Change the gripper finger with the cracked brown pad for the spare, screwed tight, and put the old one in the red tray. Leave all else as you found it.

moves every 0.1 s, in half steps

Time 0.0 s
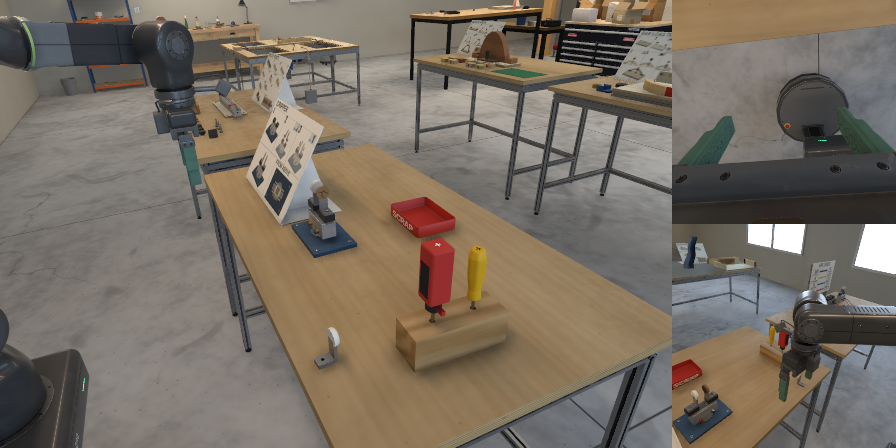C527 R427577458500600500538500407110e364496394

R499500498
B504501500
B513503500
R503500500 B526505500
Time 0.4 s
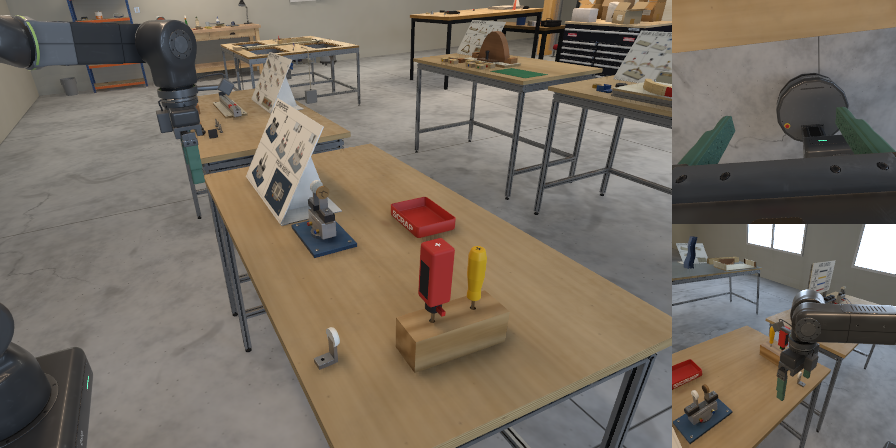C527 R430577459500600500538500407110e366496395

B538507500
B548509500
B555511500
B560512500
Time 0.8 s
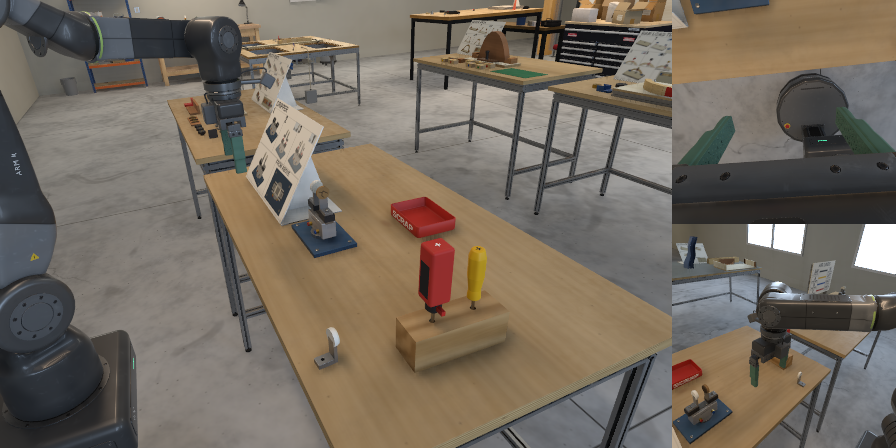C527 R449577472500600500538500407110e383496406

B561512500
B559511501
B555510501
B547509500
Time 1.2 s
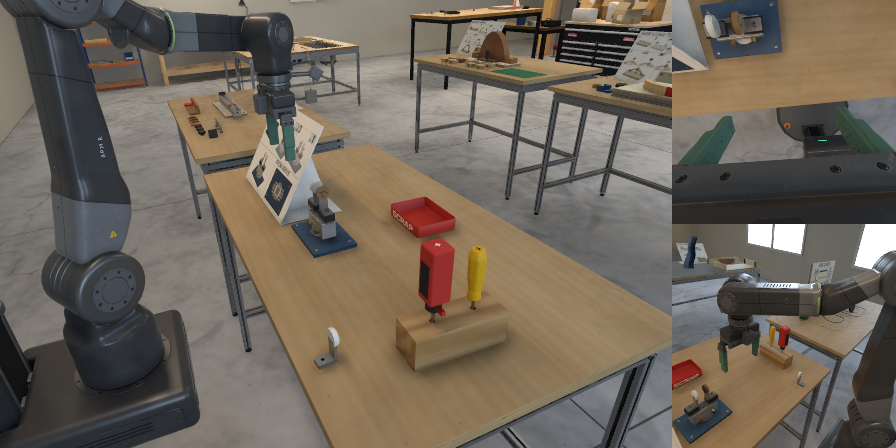C527 R471578486500600500538500408110e405496421

B538508500
B526505500
B513503500
hold
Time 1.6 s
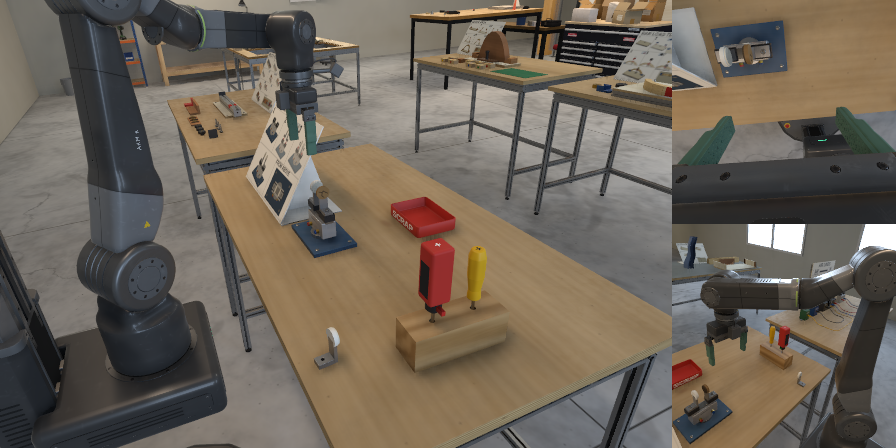C527 R479578492500600500538500408110e416496427

hold
hold
hold
hold
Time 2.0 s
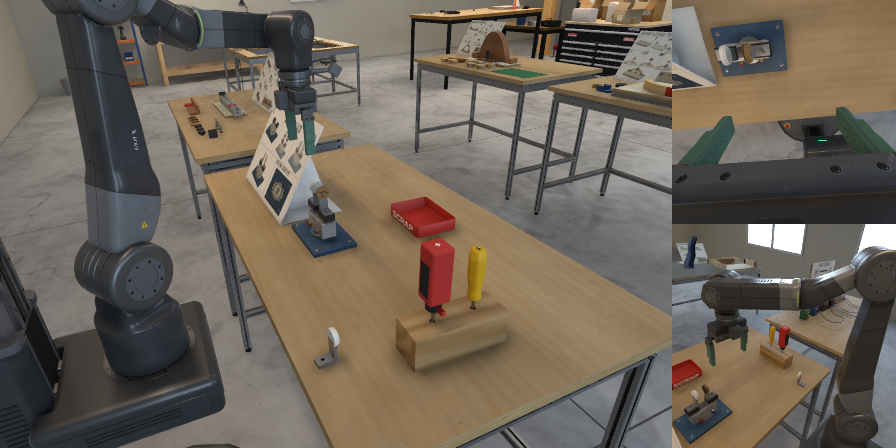C527 R478578492500600500538500408110e416496428

hold
R501498494500500500465
R509500482
R520500465503500500500
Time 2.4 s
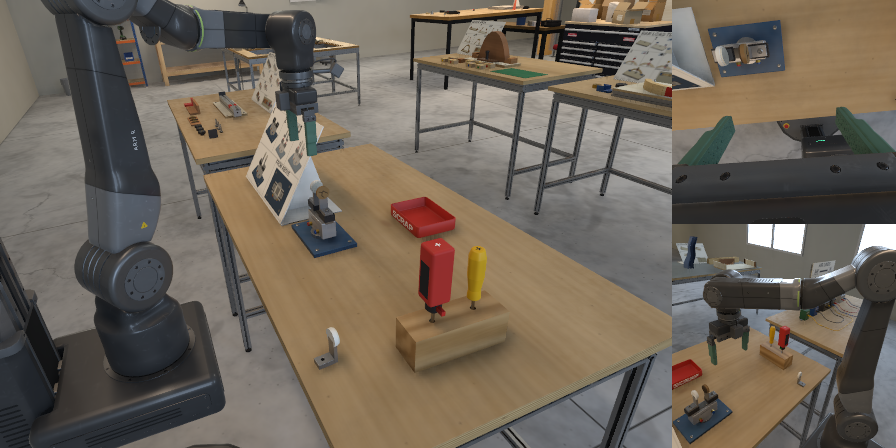C527 R480578489500600500538500408109e416496427

R534500441506500501500
R544500422505502503500
R549500412505502503500
R552500410507500502500
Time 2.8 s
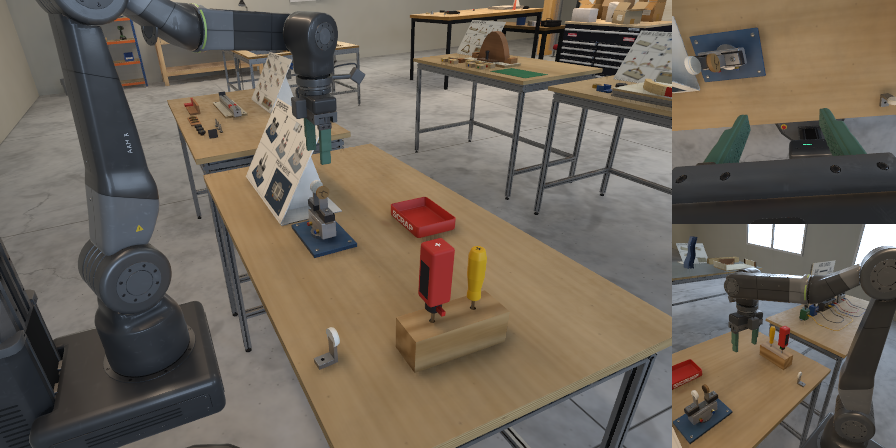C527 R490578472498600505537506407075e415495422

R554500408506500501500
R552502410504502502500
R552502410504502502500
R552500410506500501500
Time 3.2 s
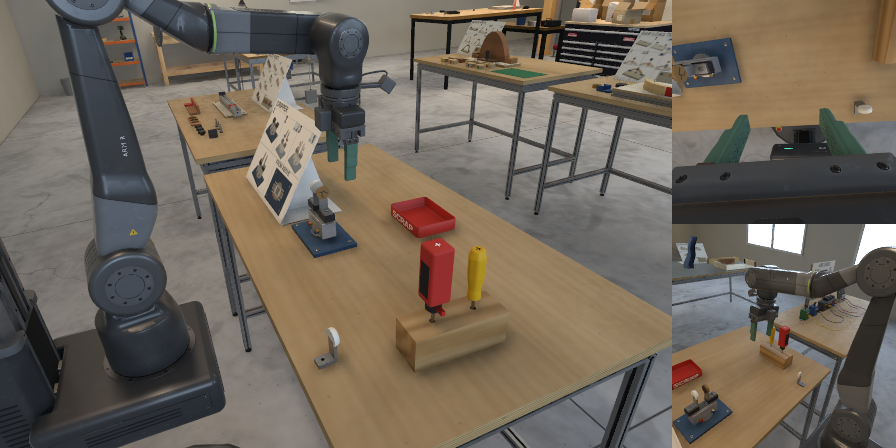C527 R501578452496599510536511408075e418495420

R552500410507500502500
R552500410505502503500
R554502411504502502500
R552500410504500502500
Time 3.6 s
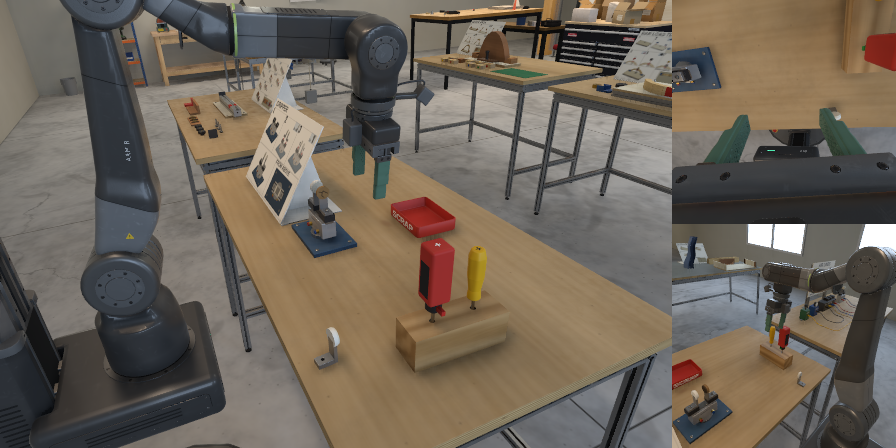C527 R513578432494599515536516408075e425496418

R552500410504500502500
R552500410506502501500
R552500413506502501500
R551500411505500503500
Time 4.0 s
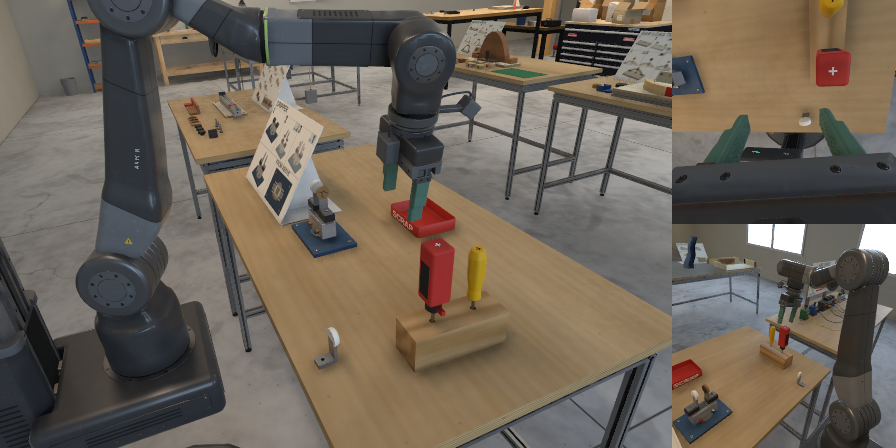C527 R525578413493598520535521409075e437499415

R551502411505500503500
R551502411506502501500
R552500413506502501500
R552500413505500503500
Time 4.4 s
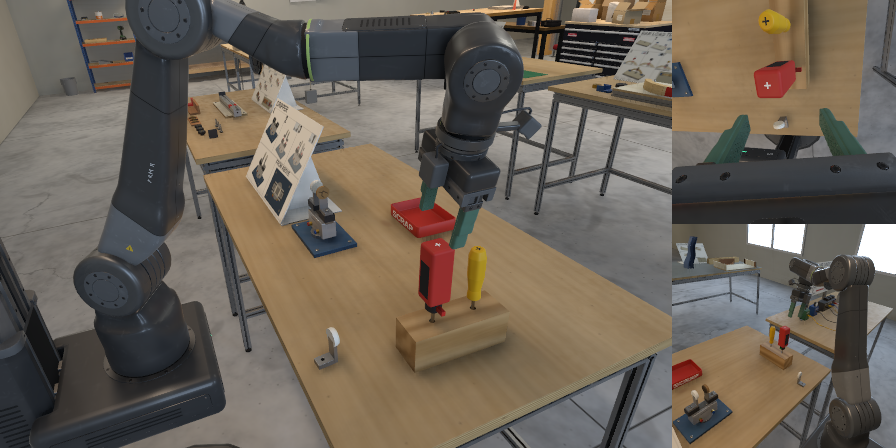C527 R536579393491596525534527410075e452505407

R549506412505500503500
R548514416504502502500
R537532435503502500500
R525550455503500500500
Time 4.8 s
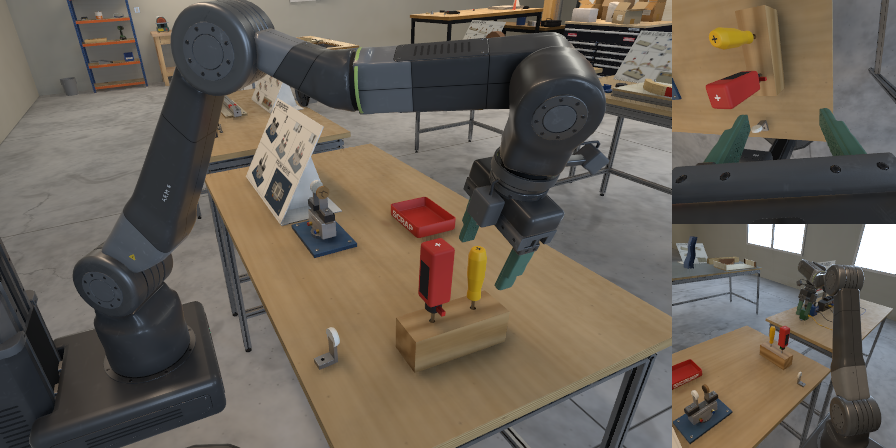C527 R546584376489595529533531411075e467514398

R511550478
R502538493
R497520500
hold
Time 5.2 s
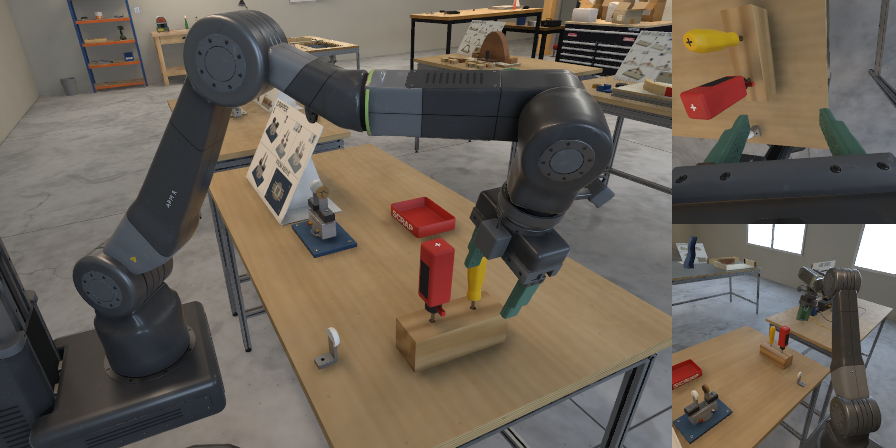C527 R547592374489595529533531411075e470517396

hold
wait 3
R496496501
R494496502
hold
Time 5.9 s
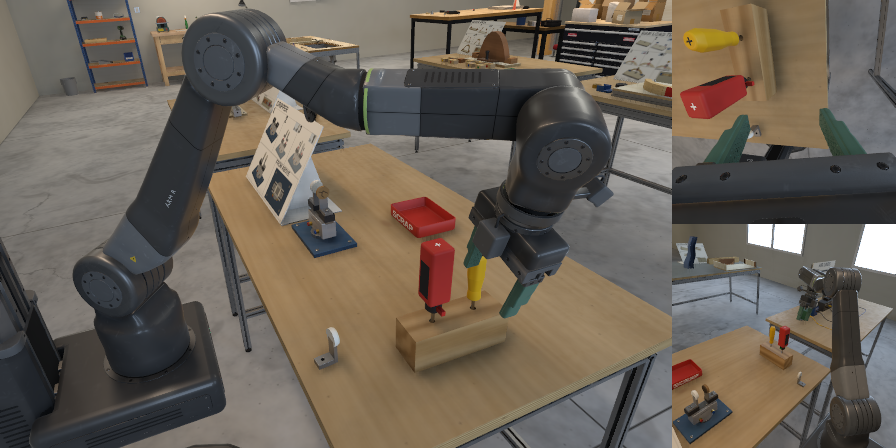C527 R547591374489595529533531411075e470517396

hold
hold
R497514505
R495534512
R492560522
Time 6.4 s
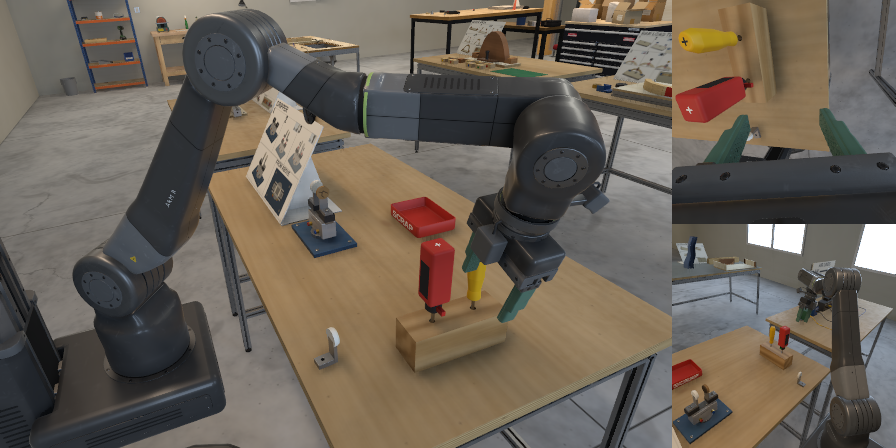C527 R547595375489595529533531411075e470517396

R492576528500498500500
R491586530
R491590530
R490588529
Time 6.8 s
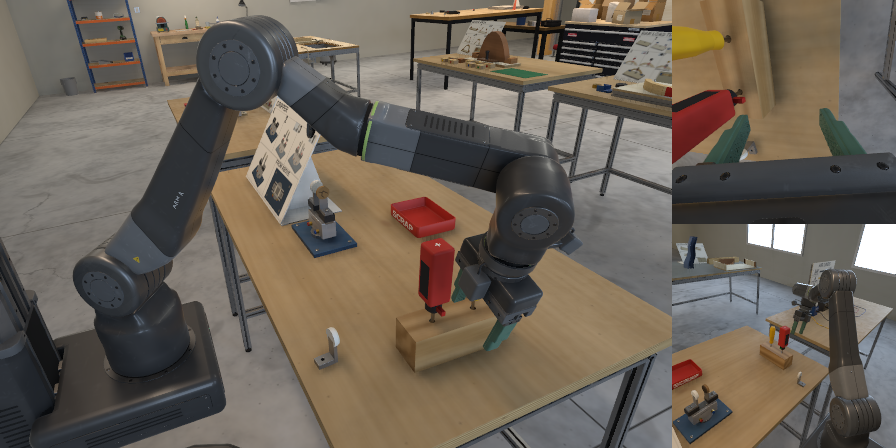C527 R545614381489595529533531411075e474520398

R492578528
R489554530500498500500
R487530531
R486510530
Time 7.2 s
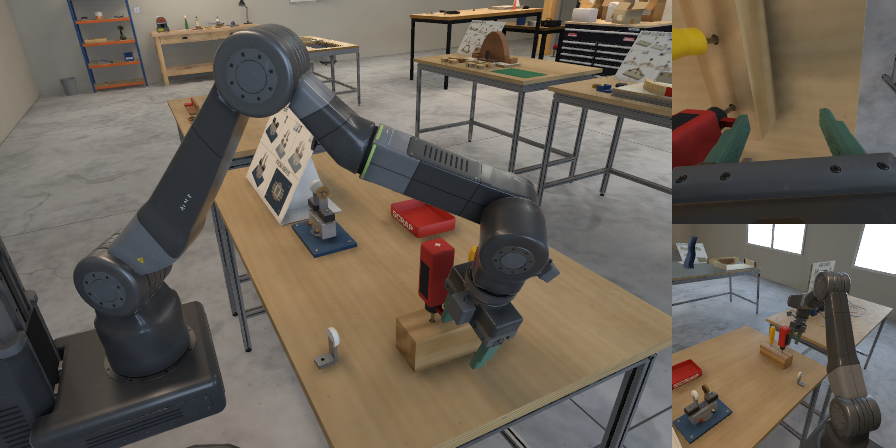C527 R544627388488595529534531411075e477522400

R488500526
hold
R497498505
hold
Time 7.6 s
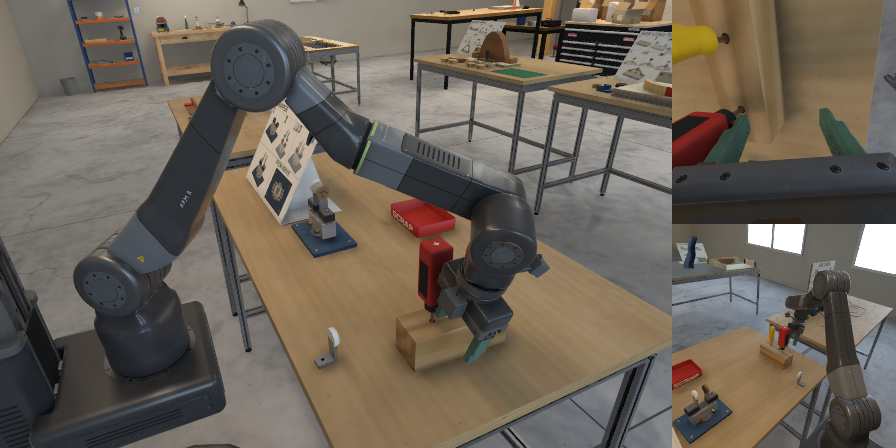C527 R543627391488595529534531411075e476521402

hold
R501482492
R504460483
R506436479
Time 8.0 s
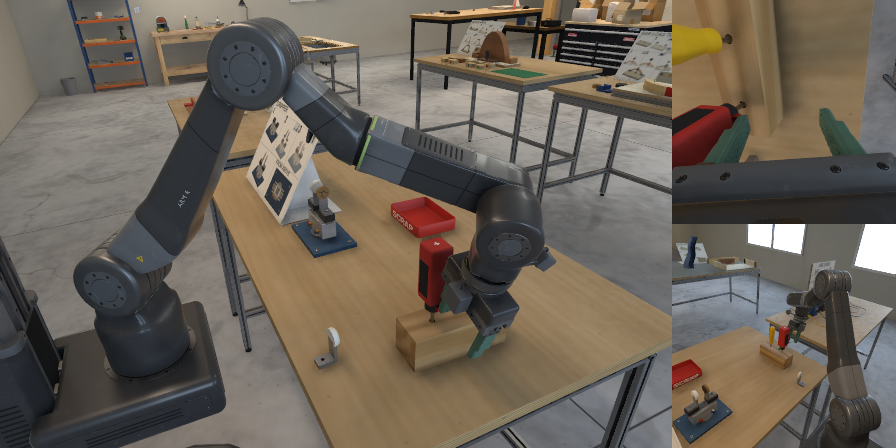C527 R543622388488595529534531411075e475520401

R506418479
R503402487
R499396496
R495394504499500498500
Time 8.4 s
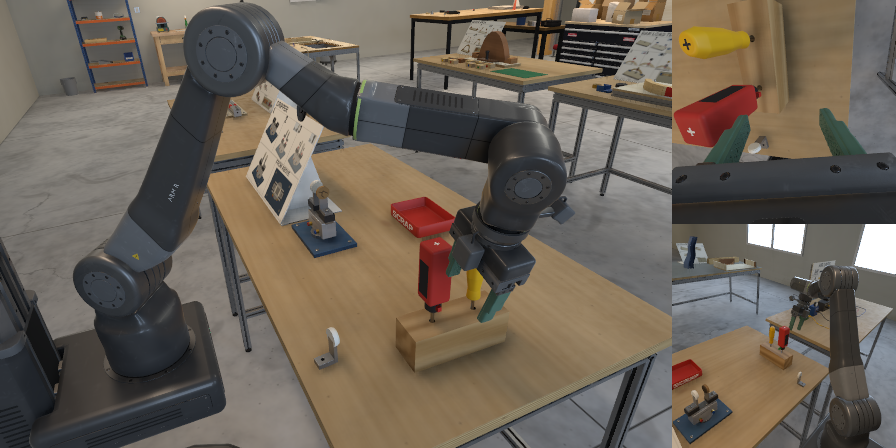C527 R544601386489595529534531411075e469515401

R493398511496500498500
R489412527489500496500
R482432544484500493500
R473462561475500489500
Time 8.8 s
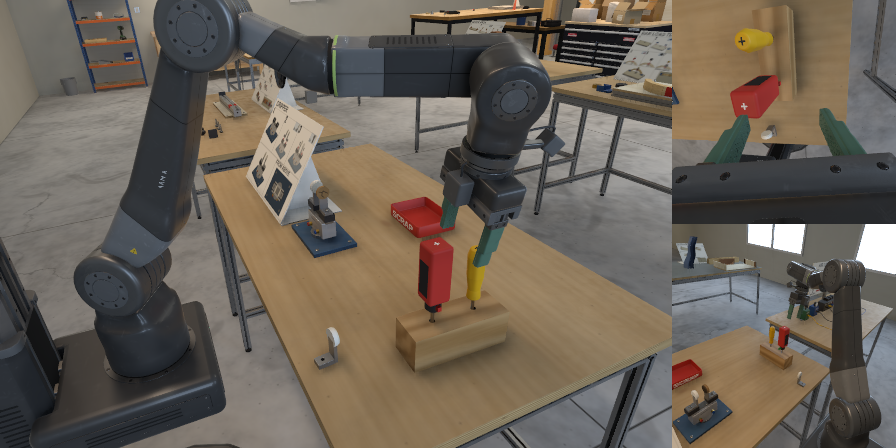C527 R542583393493598519535520409075e460509406

R469490570471500487500
R473520564474500490500
R479542546481500493500
R486560527488500495500
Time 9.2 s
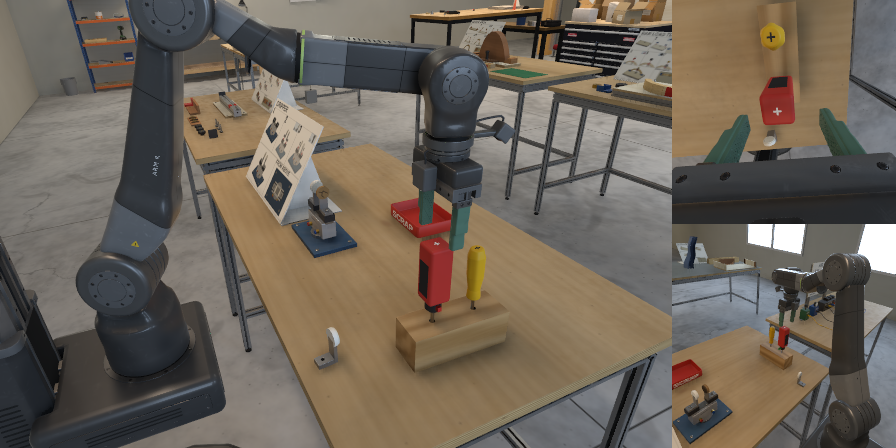C527 R537590405500600502536502407075e449503415

R493568511
R497572503
R498568501
R498554501
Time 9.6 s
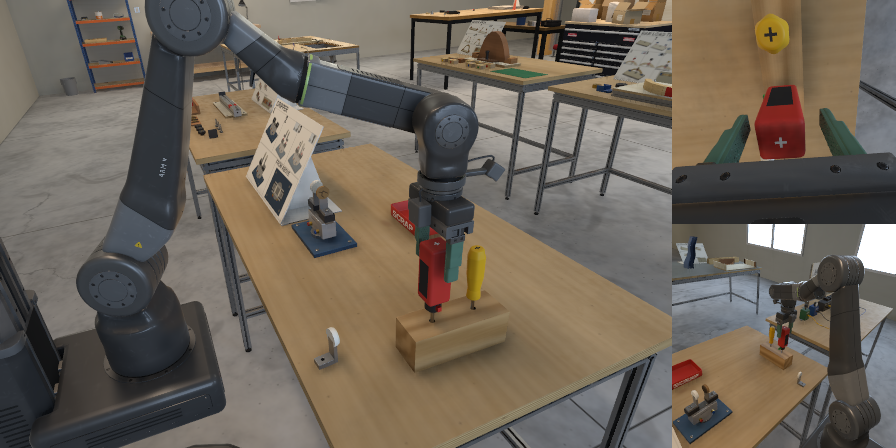C527 R537605406500600500536500407075e453505416

R497538500
R497520500
hold
hold
hold
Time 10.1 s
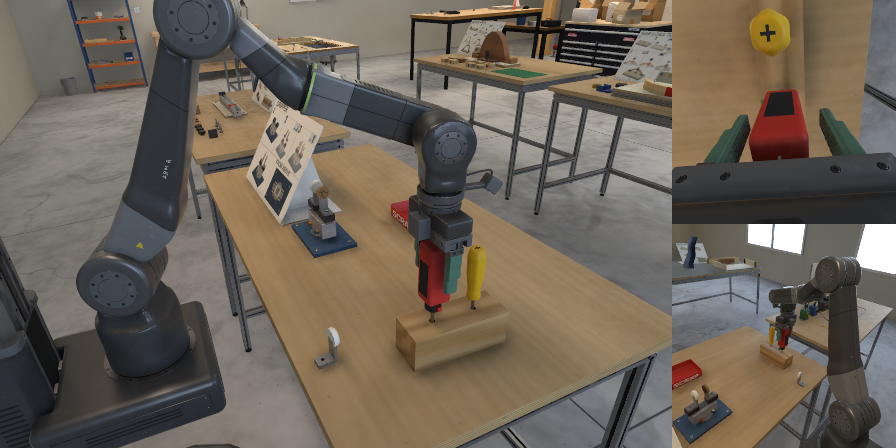C527 R537609406500600500536500407075e455506416

R497498500500500500460
R497498500500500500460
R498498501500500500460
R498498501500500500460
R497500500500500500460
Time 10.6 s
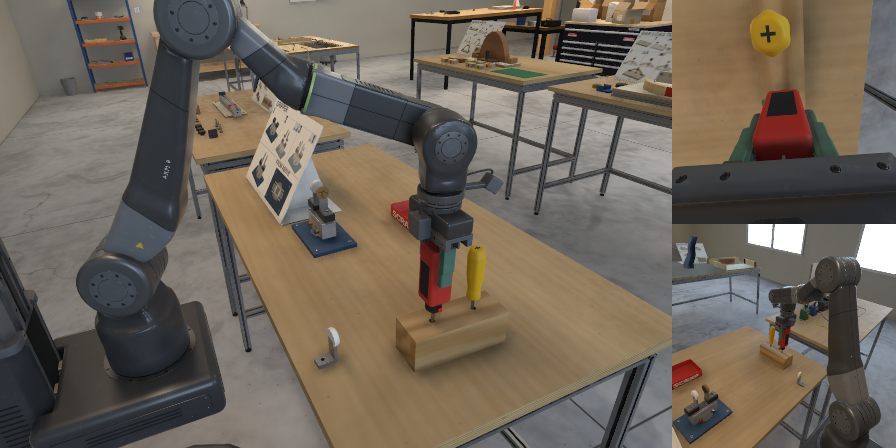C527 R537609406500600500536500407041e456506416

R496500501499500498490
R496500501499500498490
R497500500500500500490
hold
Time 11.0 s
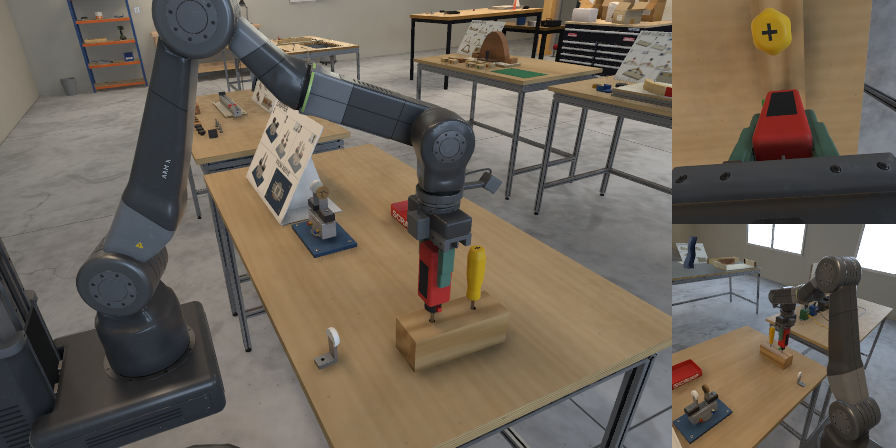C527 R536609406500600500536500407042e455506416

hold
hold
hold
hold
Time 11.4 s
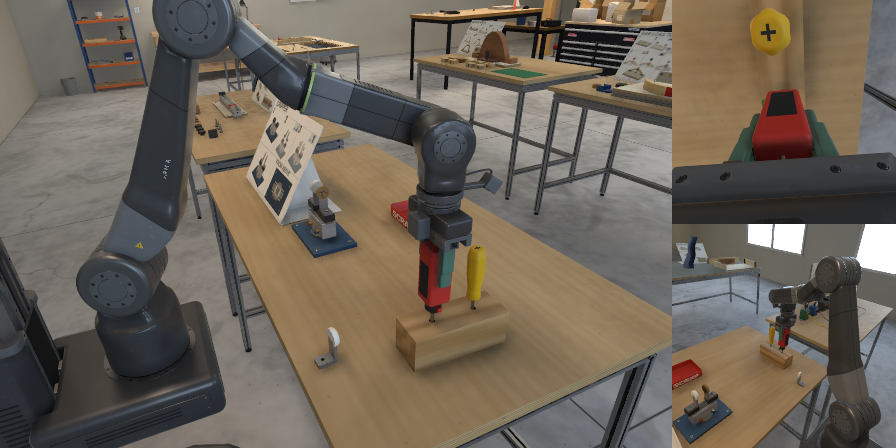C527 R537609406500600500536500407042e455506416

hold
hold
hold
hold
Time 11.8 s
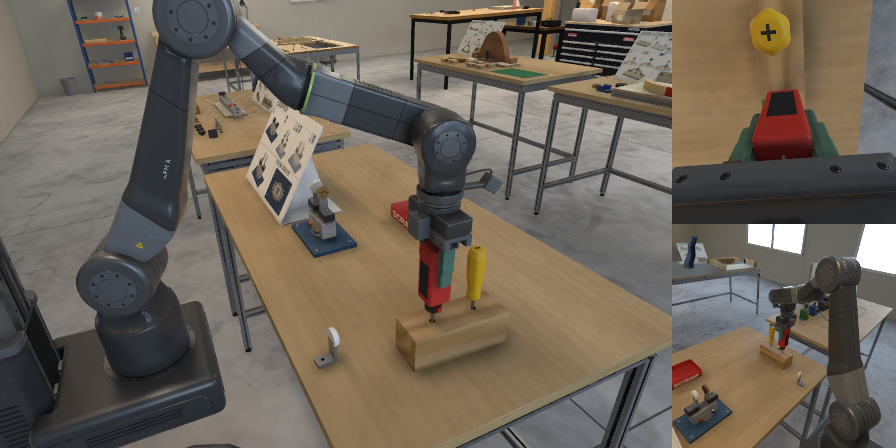C527 R537609406500600500536500407042e455506416

hold
hold
R498480501
R498456501
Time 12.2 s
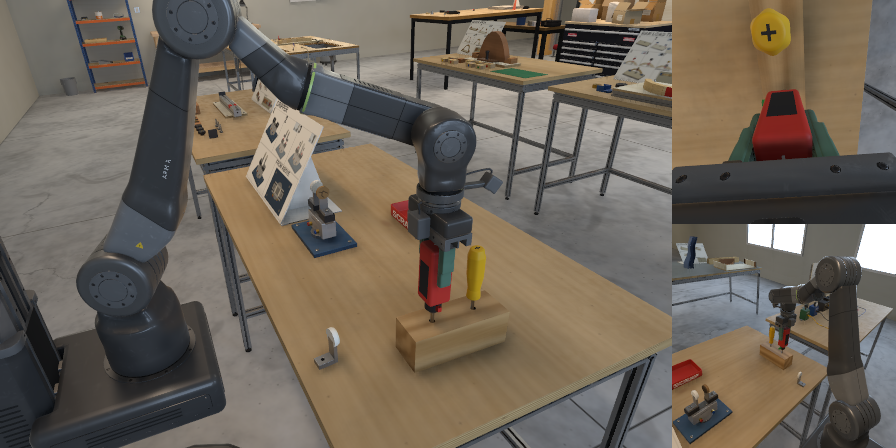C527 R537608406500600500536500407042e455506416

R497424500
R496406501
R492404512
R485416528
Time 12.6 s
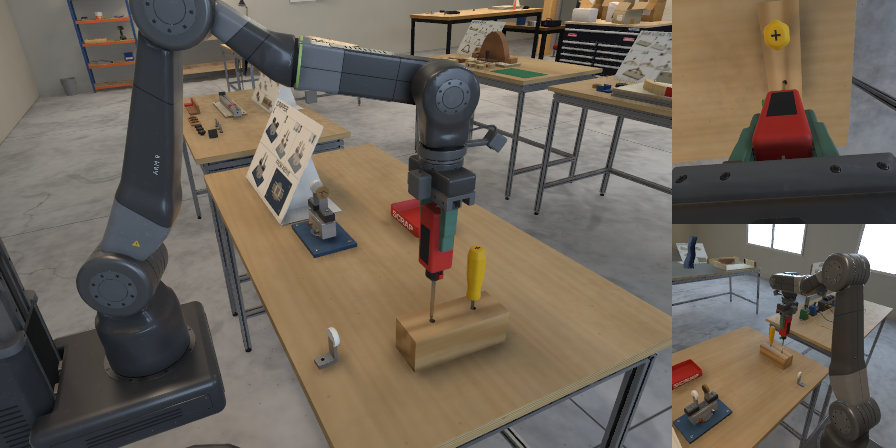C527 R536590407500600500536500407042e448503416

R472442554
R461466579
R453478591
R451482595
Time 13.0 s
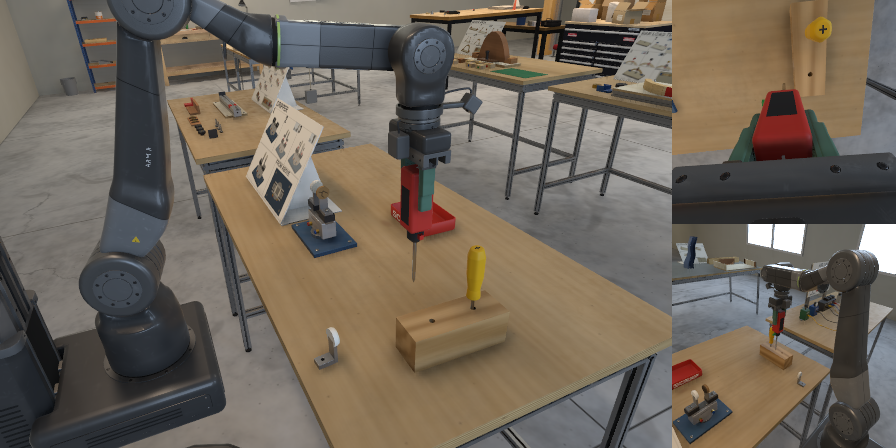C527 R529581423500600500536500407042e439500420

R451484595
R451486595
R451484595
R451486595
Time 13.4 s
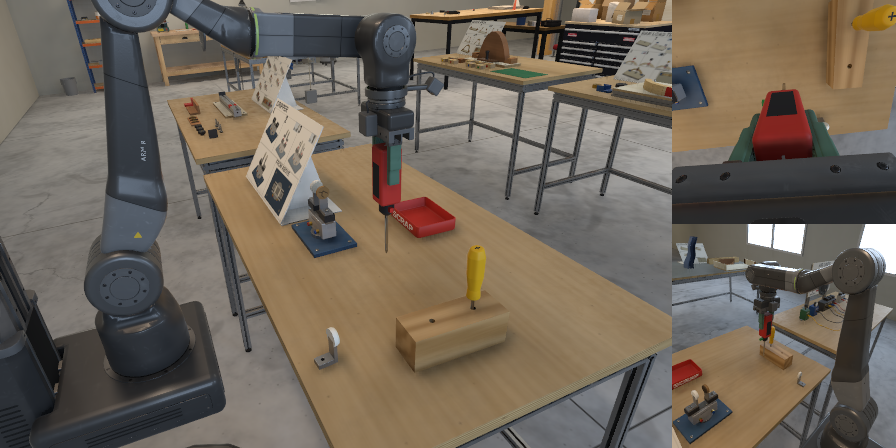C527 R519578444500600500536500407042e431498424

R451484595
R451484595
R451484595
R453486596
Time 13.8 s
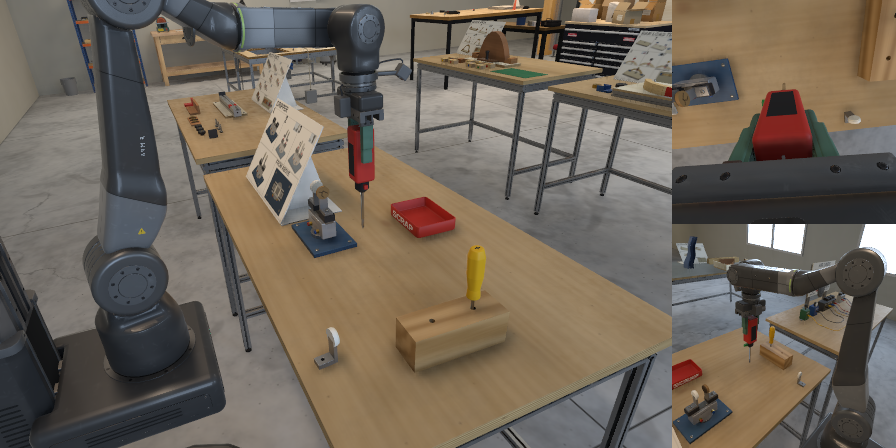C527 R509575465500600500536499407042e426497427

R453486596
R451486595
R453484594
R453486594
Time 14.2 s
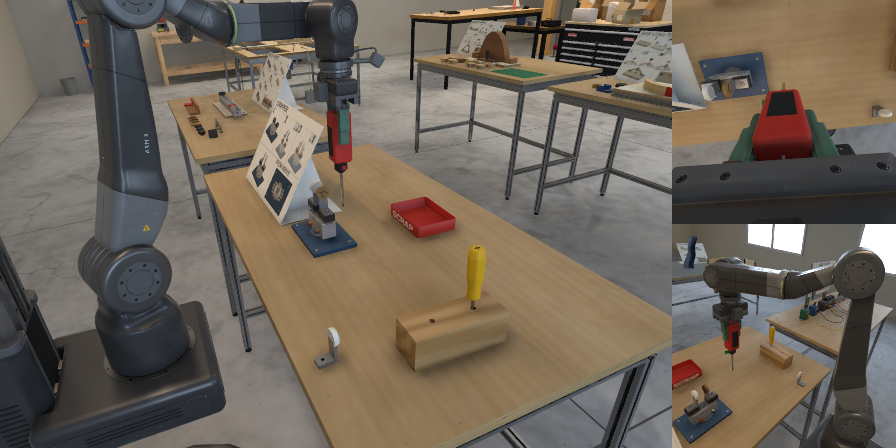C527 R498572486500600500536499407042e424498432

R456490591
R460500580
R472522557
R483540532502502499500
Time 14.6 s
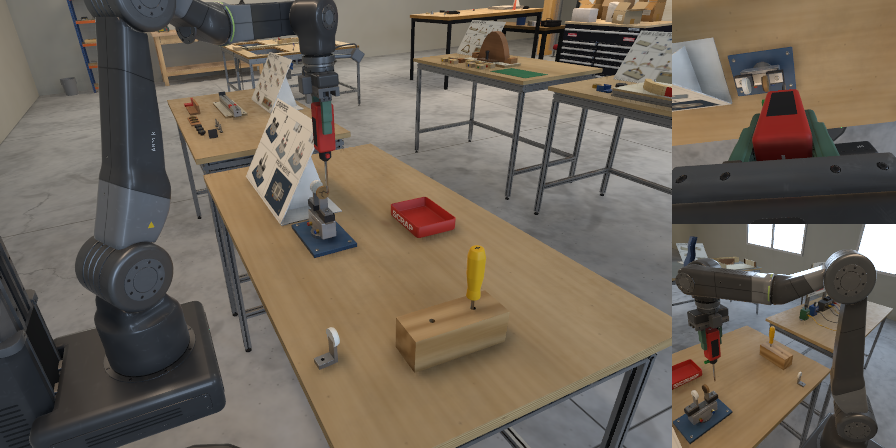C527 R490574504500600500536500407042e425499440

R492544512
R497534503
R500518497
hold
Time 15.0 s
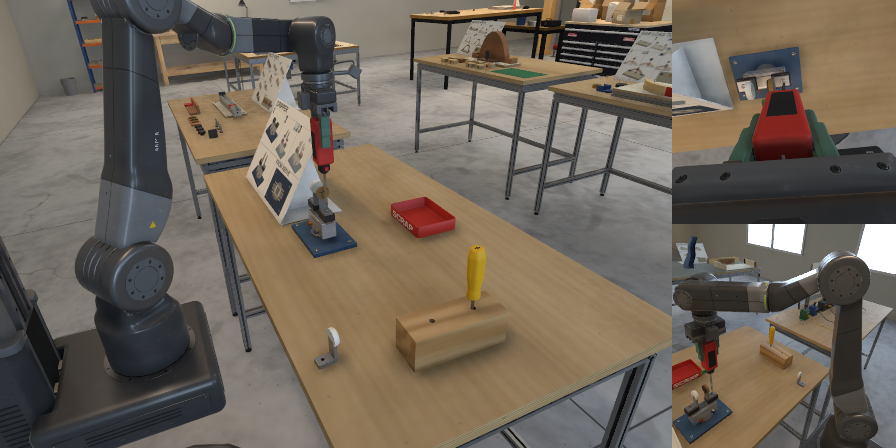C527 R489582506501600500535500406042e425500442

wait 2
R499496498
hold
R499496496
R501496494
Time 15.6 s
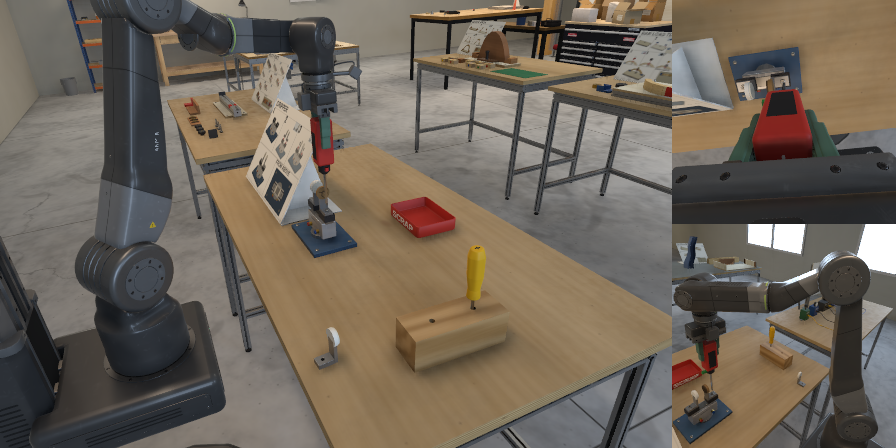C527 R489582505501600500535500406042e425500442

hold
hold
hold
R497506500
R497514503
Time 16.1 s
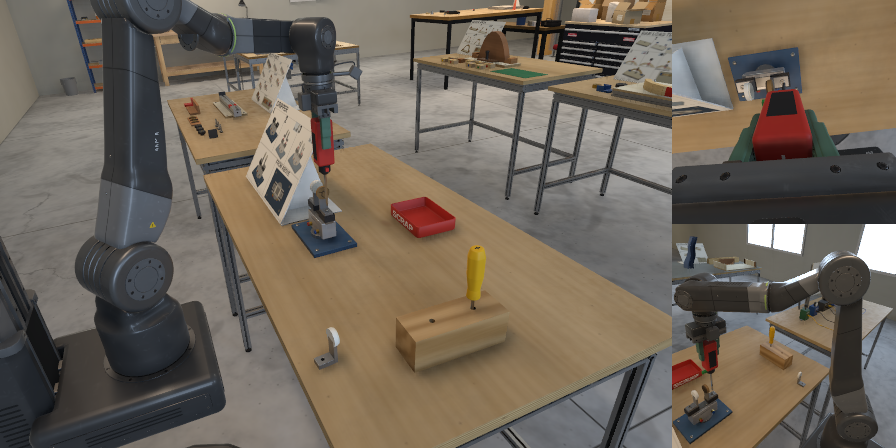C527 R490583505501600500535500406042e426500442

R497514503
R497510500
R499508498
R500506497
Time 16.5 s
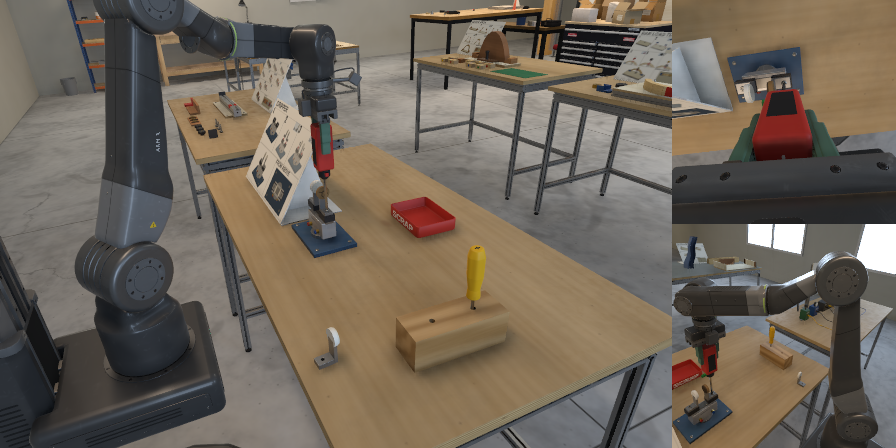C527 R489585506501600500535500406042e426500443

R500508497
R499512498
hold
hold
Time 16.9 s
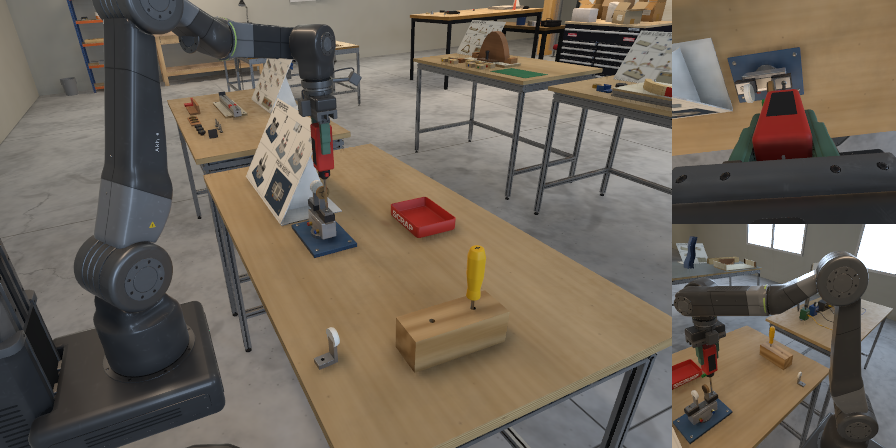C527 R489585506501600500535500406042e426500443

hold
hold
hold
hold
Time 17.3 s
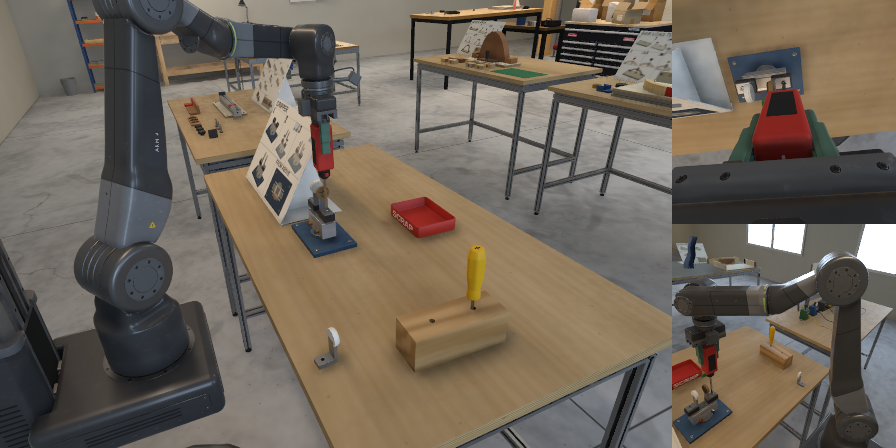C527 R489585506501600500535500406042e426500443

R500512497
hold
hold
hold
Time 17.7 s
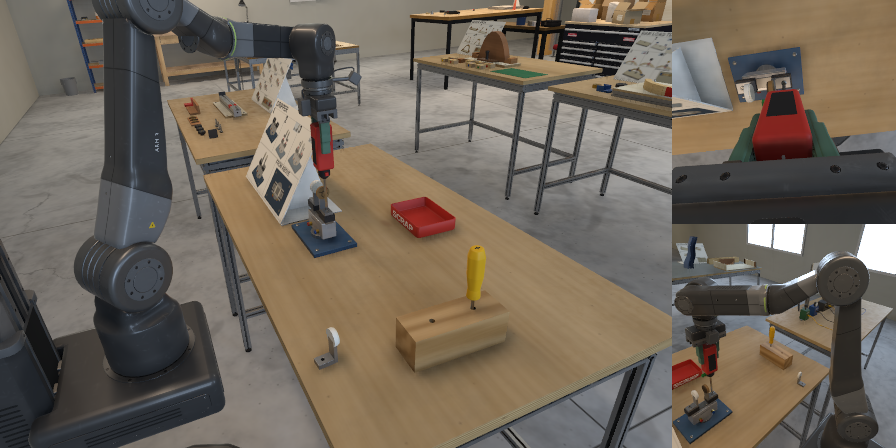C527 R489585506501600501535500406042e426500443

hold
R500514500
hold
hold
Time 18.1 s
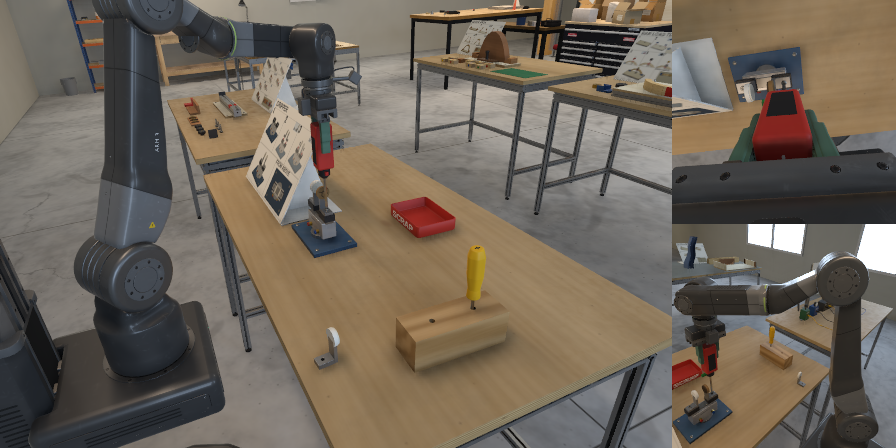C527 R489585506501600500535500406042e426500443

hold
hold
hold
hold
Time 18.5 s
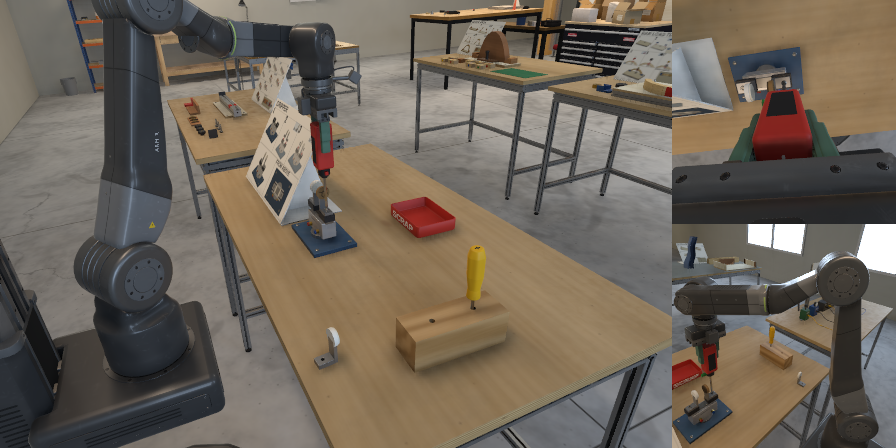C527 R489585506501600500535500406042e426500443

R500516500
hold
R500516497
hold
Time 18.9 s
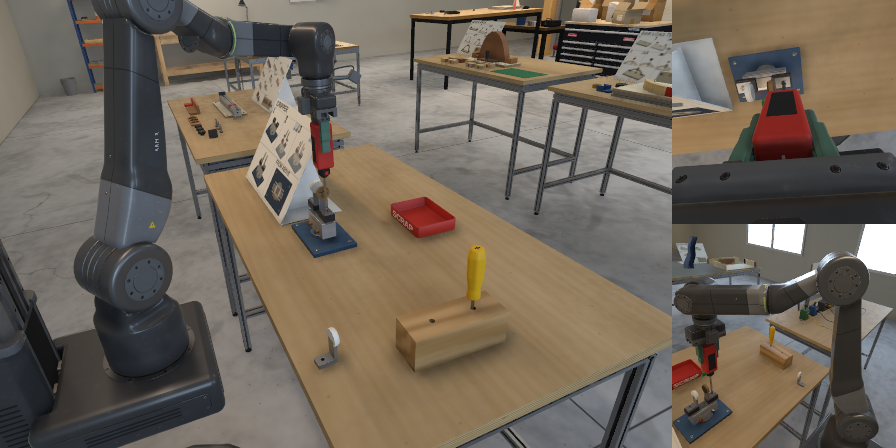C527 R489584506501600500535500406042e426500443

hold
hold
hold
hold
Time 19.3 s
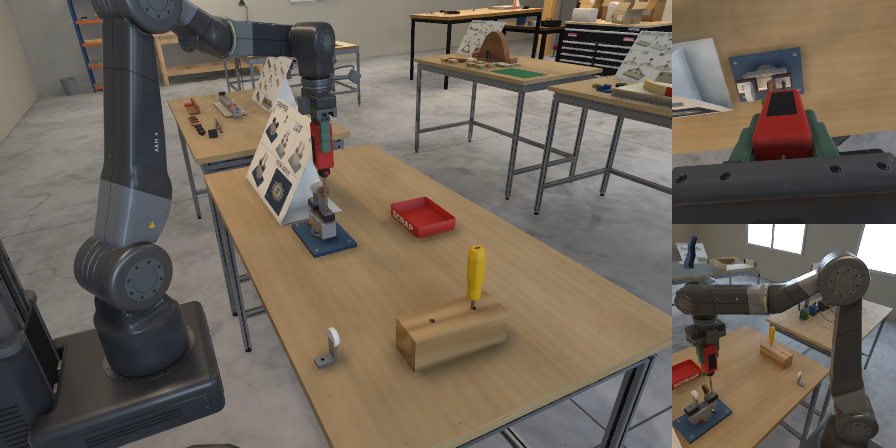C527 R489584506501600501535500406042e426500443

R500516500
hold
hold
hold
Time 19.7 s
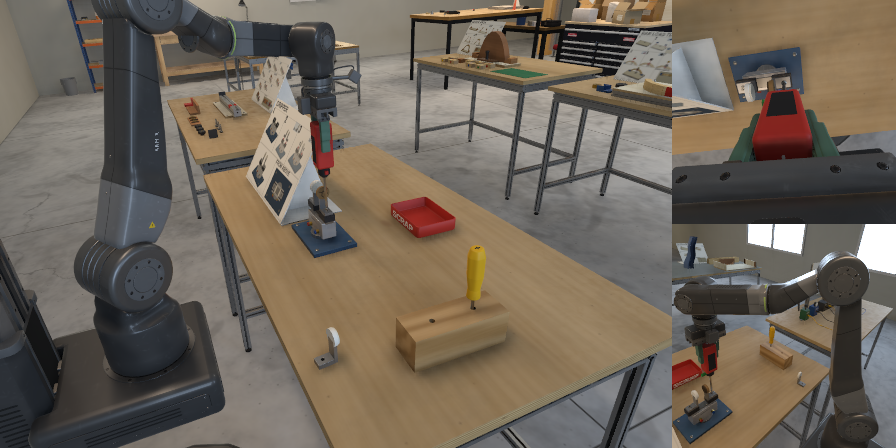C527 R489584506501600500535500406042e426500443

hold
hold
hold
hold
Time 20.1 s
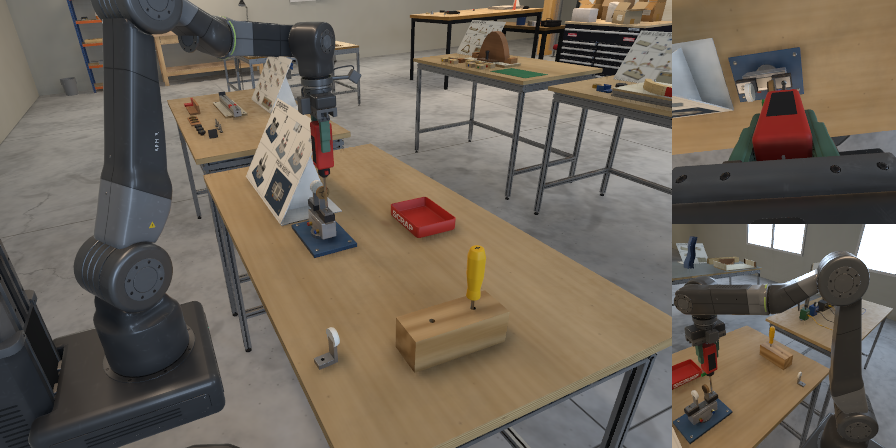C527 R489584506501600500535500406042e426500443

R500496497
R502474496
R505448488
R510438471
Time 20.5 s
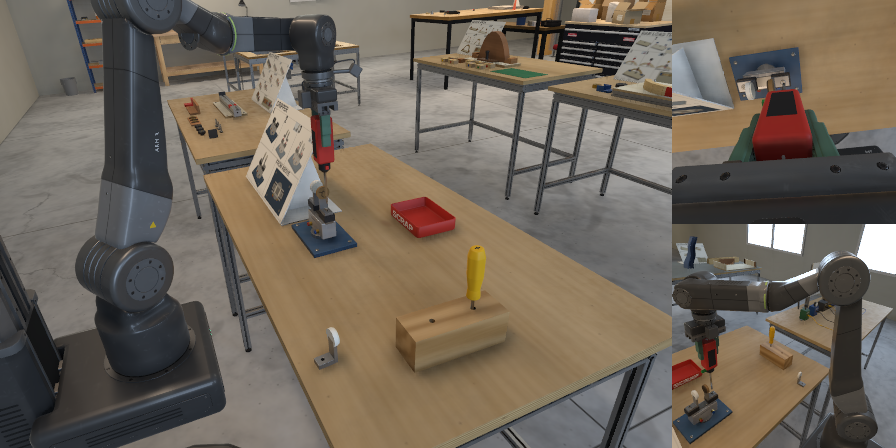C527 R490579505501600500535500406042e425500441

R524456444
R534480422
R542496410
R544502406
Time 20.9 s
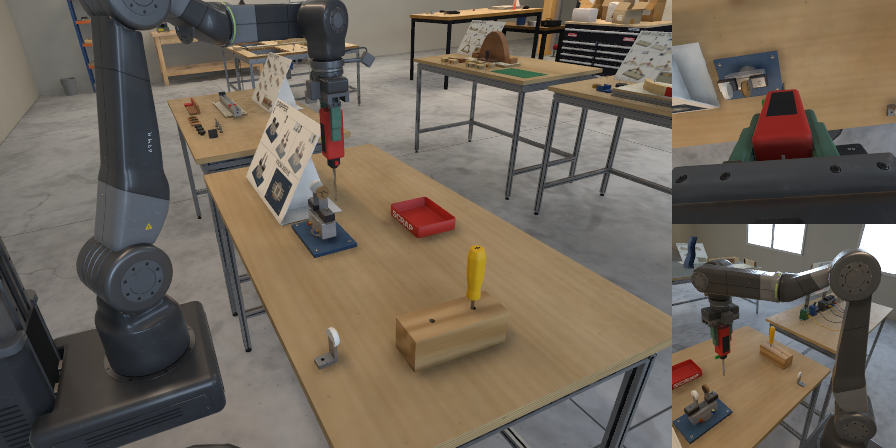C527 R497574490501600500535500406042e424498434

R545504403
R543504402
R542504403
R543504405
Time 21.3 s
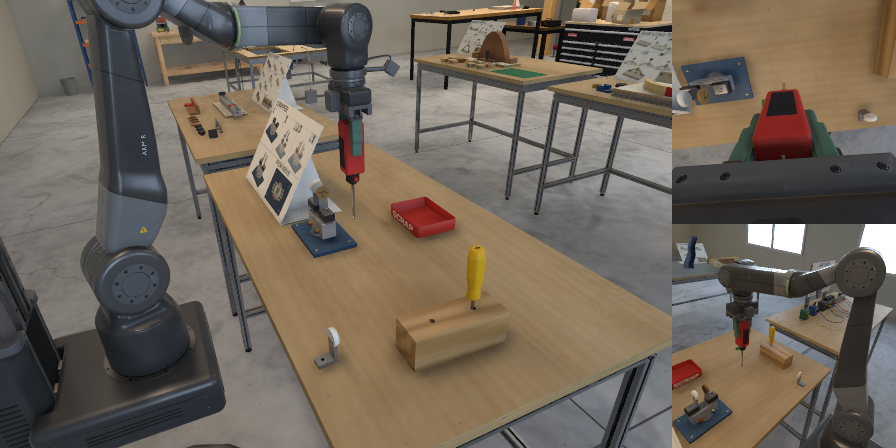C527 R507575469501600501535500406042e425497428

R546504405
R546504405
R545504403
R543504405
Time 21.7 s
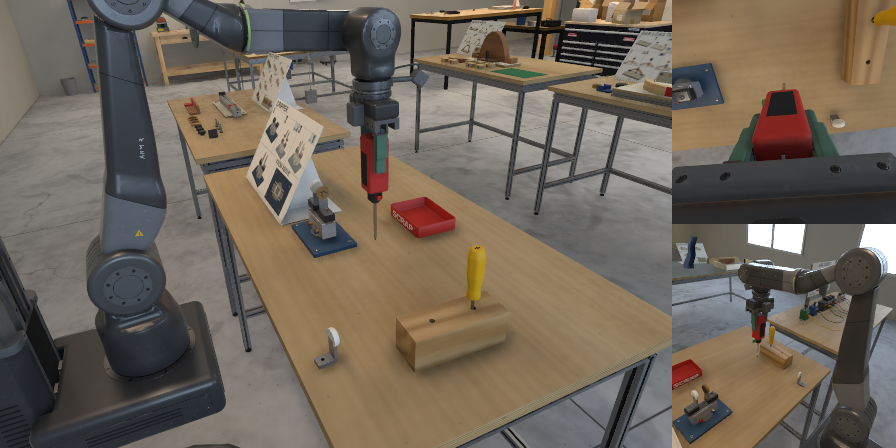C527 R517577448501600501535500406042e429497424

R543504405
R546504405
R546504405
R543504405
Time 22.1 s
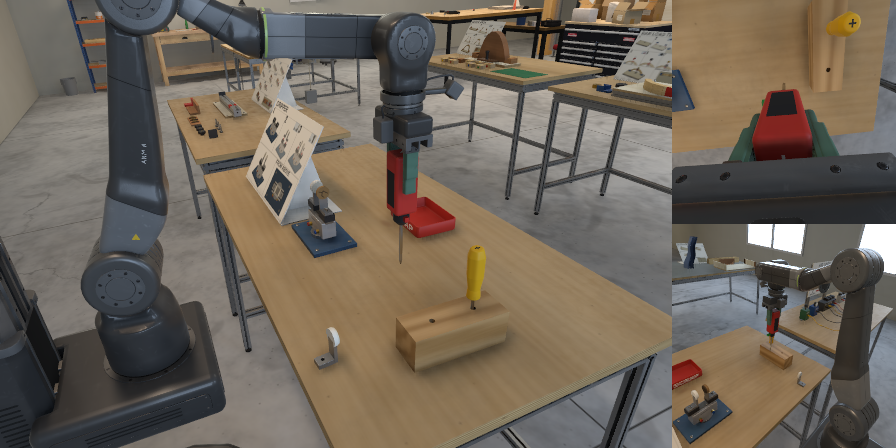C527 R527578427501600501535500406042e436499421

R543506407
R539510413
R532528432
R520544455
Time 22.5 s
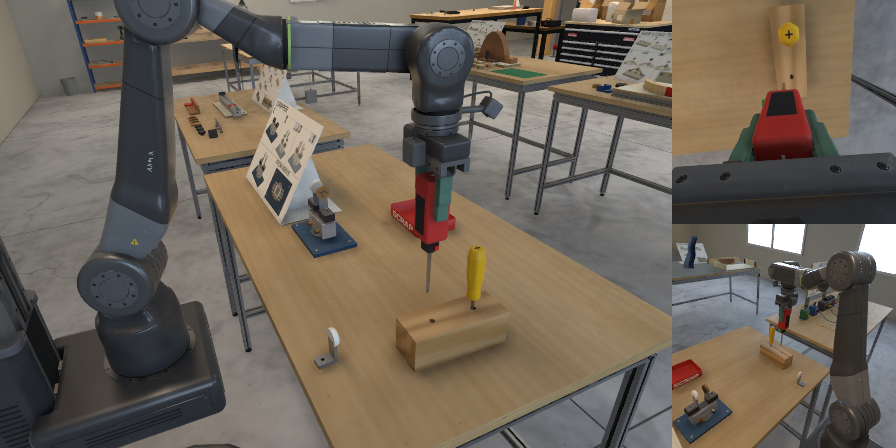C527 R535582408501600501535500406042e445502416

R509546480
R501534494
R496518501
hold
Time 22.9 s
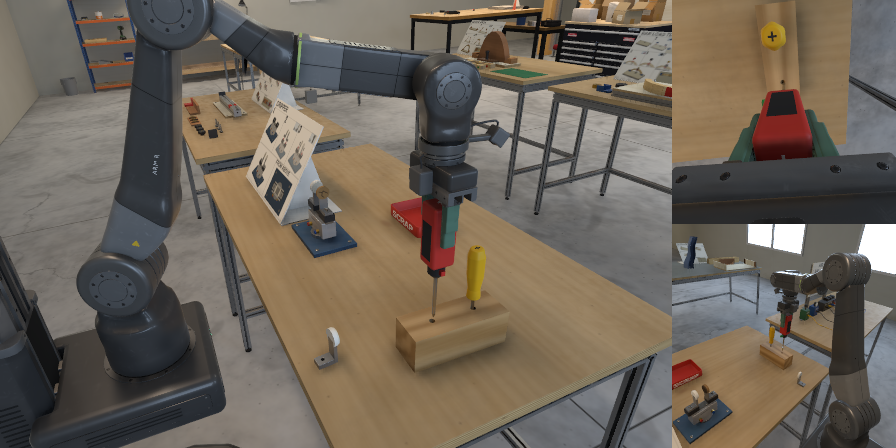C527 R537590405501600500535500406042e448503416

hold
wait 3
R497498503
hold
hold
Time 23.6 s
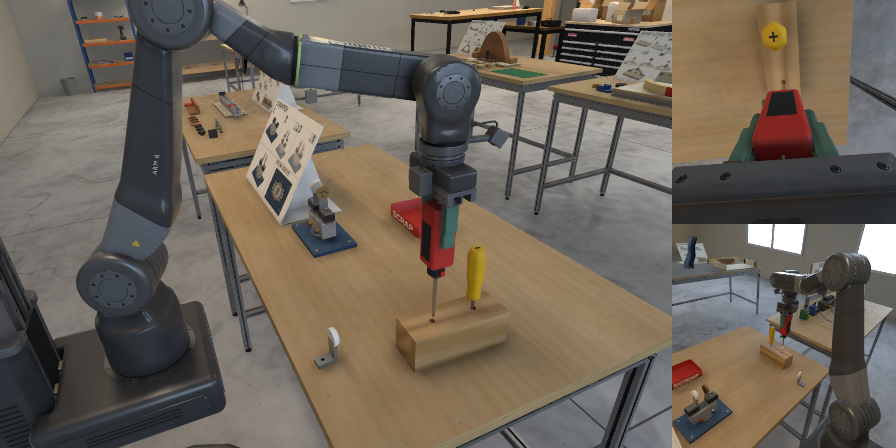C527 R537591406501600500535500406042e448503416

hold
R496504501
R497512503
R498514501
R497516500
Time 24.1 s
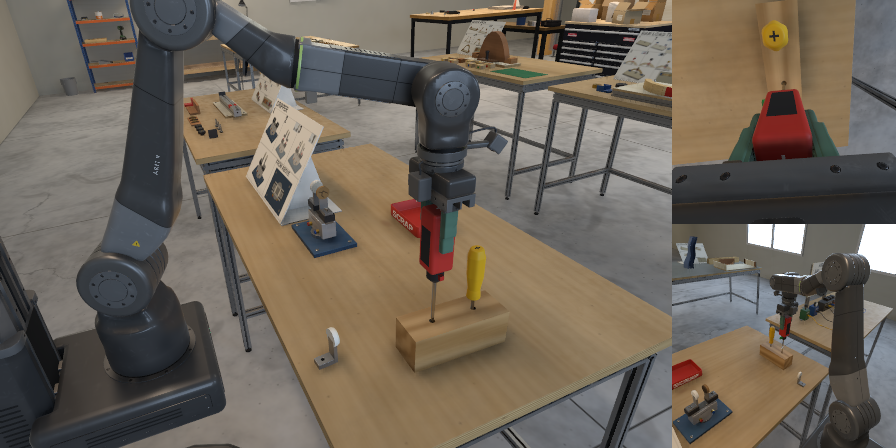C527 R537593406501600500535500406042e449503416

R497526500
R497536500
R498546501
R497548500
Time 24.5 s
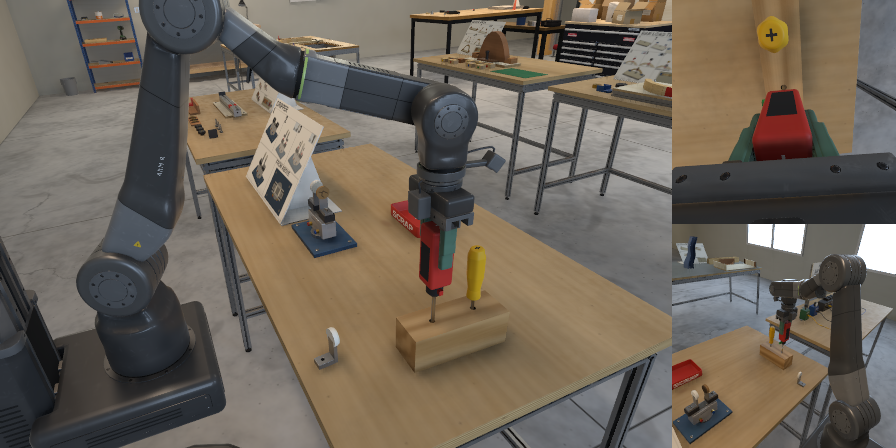C527 R537602406500600500535500406042e452505416

R497540500
R497526500
R497514500
hold
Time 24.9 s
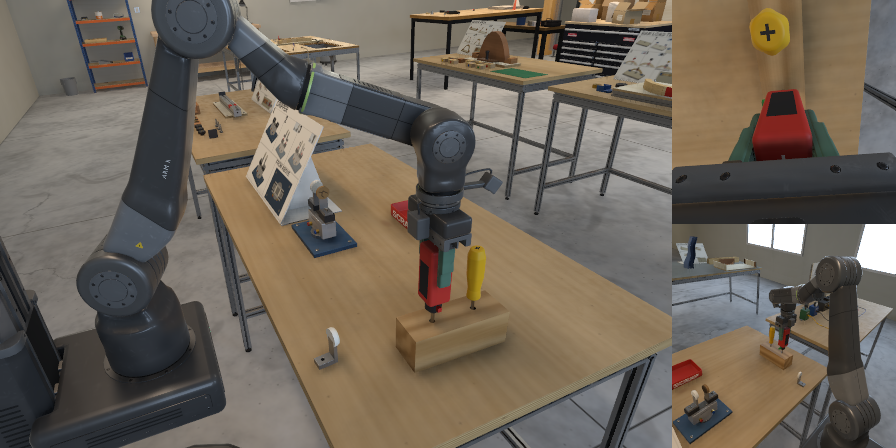C527 R537609406501600500535500406042e455506416

hold
R498498501500500500533
hold
hold
hold
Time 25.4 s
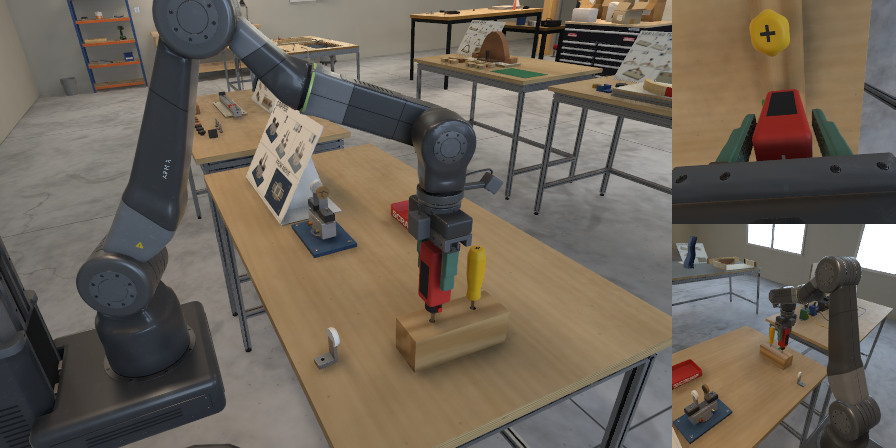C527 R537609406500600500535500406070e455506416

hold
hold
R497496500
R497480500
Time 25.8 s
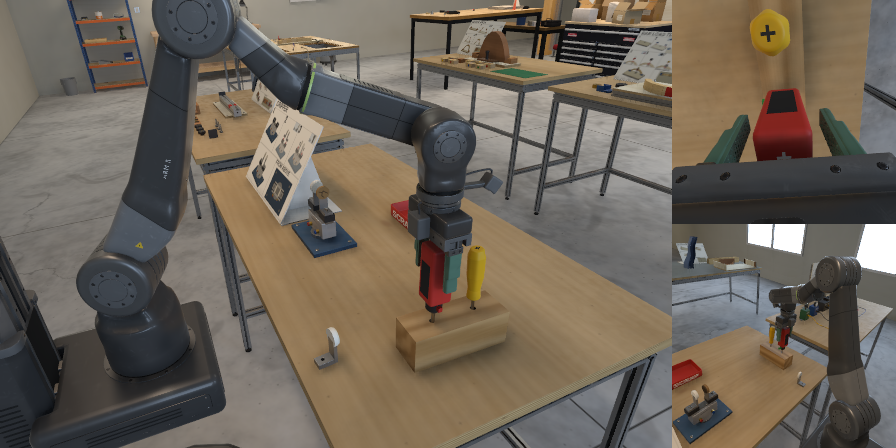C527 R537608406500600500535500406075e455506416

R497458500
R496432501
R495414504
R493408514495500497500
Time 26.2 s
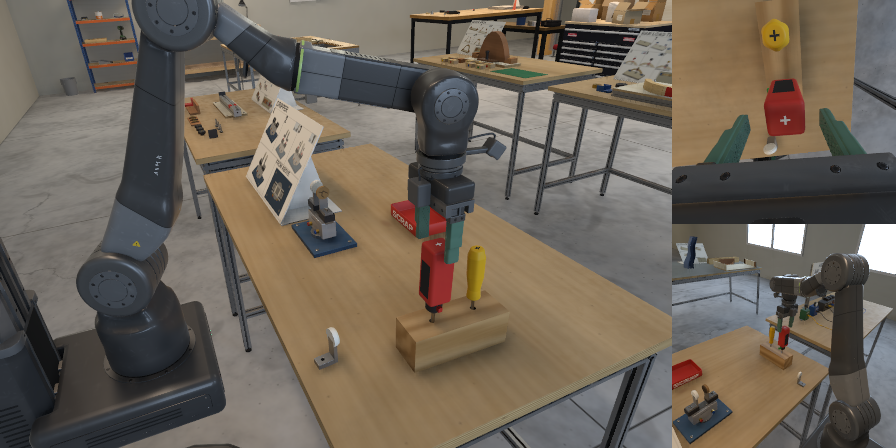C527 R536593406501600500535500406075e450503416

R488418526489500496500
R480444545479500494500
R474474563474500490500
R472508570473500489500
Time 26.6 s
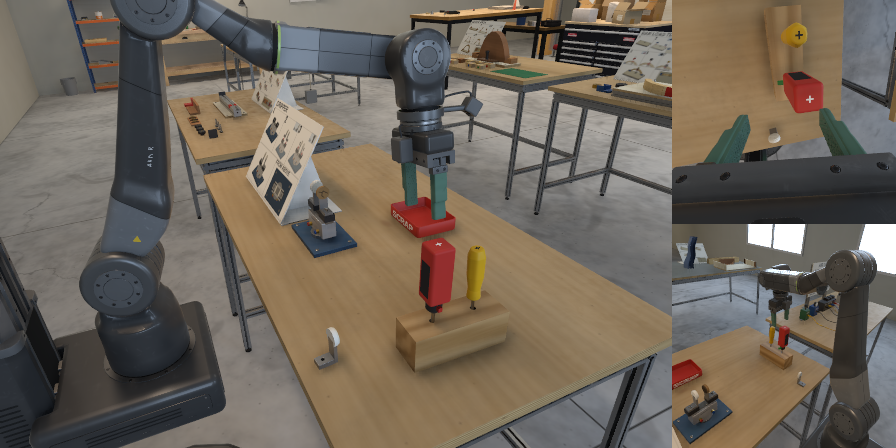C527 R532583418507598484534482408075e440500421

R474538563474500490500
R482564544482500494500
R489578527489500496500
R495584512
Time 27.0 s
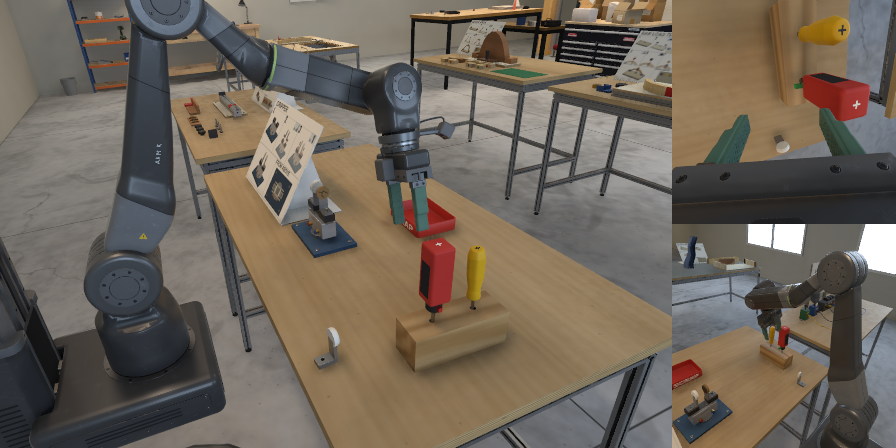C527 R529598427511595471533469411075e441501427

R495586504
R497586500
R497582500
R497580500
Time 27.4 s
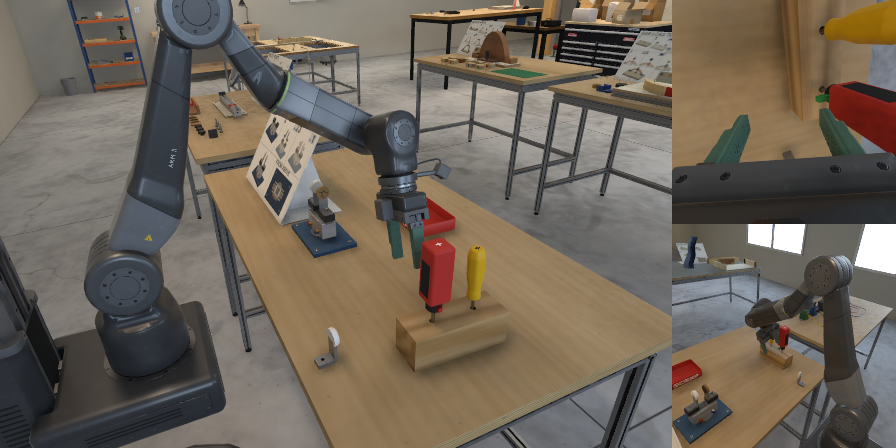C527 R529617427511595471533469411075e449505430

R499574498
R502556490
R506532479
R507512474
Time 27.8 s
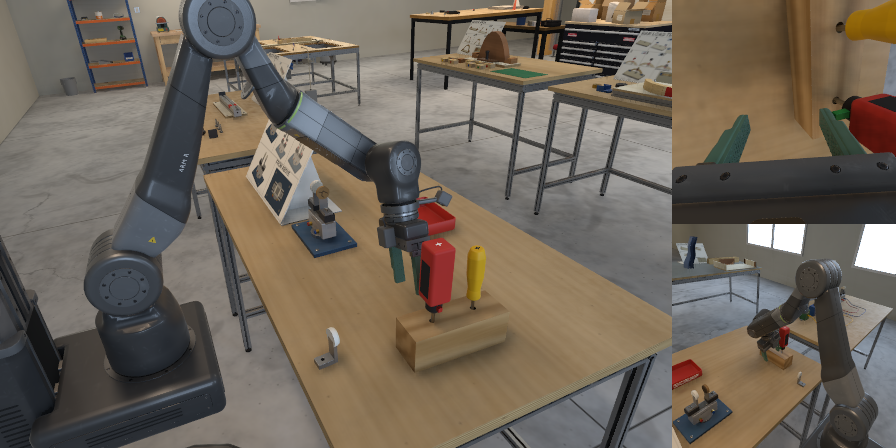C527 R530627424511595471533470411075e456509432

R505502475
R503500485
hold
hold
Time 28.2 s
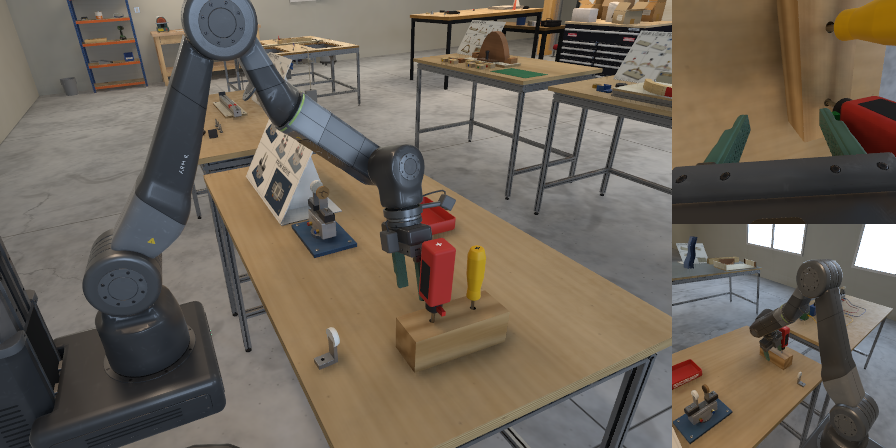C527 R531628421511595472533470411075e457509431

hold
R495480509
R488464523500498500500
R477454545501488504500
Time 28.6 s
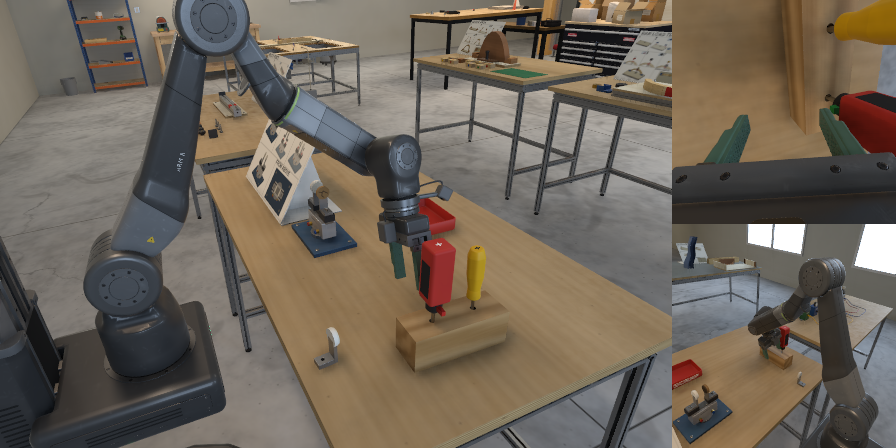C527 R529623425511595472535470411075e455508431

R468454565502474509500
R460464583503460513500
R452476592504452517500
R450482596504446517500
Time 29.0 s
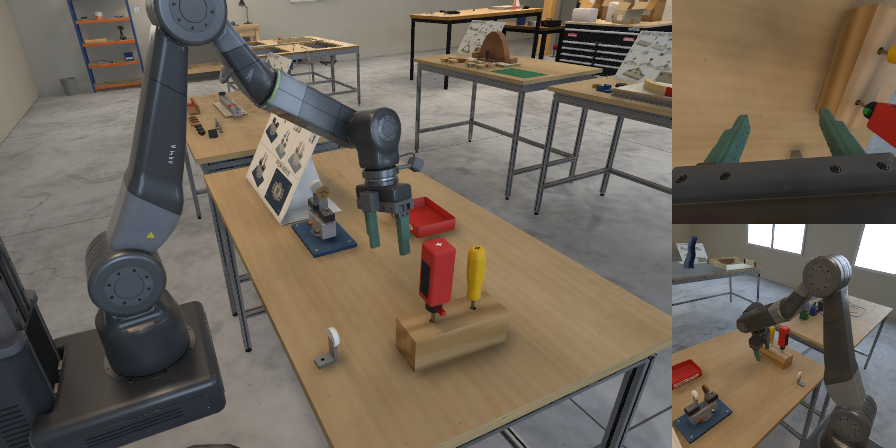C527 R521616444509597477564477427075e446504434

R450484596506444516500
R447484596507444515500
R448484597507444515500
R450484596507444515500
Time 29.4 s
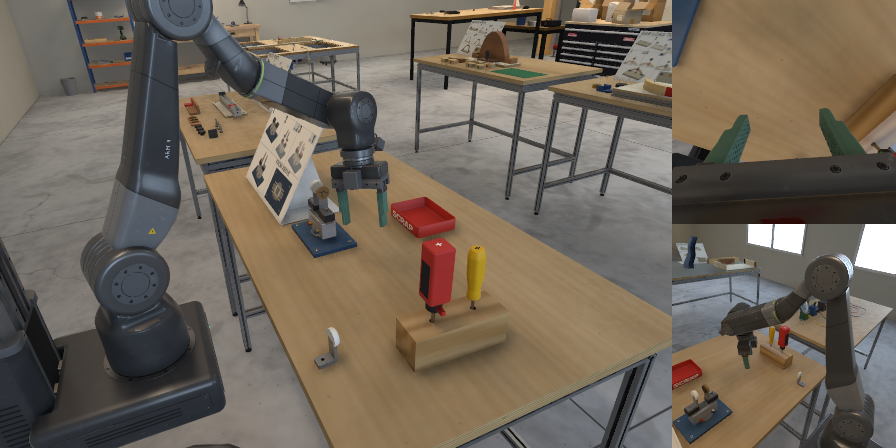C527 R510612465506599484591488460075e439503439

R450484596509444514500
R450482596509444511500
R450482596509444511500
R449482595510444509500
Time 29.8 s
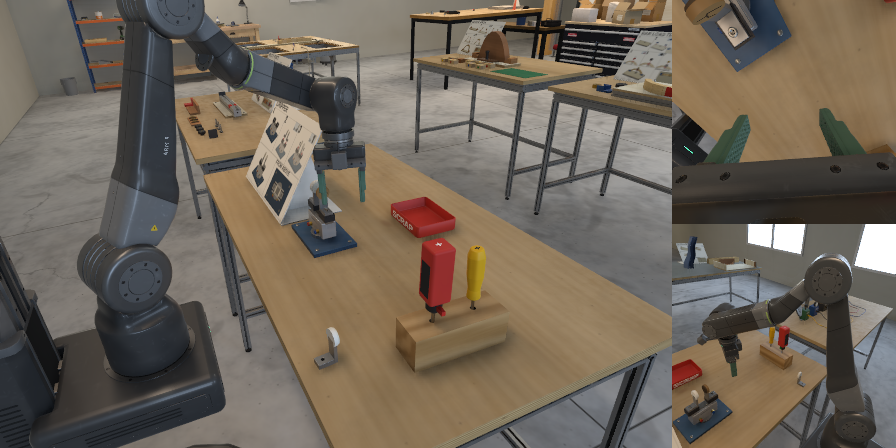C527 R499609487503600492600497501075e434502443

R450486593511444507500
R455494584509450505500
R463508572508458506500
R476530549507472505500
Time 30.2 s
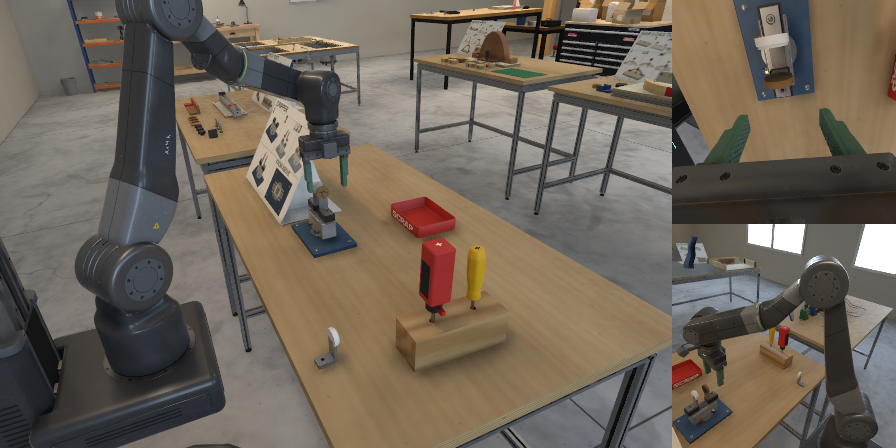C527 R490609504500600499593500535075e431504449

R486548524504484502500
R494550508
R498538501
R500520497
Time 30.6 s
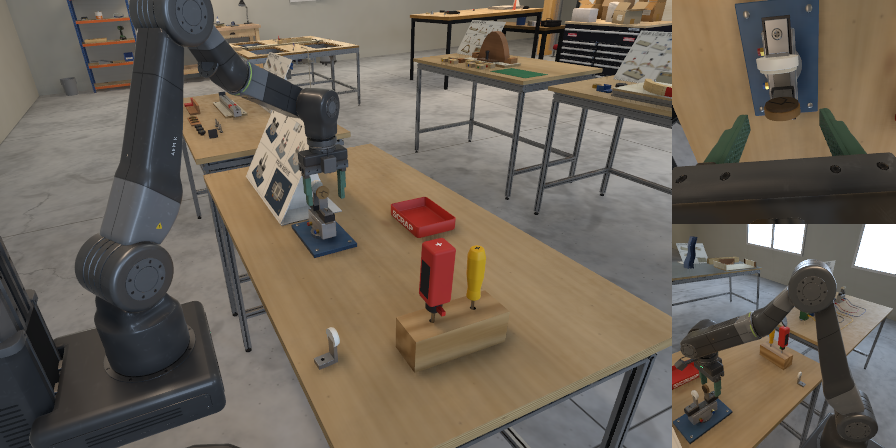C527 R489619507500600500592500540075e434506454

R499506496
hold
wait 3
R500498497
R501498494
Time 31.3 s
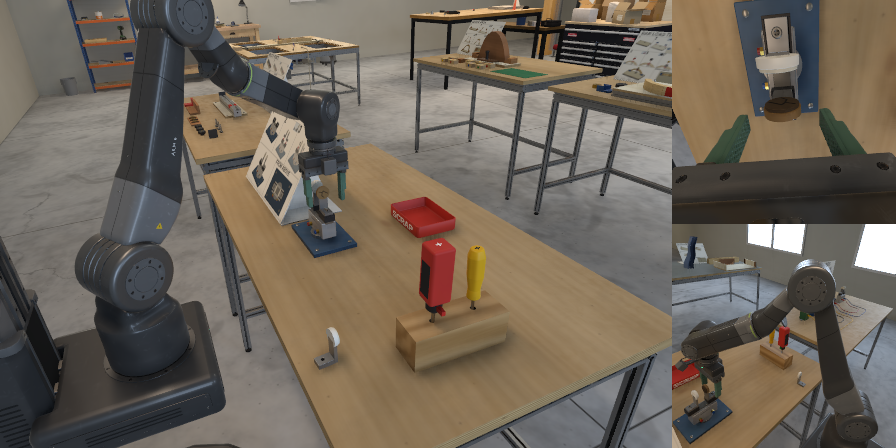C527 R489619506500600500592500539075e434507455

hold
hold
hold
R500512497500500500461
R500528497
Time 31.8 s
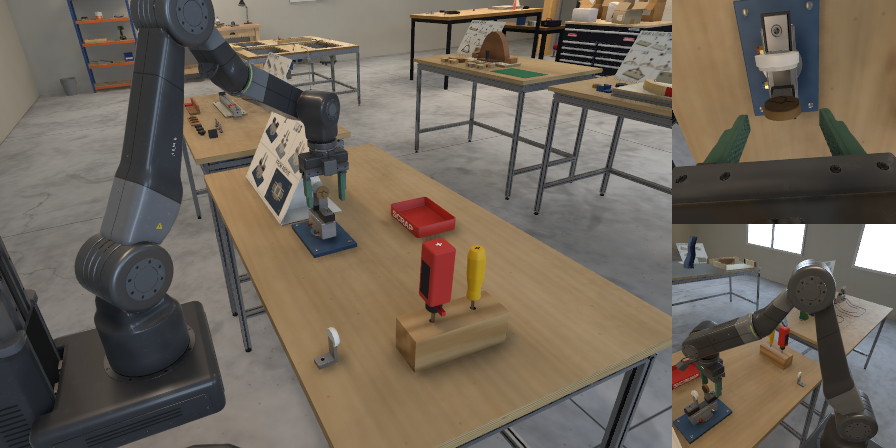C527 R489620506500600500592500540075e434507455

R500532497
R497524497
R497512497
hold
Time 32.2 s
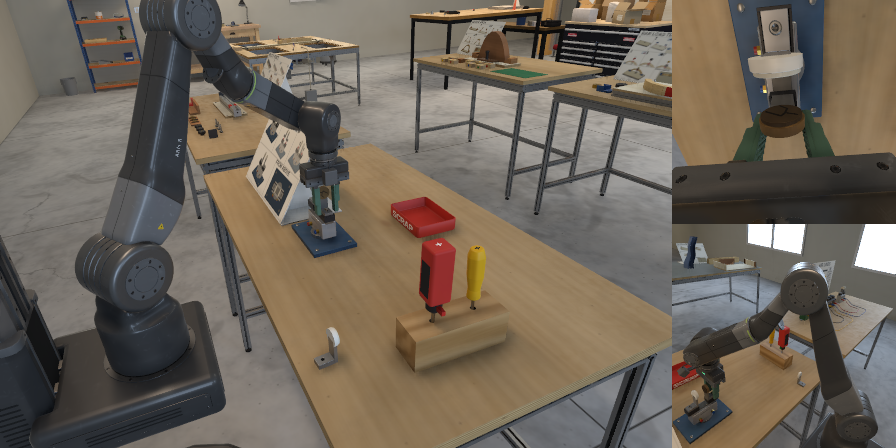C527 R489626506500600500592500539036e436509457

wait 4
R499498498500500500464
hold
hold
hold
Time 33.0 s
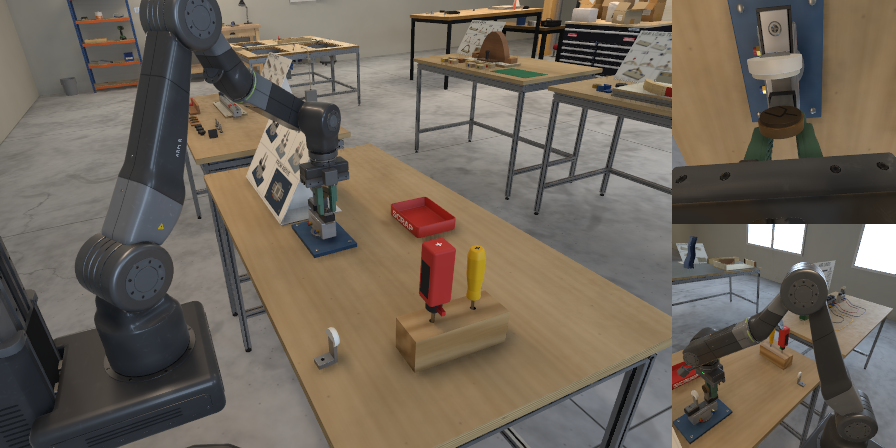C527 R489626506500600500592500540021e436509457

hold
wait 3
R499494496
R499490496
R499490498
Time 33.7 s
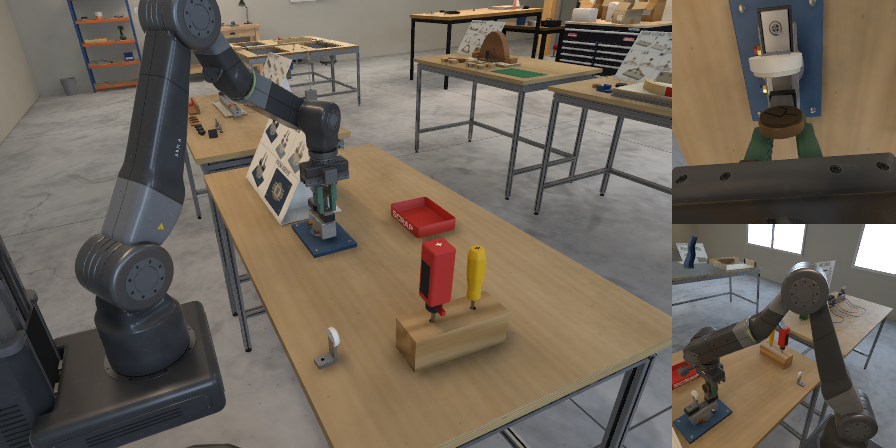C527 R489625506500600500592500540021e436508457

hold
R499496498
R499496496
R499494496
hold
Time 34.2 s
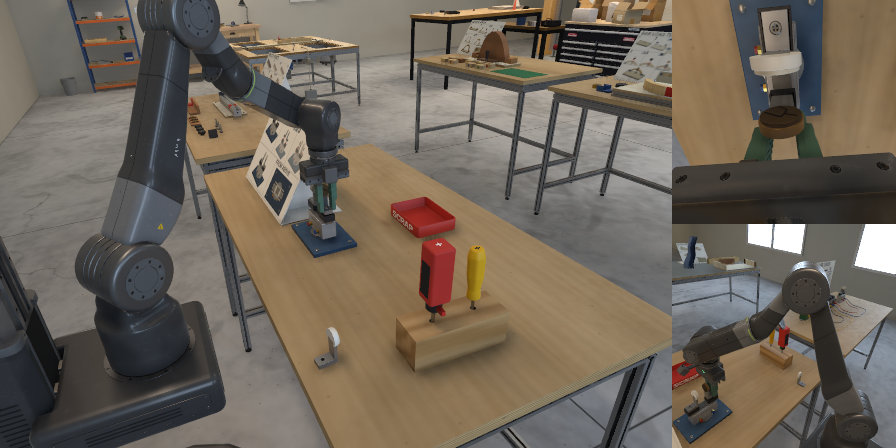C527 R489624506500600500592500540021e436508456

R499496498
R499496498
R499490498
R500482500
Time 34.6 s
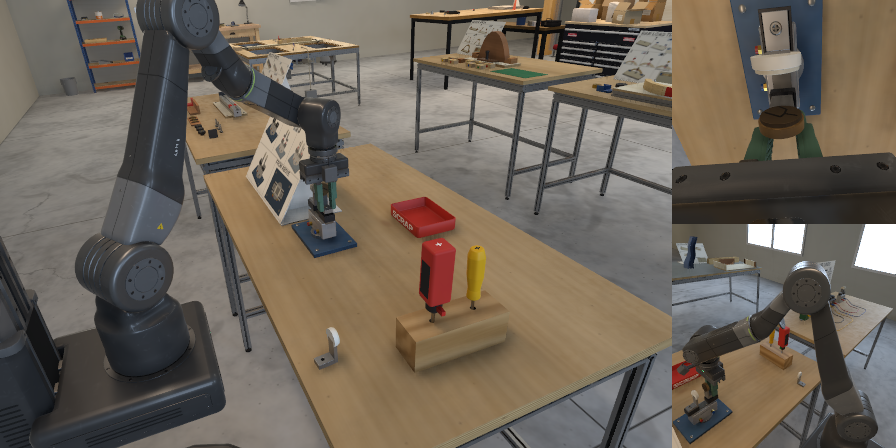C527 R489623506500600500592500539021e435508456

R506468501502504499500
R518458503500508500500
R539472509500514500500
R558496517500522500500
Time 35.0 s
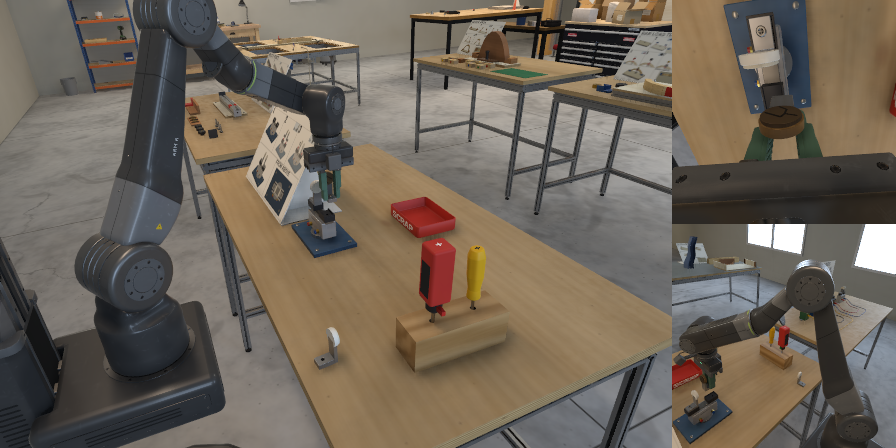C527 R494616507500600500594500534021e436507455

R574516524500530500500
R585526528500534500500
R588530528502534499500
R588530528502534499500
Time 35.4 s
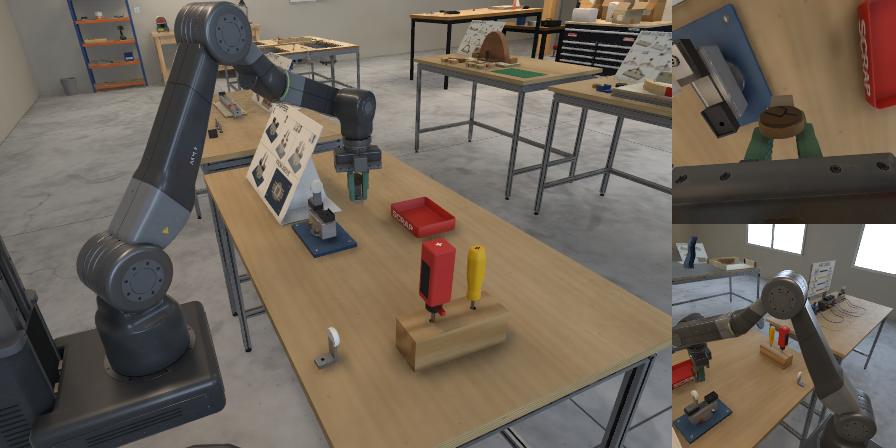C527 R512622513500600500600501510021e449517464

R588528528502534499500
R590528530502534499500
R590528527502536499500
R587530527502536499500
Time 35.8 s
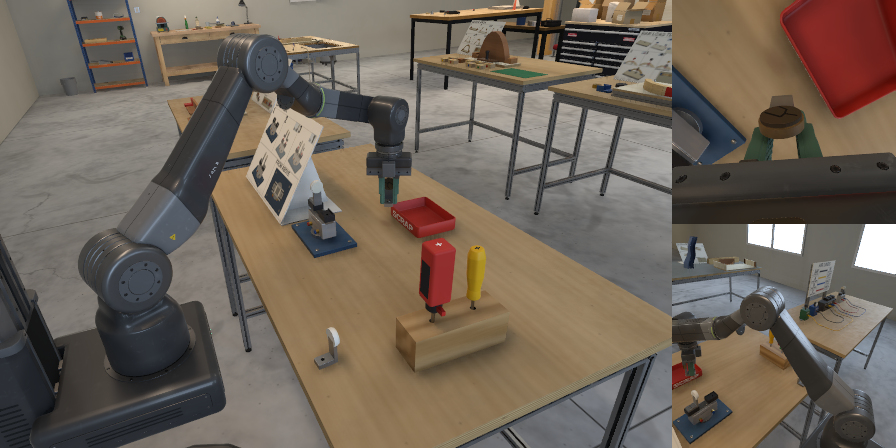C527 R530628519499600500599501487021e463531471

R583528525500532500500
R574524524500528500500
R557518518500522497500
R536510512500514497500
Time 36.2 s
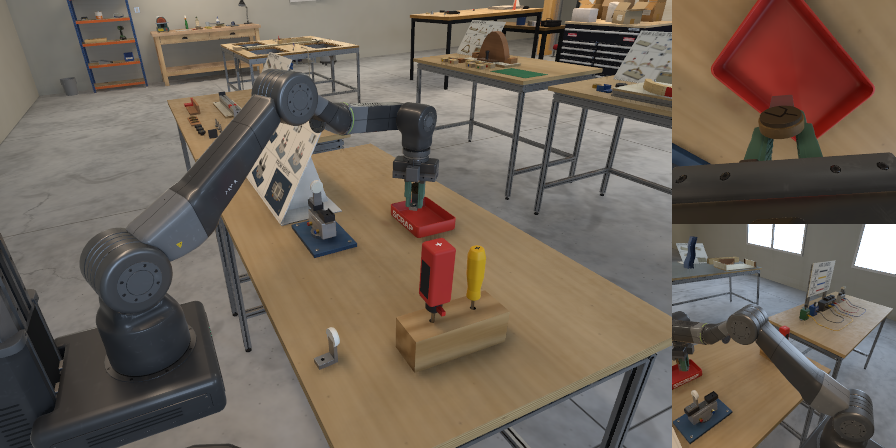C527 R548634525500600500593500462021e474548477

R515502503502508499500
R504500499
hold
hold
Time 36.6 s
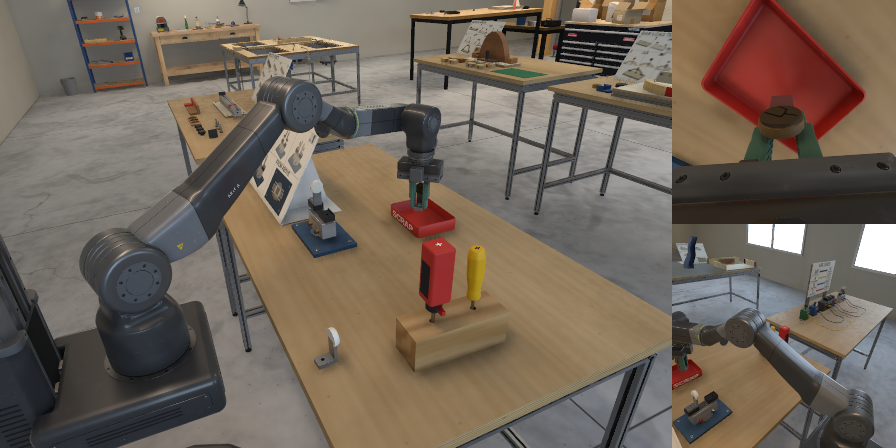C527 R551635526500600500591500459021e475551478

R499516498
R500534497
R500544497
R497544497
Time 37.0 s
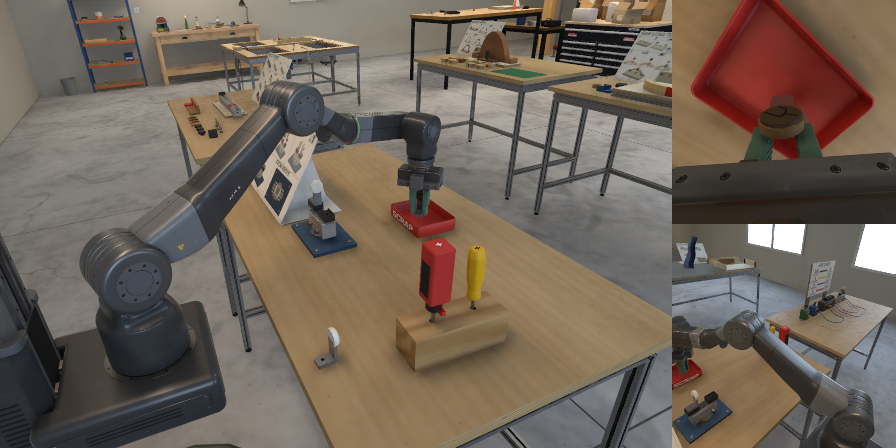C527 R551641526500600500591500459021e476553479

R497536497
R499520498
R499506498
hold
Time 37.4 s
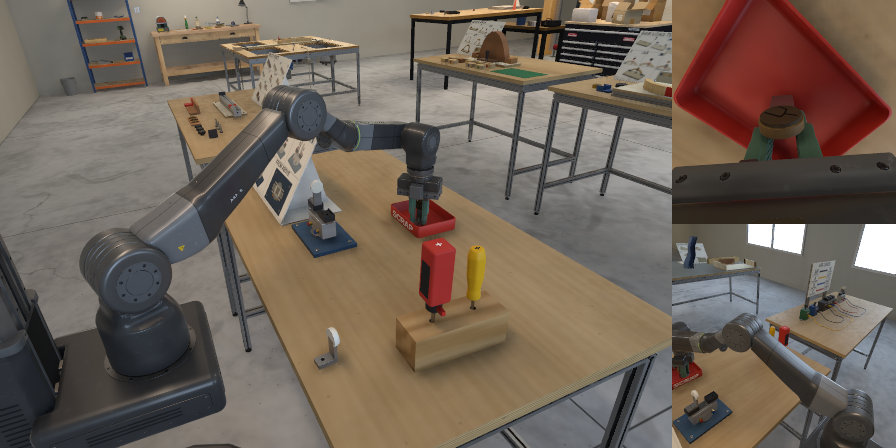C527 R551647526500600500591500459021e477555479

hold
R497500497500500500510
R497500497500500500509
hold
R499498498
hold
R500492497
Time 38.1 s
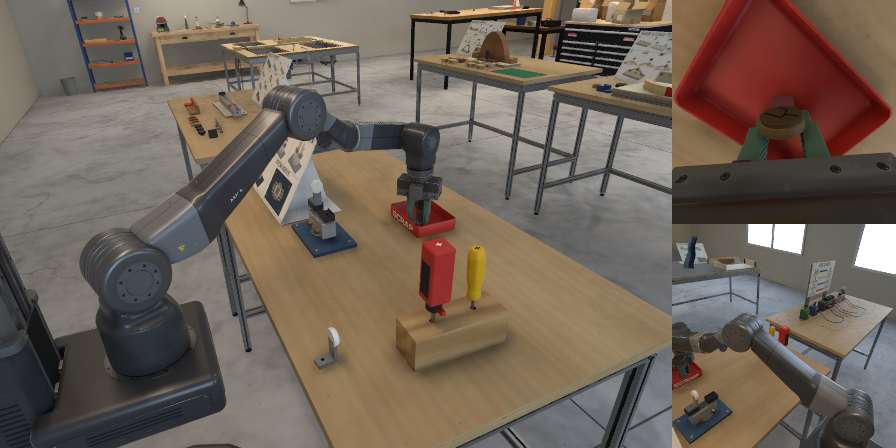C527 R551647526500600500591500459030e477555479

R500488497
R499486498
R499490498
hold
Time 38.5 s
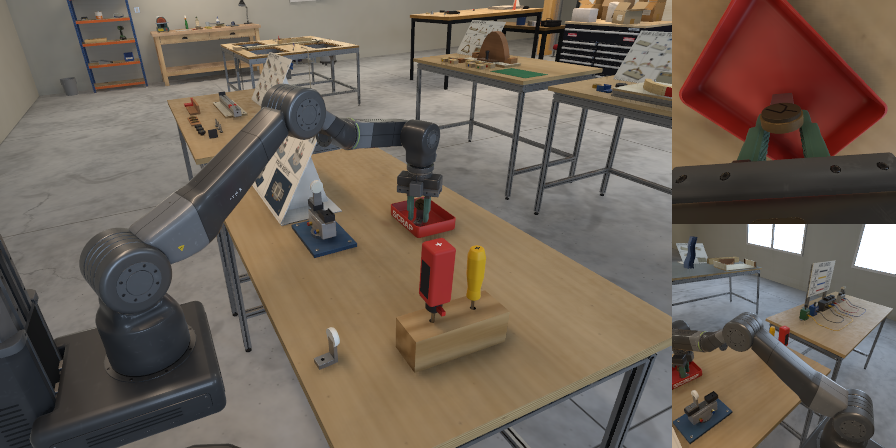C527 R551645526500600500591500459030e477555479

hold
hold
R497498497500500500470
hold
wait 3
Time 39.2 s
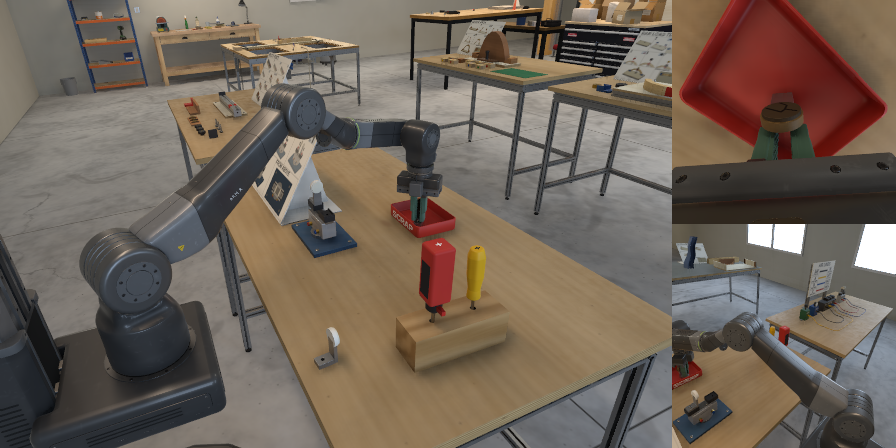C527 R551645526500600500591500459010e476555479

hold
hold
hold
R500478497
R498456494
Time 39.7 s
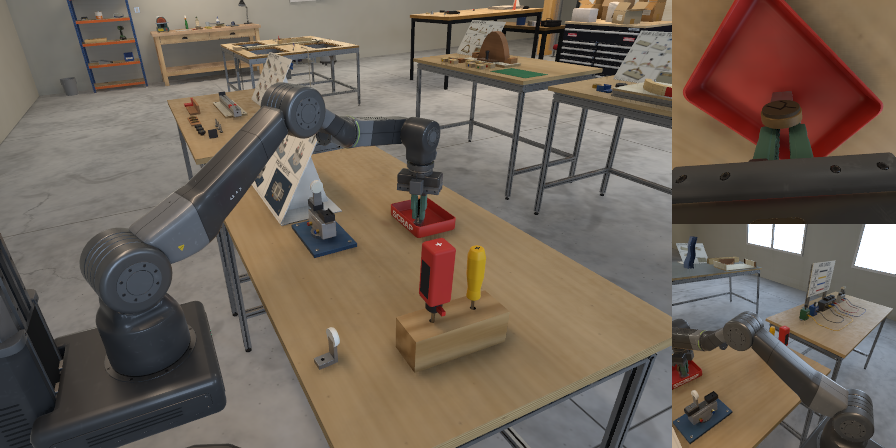C527 R551644526500600500591500459009e476554479

R490442482500502500500
R482442463500504500500
R470456439500510500500
R459474417500514500500
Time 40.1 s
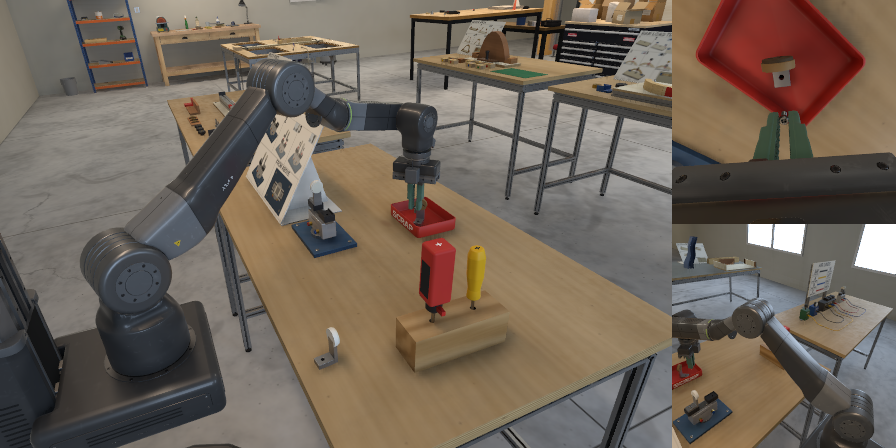C527 R546632516500600500589500454009e472542473

R453484406500514500500
R452488405500514500500
R452490405498514501500
R452490405498514501500
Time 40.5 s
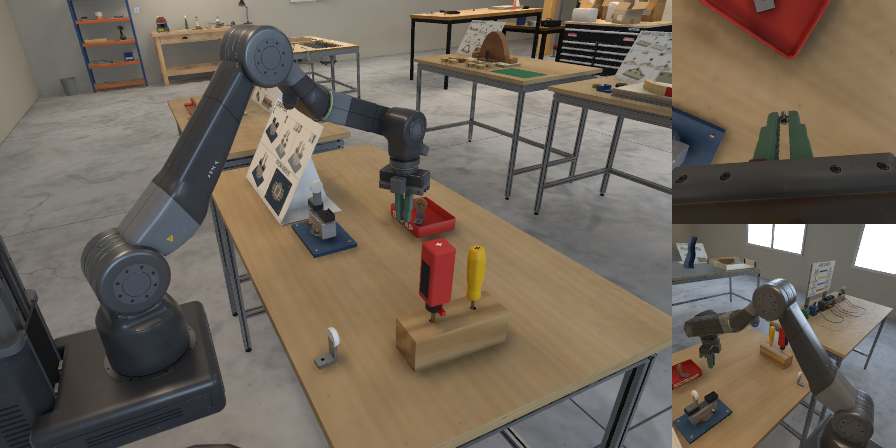C527 R535630495500600500583500445009e464525461

R452490405500514500500
R452488405500514500500
R452488405498514501500
R452490405498514501500
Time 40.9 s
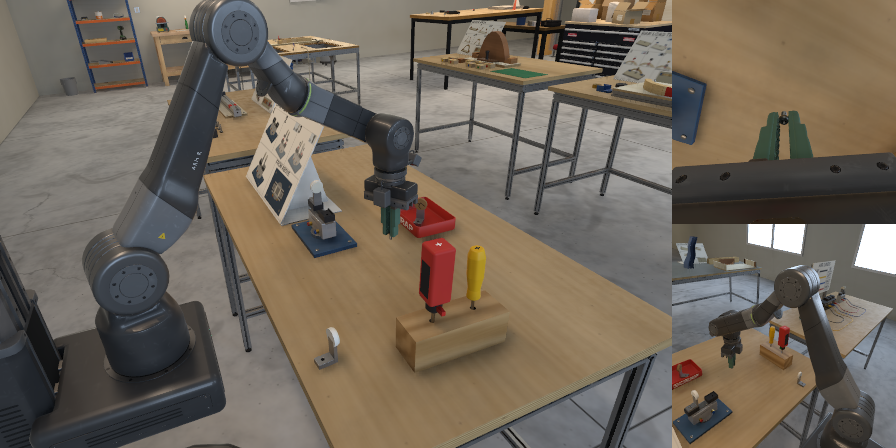C527 R525628475500600500577500436009e457514449

R452490405498514501500
R452490405500514500500
R453490406500516500500
R453488406498516501500
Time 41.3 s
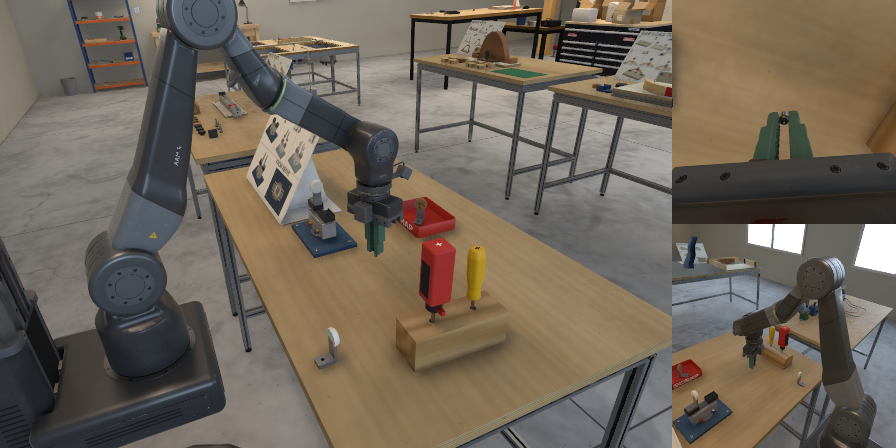C527 R515626454500600501569500428009e448506437

R453488406498514501500
R452490405500514500500
R452490405500514500500
R452490405498514501500
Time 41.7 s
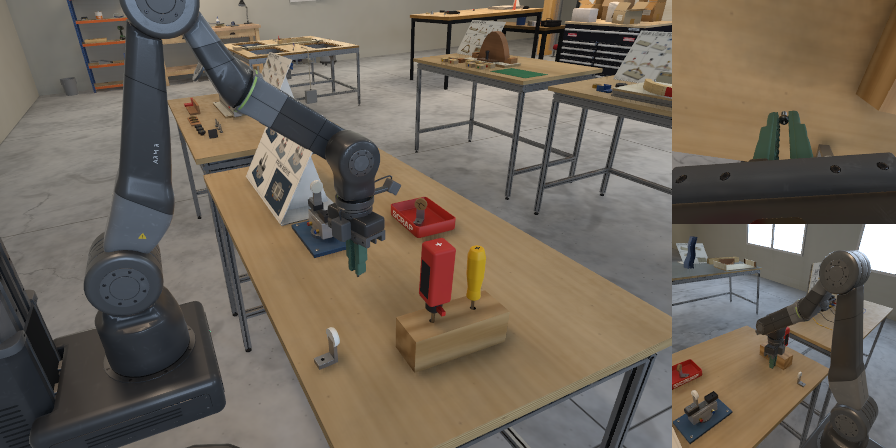C527 R504623433500600501561501421009e439500426

R452490407497514500500
R452490407497514500500
R453490406498514501500
R455490408500514500500
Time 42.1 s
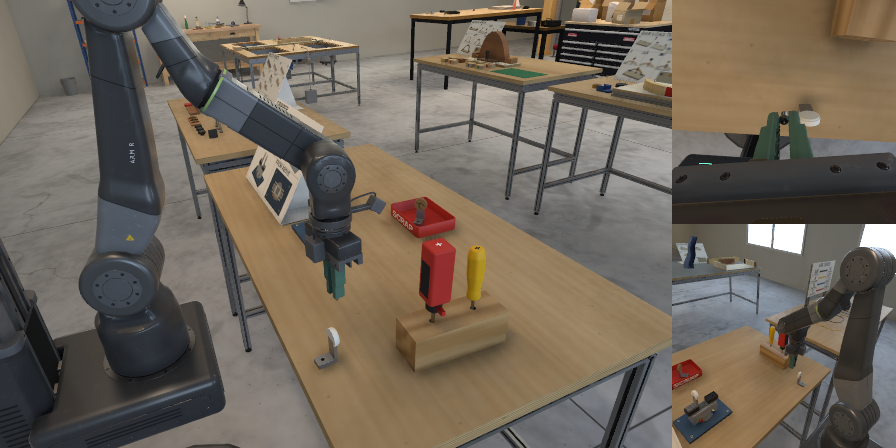C527 R494622413500600501552501414009e430497418

R459496420500512500500
R468504436498510501500
R482516460497506500500
R492526481497504500500
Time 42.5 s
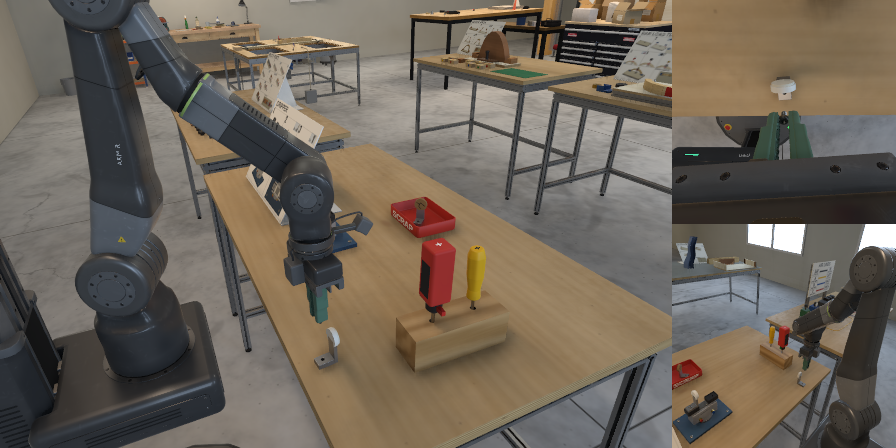C527 R488624401500600500546500411009e426496414

R498518494
hold
R498500501
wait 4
R500500503
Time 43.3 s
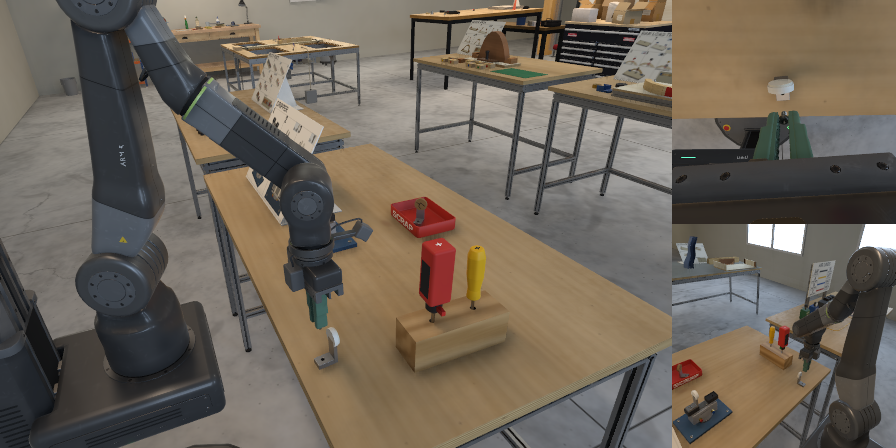C527 R487625400500600500546500411009e428496414

hold
hold
hold
R498520501
R498542501500498500500
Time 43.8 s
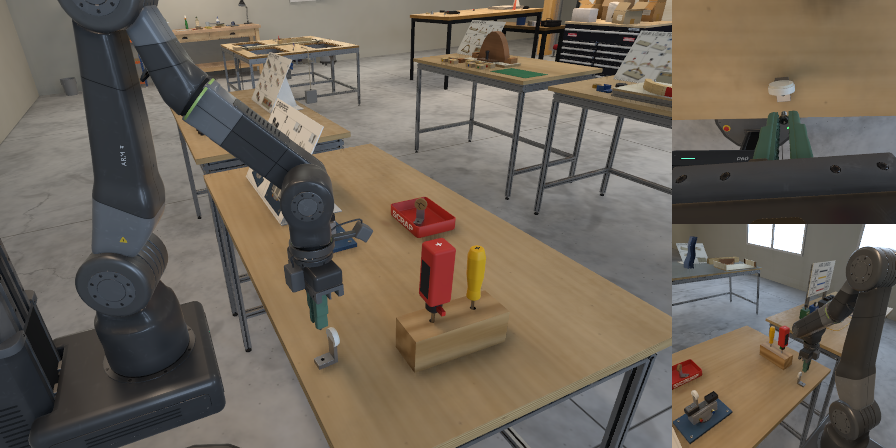C527 R487627401500600500546500411009e430497414

R500556500
R500558500
R497552500
R497540500
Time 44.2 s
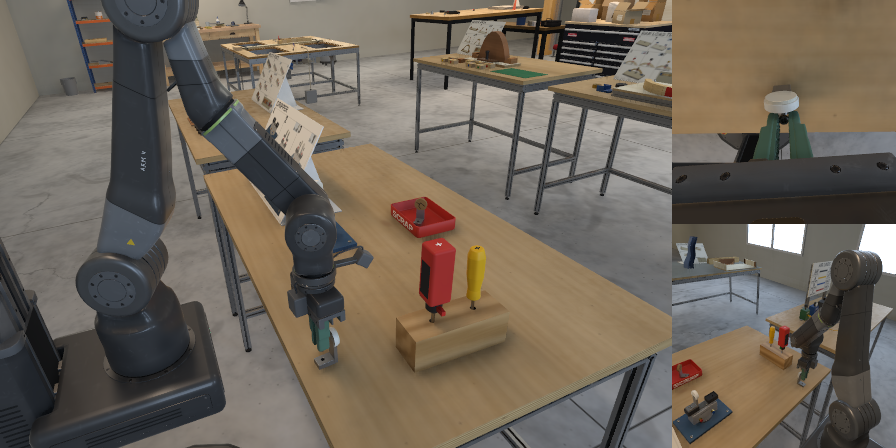C527 R487639401500600500546500411009e443501415

R498522501
hold
hold
hold
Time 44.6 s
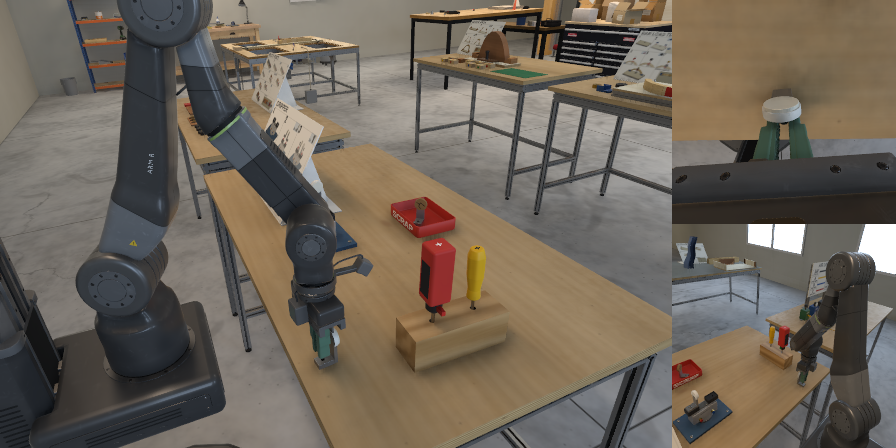C527 R487642401500600500546500411009e446502415

hold
R499500498
R497502500
R498504501
R498506501
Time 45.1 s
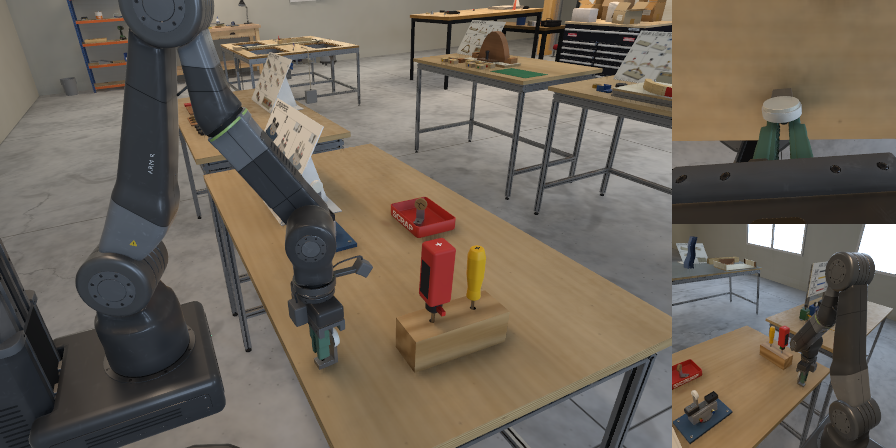C527 R487643401500600500546500411009e447502415

R500508500
R500508500
R500508500
R497508500
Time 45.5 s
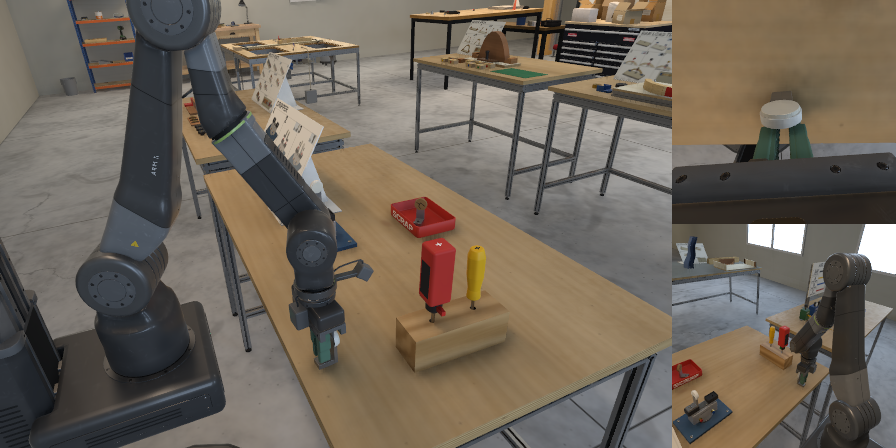C527 R487645401500600500546500411009e449503415

hold
R498500501
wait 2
R500500500500500500523
hold
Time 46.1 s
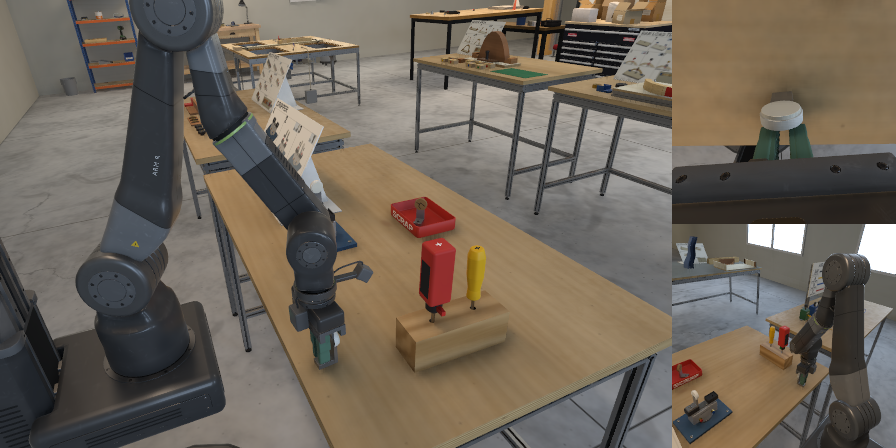C527 R487646401500600500546500411009e450503415

hold
hold
hold
hold
hold
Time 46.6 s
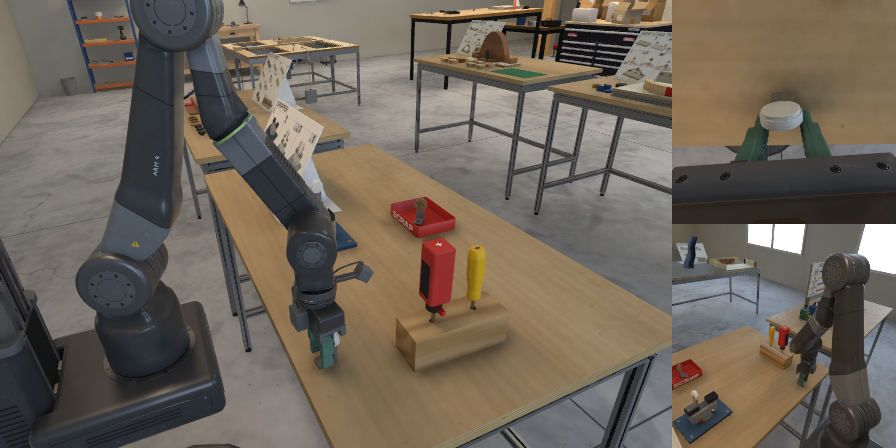C527 R487646401500600500546500411032e450503415

R500508500
R501516502
R501512502
hold
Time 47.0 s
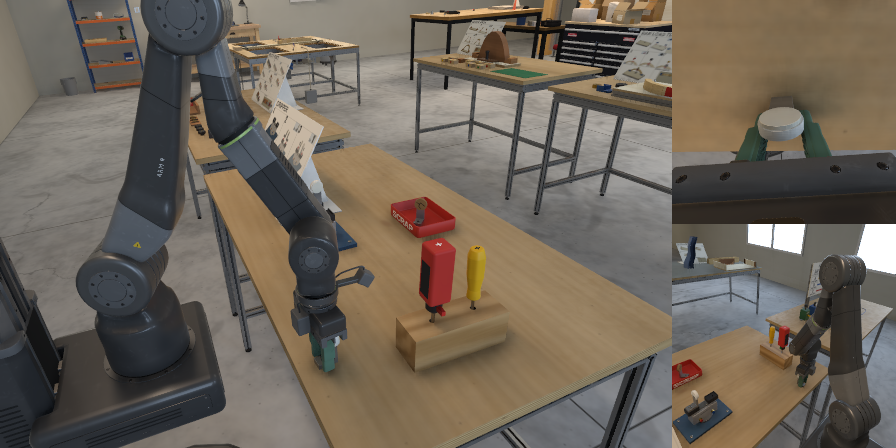C527 R488648401500600500546500411032e452505415

hold
hold
hold
R498500501500500500468
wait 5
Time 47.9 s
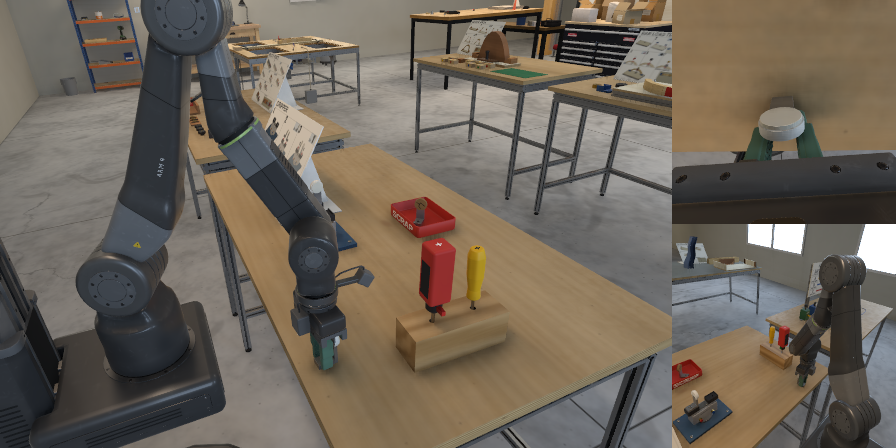C527 R488648401500600500546500411021e453505416

hold
hold
R498478501
R499456508500498500500
R498444533500488500500
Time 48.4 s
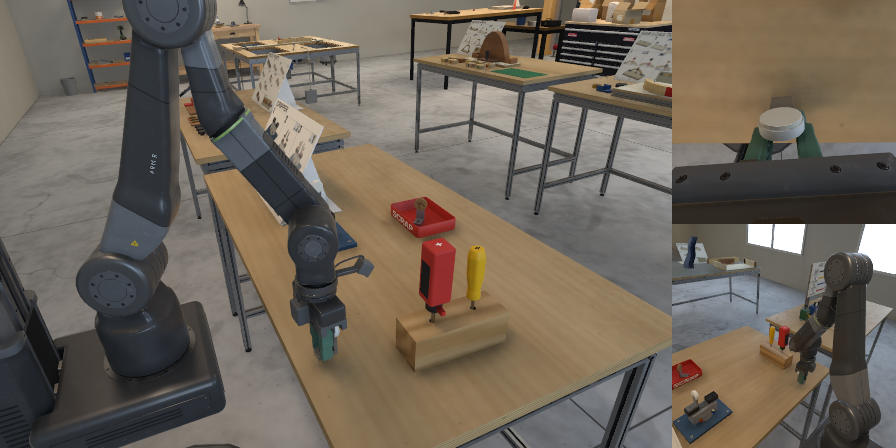C527 R488642403500600500548500412021e447502416

R499442558500476500500
R499452584500466500500
R499466599500458500500
R500472607501456502500
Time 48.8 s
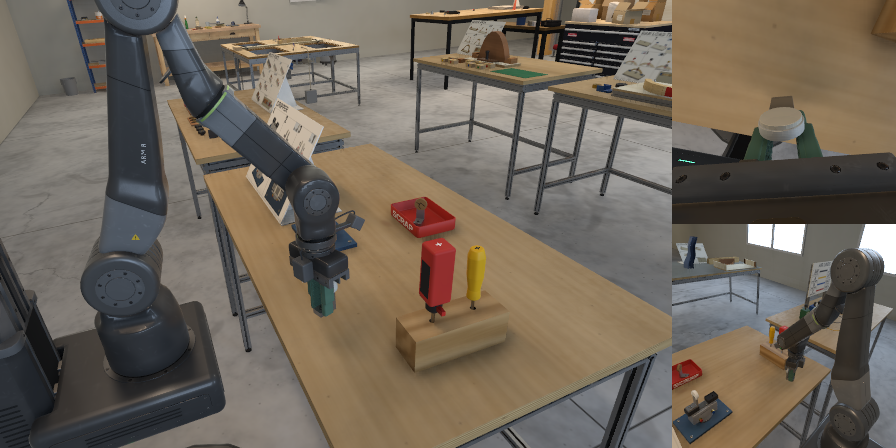C527 R488632421500600499570499428021e435498421

R500474609503456500500
R500474609503454500500
R501472608503454500500
R501472608501456502500
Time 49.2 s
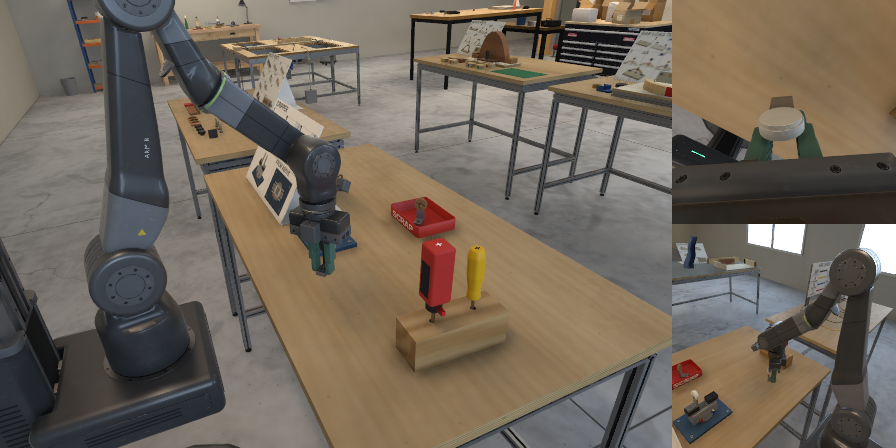C527 R488626445500600500590500456021e430498427

R500474607501456502500
R501474608503456500500
R500472609503456500500
R500472609500456500500
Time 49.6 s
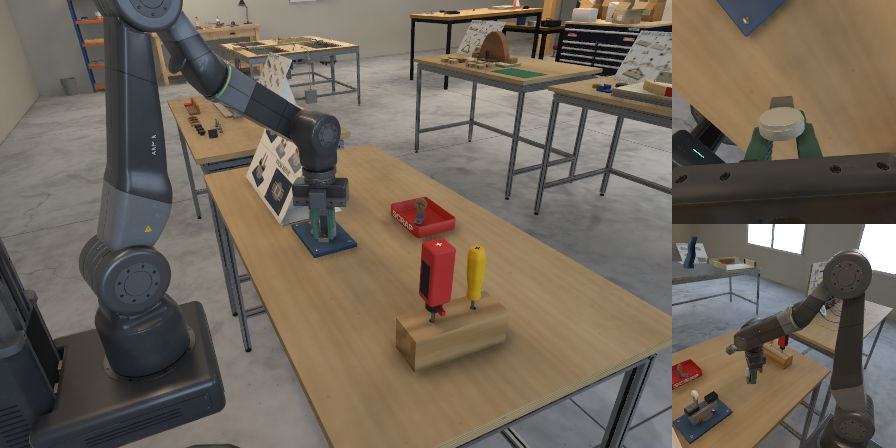C527 R489620469500600500599500488021e429499434

R500474607500454500500
R500474607501454502500
R500474607503456500500
R501478601503460500500
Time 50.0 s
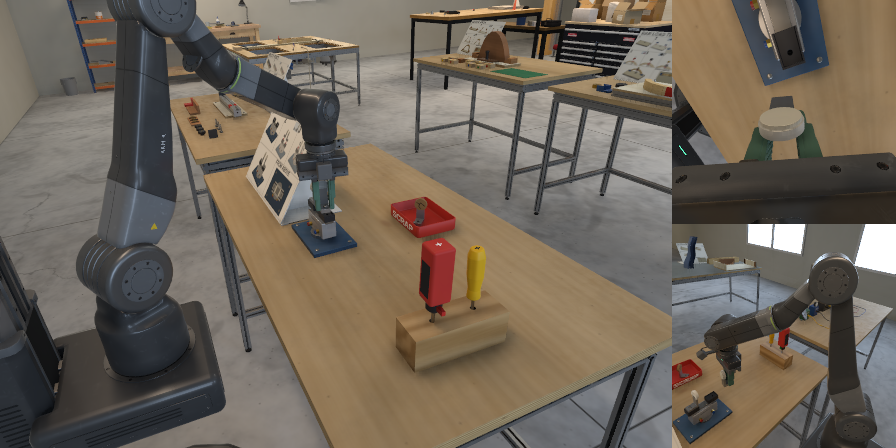C527 R489615493500600500598500522021e430502444

R500486591500462500500
R501512567500472500500
R500536541503484500500
R501544517503492500500
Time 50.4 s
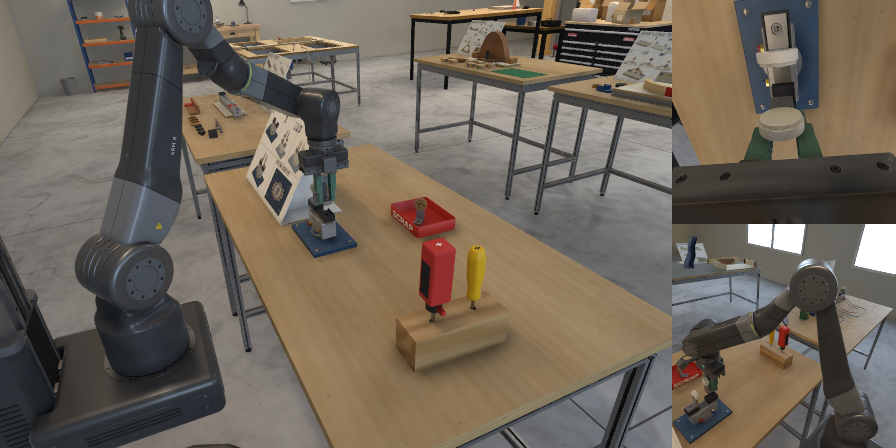C527 R489619506500600500592500539021e434506453

R500536503
R497520497
hold
hold
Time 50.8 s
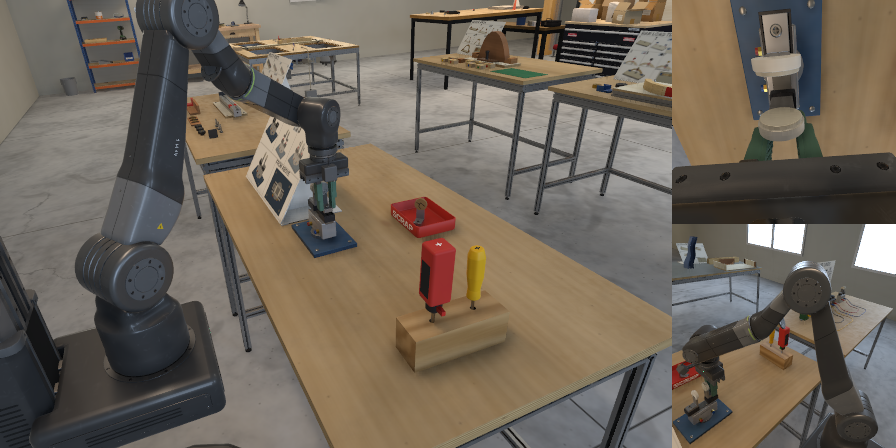C527 R489623506500600500592500540021e435508456

hold
R500498497
hold
R499498496
hold
R499496496
hold
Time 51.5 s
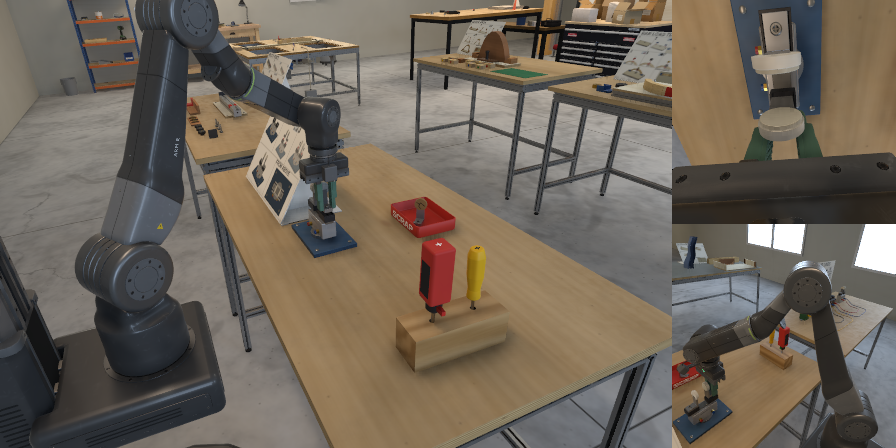C527 R489623506500600500592500539021e435508456

hold
R499500498
R499504498
R499508498
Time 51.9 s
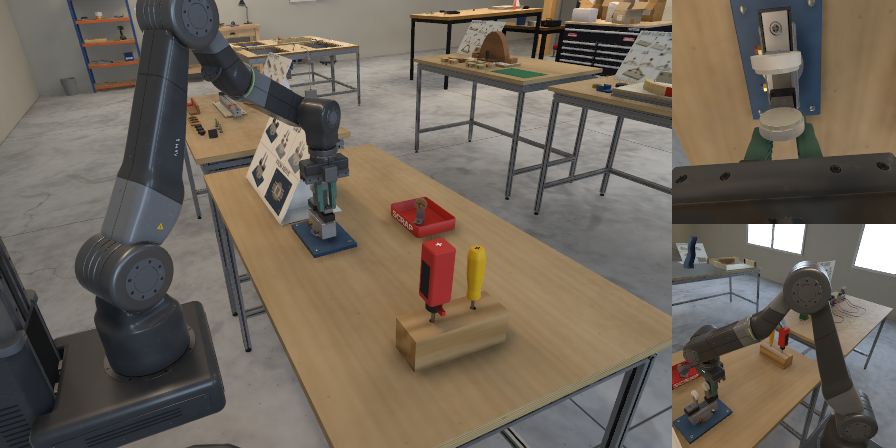C527 R489624506500600500592500539021e435508456

R499508498
R499506498
R499504498
R499504498
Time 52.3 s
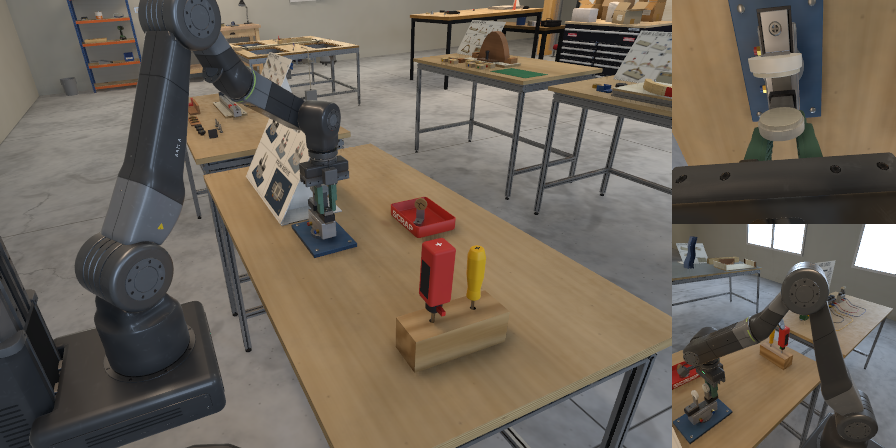C527 R489625506500600500592500539021e436508457

R499506498500498500500
R499498498500500500500
hold
hold
hold
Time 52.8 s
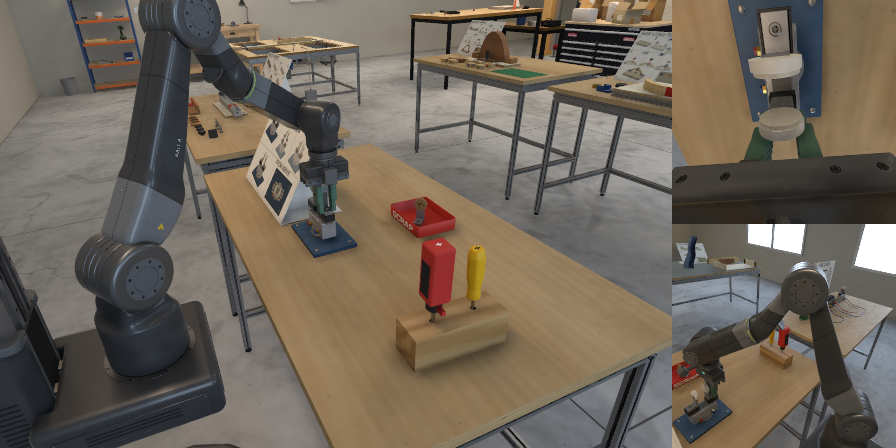C527 R489625506500600500592500539021e436508457

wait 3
R499500498500498500500
hold
hold
R497502497
hold
R499504498
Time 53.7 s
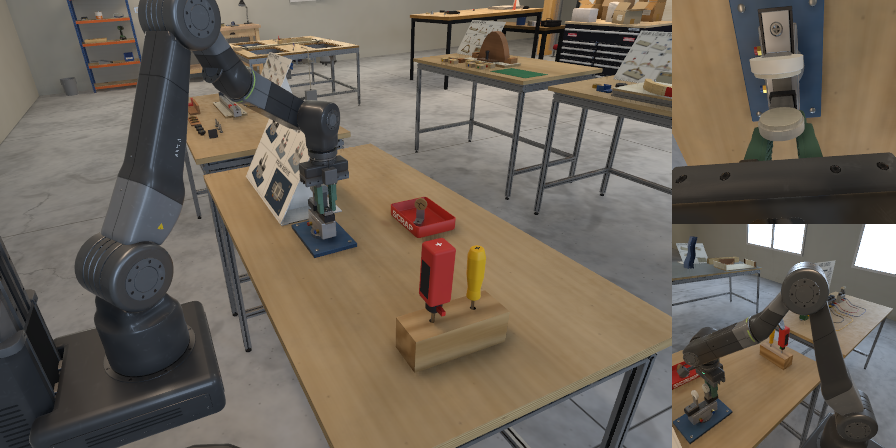C527 R489625506500600500592500540021e436508457

R500506497
R499508496
R499498498
hold
hold
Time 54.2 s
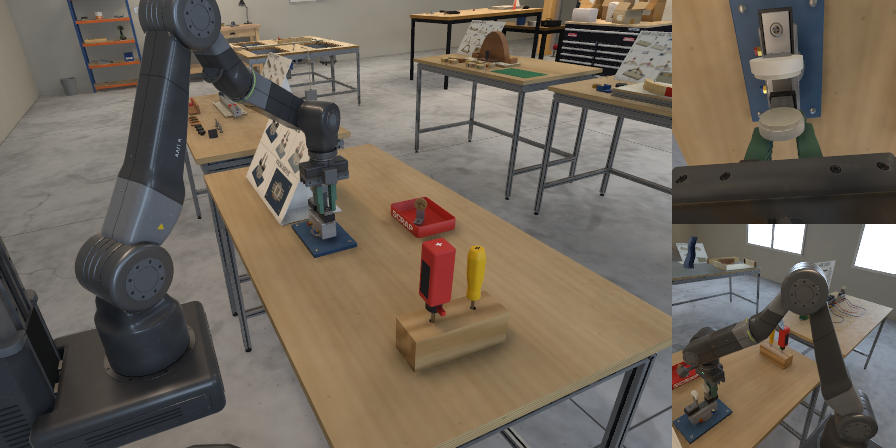C527 R489625506500600500592500540021e436508457

hold
R499498498
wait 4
R499500498500502500500
hold
R497500497
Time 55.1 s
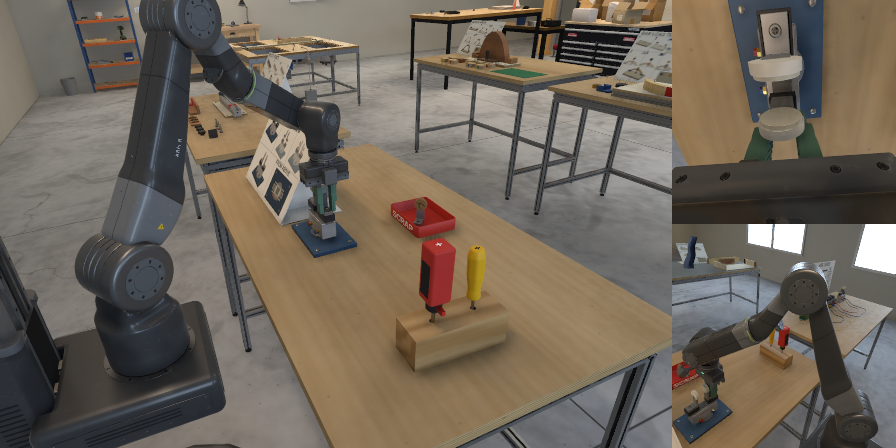C527 R489625506500600500592500539021e436509457

R497500497
R500502497
R499502496
hold
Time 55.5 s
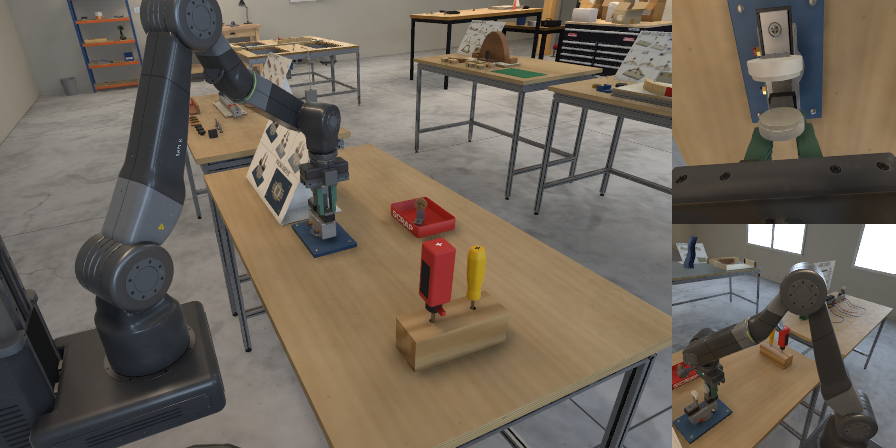C527 R489626506500600500592500539021e436509458

hold
R499500498
R499500498500500500515
hold
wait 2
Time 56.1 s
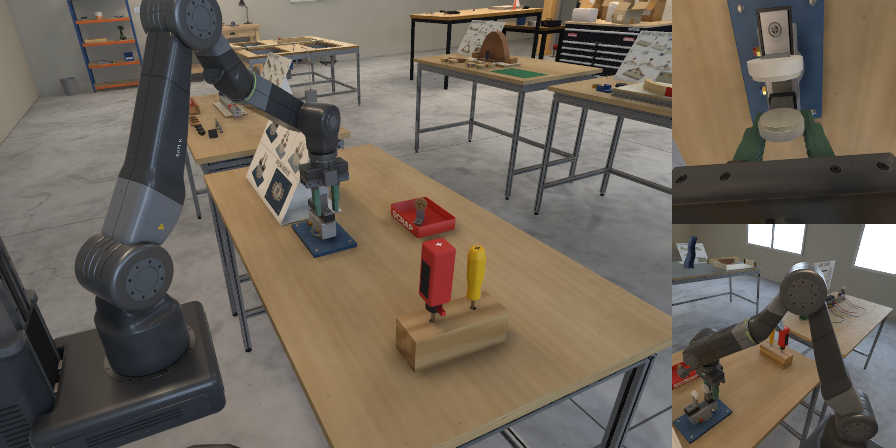C527 R489626506500600500592500539036e436509458

hold
hold
R500478497502500499539
R501458494
R503438485500506500500
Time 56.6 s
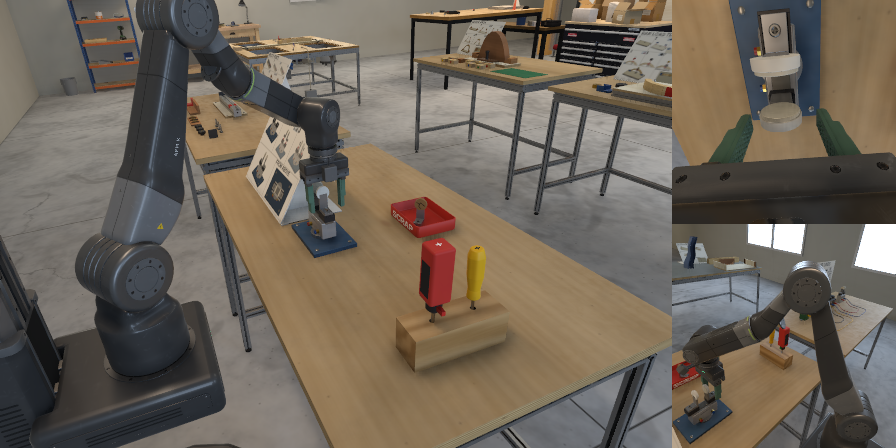C527 R489622506500600500592500539075e435507455

R510430471500512500500
R523440447500524500500
R536456424500534500500
R541468411500540500500
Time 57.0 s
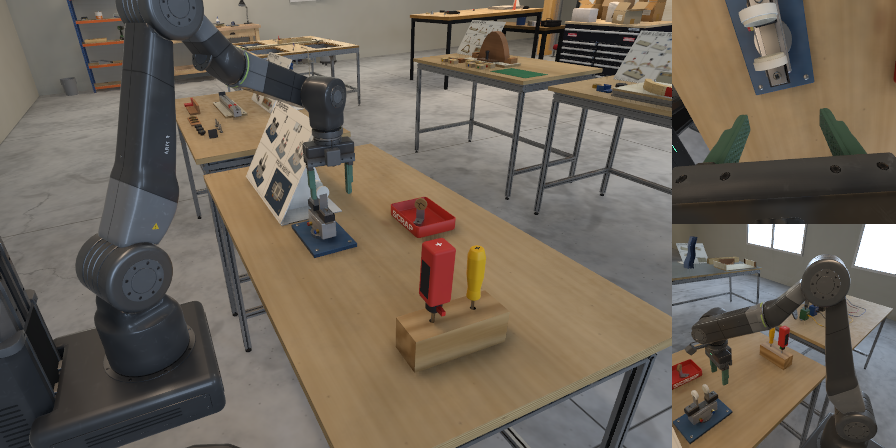C527 R494609495500600500597500523075e432503445

R543472407500542500500
R543474407500542500500
R544474409500542500500
R544472409498542501500
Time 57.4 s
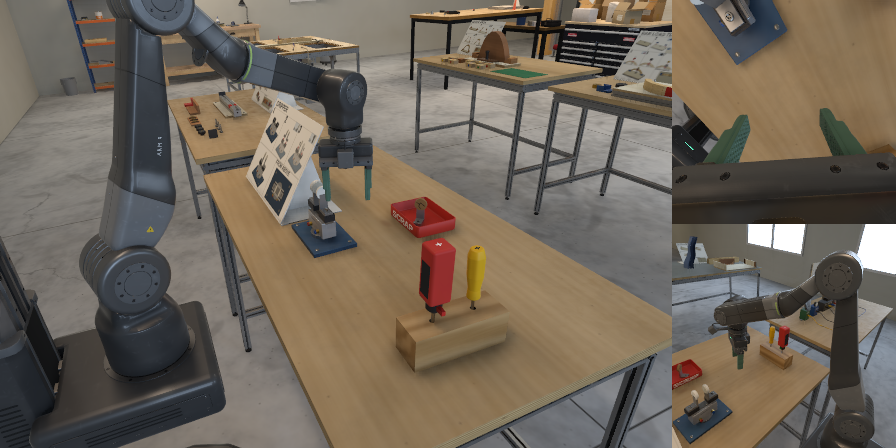C527 R504604475500600501600500491075e433500436

R543472407498542501500
R541472409499542498500
R541474409499542498500
R544474409499542498500
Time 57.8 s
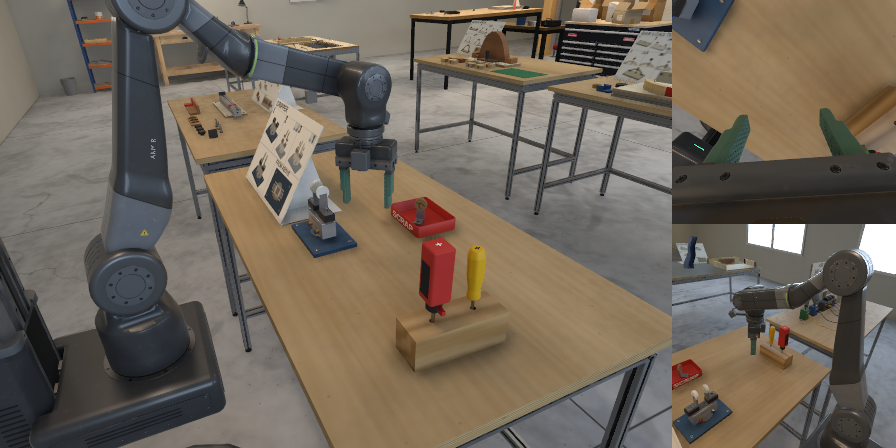C527 R513598455500600501591500460075e434499429

R544474409498542501500
R541474409498542501500
R541474409499542498500
R542472410499542498500
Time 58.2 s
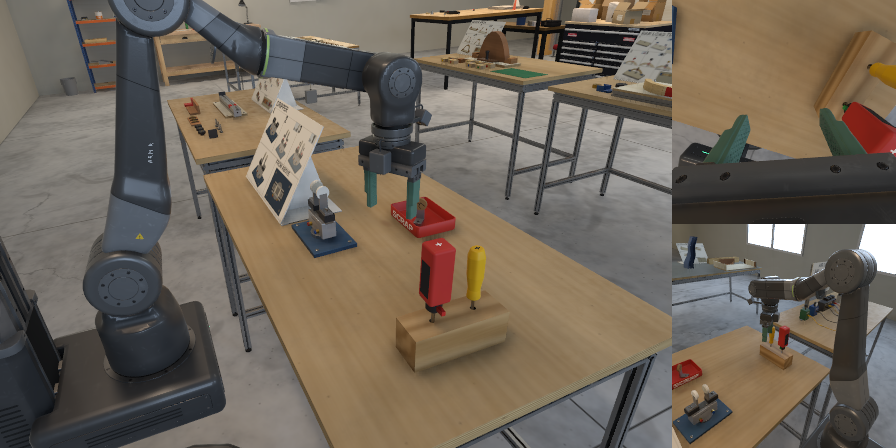C527 R523592435500600501574500432075e437499423

R542472410499542498500
R542474410500542500500
R539476413500540500500
R534484425497534500500
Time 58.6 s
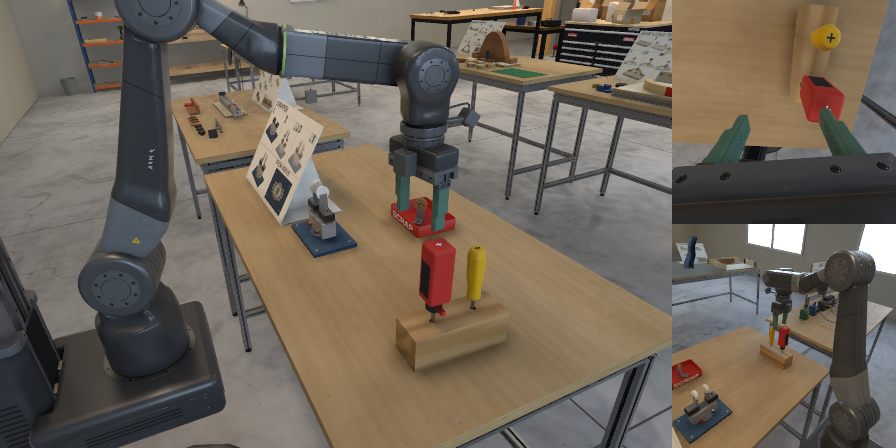C527 R533587415500600501549501413075e444501418

R525492440497528500500
R516508463500518500500
R507520484500508500500
R499516496
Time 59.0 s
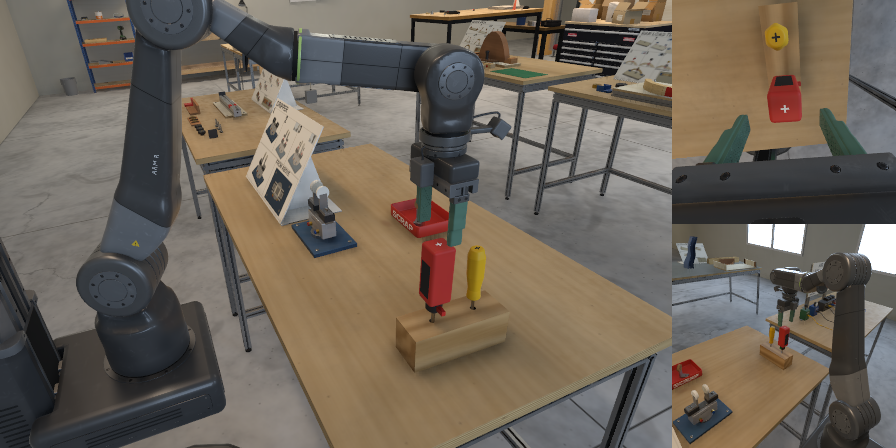C527 R537588406500600501535501406075e449503416

hold
hold
hold
R498500501
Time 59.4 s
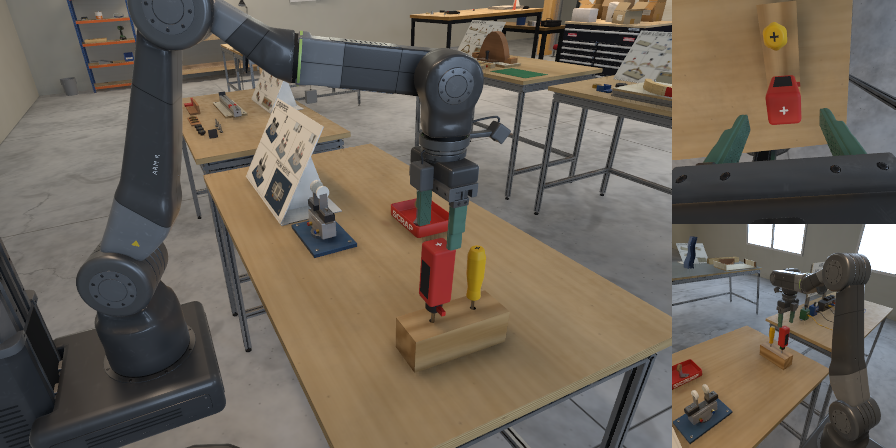C527 R537589406500600500535500406075e449503416

hold
R497500503
R495498504
hold
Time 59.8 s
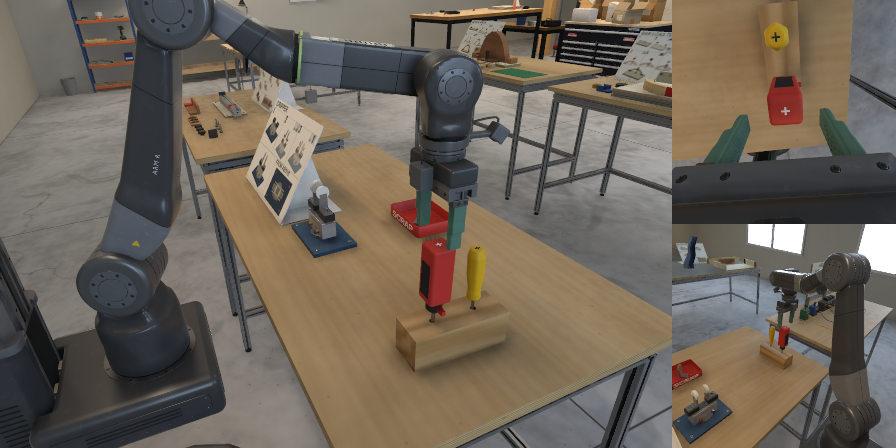C527 R537589406500600500535500406075e449503416

hold
hold
R498514501
R498530501500502500500
R500546500498502501500
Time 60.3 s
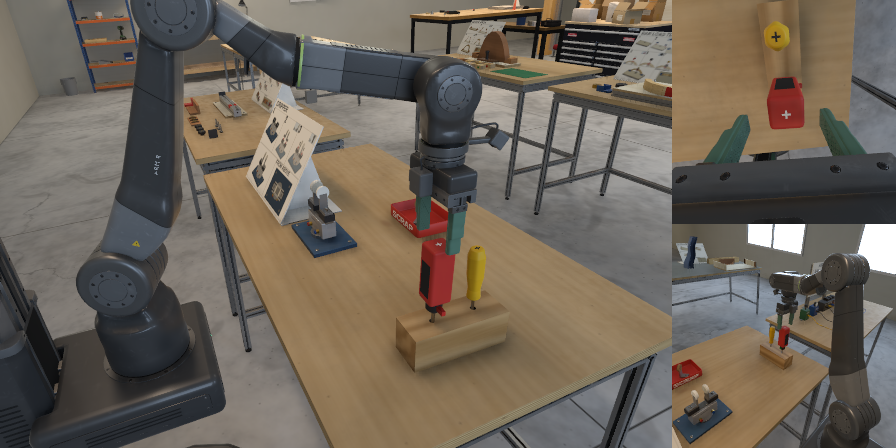C527 R537592406500600500535500406075e450504416

R500556500
R500560500
R497556500
R497542500
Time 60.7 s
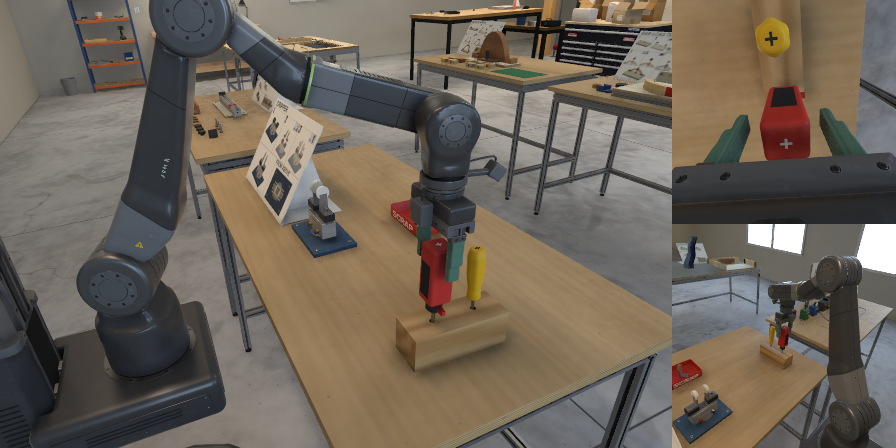C527 R537605406499600499535500406075e455506417

R496530501
R497514500
hold
hold
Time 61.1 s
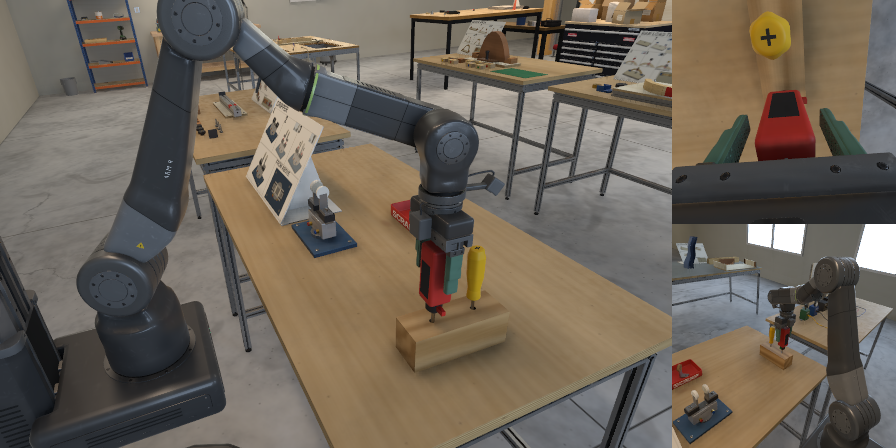C527 R537609406499600499535500406075e456507417

hold
hold
hold
R497496500
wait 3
R496498501500500500460
R496498501500500500460
R498498501500500500460
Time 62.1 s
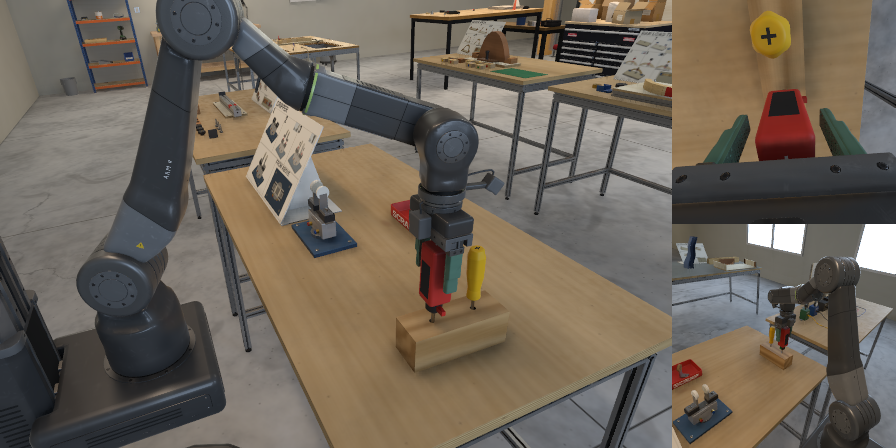C527 R537609406499600499535500406075e456507417

hold
R497500500500500500460
R497500500500500500460
hold
hold
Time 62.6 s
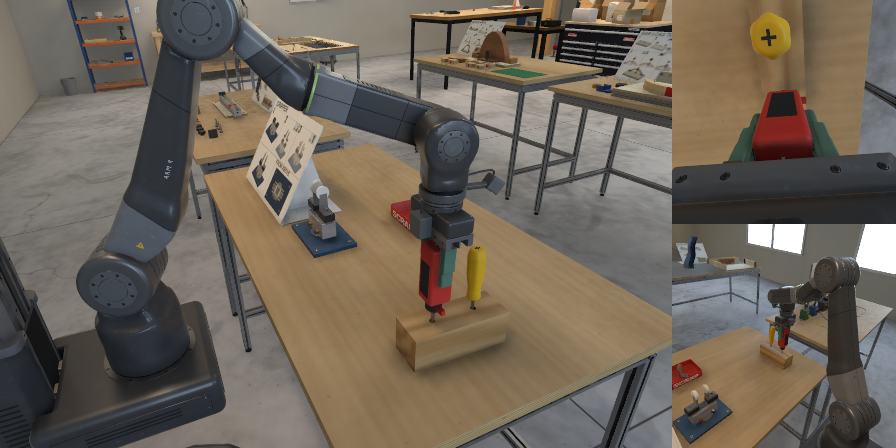C527 R537609406499600500535500406042e456507417

hold
hold
R497480500
R497456500
R498424501
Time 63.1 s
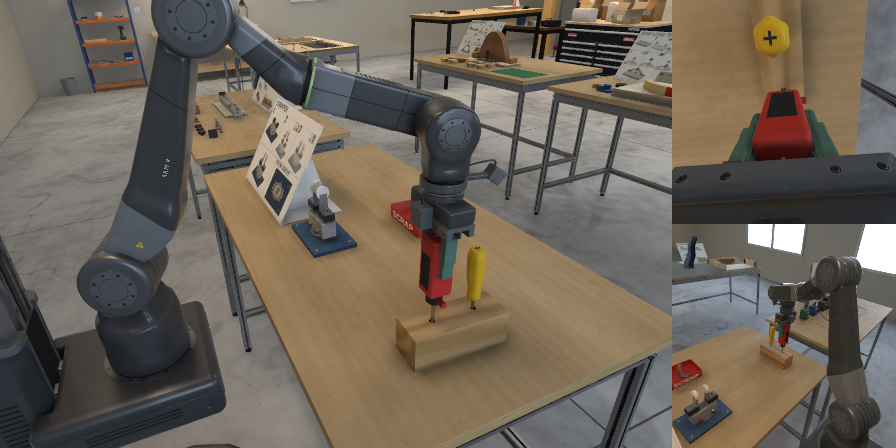C527 R537603406499600500535500406042e455506417

R497404503
R493404514
R486416530
R474442556
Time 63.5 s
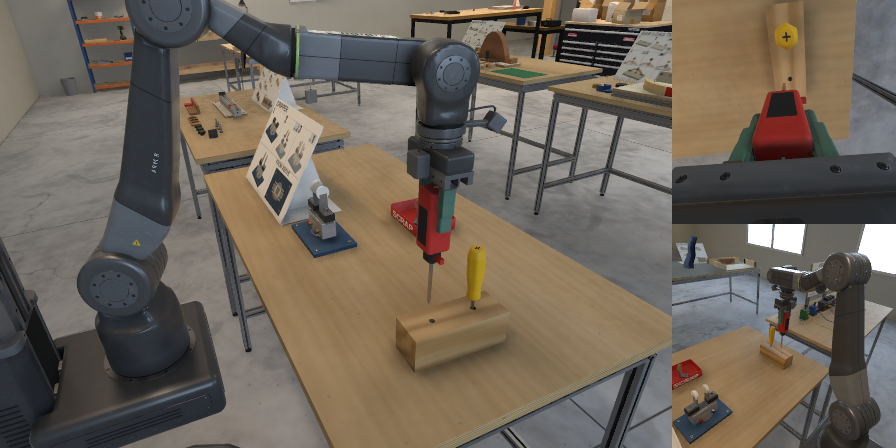C527 R535584411499600499534500406042e447502417

R459466579
R452478592
R450482596
R451484595
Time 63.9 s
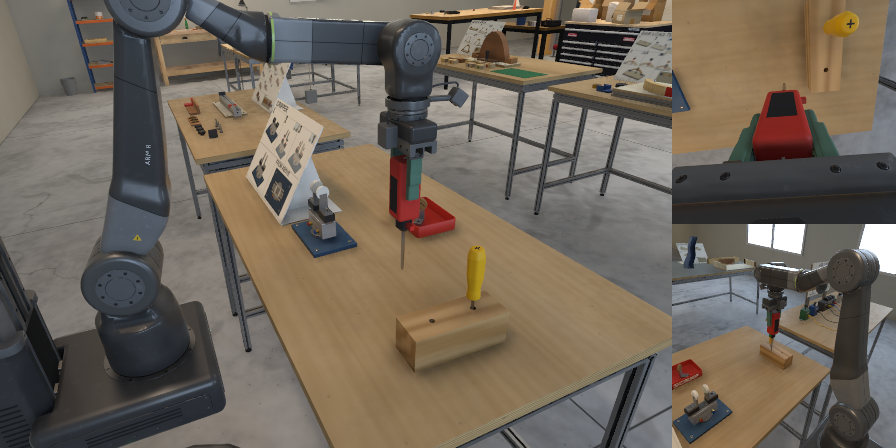C527 R525580431499600499535499406042e437499422

R451484595502500499500
R449484595
R450484596
R451486595
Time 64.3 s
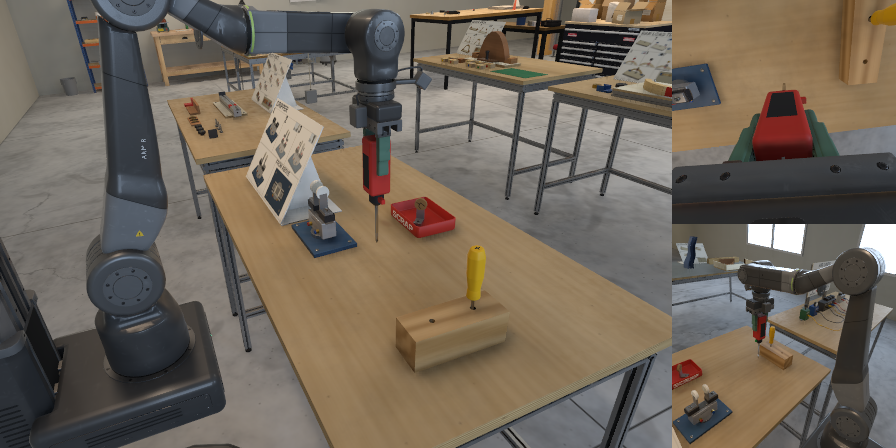C527 R515577452500600499535499406042e430498425

R451486595
R451484595
R451484595
R451484595502500499500
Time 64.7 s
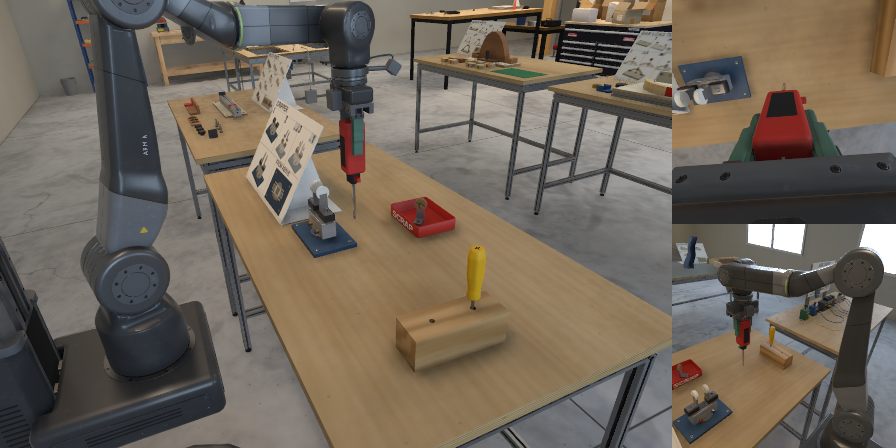C527 R505574474500600499535499406042e426497429

R453486596
R453486596
R454486595
R455490590
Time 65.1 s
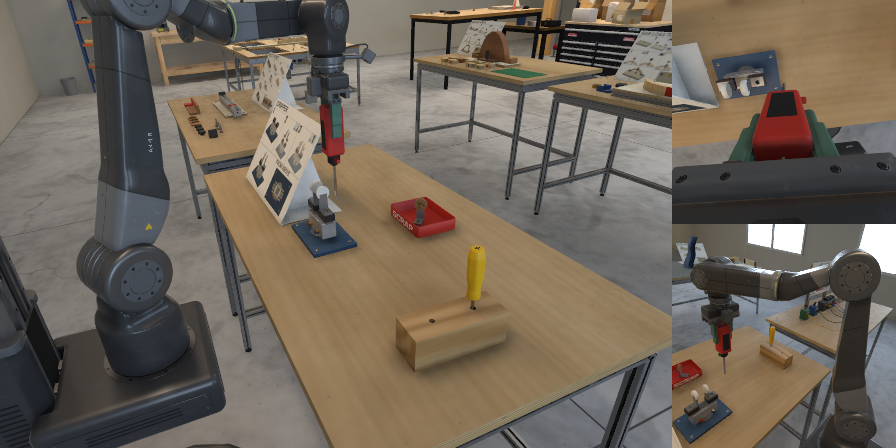C527 R495572495500600499535499406042e425498435

R460500580
R470520558
R484540534
R493544514
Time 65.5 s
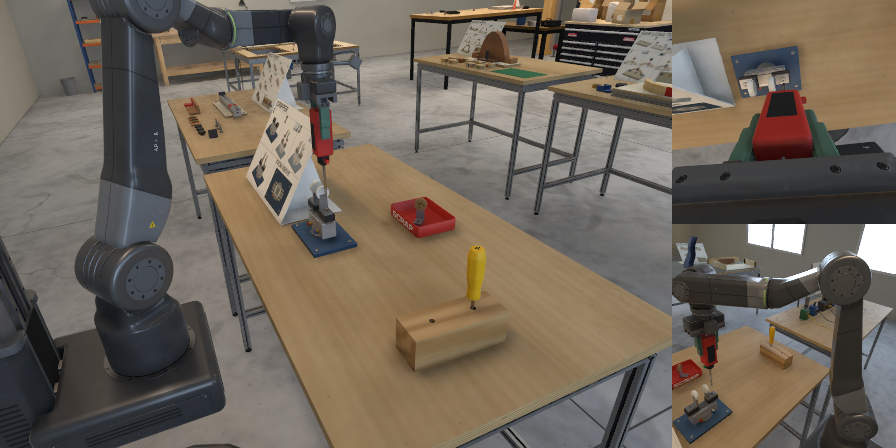C527 R489578506500600499535499406042e425500442

R498534501
R497518497
hold
hold
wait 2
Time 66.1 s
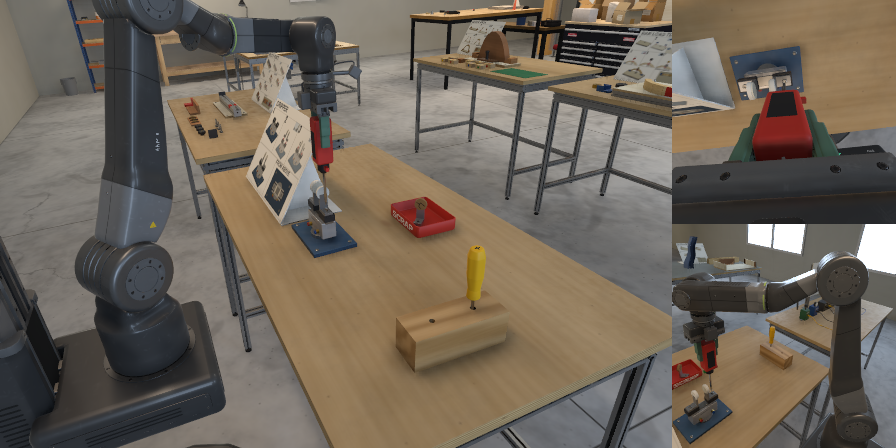C527 R489582507500600500534500406042e426500443

hold
R501496494
hold
hold
hold
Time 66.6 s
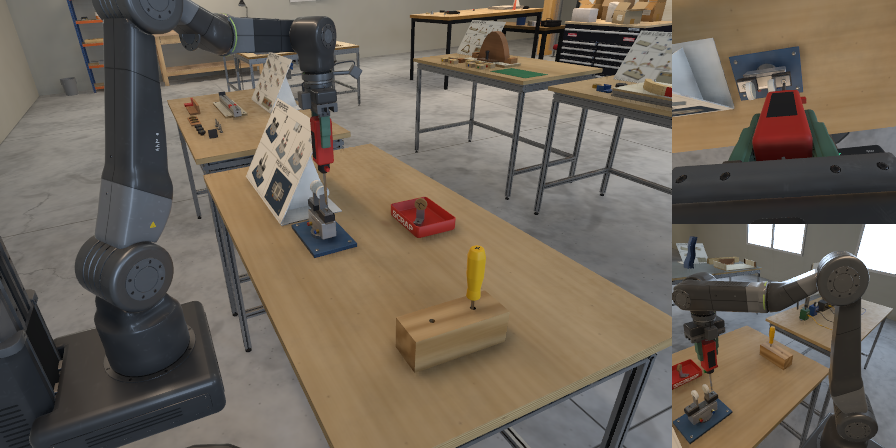C527 R489582506500600500535500406042e426500442

R499502498
R499506498
R499508498
R499508498
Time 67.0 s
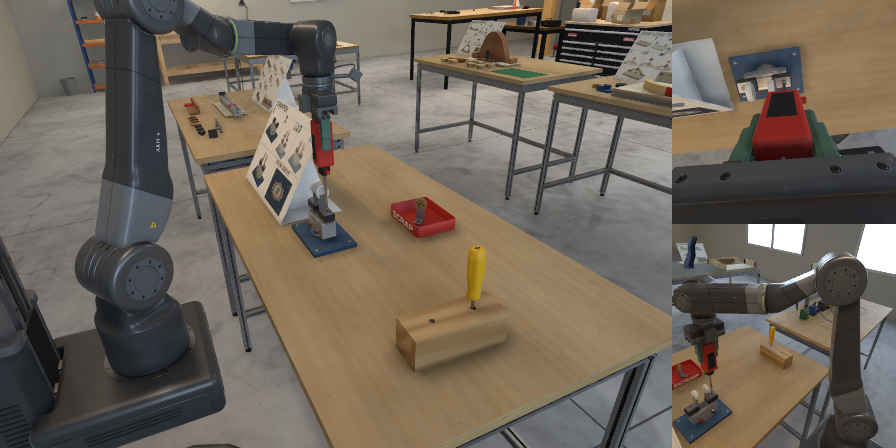C527 R489584506500600500534500406042e426500443

R499508498
R500506497
R500508497
R499510498
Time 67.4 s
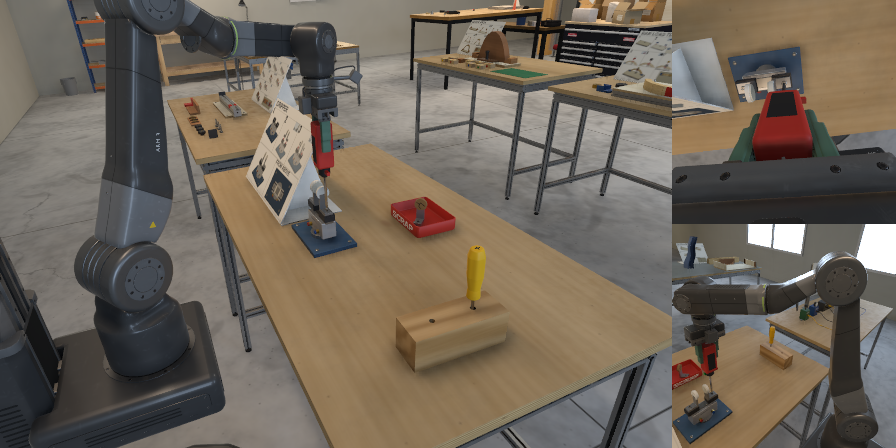C527 R489584506500600500535500406042e426500443

R499512498
hold
hold
hold
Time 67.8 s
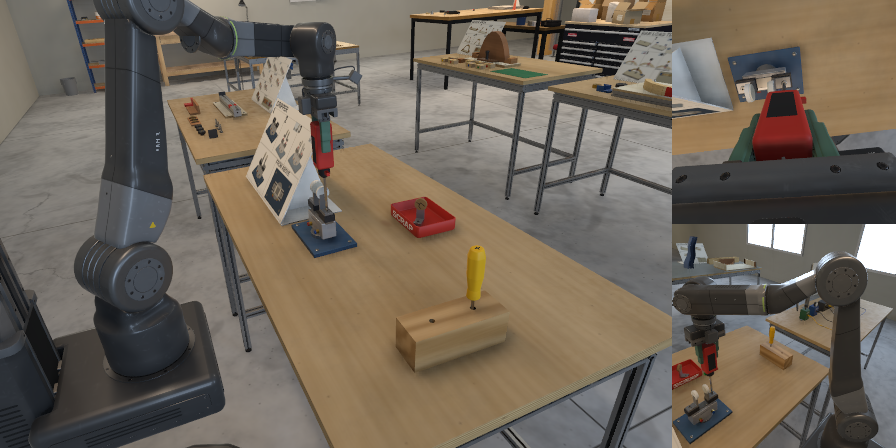C527 R489584506500600500535500406042e426501443

hold
R500512497
hold
R499512498
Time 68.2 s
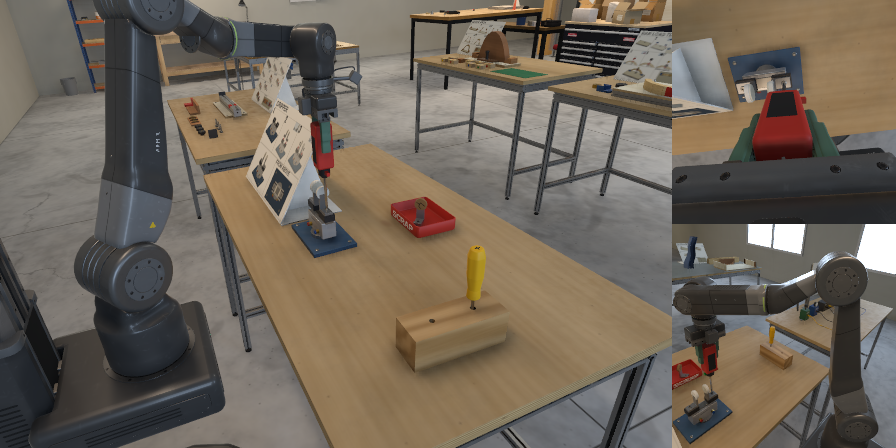C527 R489585506500600500535500406042e426501443

hold
hold
R500512497
hold
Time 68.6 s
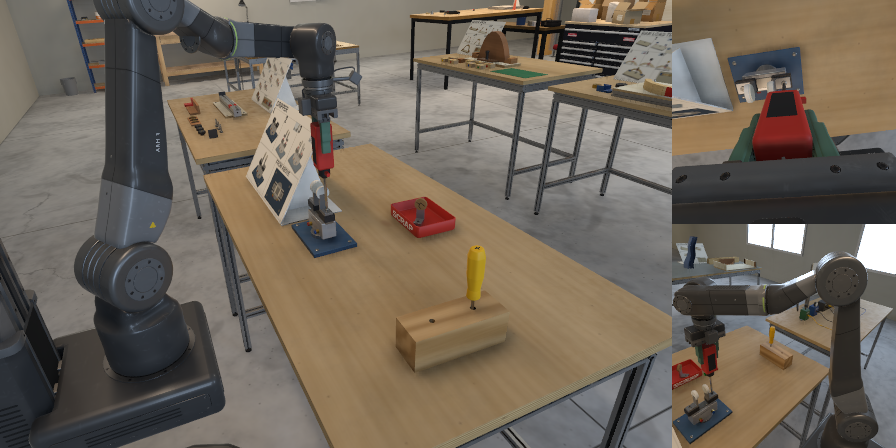C527 R489585506500600500535500406042e426501443

hold
R500512500
hold
R499512498
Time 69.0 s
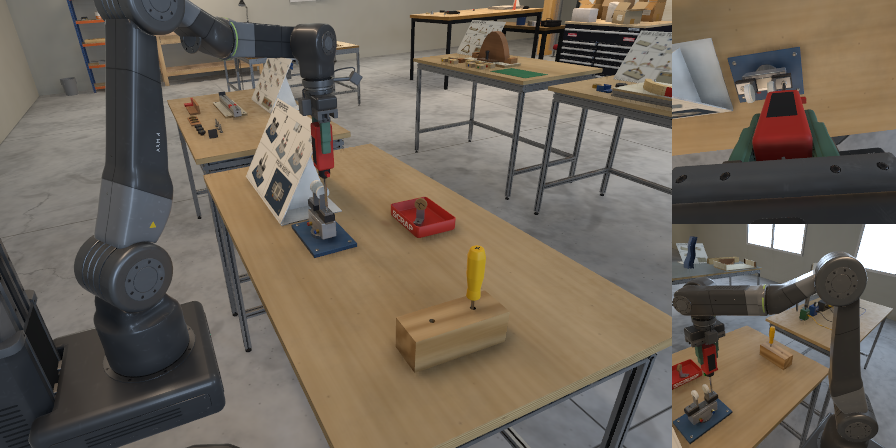C527 R489585506500600500535500406042e426501443

hold
hold
hold
R500512497
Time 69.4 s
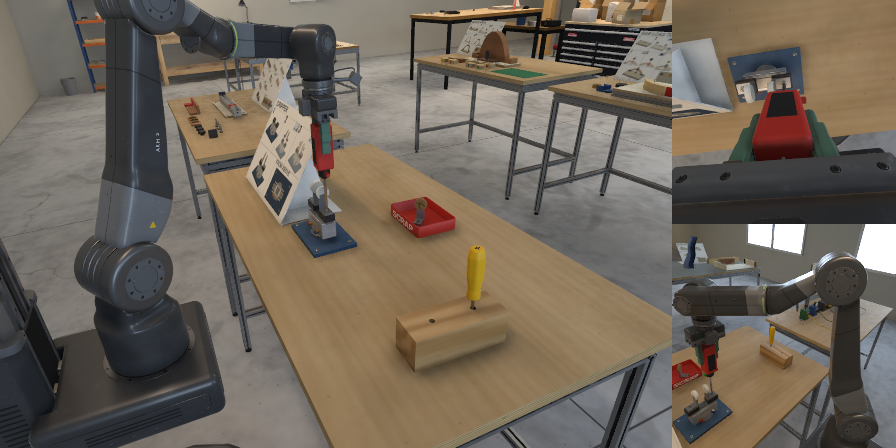C527 R489585506501600500535500406042e426501443

hold
hold
R500512500
hold
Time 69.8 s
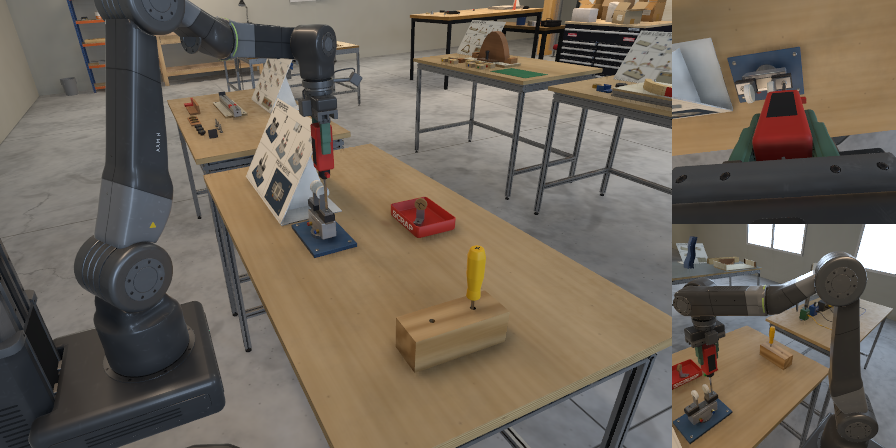C527 R489586506500600500535500406042e427501444

hold
R499512498
hold
hold
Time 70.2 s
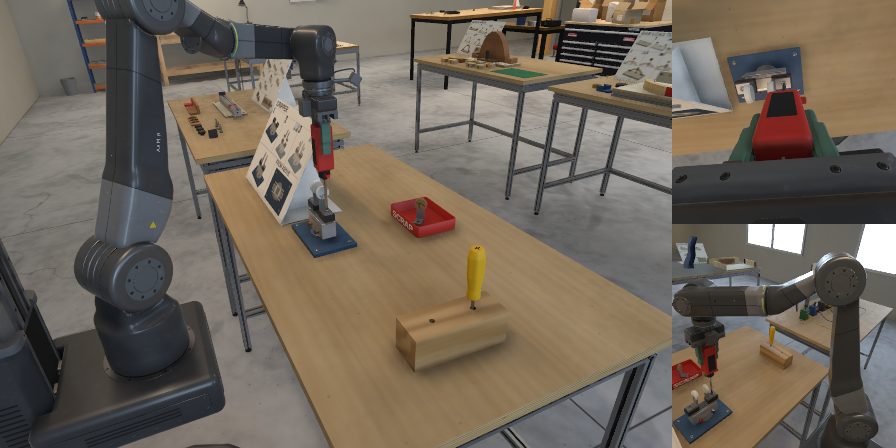C527 R489586506500600500535499406042e427501444

R500512497
hold
hold
hold
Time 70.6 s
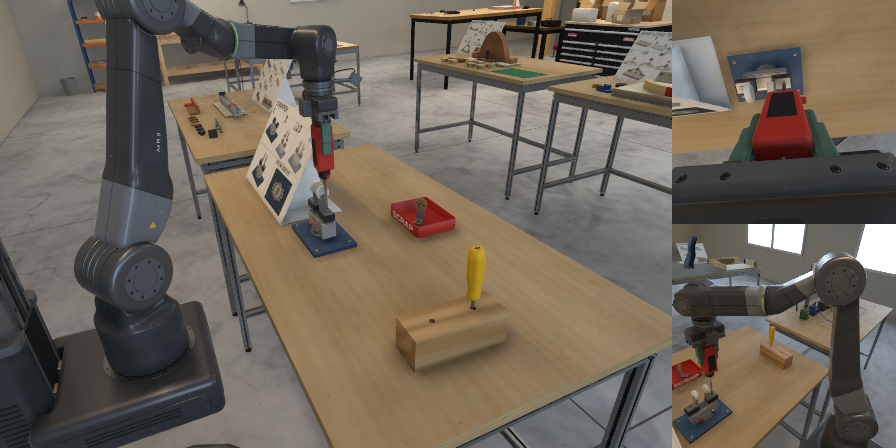C527 R489586506500600500537500407042e427501444

R499514498
hold
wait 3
R500494497
R502474496
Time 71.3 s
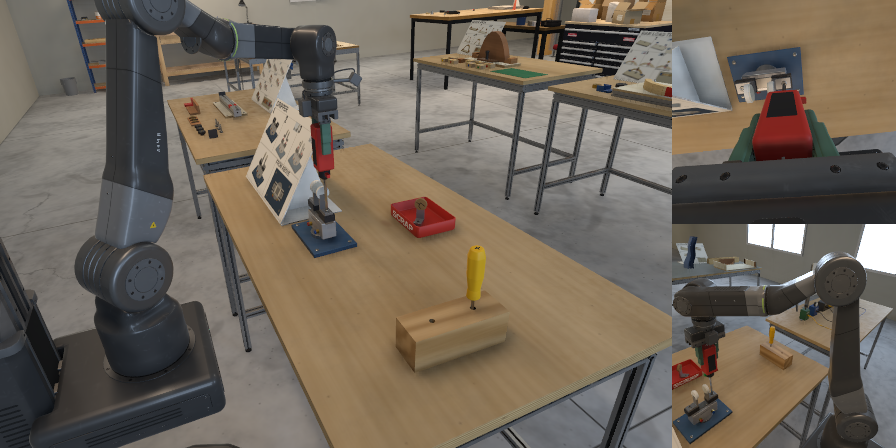C527 R489586506500600500536500407042e426501443

R504446486
R511422470
R523424440
R534478422
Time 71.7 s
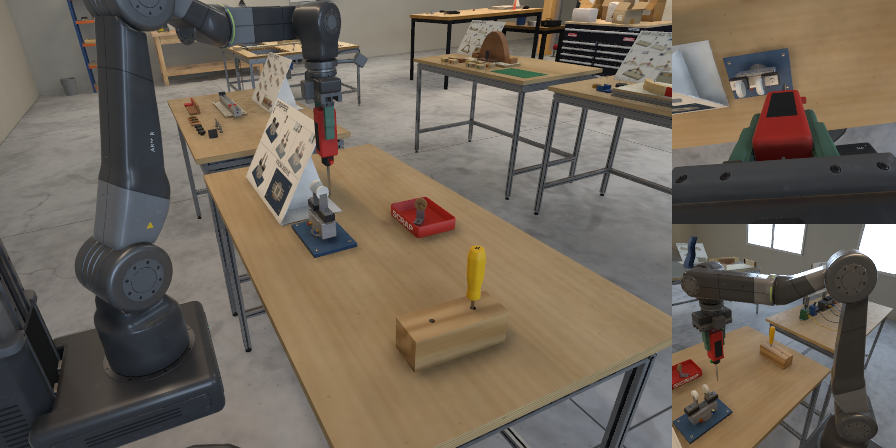C527 R493575498500600500534500406042e425499438

R544500412
R544502406
R545504403
R543504402
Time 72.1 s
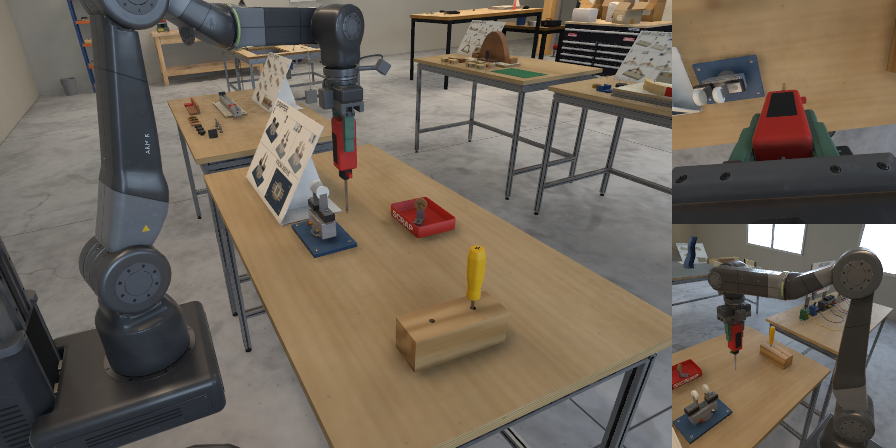C527 R503576477500600500534500406042e425498431

R543502402
R543502405
R543504405
R545504403
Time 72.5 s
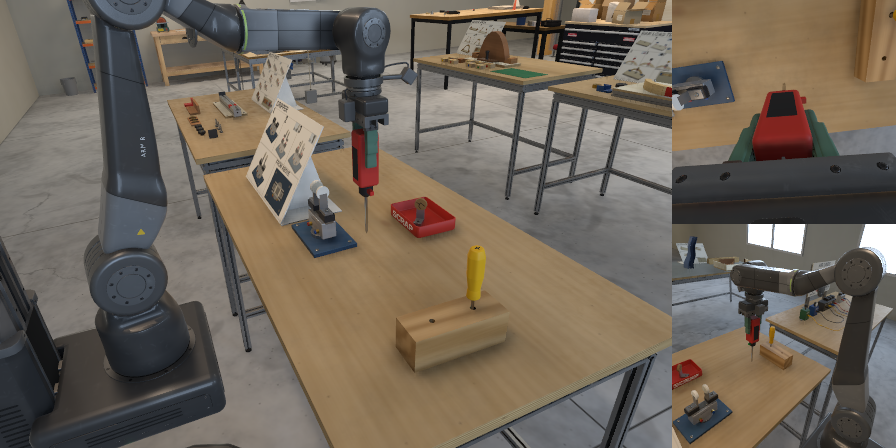C527 R513577456500600500534500406042e427497426

R545504403
R544504406
R544504406
R545502403
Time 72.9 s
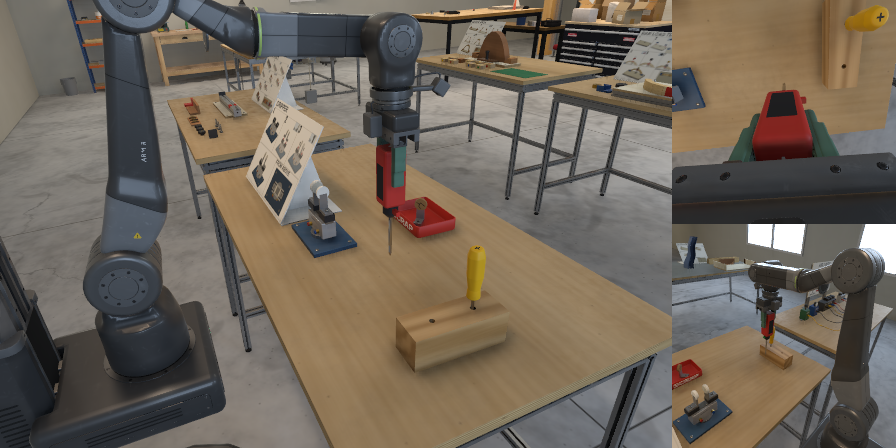C527 R523578435500600500534500406042e433498423

R545502403
R544504406
R543506407
R539510413
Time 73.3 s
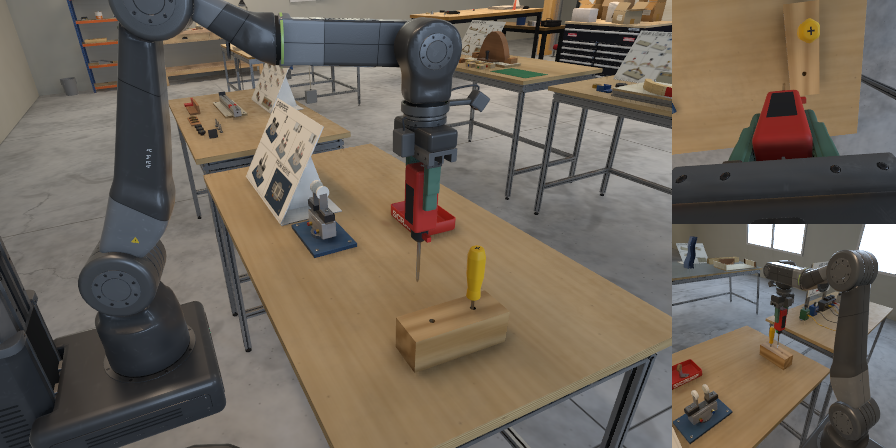C527 R533580414500600500535500406042e441500419

R530526433
R520544455
R508546478
R501534494
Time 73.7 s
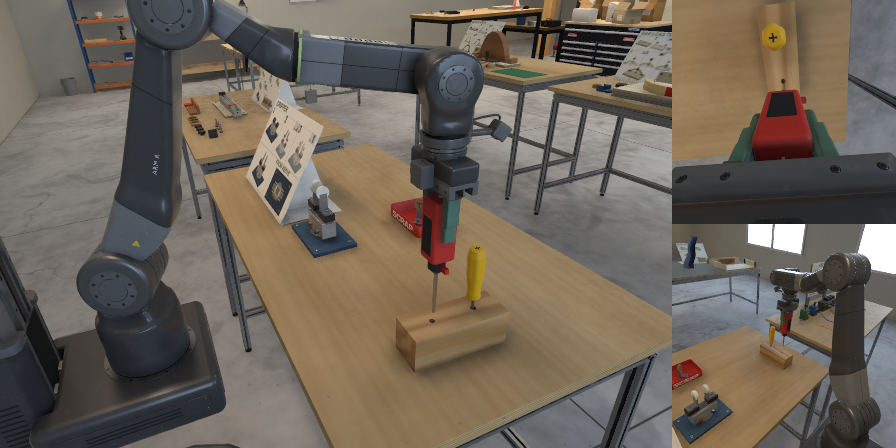C527 R537589406500600500534500406042e448503416

R497518503
hold
hold
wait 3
R497496503
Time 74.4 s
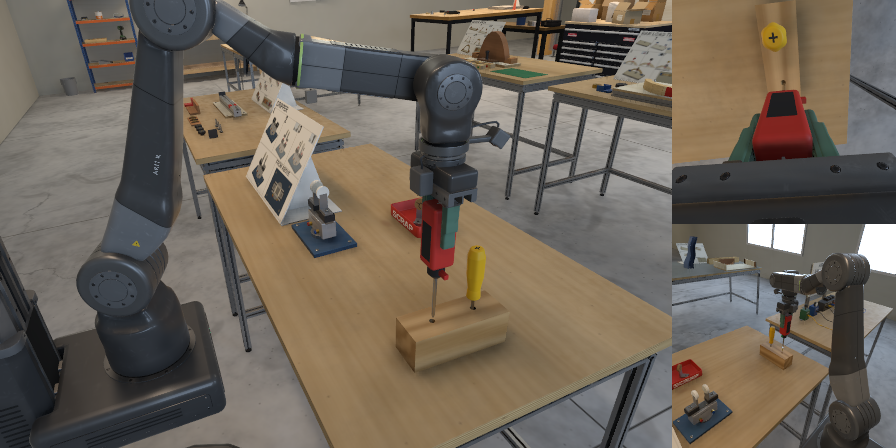C527 R537591406500600500534500406042e449503416

R495496504
hold
hold
hold
R497504500
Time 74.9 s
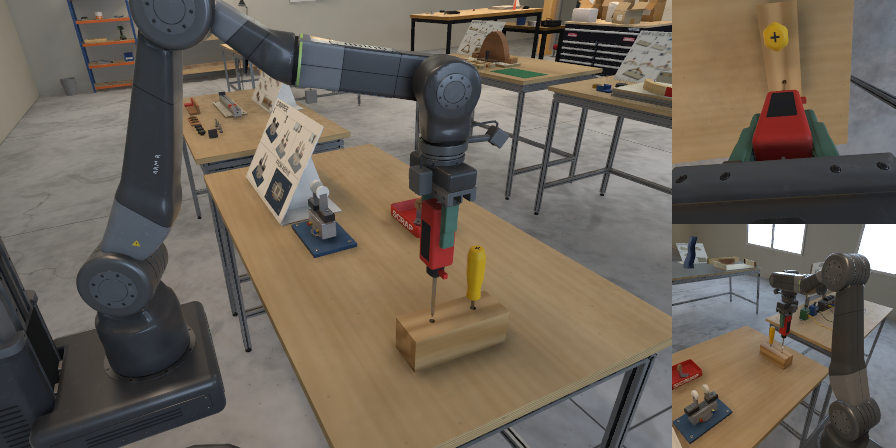C527 R537591406500600500534500406042e449503416

R497512500
R497516500
R498518501
R498526501
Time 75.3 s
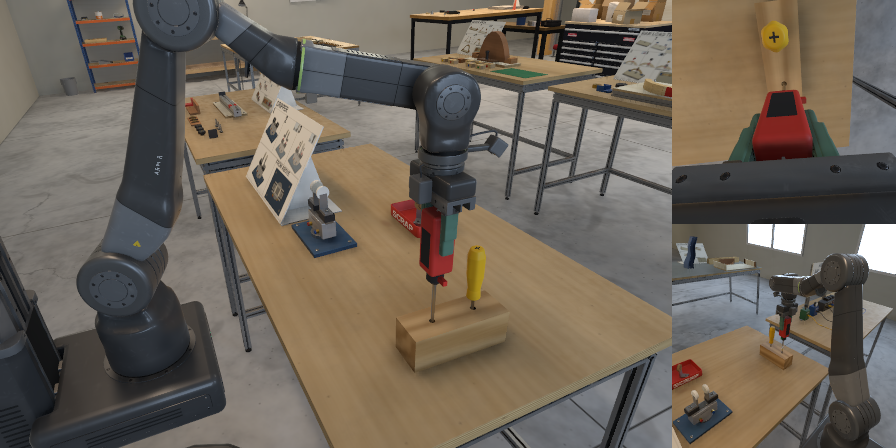C527 R537595406500600500534500406042e450504416

R496536501
R497544500
R497548500
R497540500
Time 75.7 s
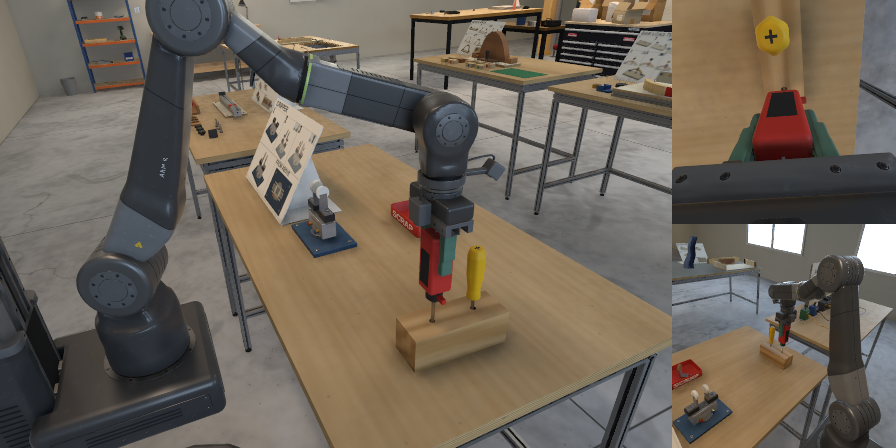C527 R537605406500600500534500406042e454505417

R497528500
R497514500
hold
R498498501
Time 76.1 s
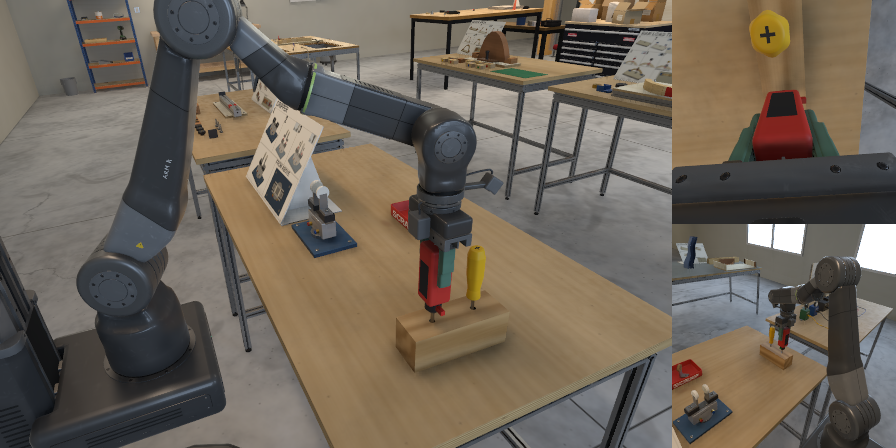C527 R537609406500600500534500406042e455506417

hold
R498500501500500500540
R497500500502500499540
R497500500502500499540
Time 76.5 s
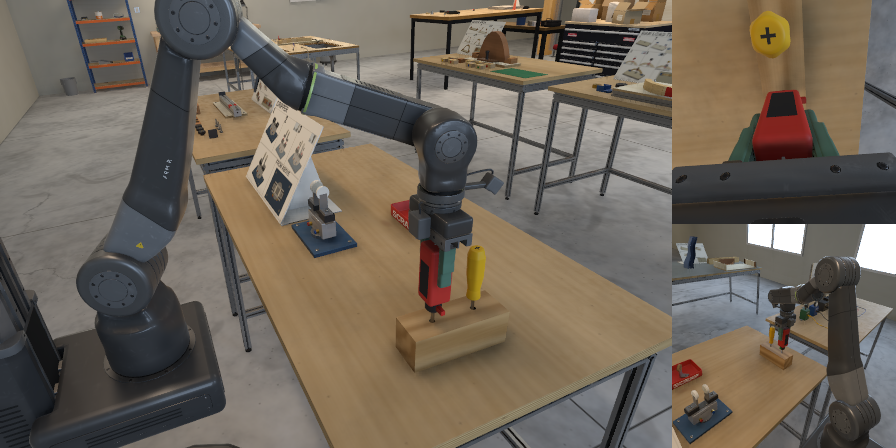C527 R537609406500600500534500406042e456506417

R497500503502500499540
R498498501500500500540
R497498500499500498529
R497498500
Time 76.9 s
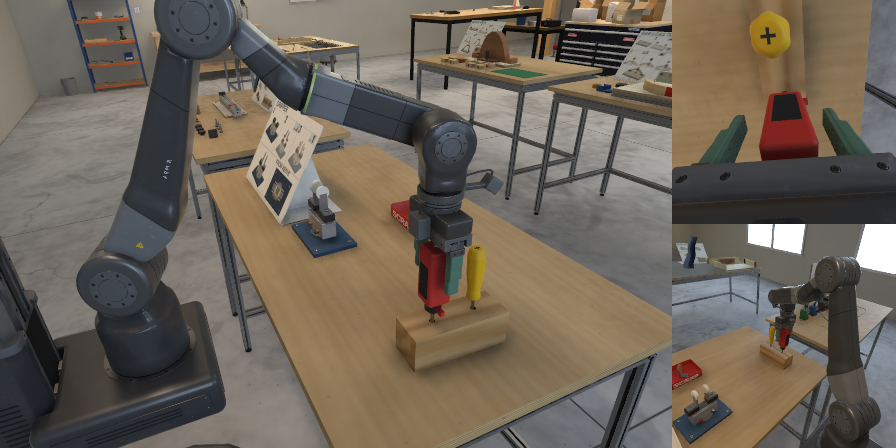C527 R537609406500600500534500406082e455506417

hold
hold
hold
R497496500
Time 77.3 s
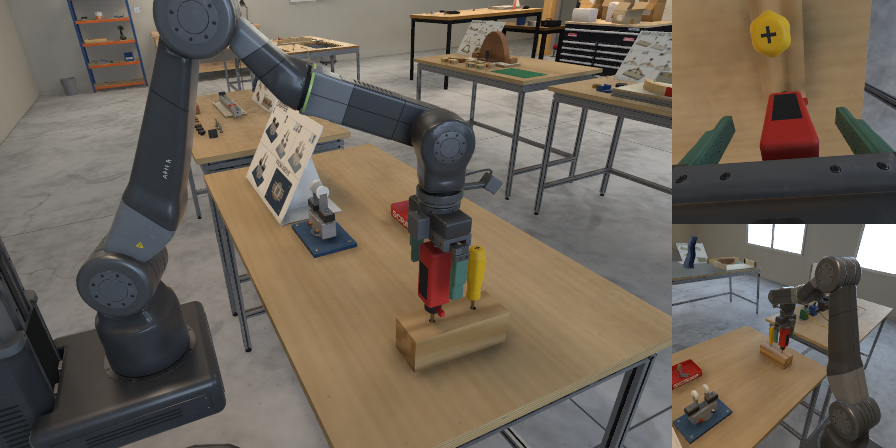C527 R537609406501600500534500406109e455506417

R497478500
R498456501
R497428500
R497408500
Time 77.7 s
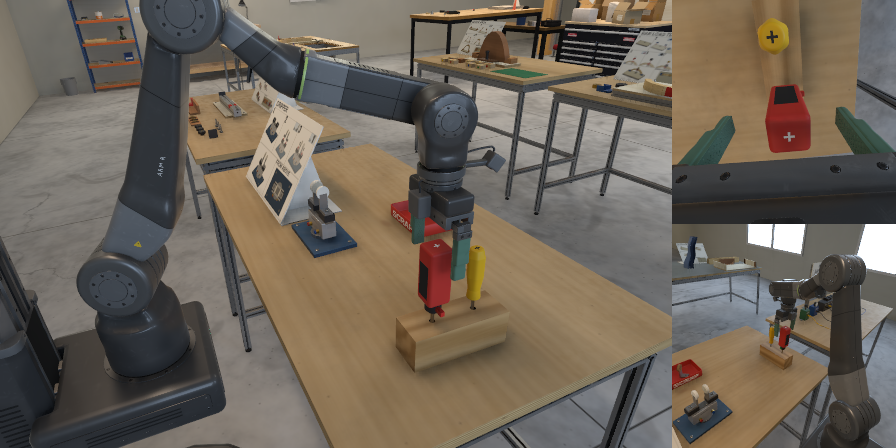C527 R537597406501600500534500406109e452504416

R497400500
R498408501
R498428501
R497452500
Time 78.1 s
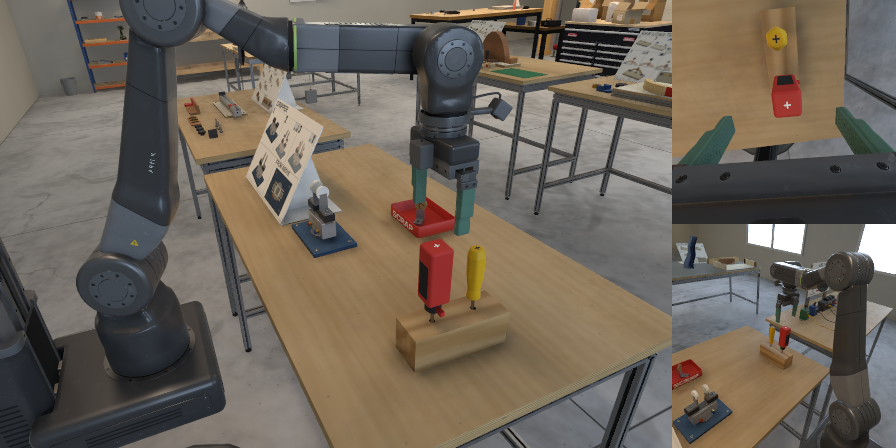C527 R537580406501600500534500406109e446502416

R497476500
hold
hold
hold
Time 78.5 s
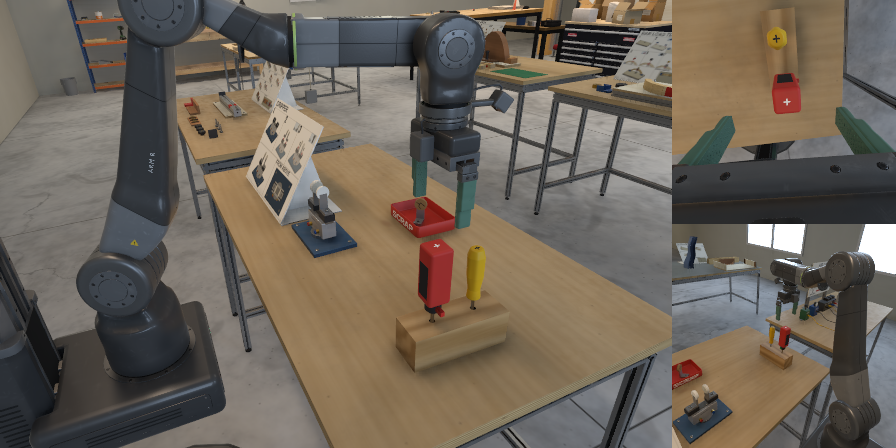C527 R537578406501600500534500406109e446502416

hold
hold
hold
hold
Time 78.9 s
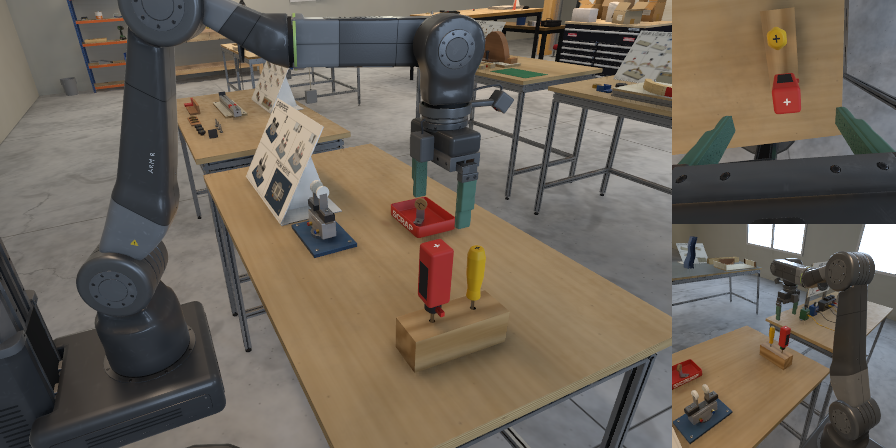C527 R537578406501600500534500406109e446502416

done
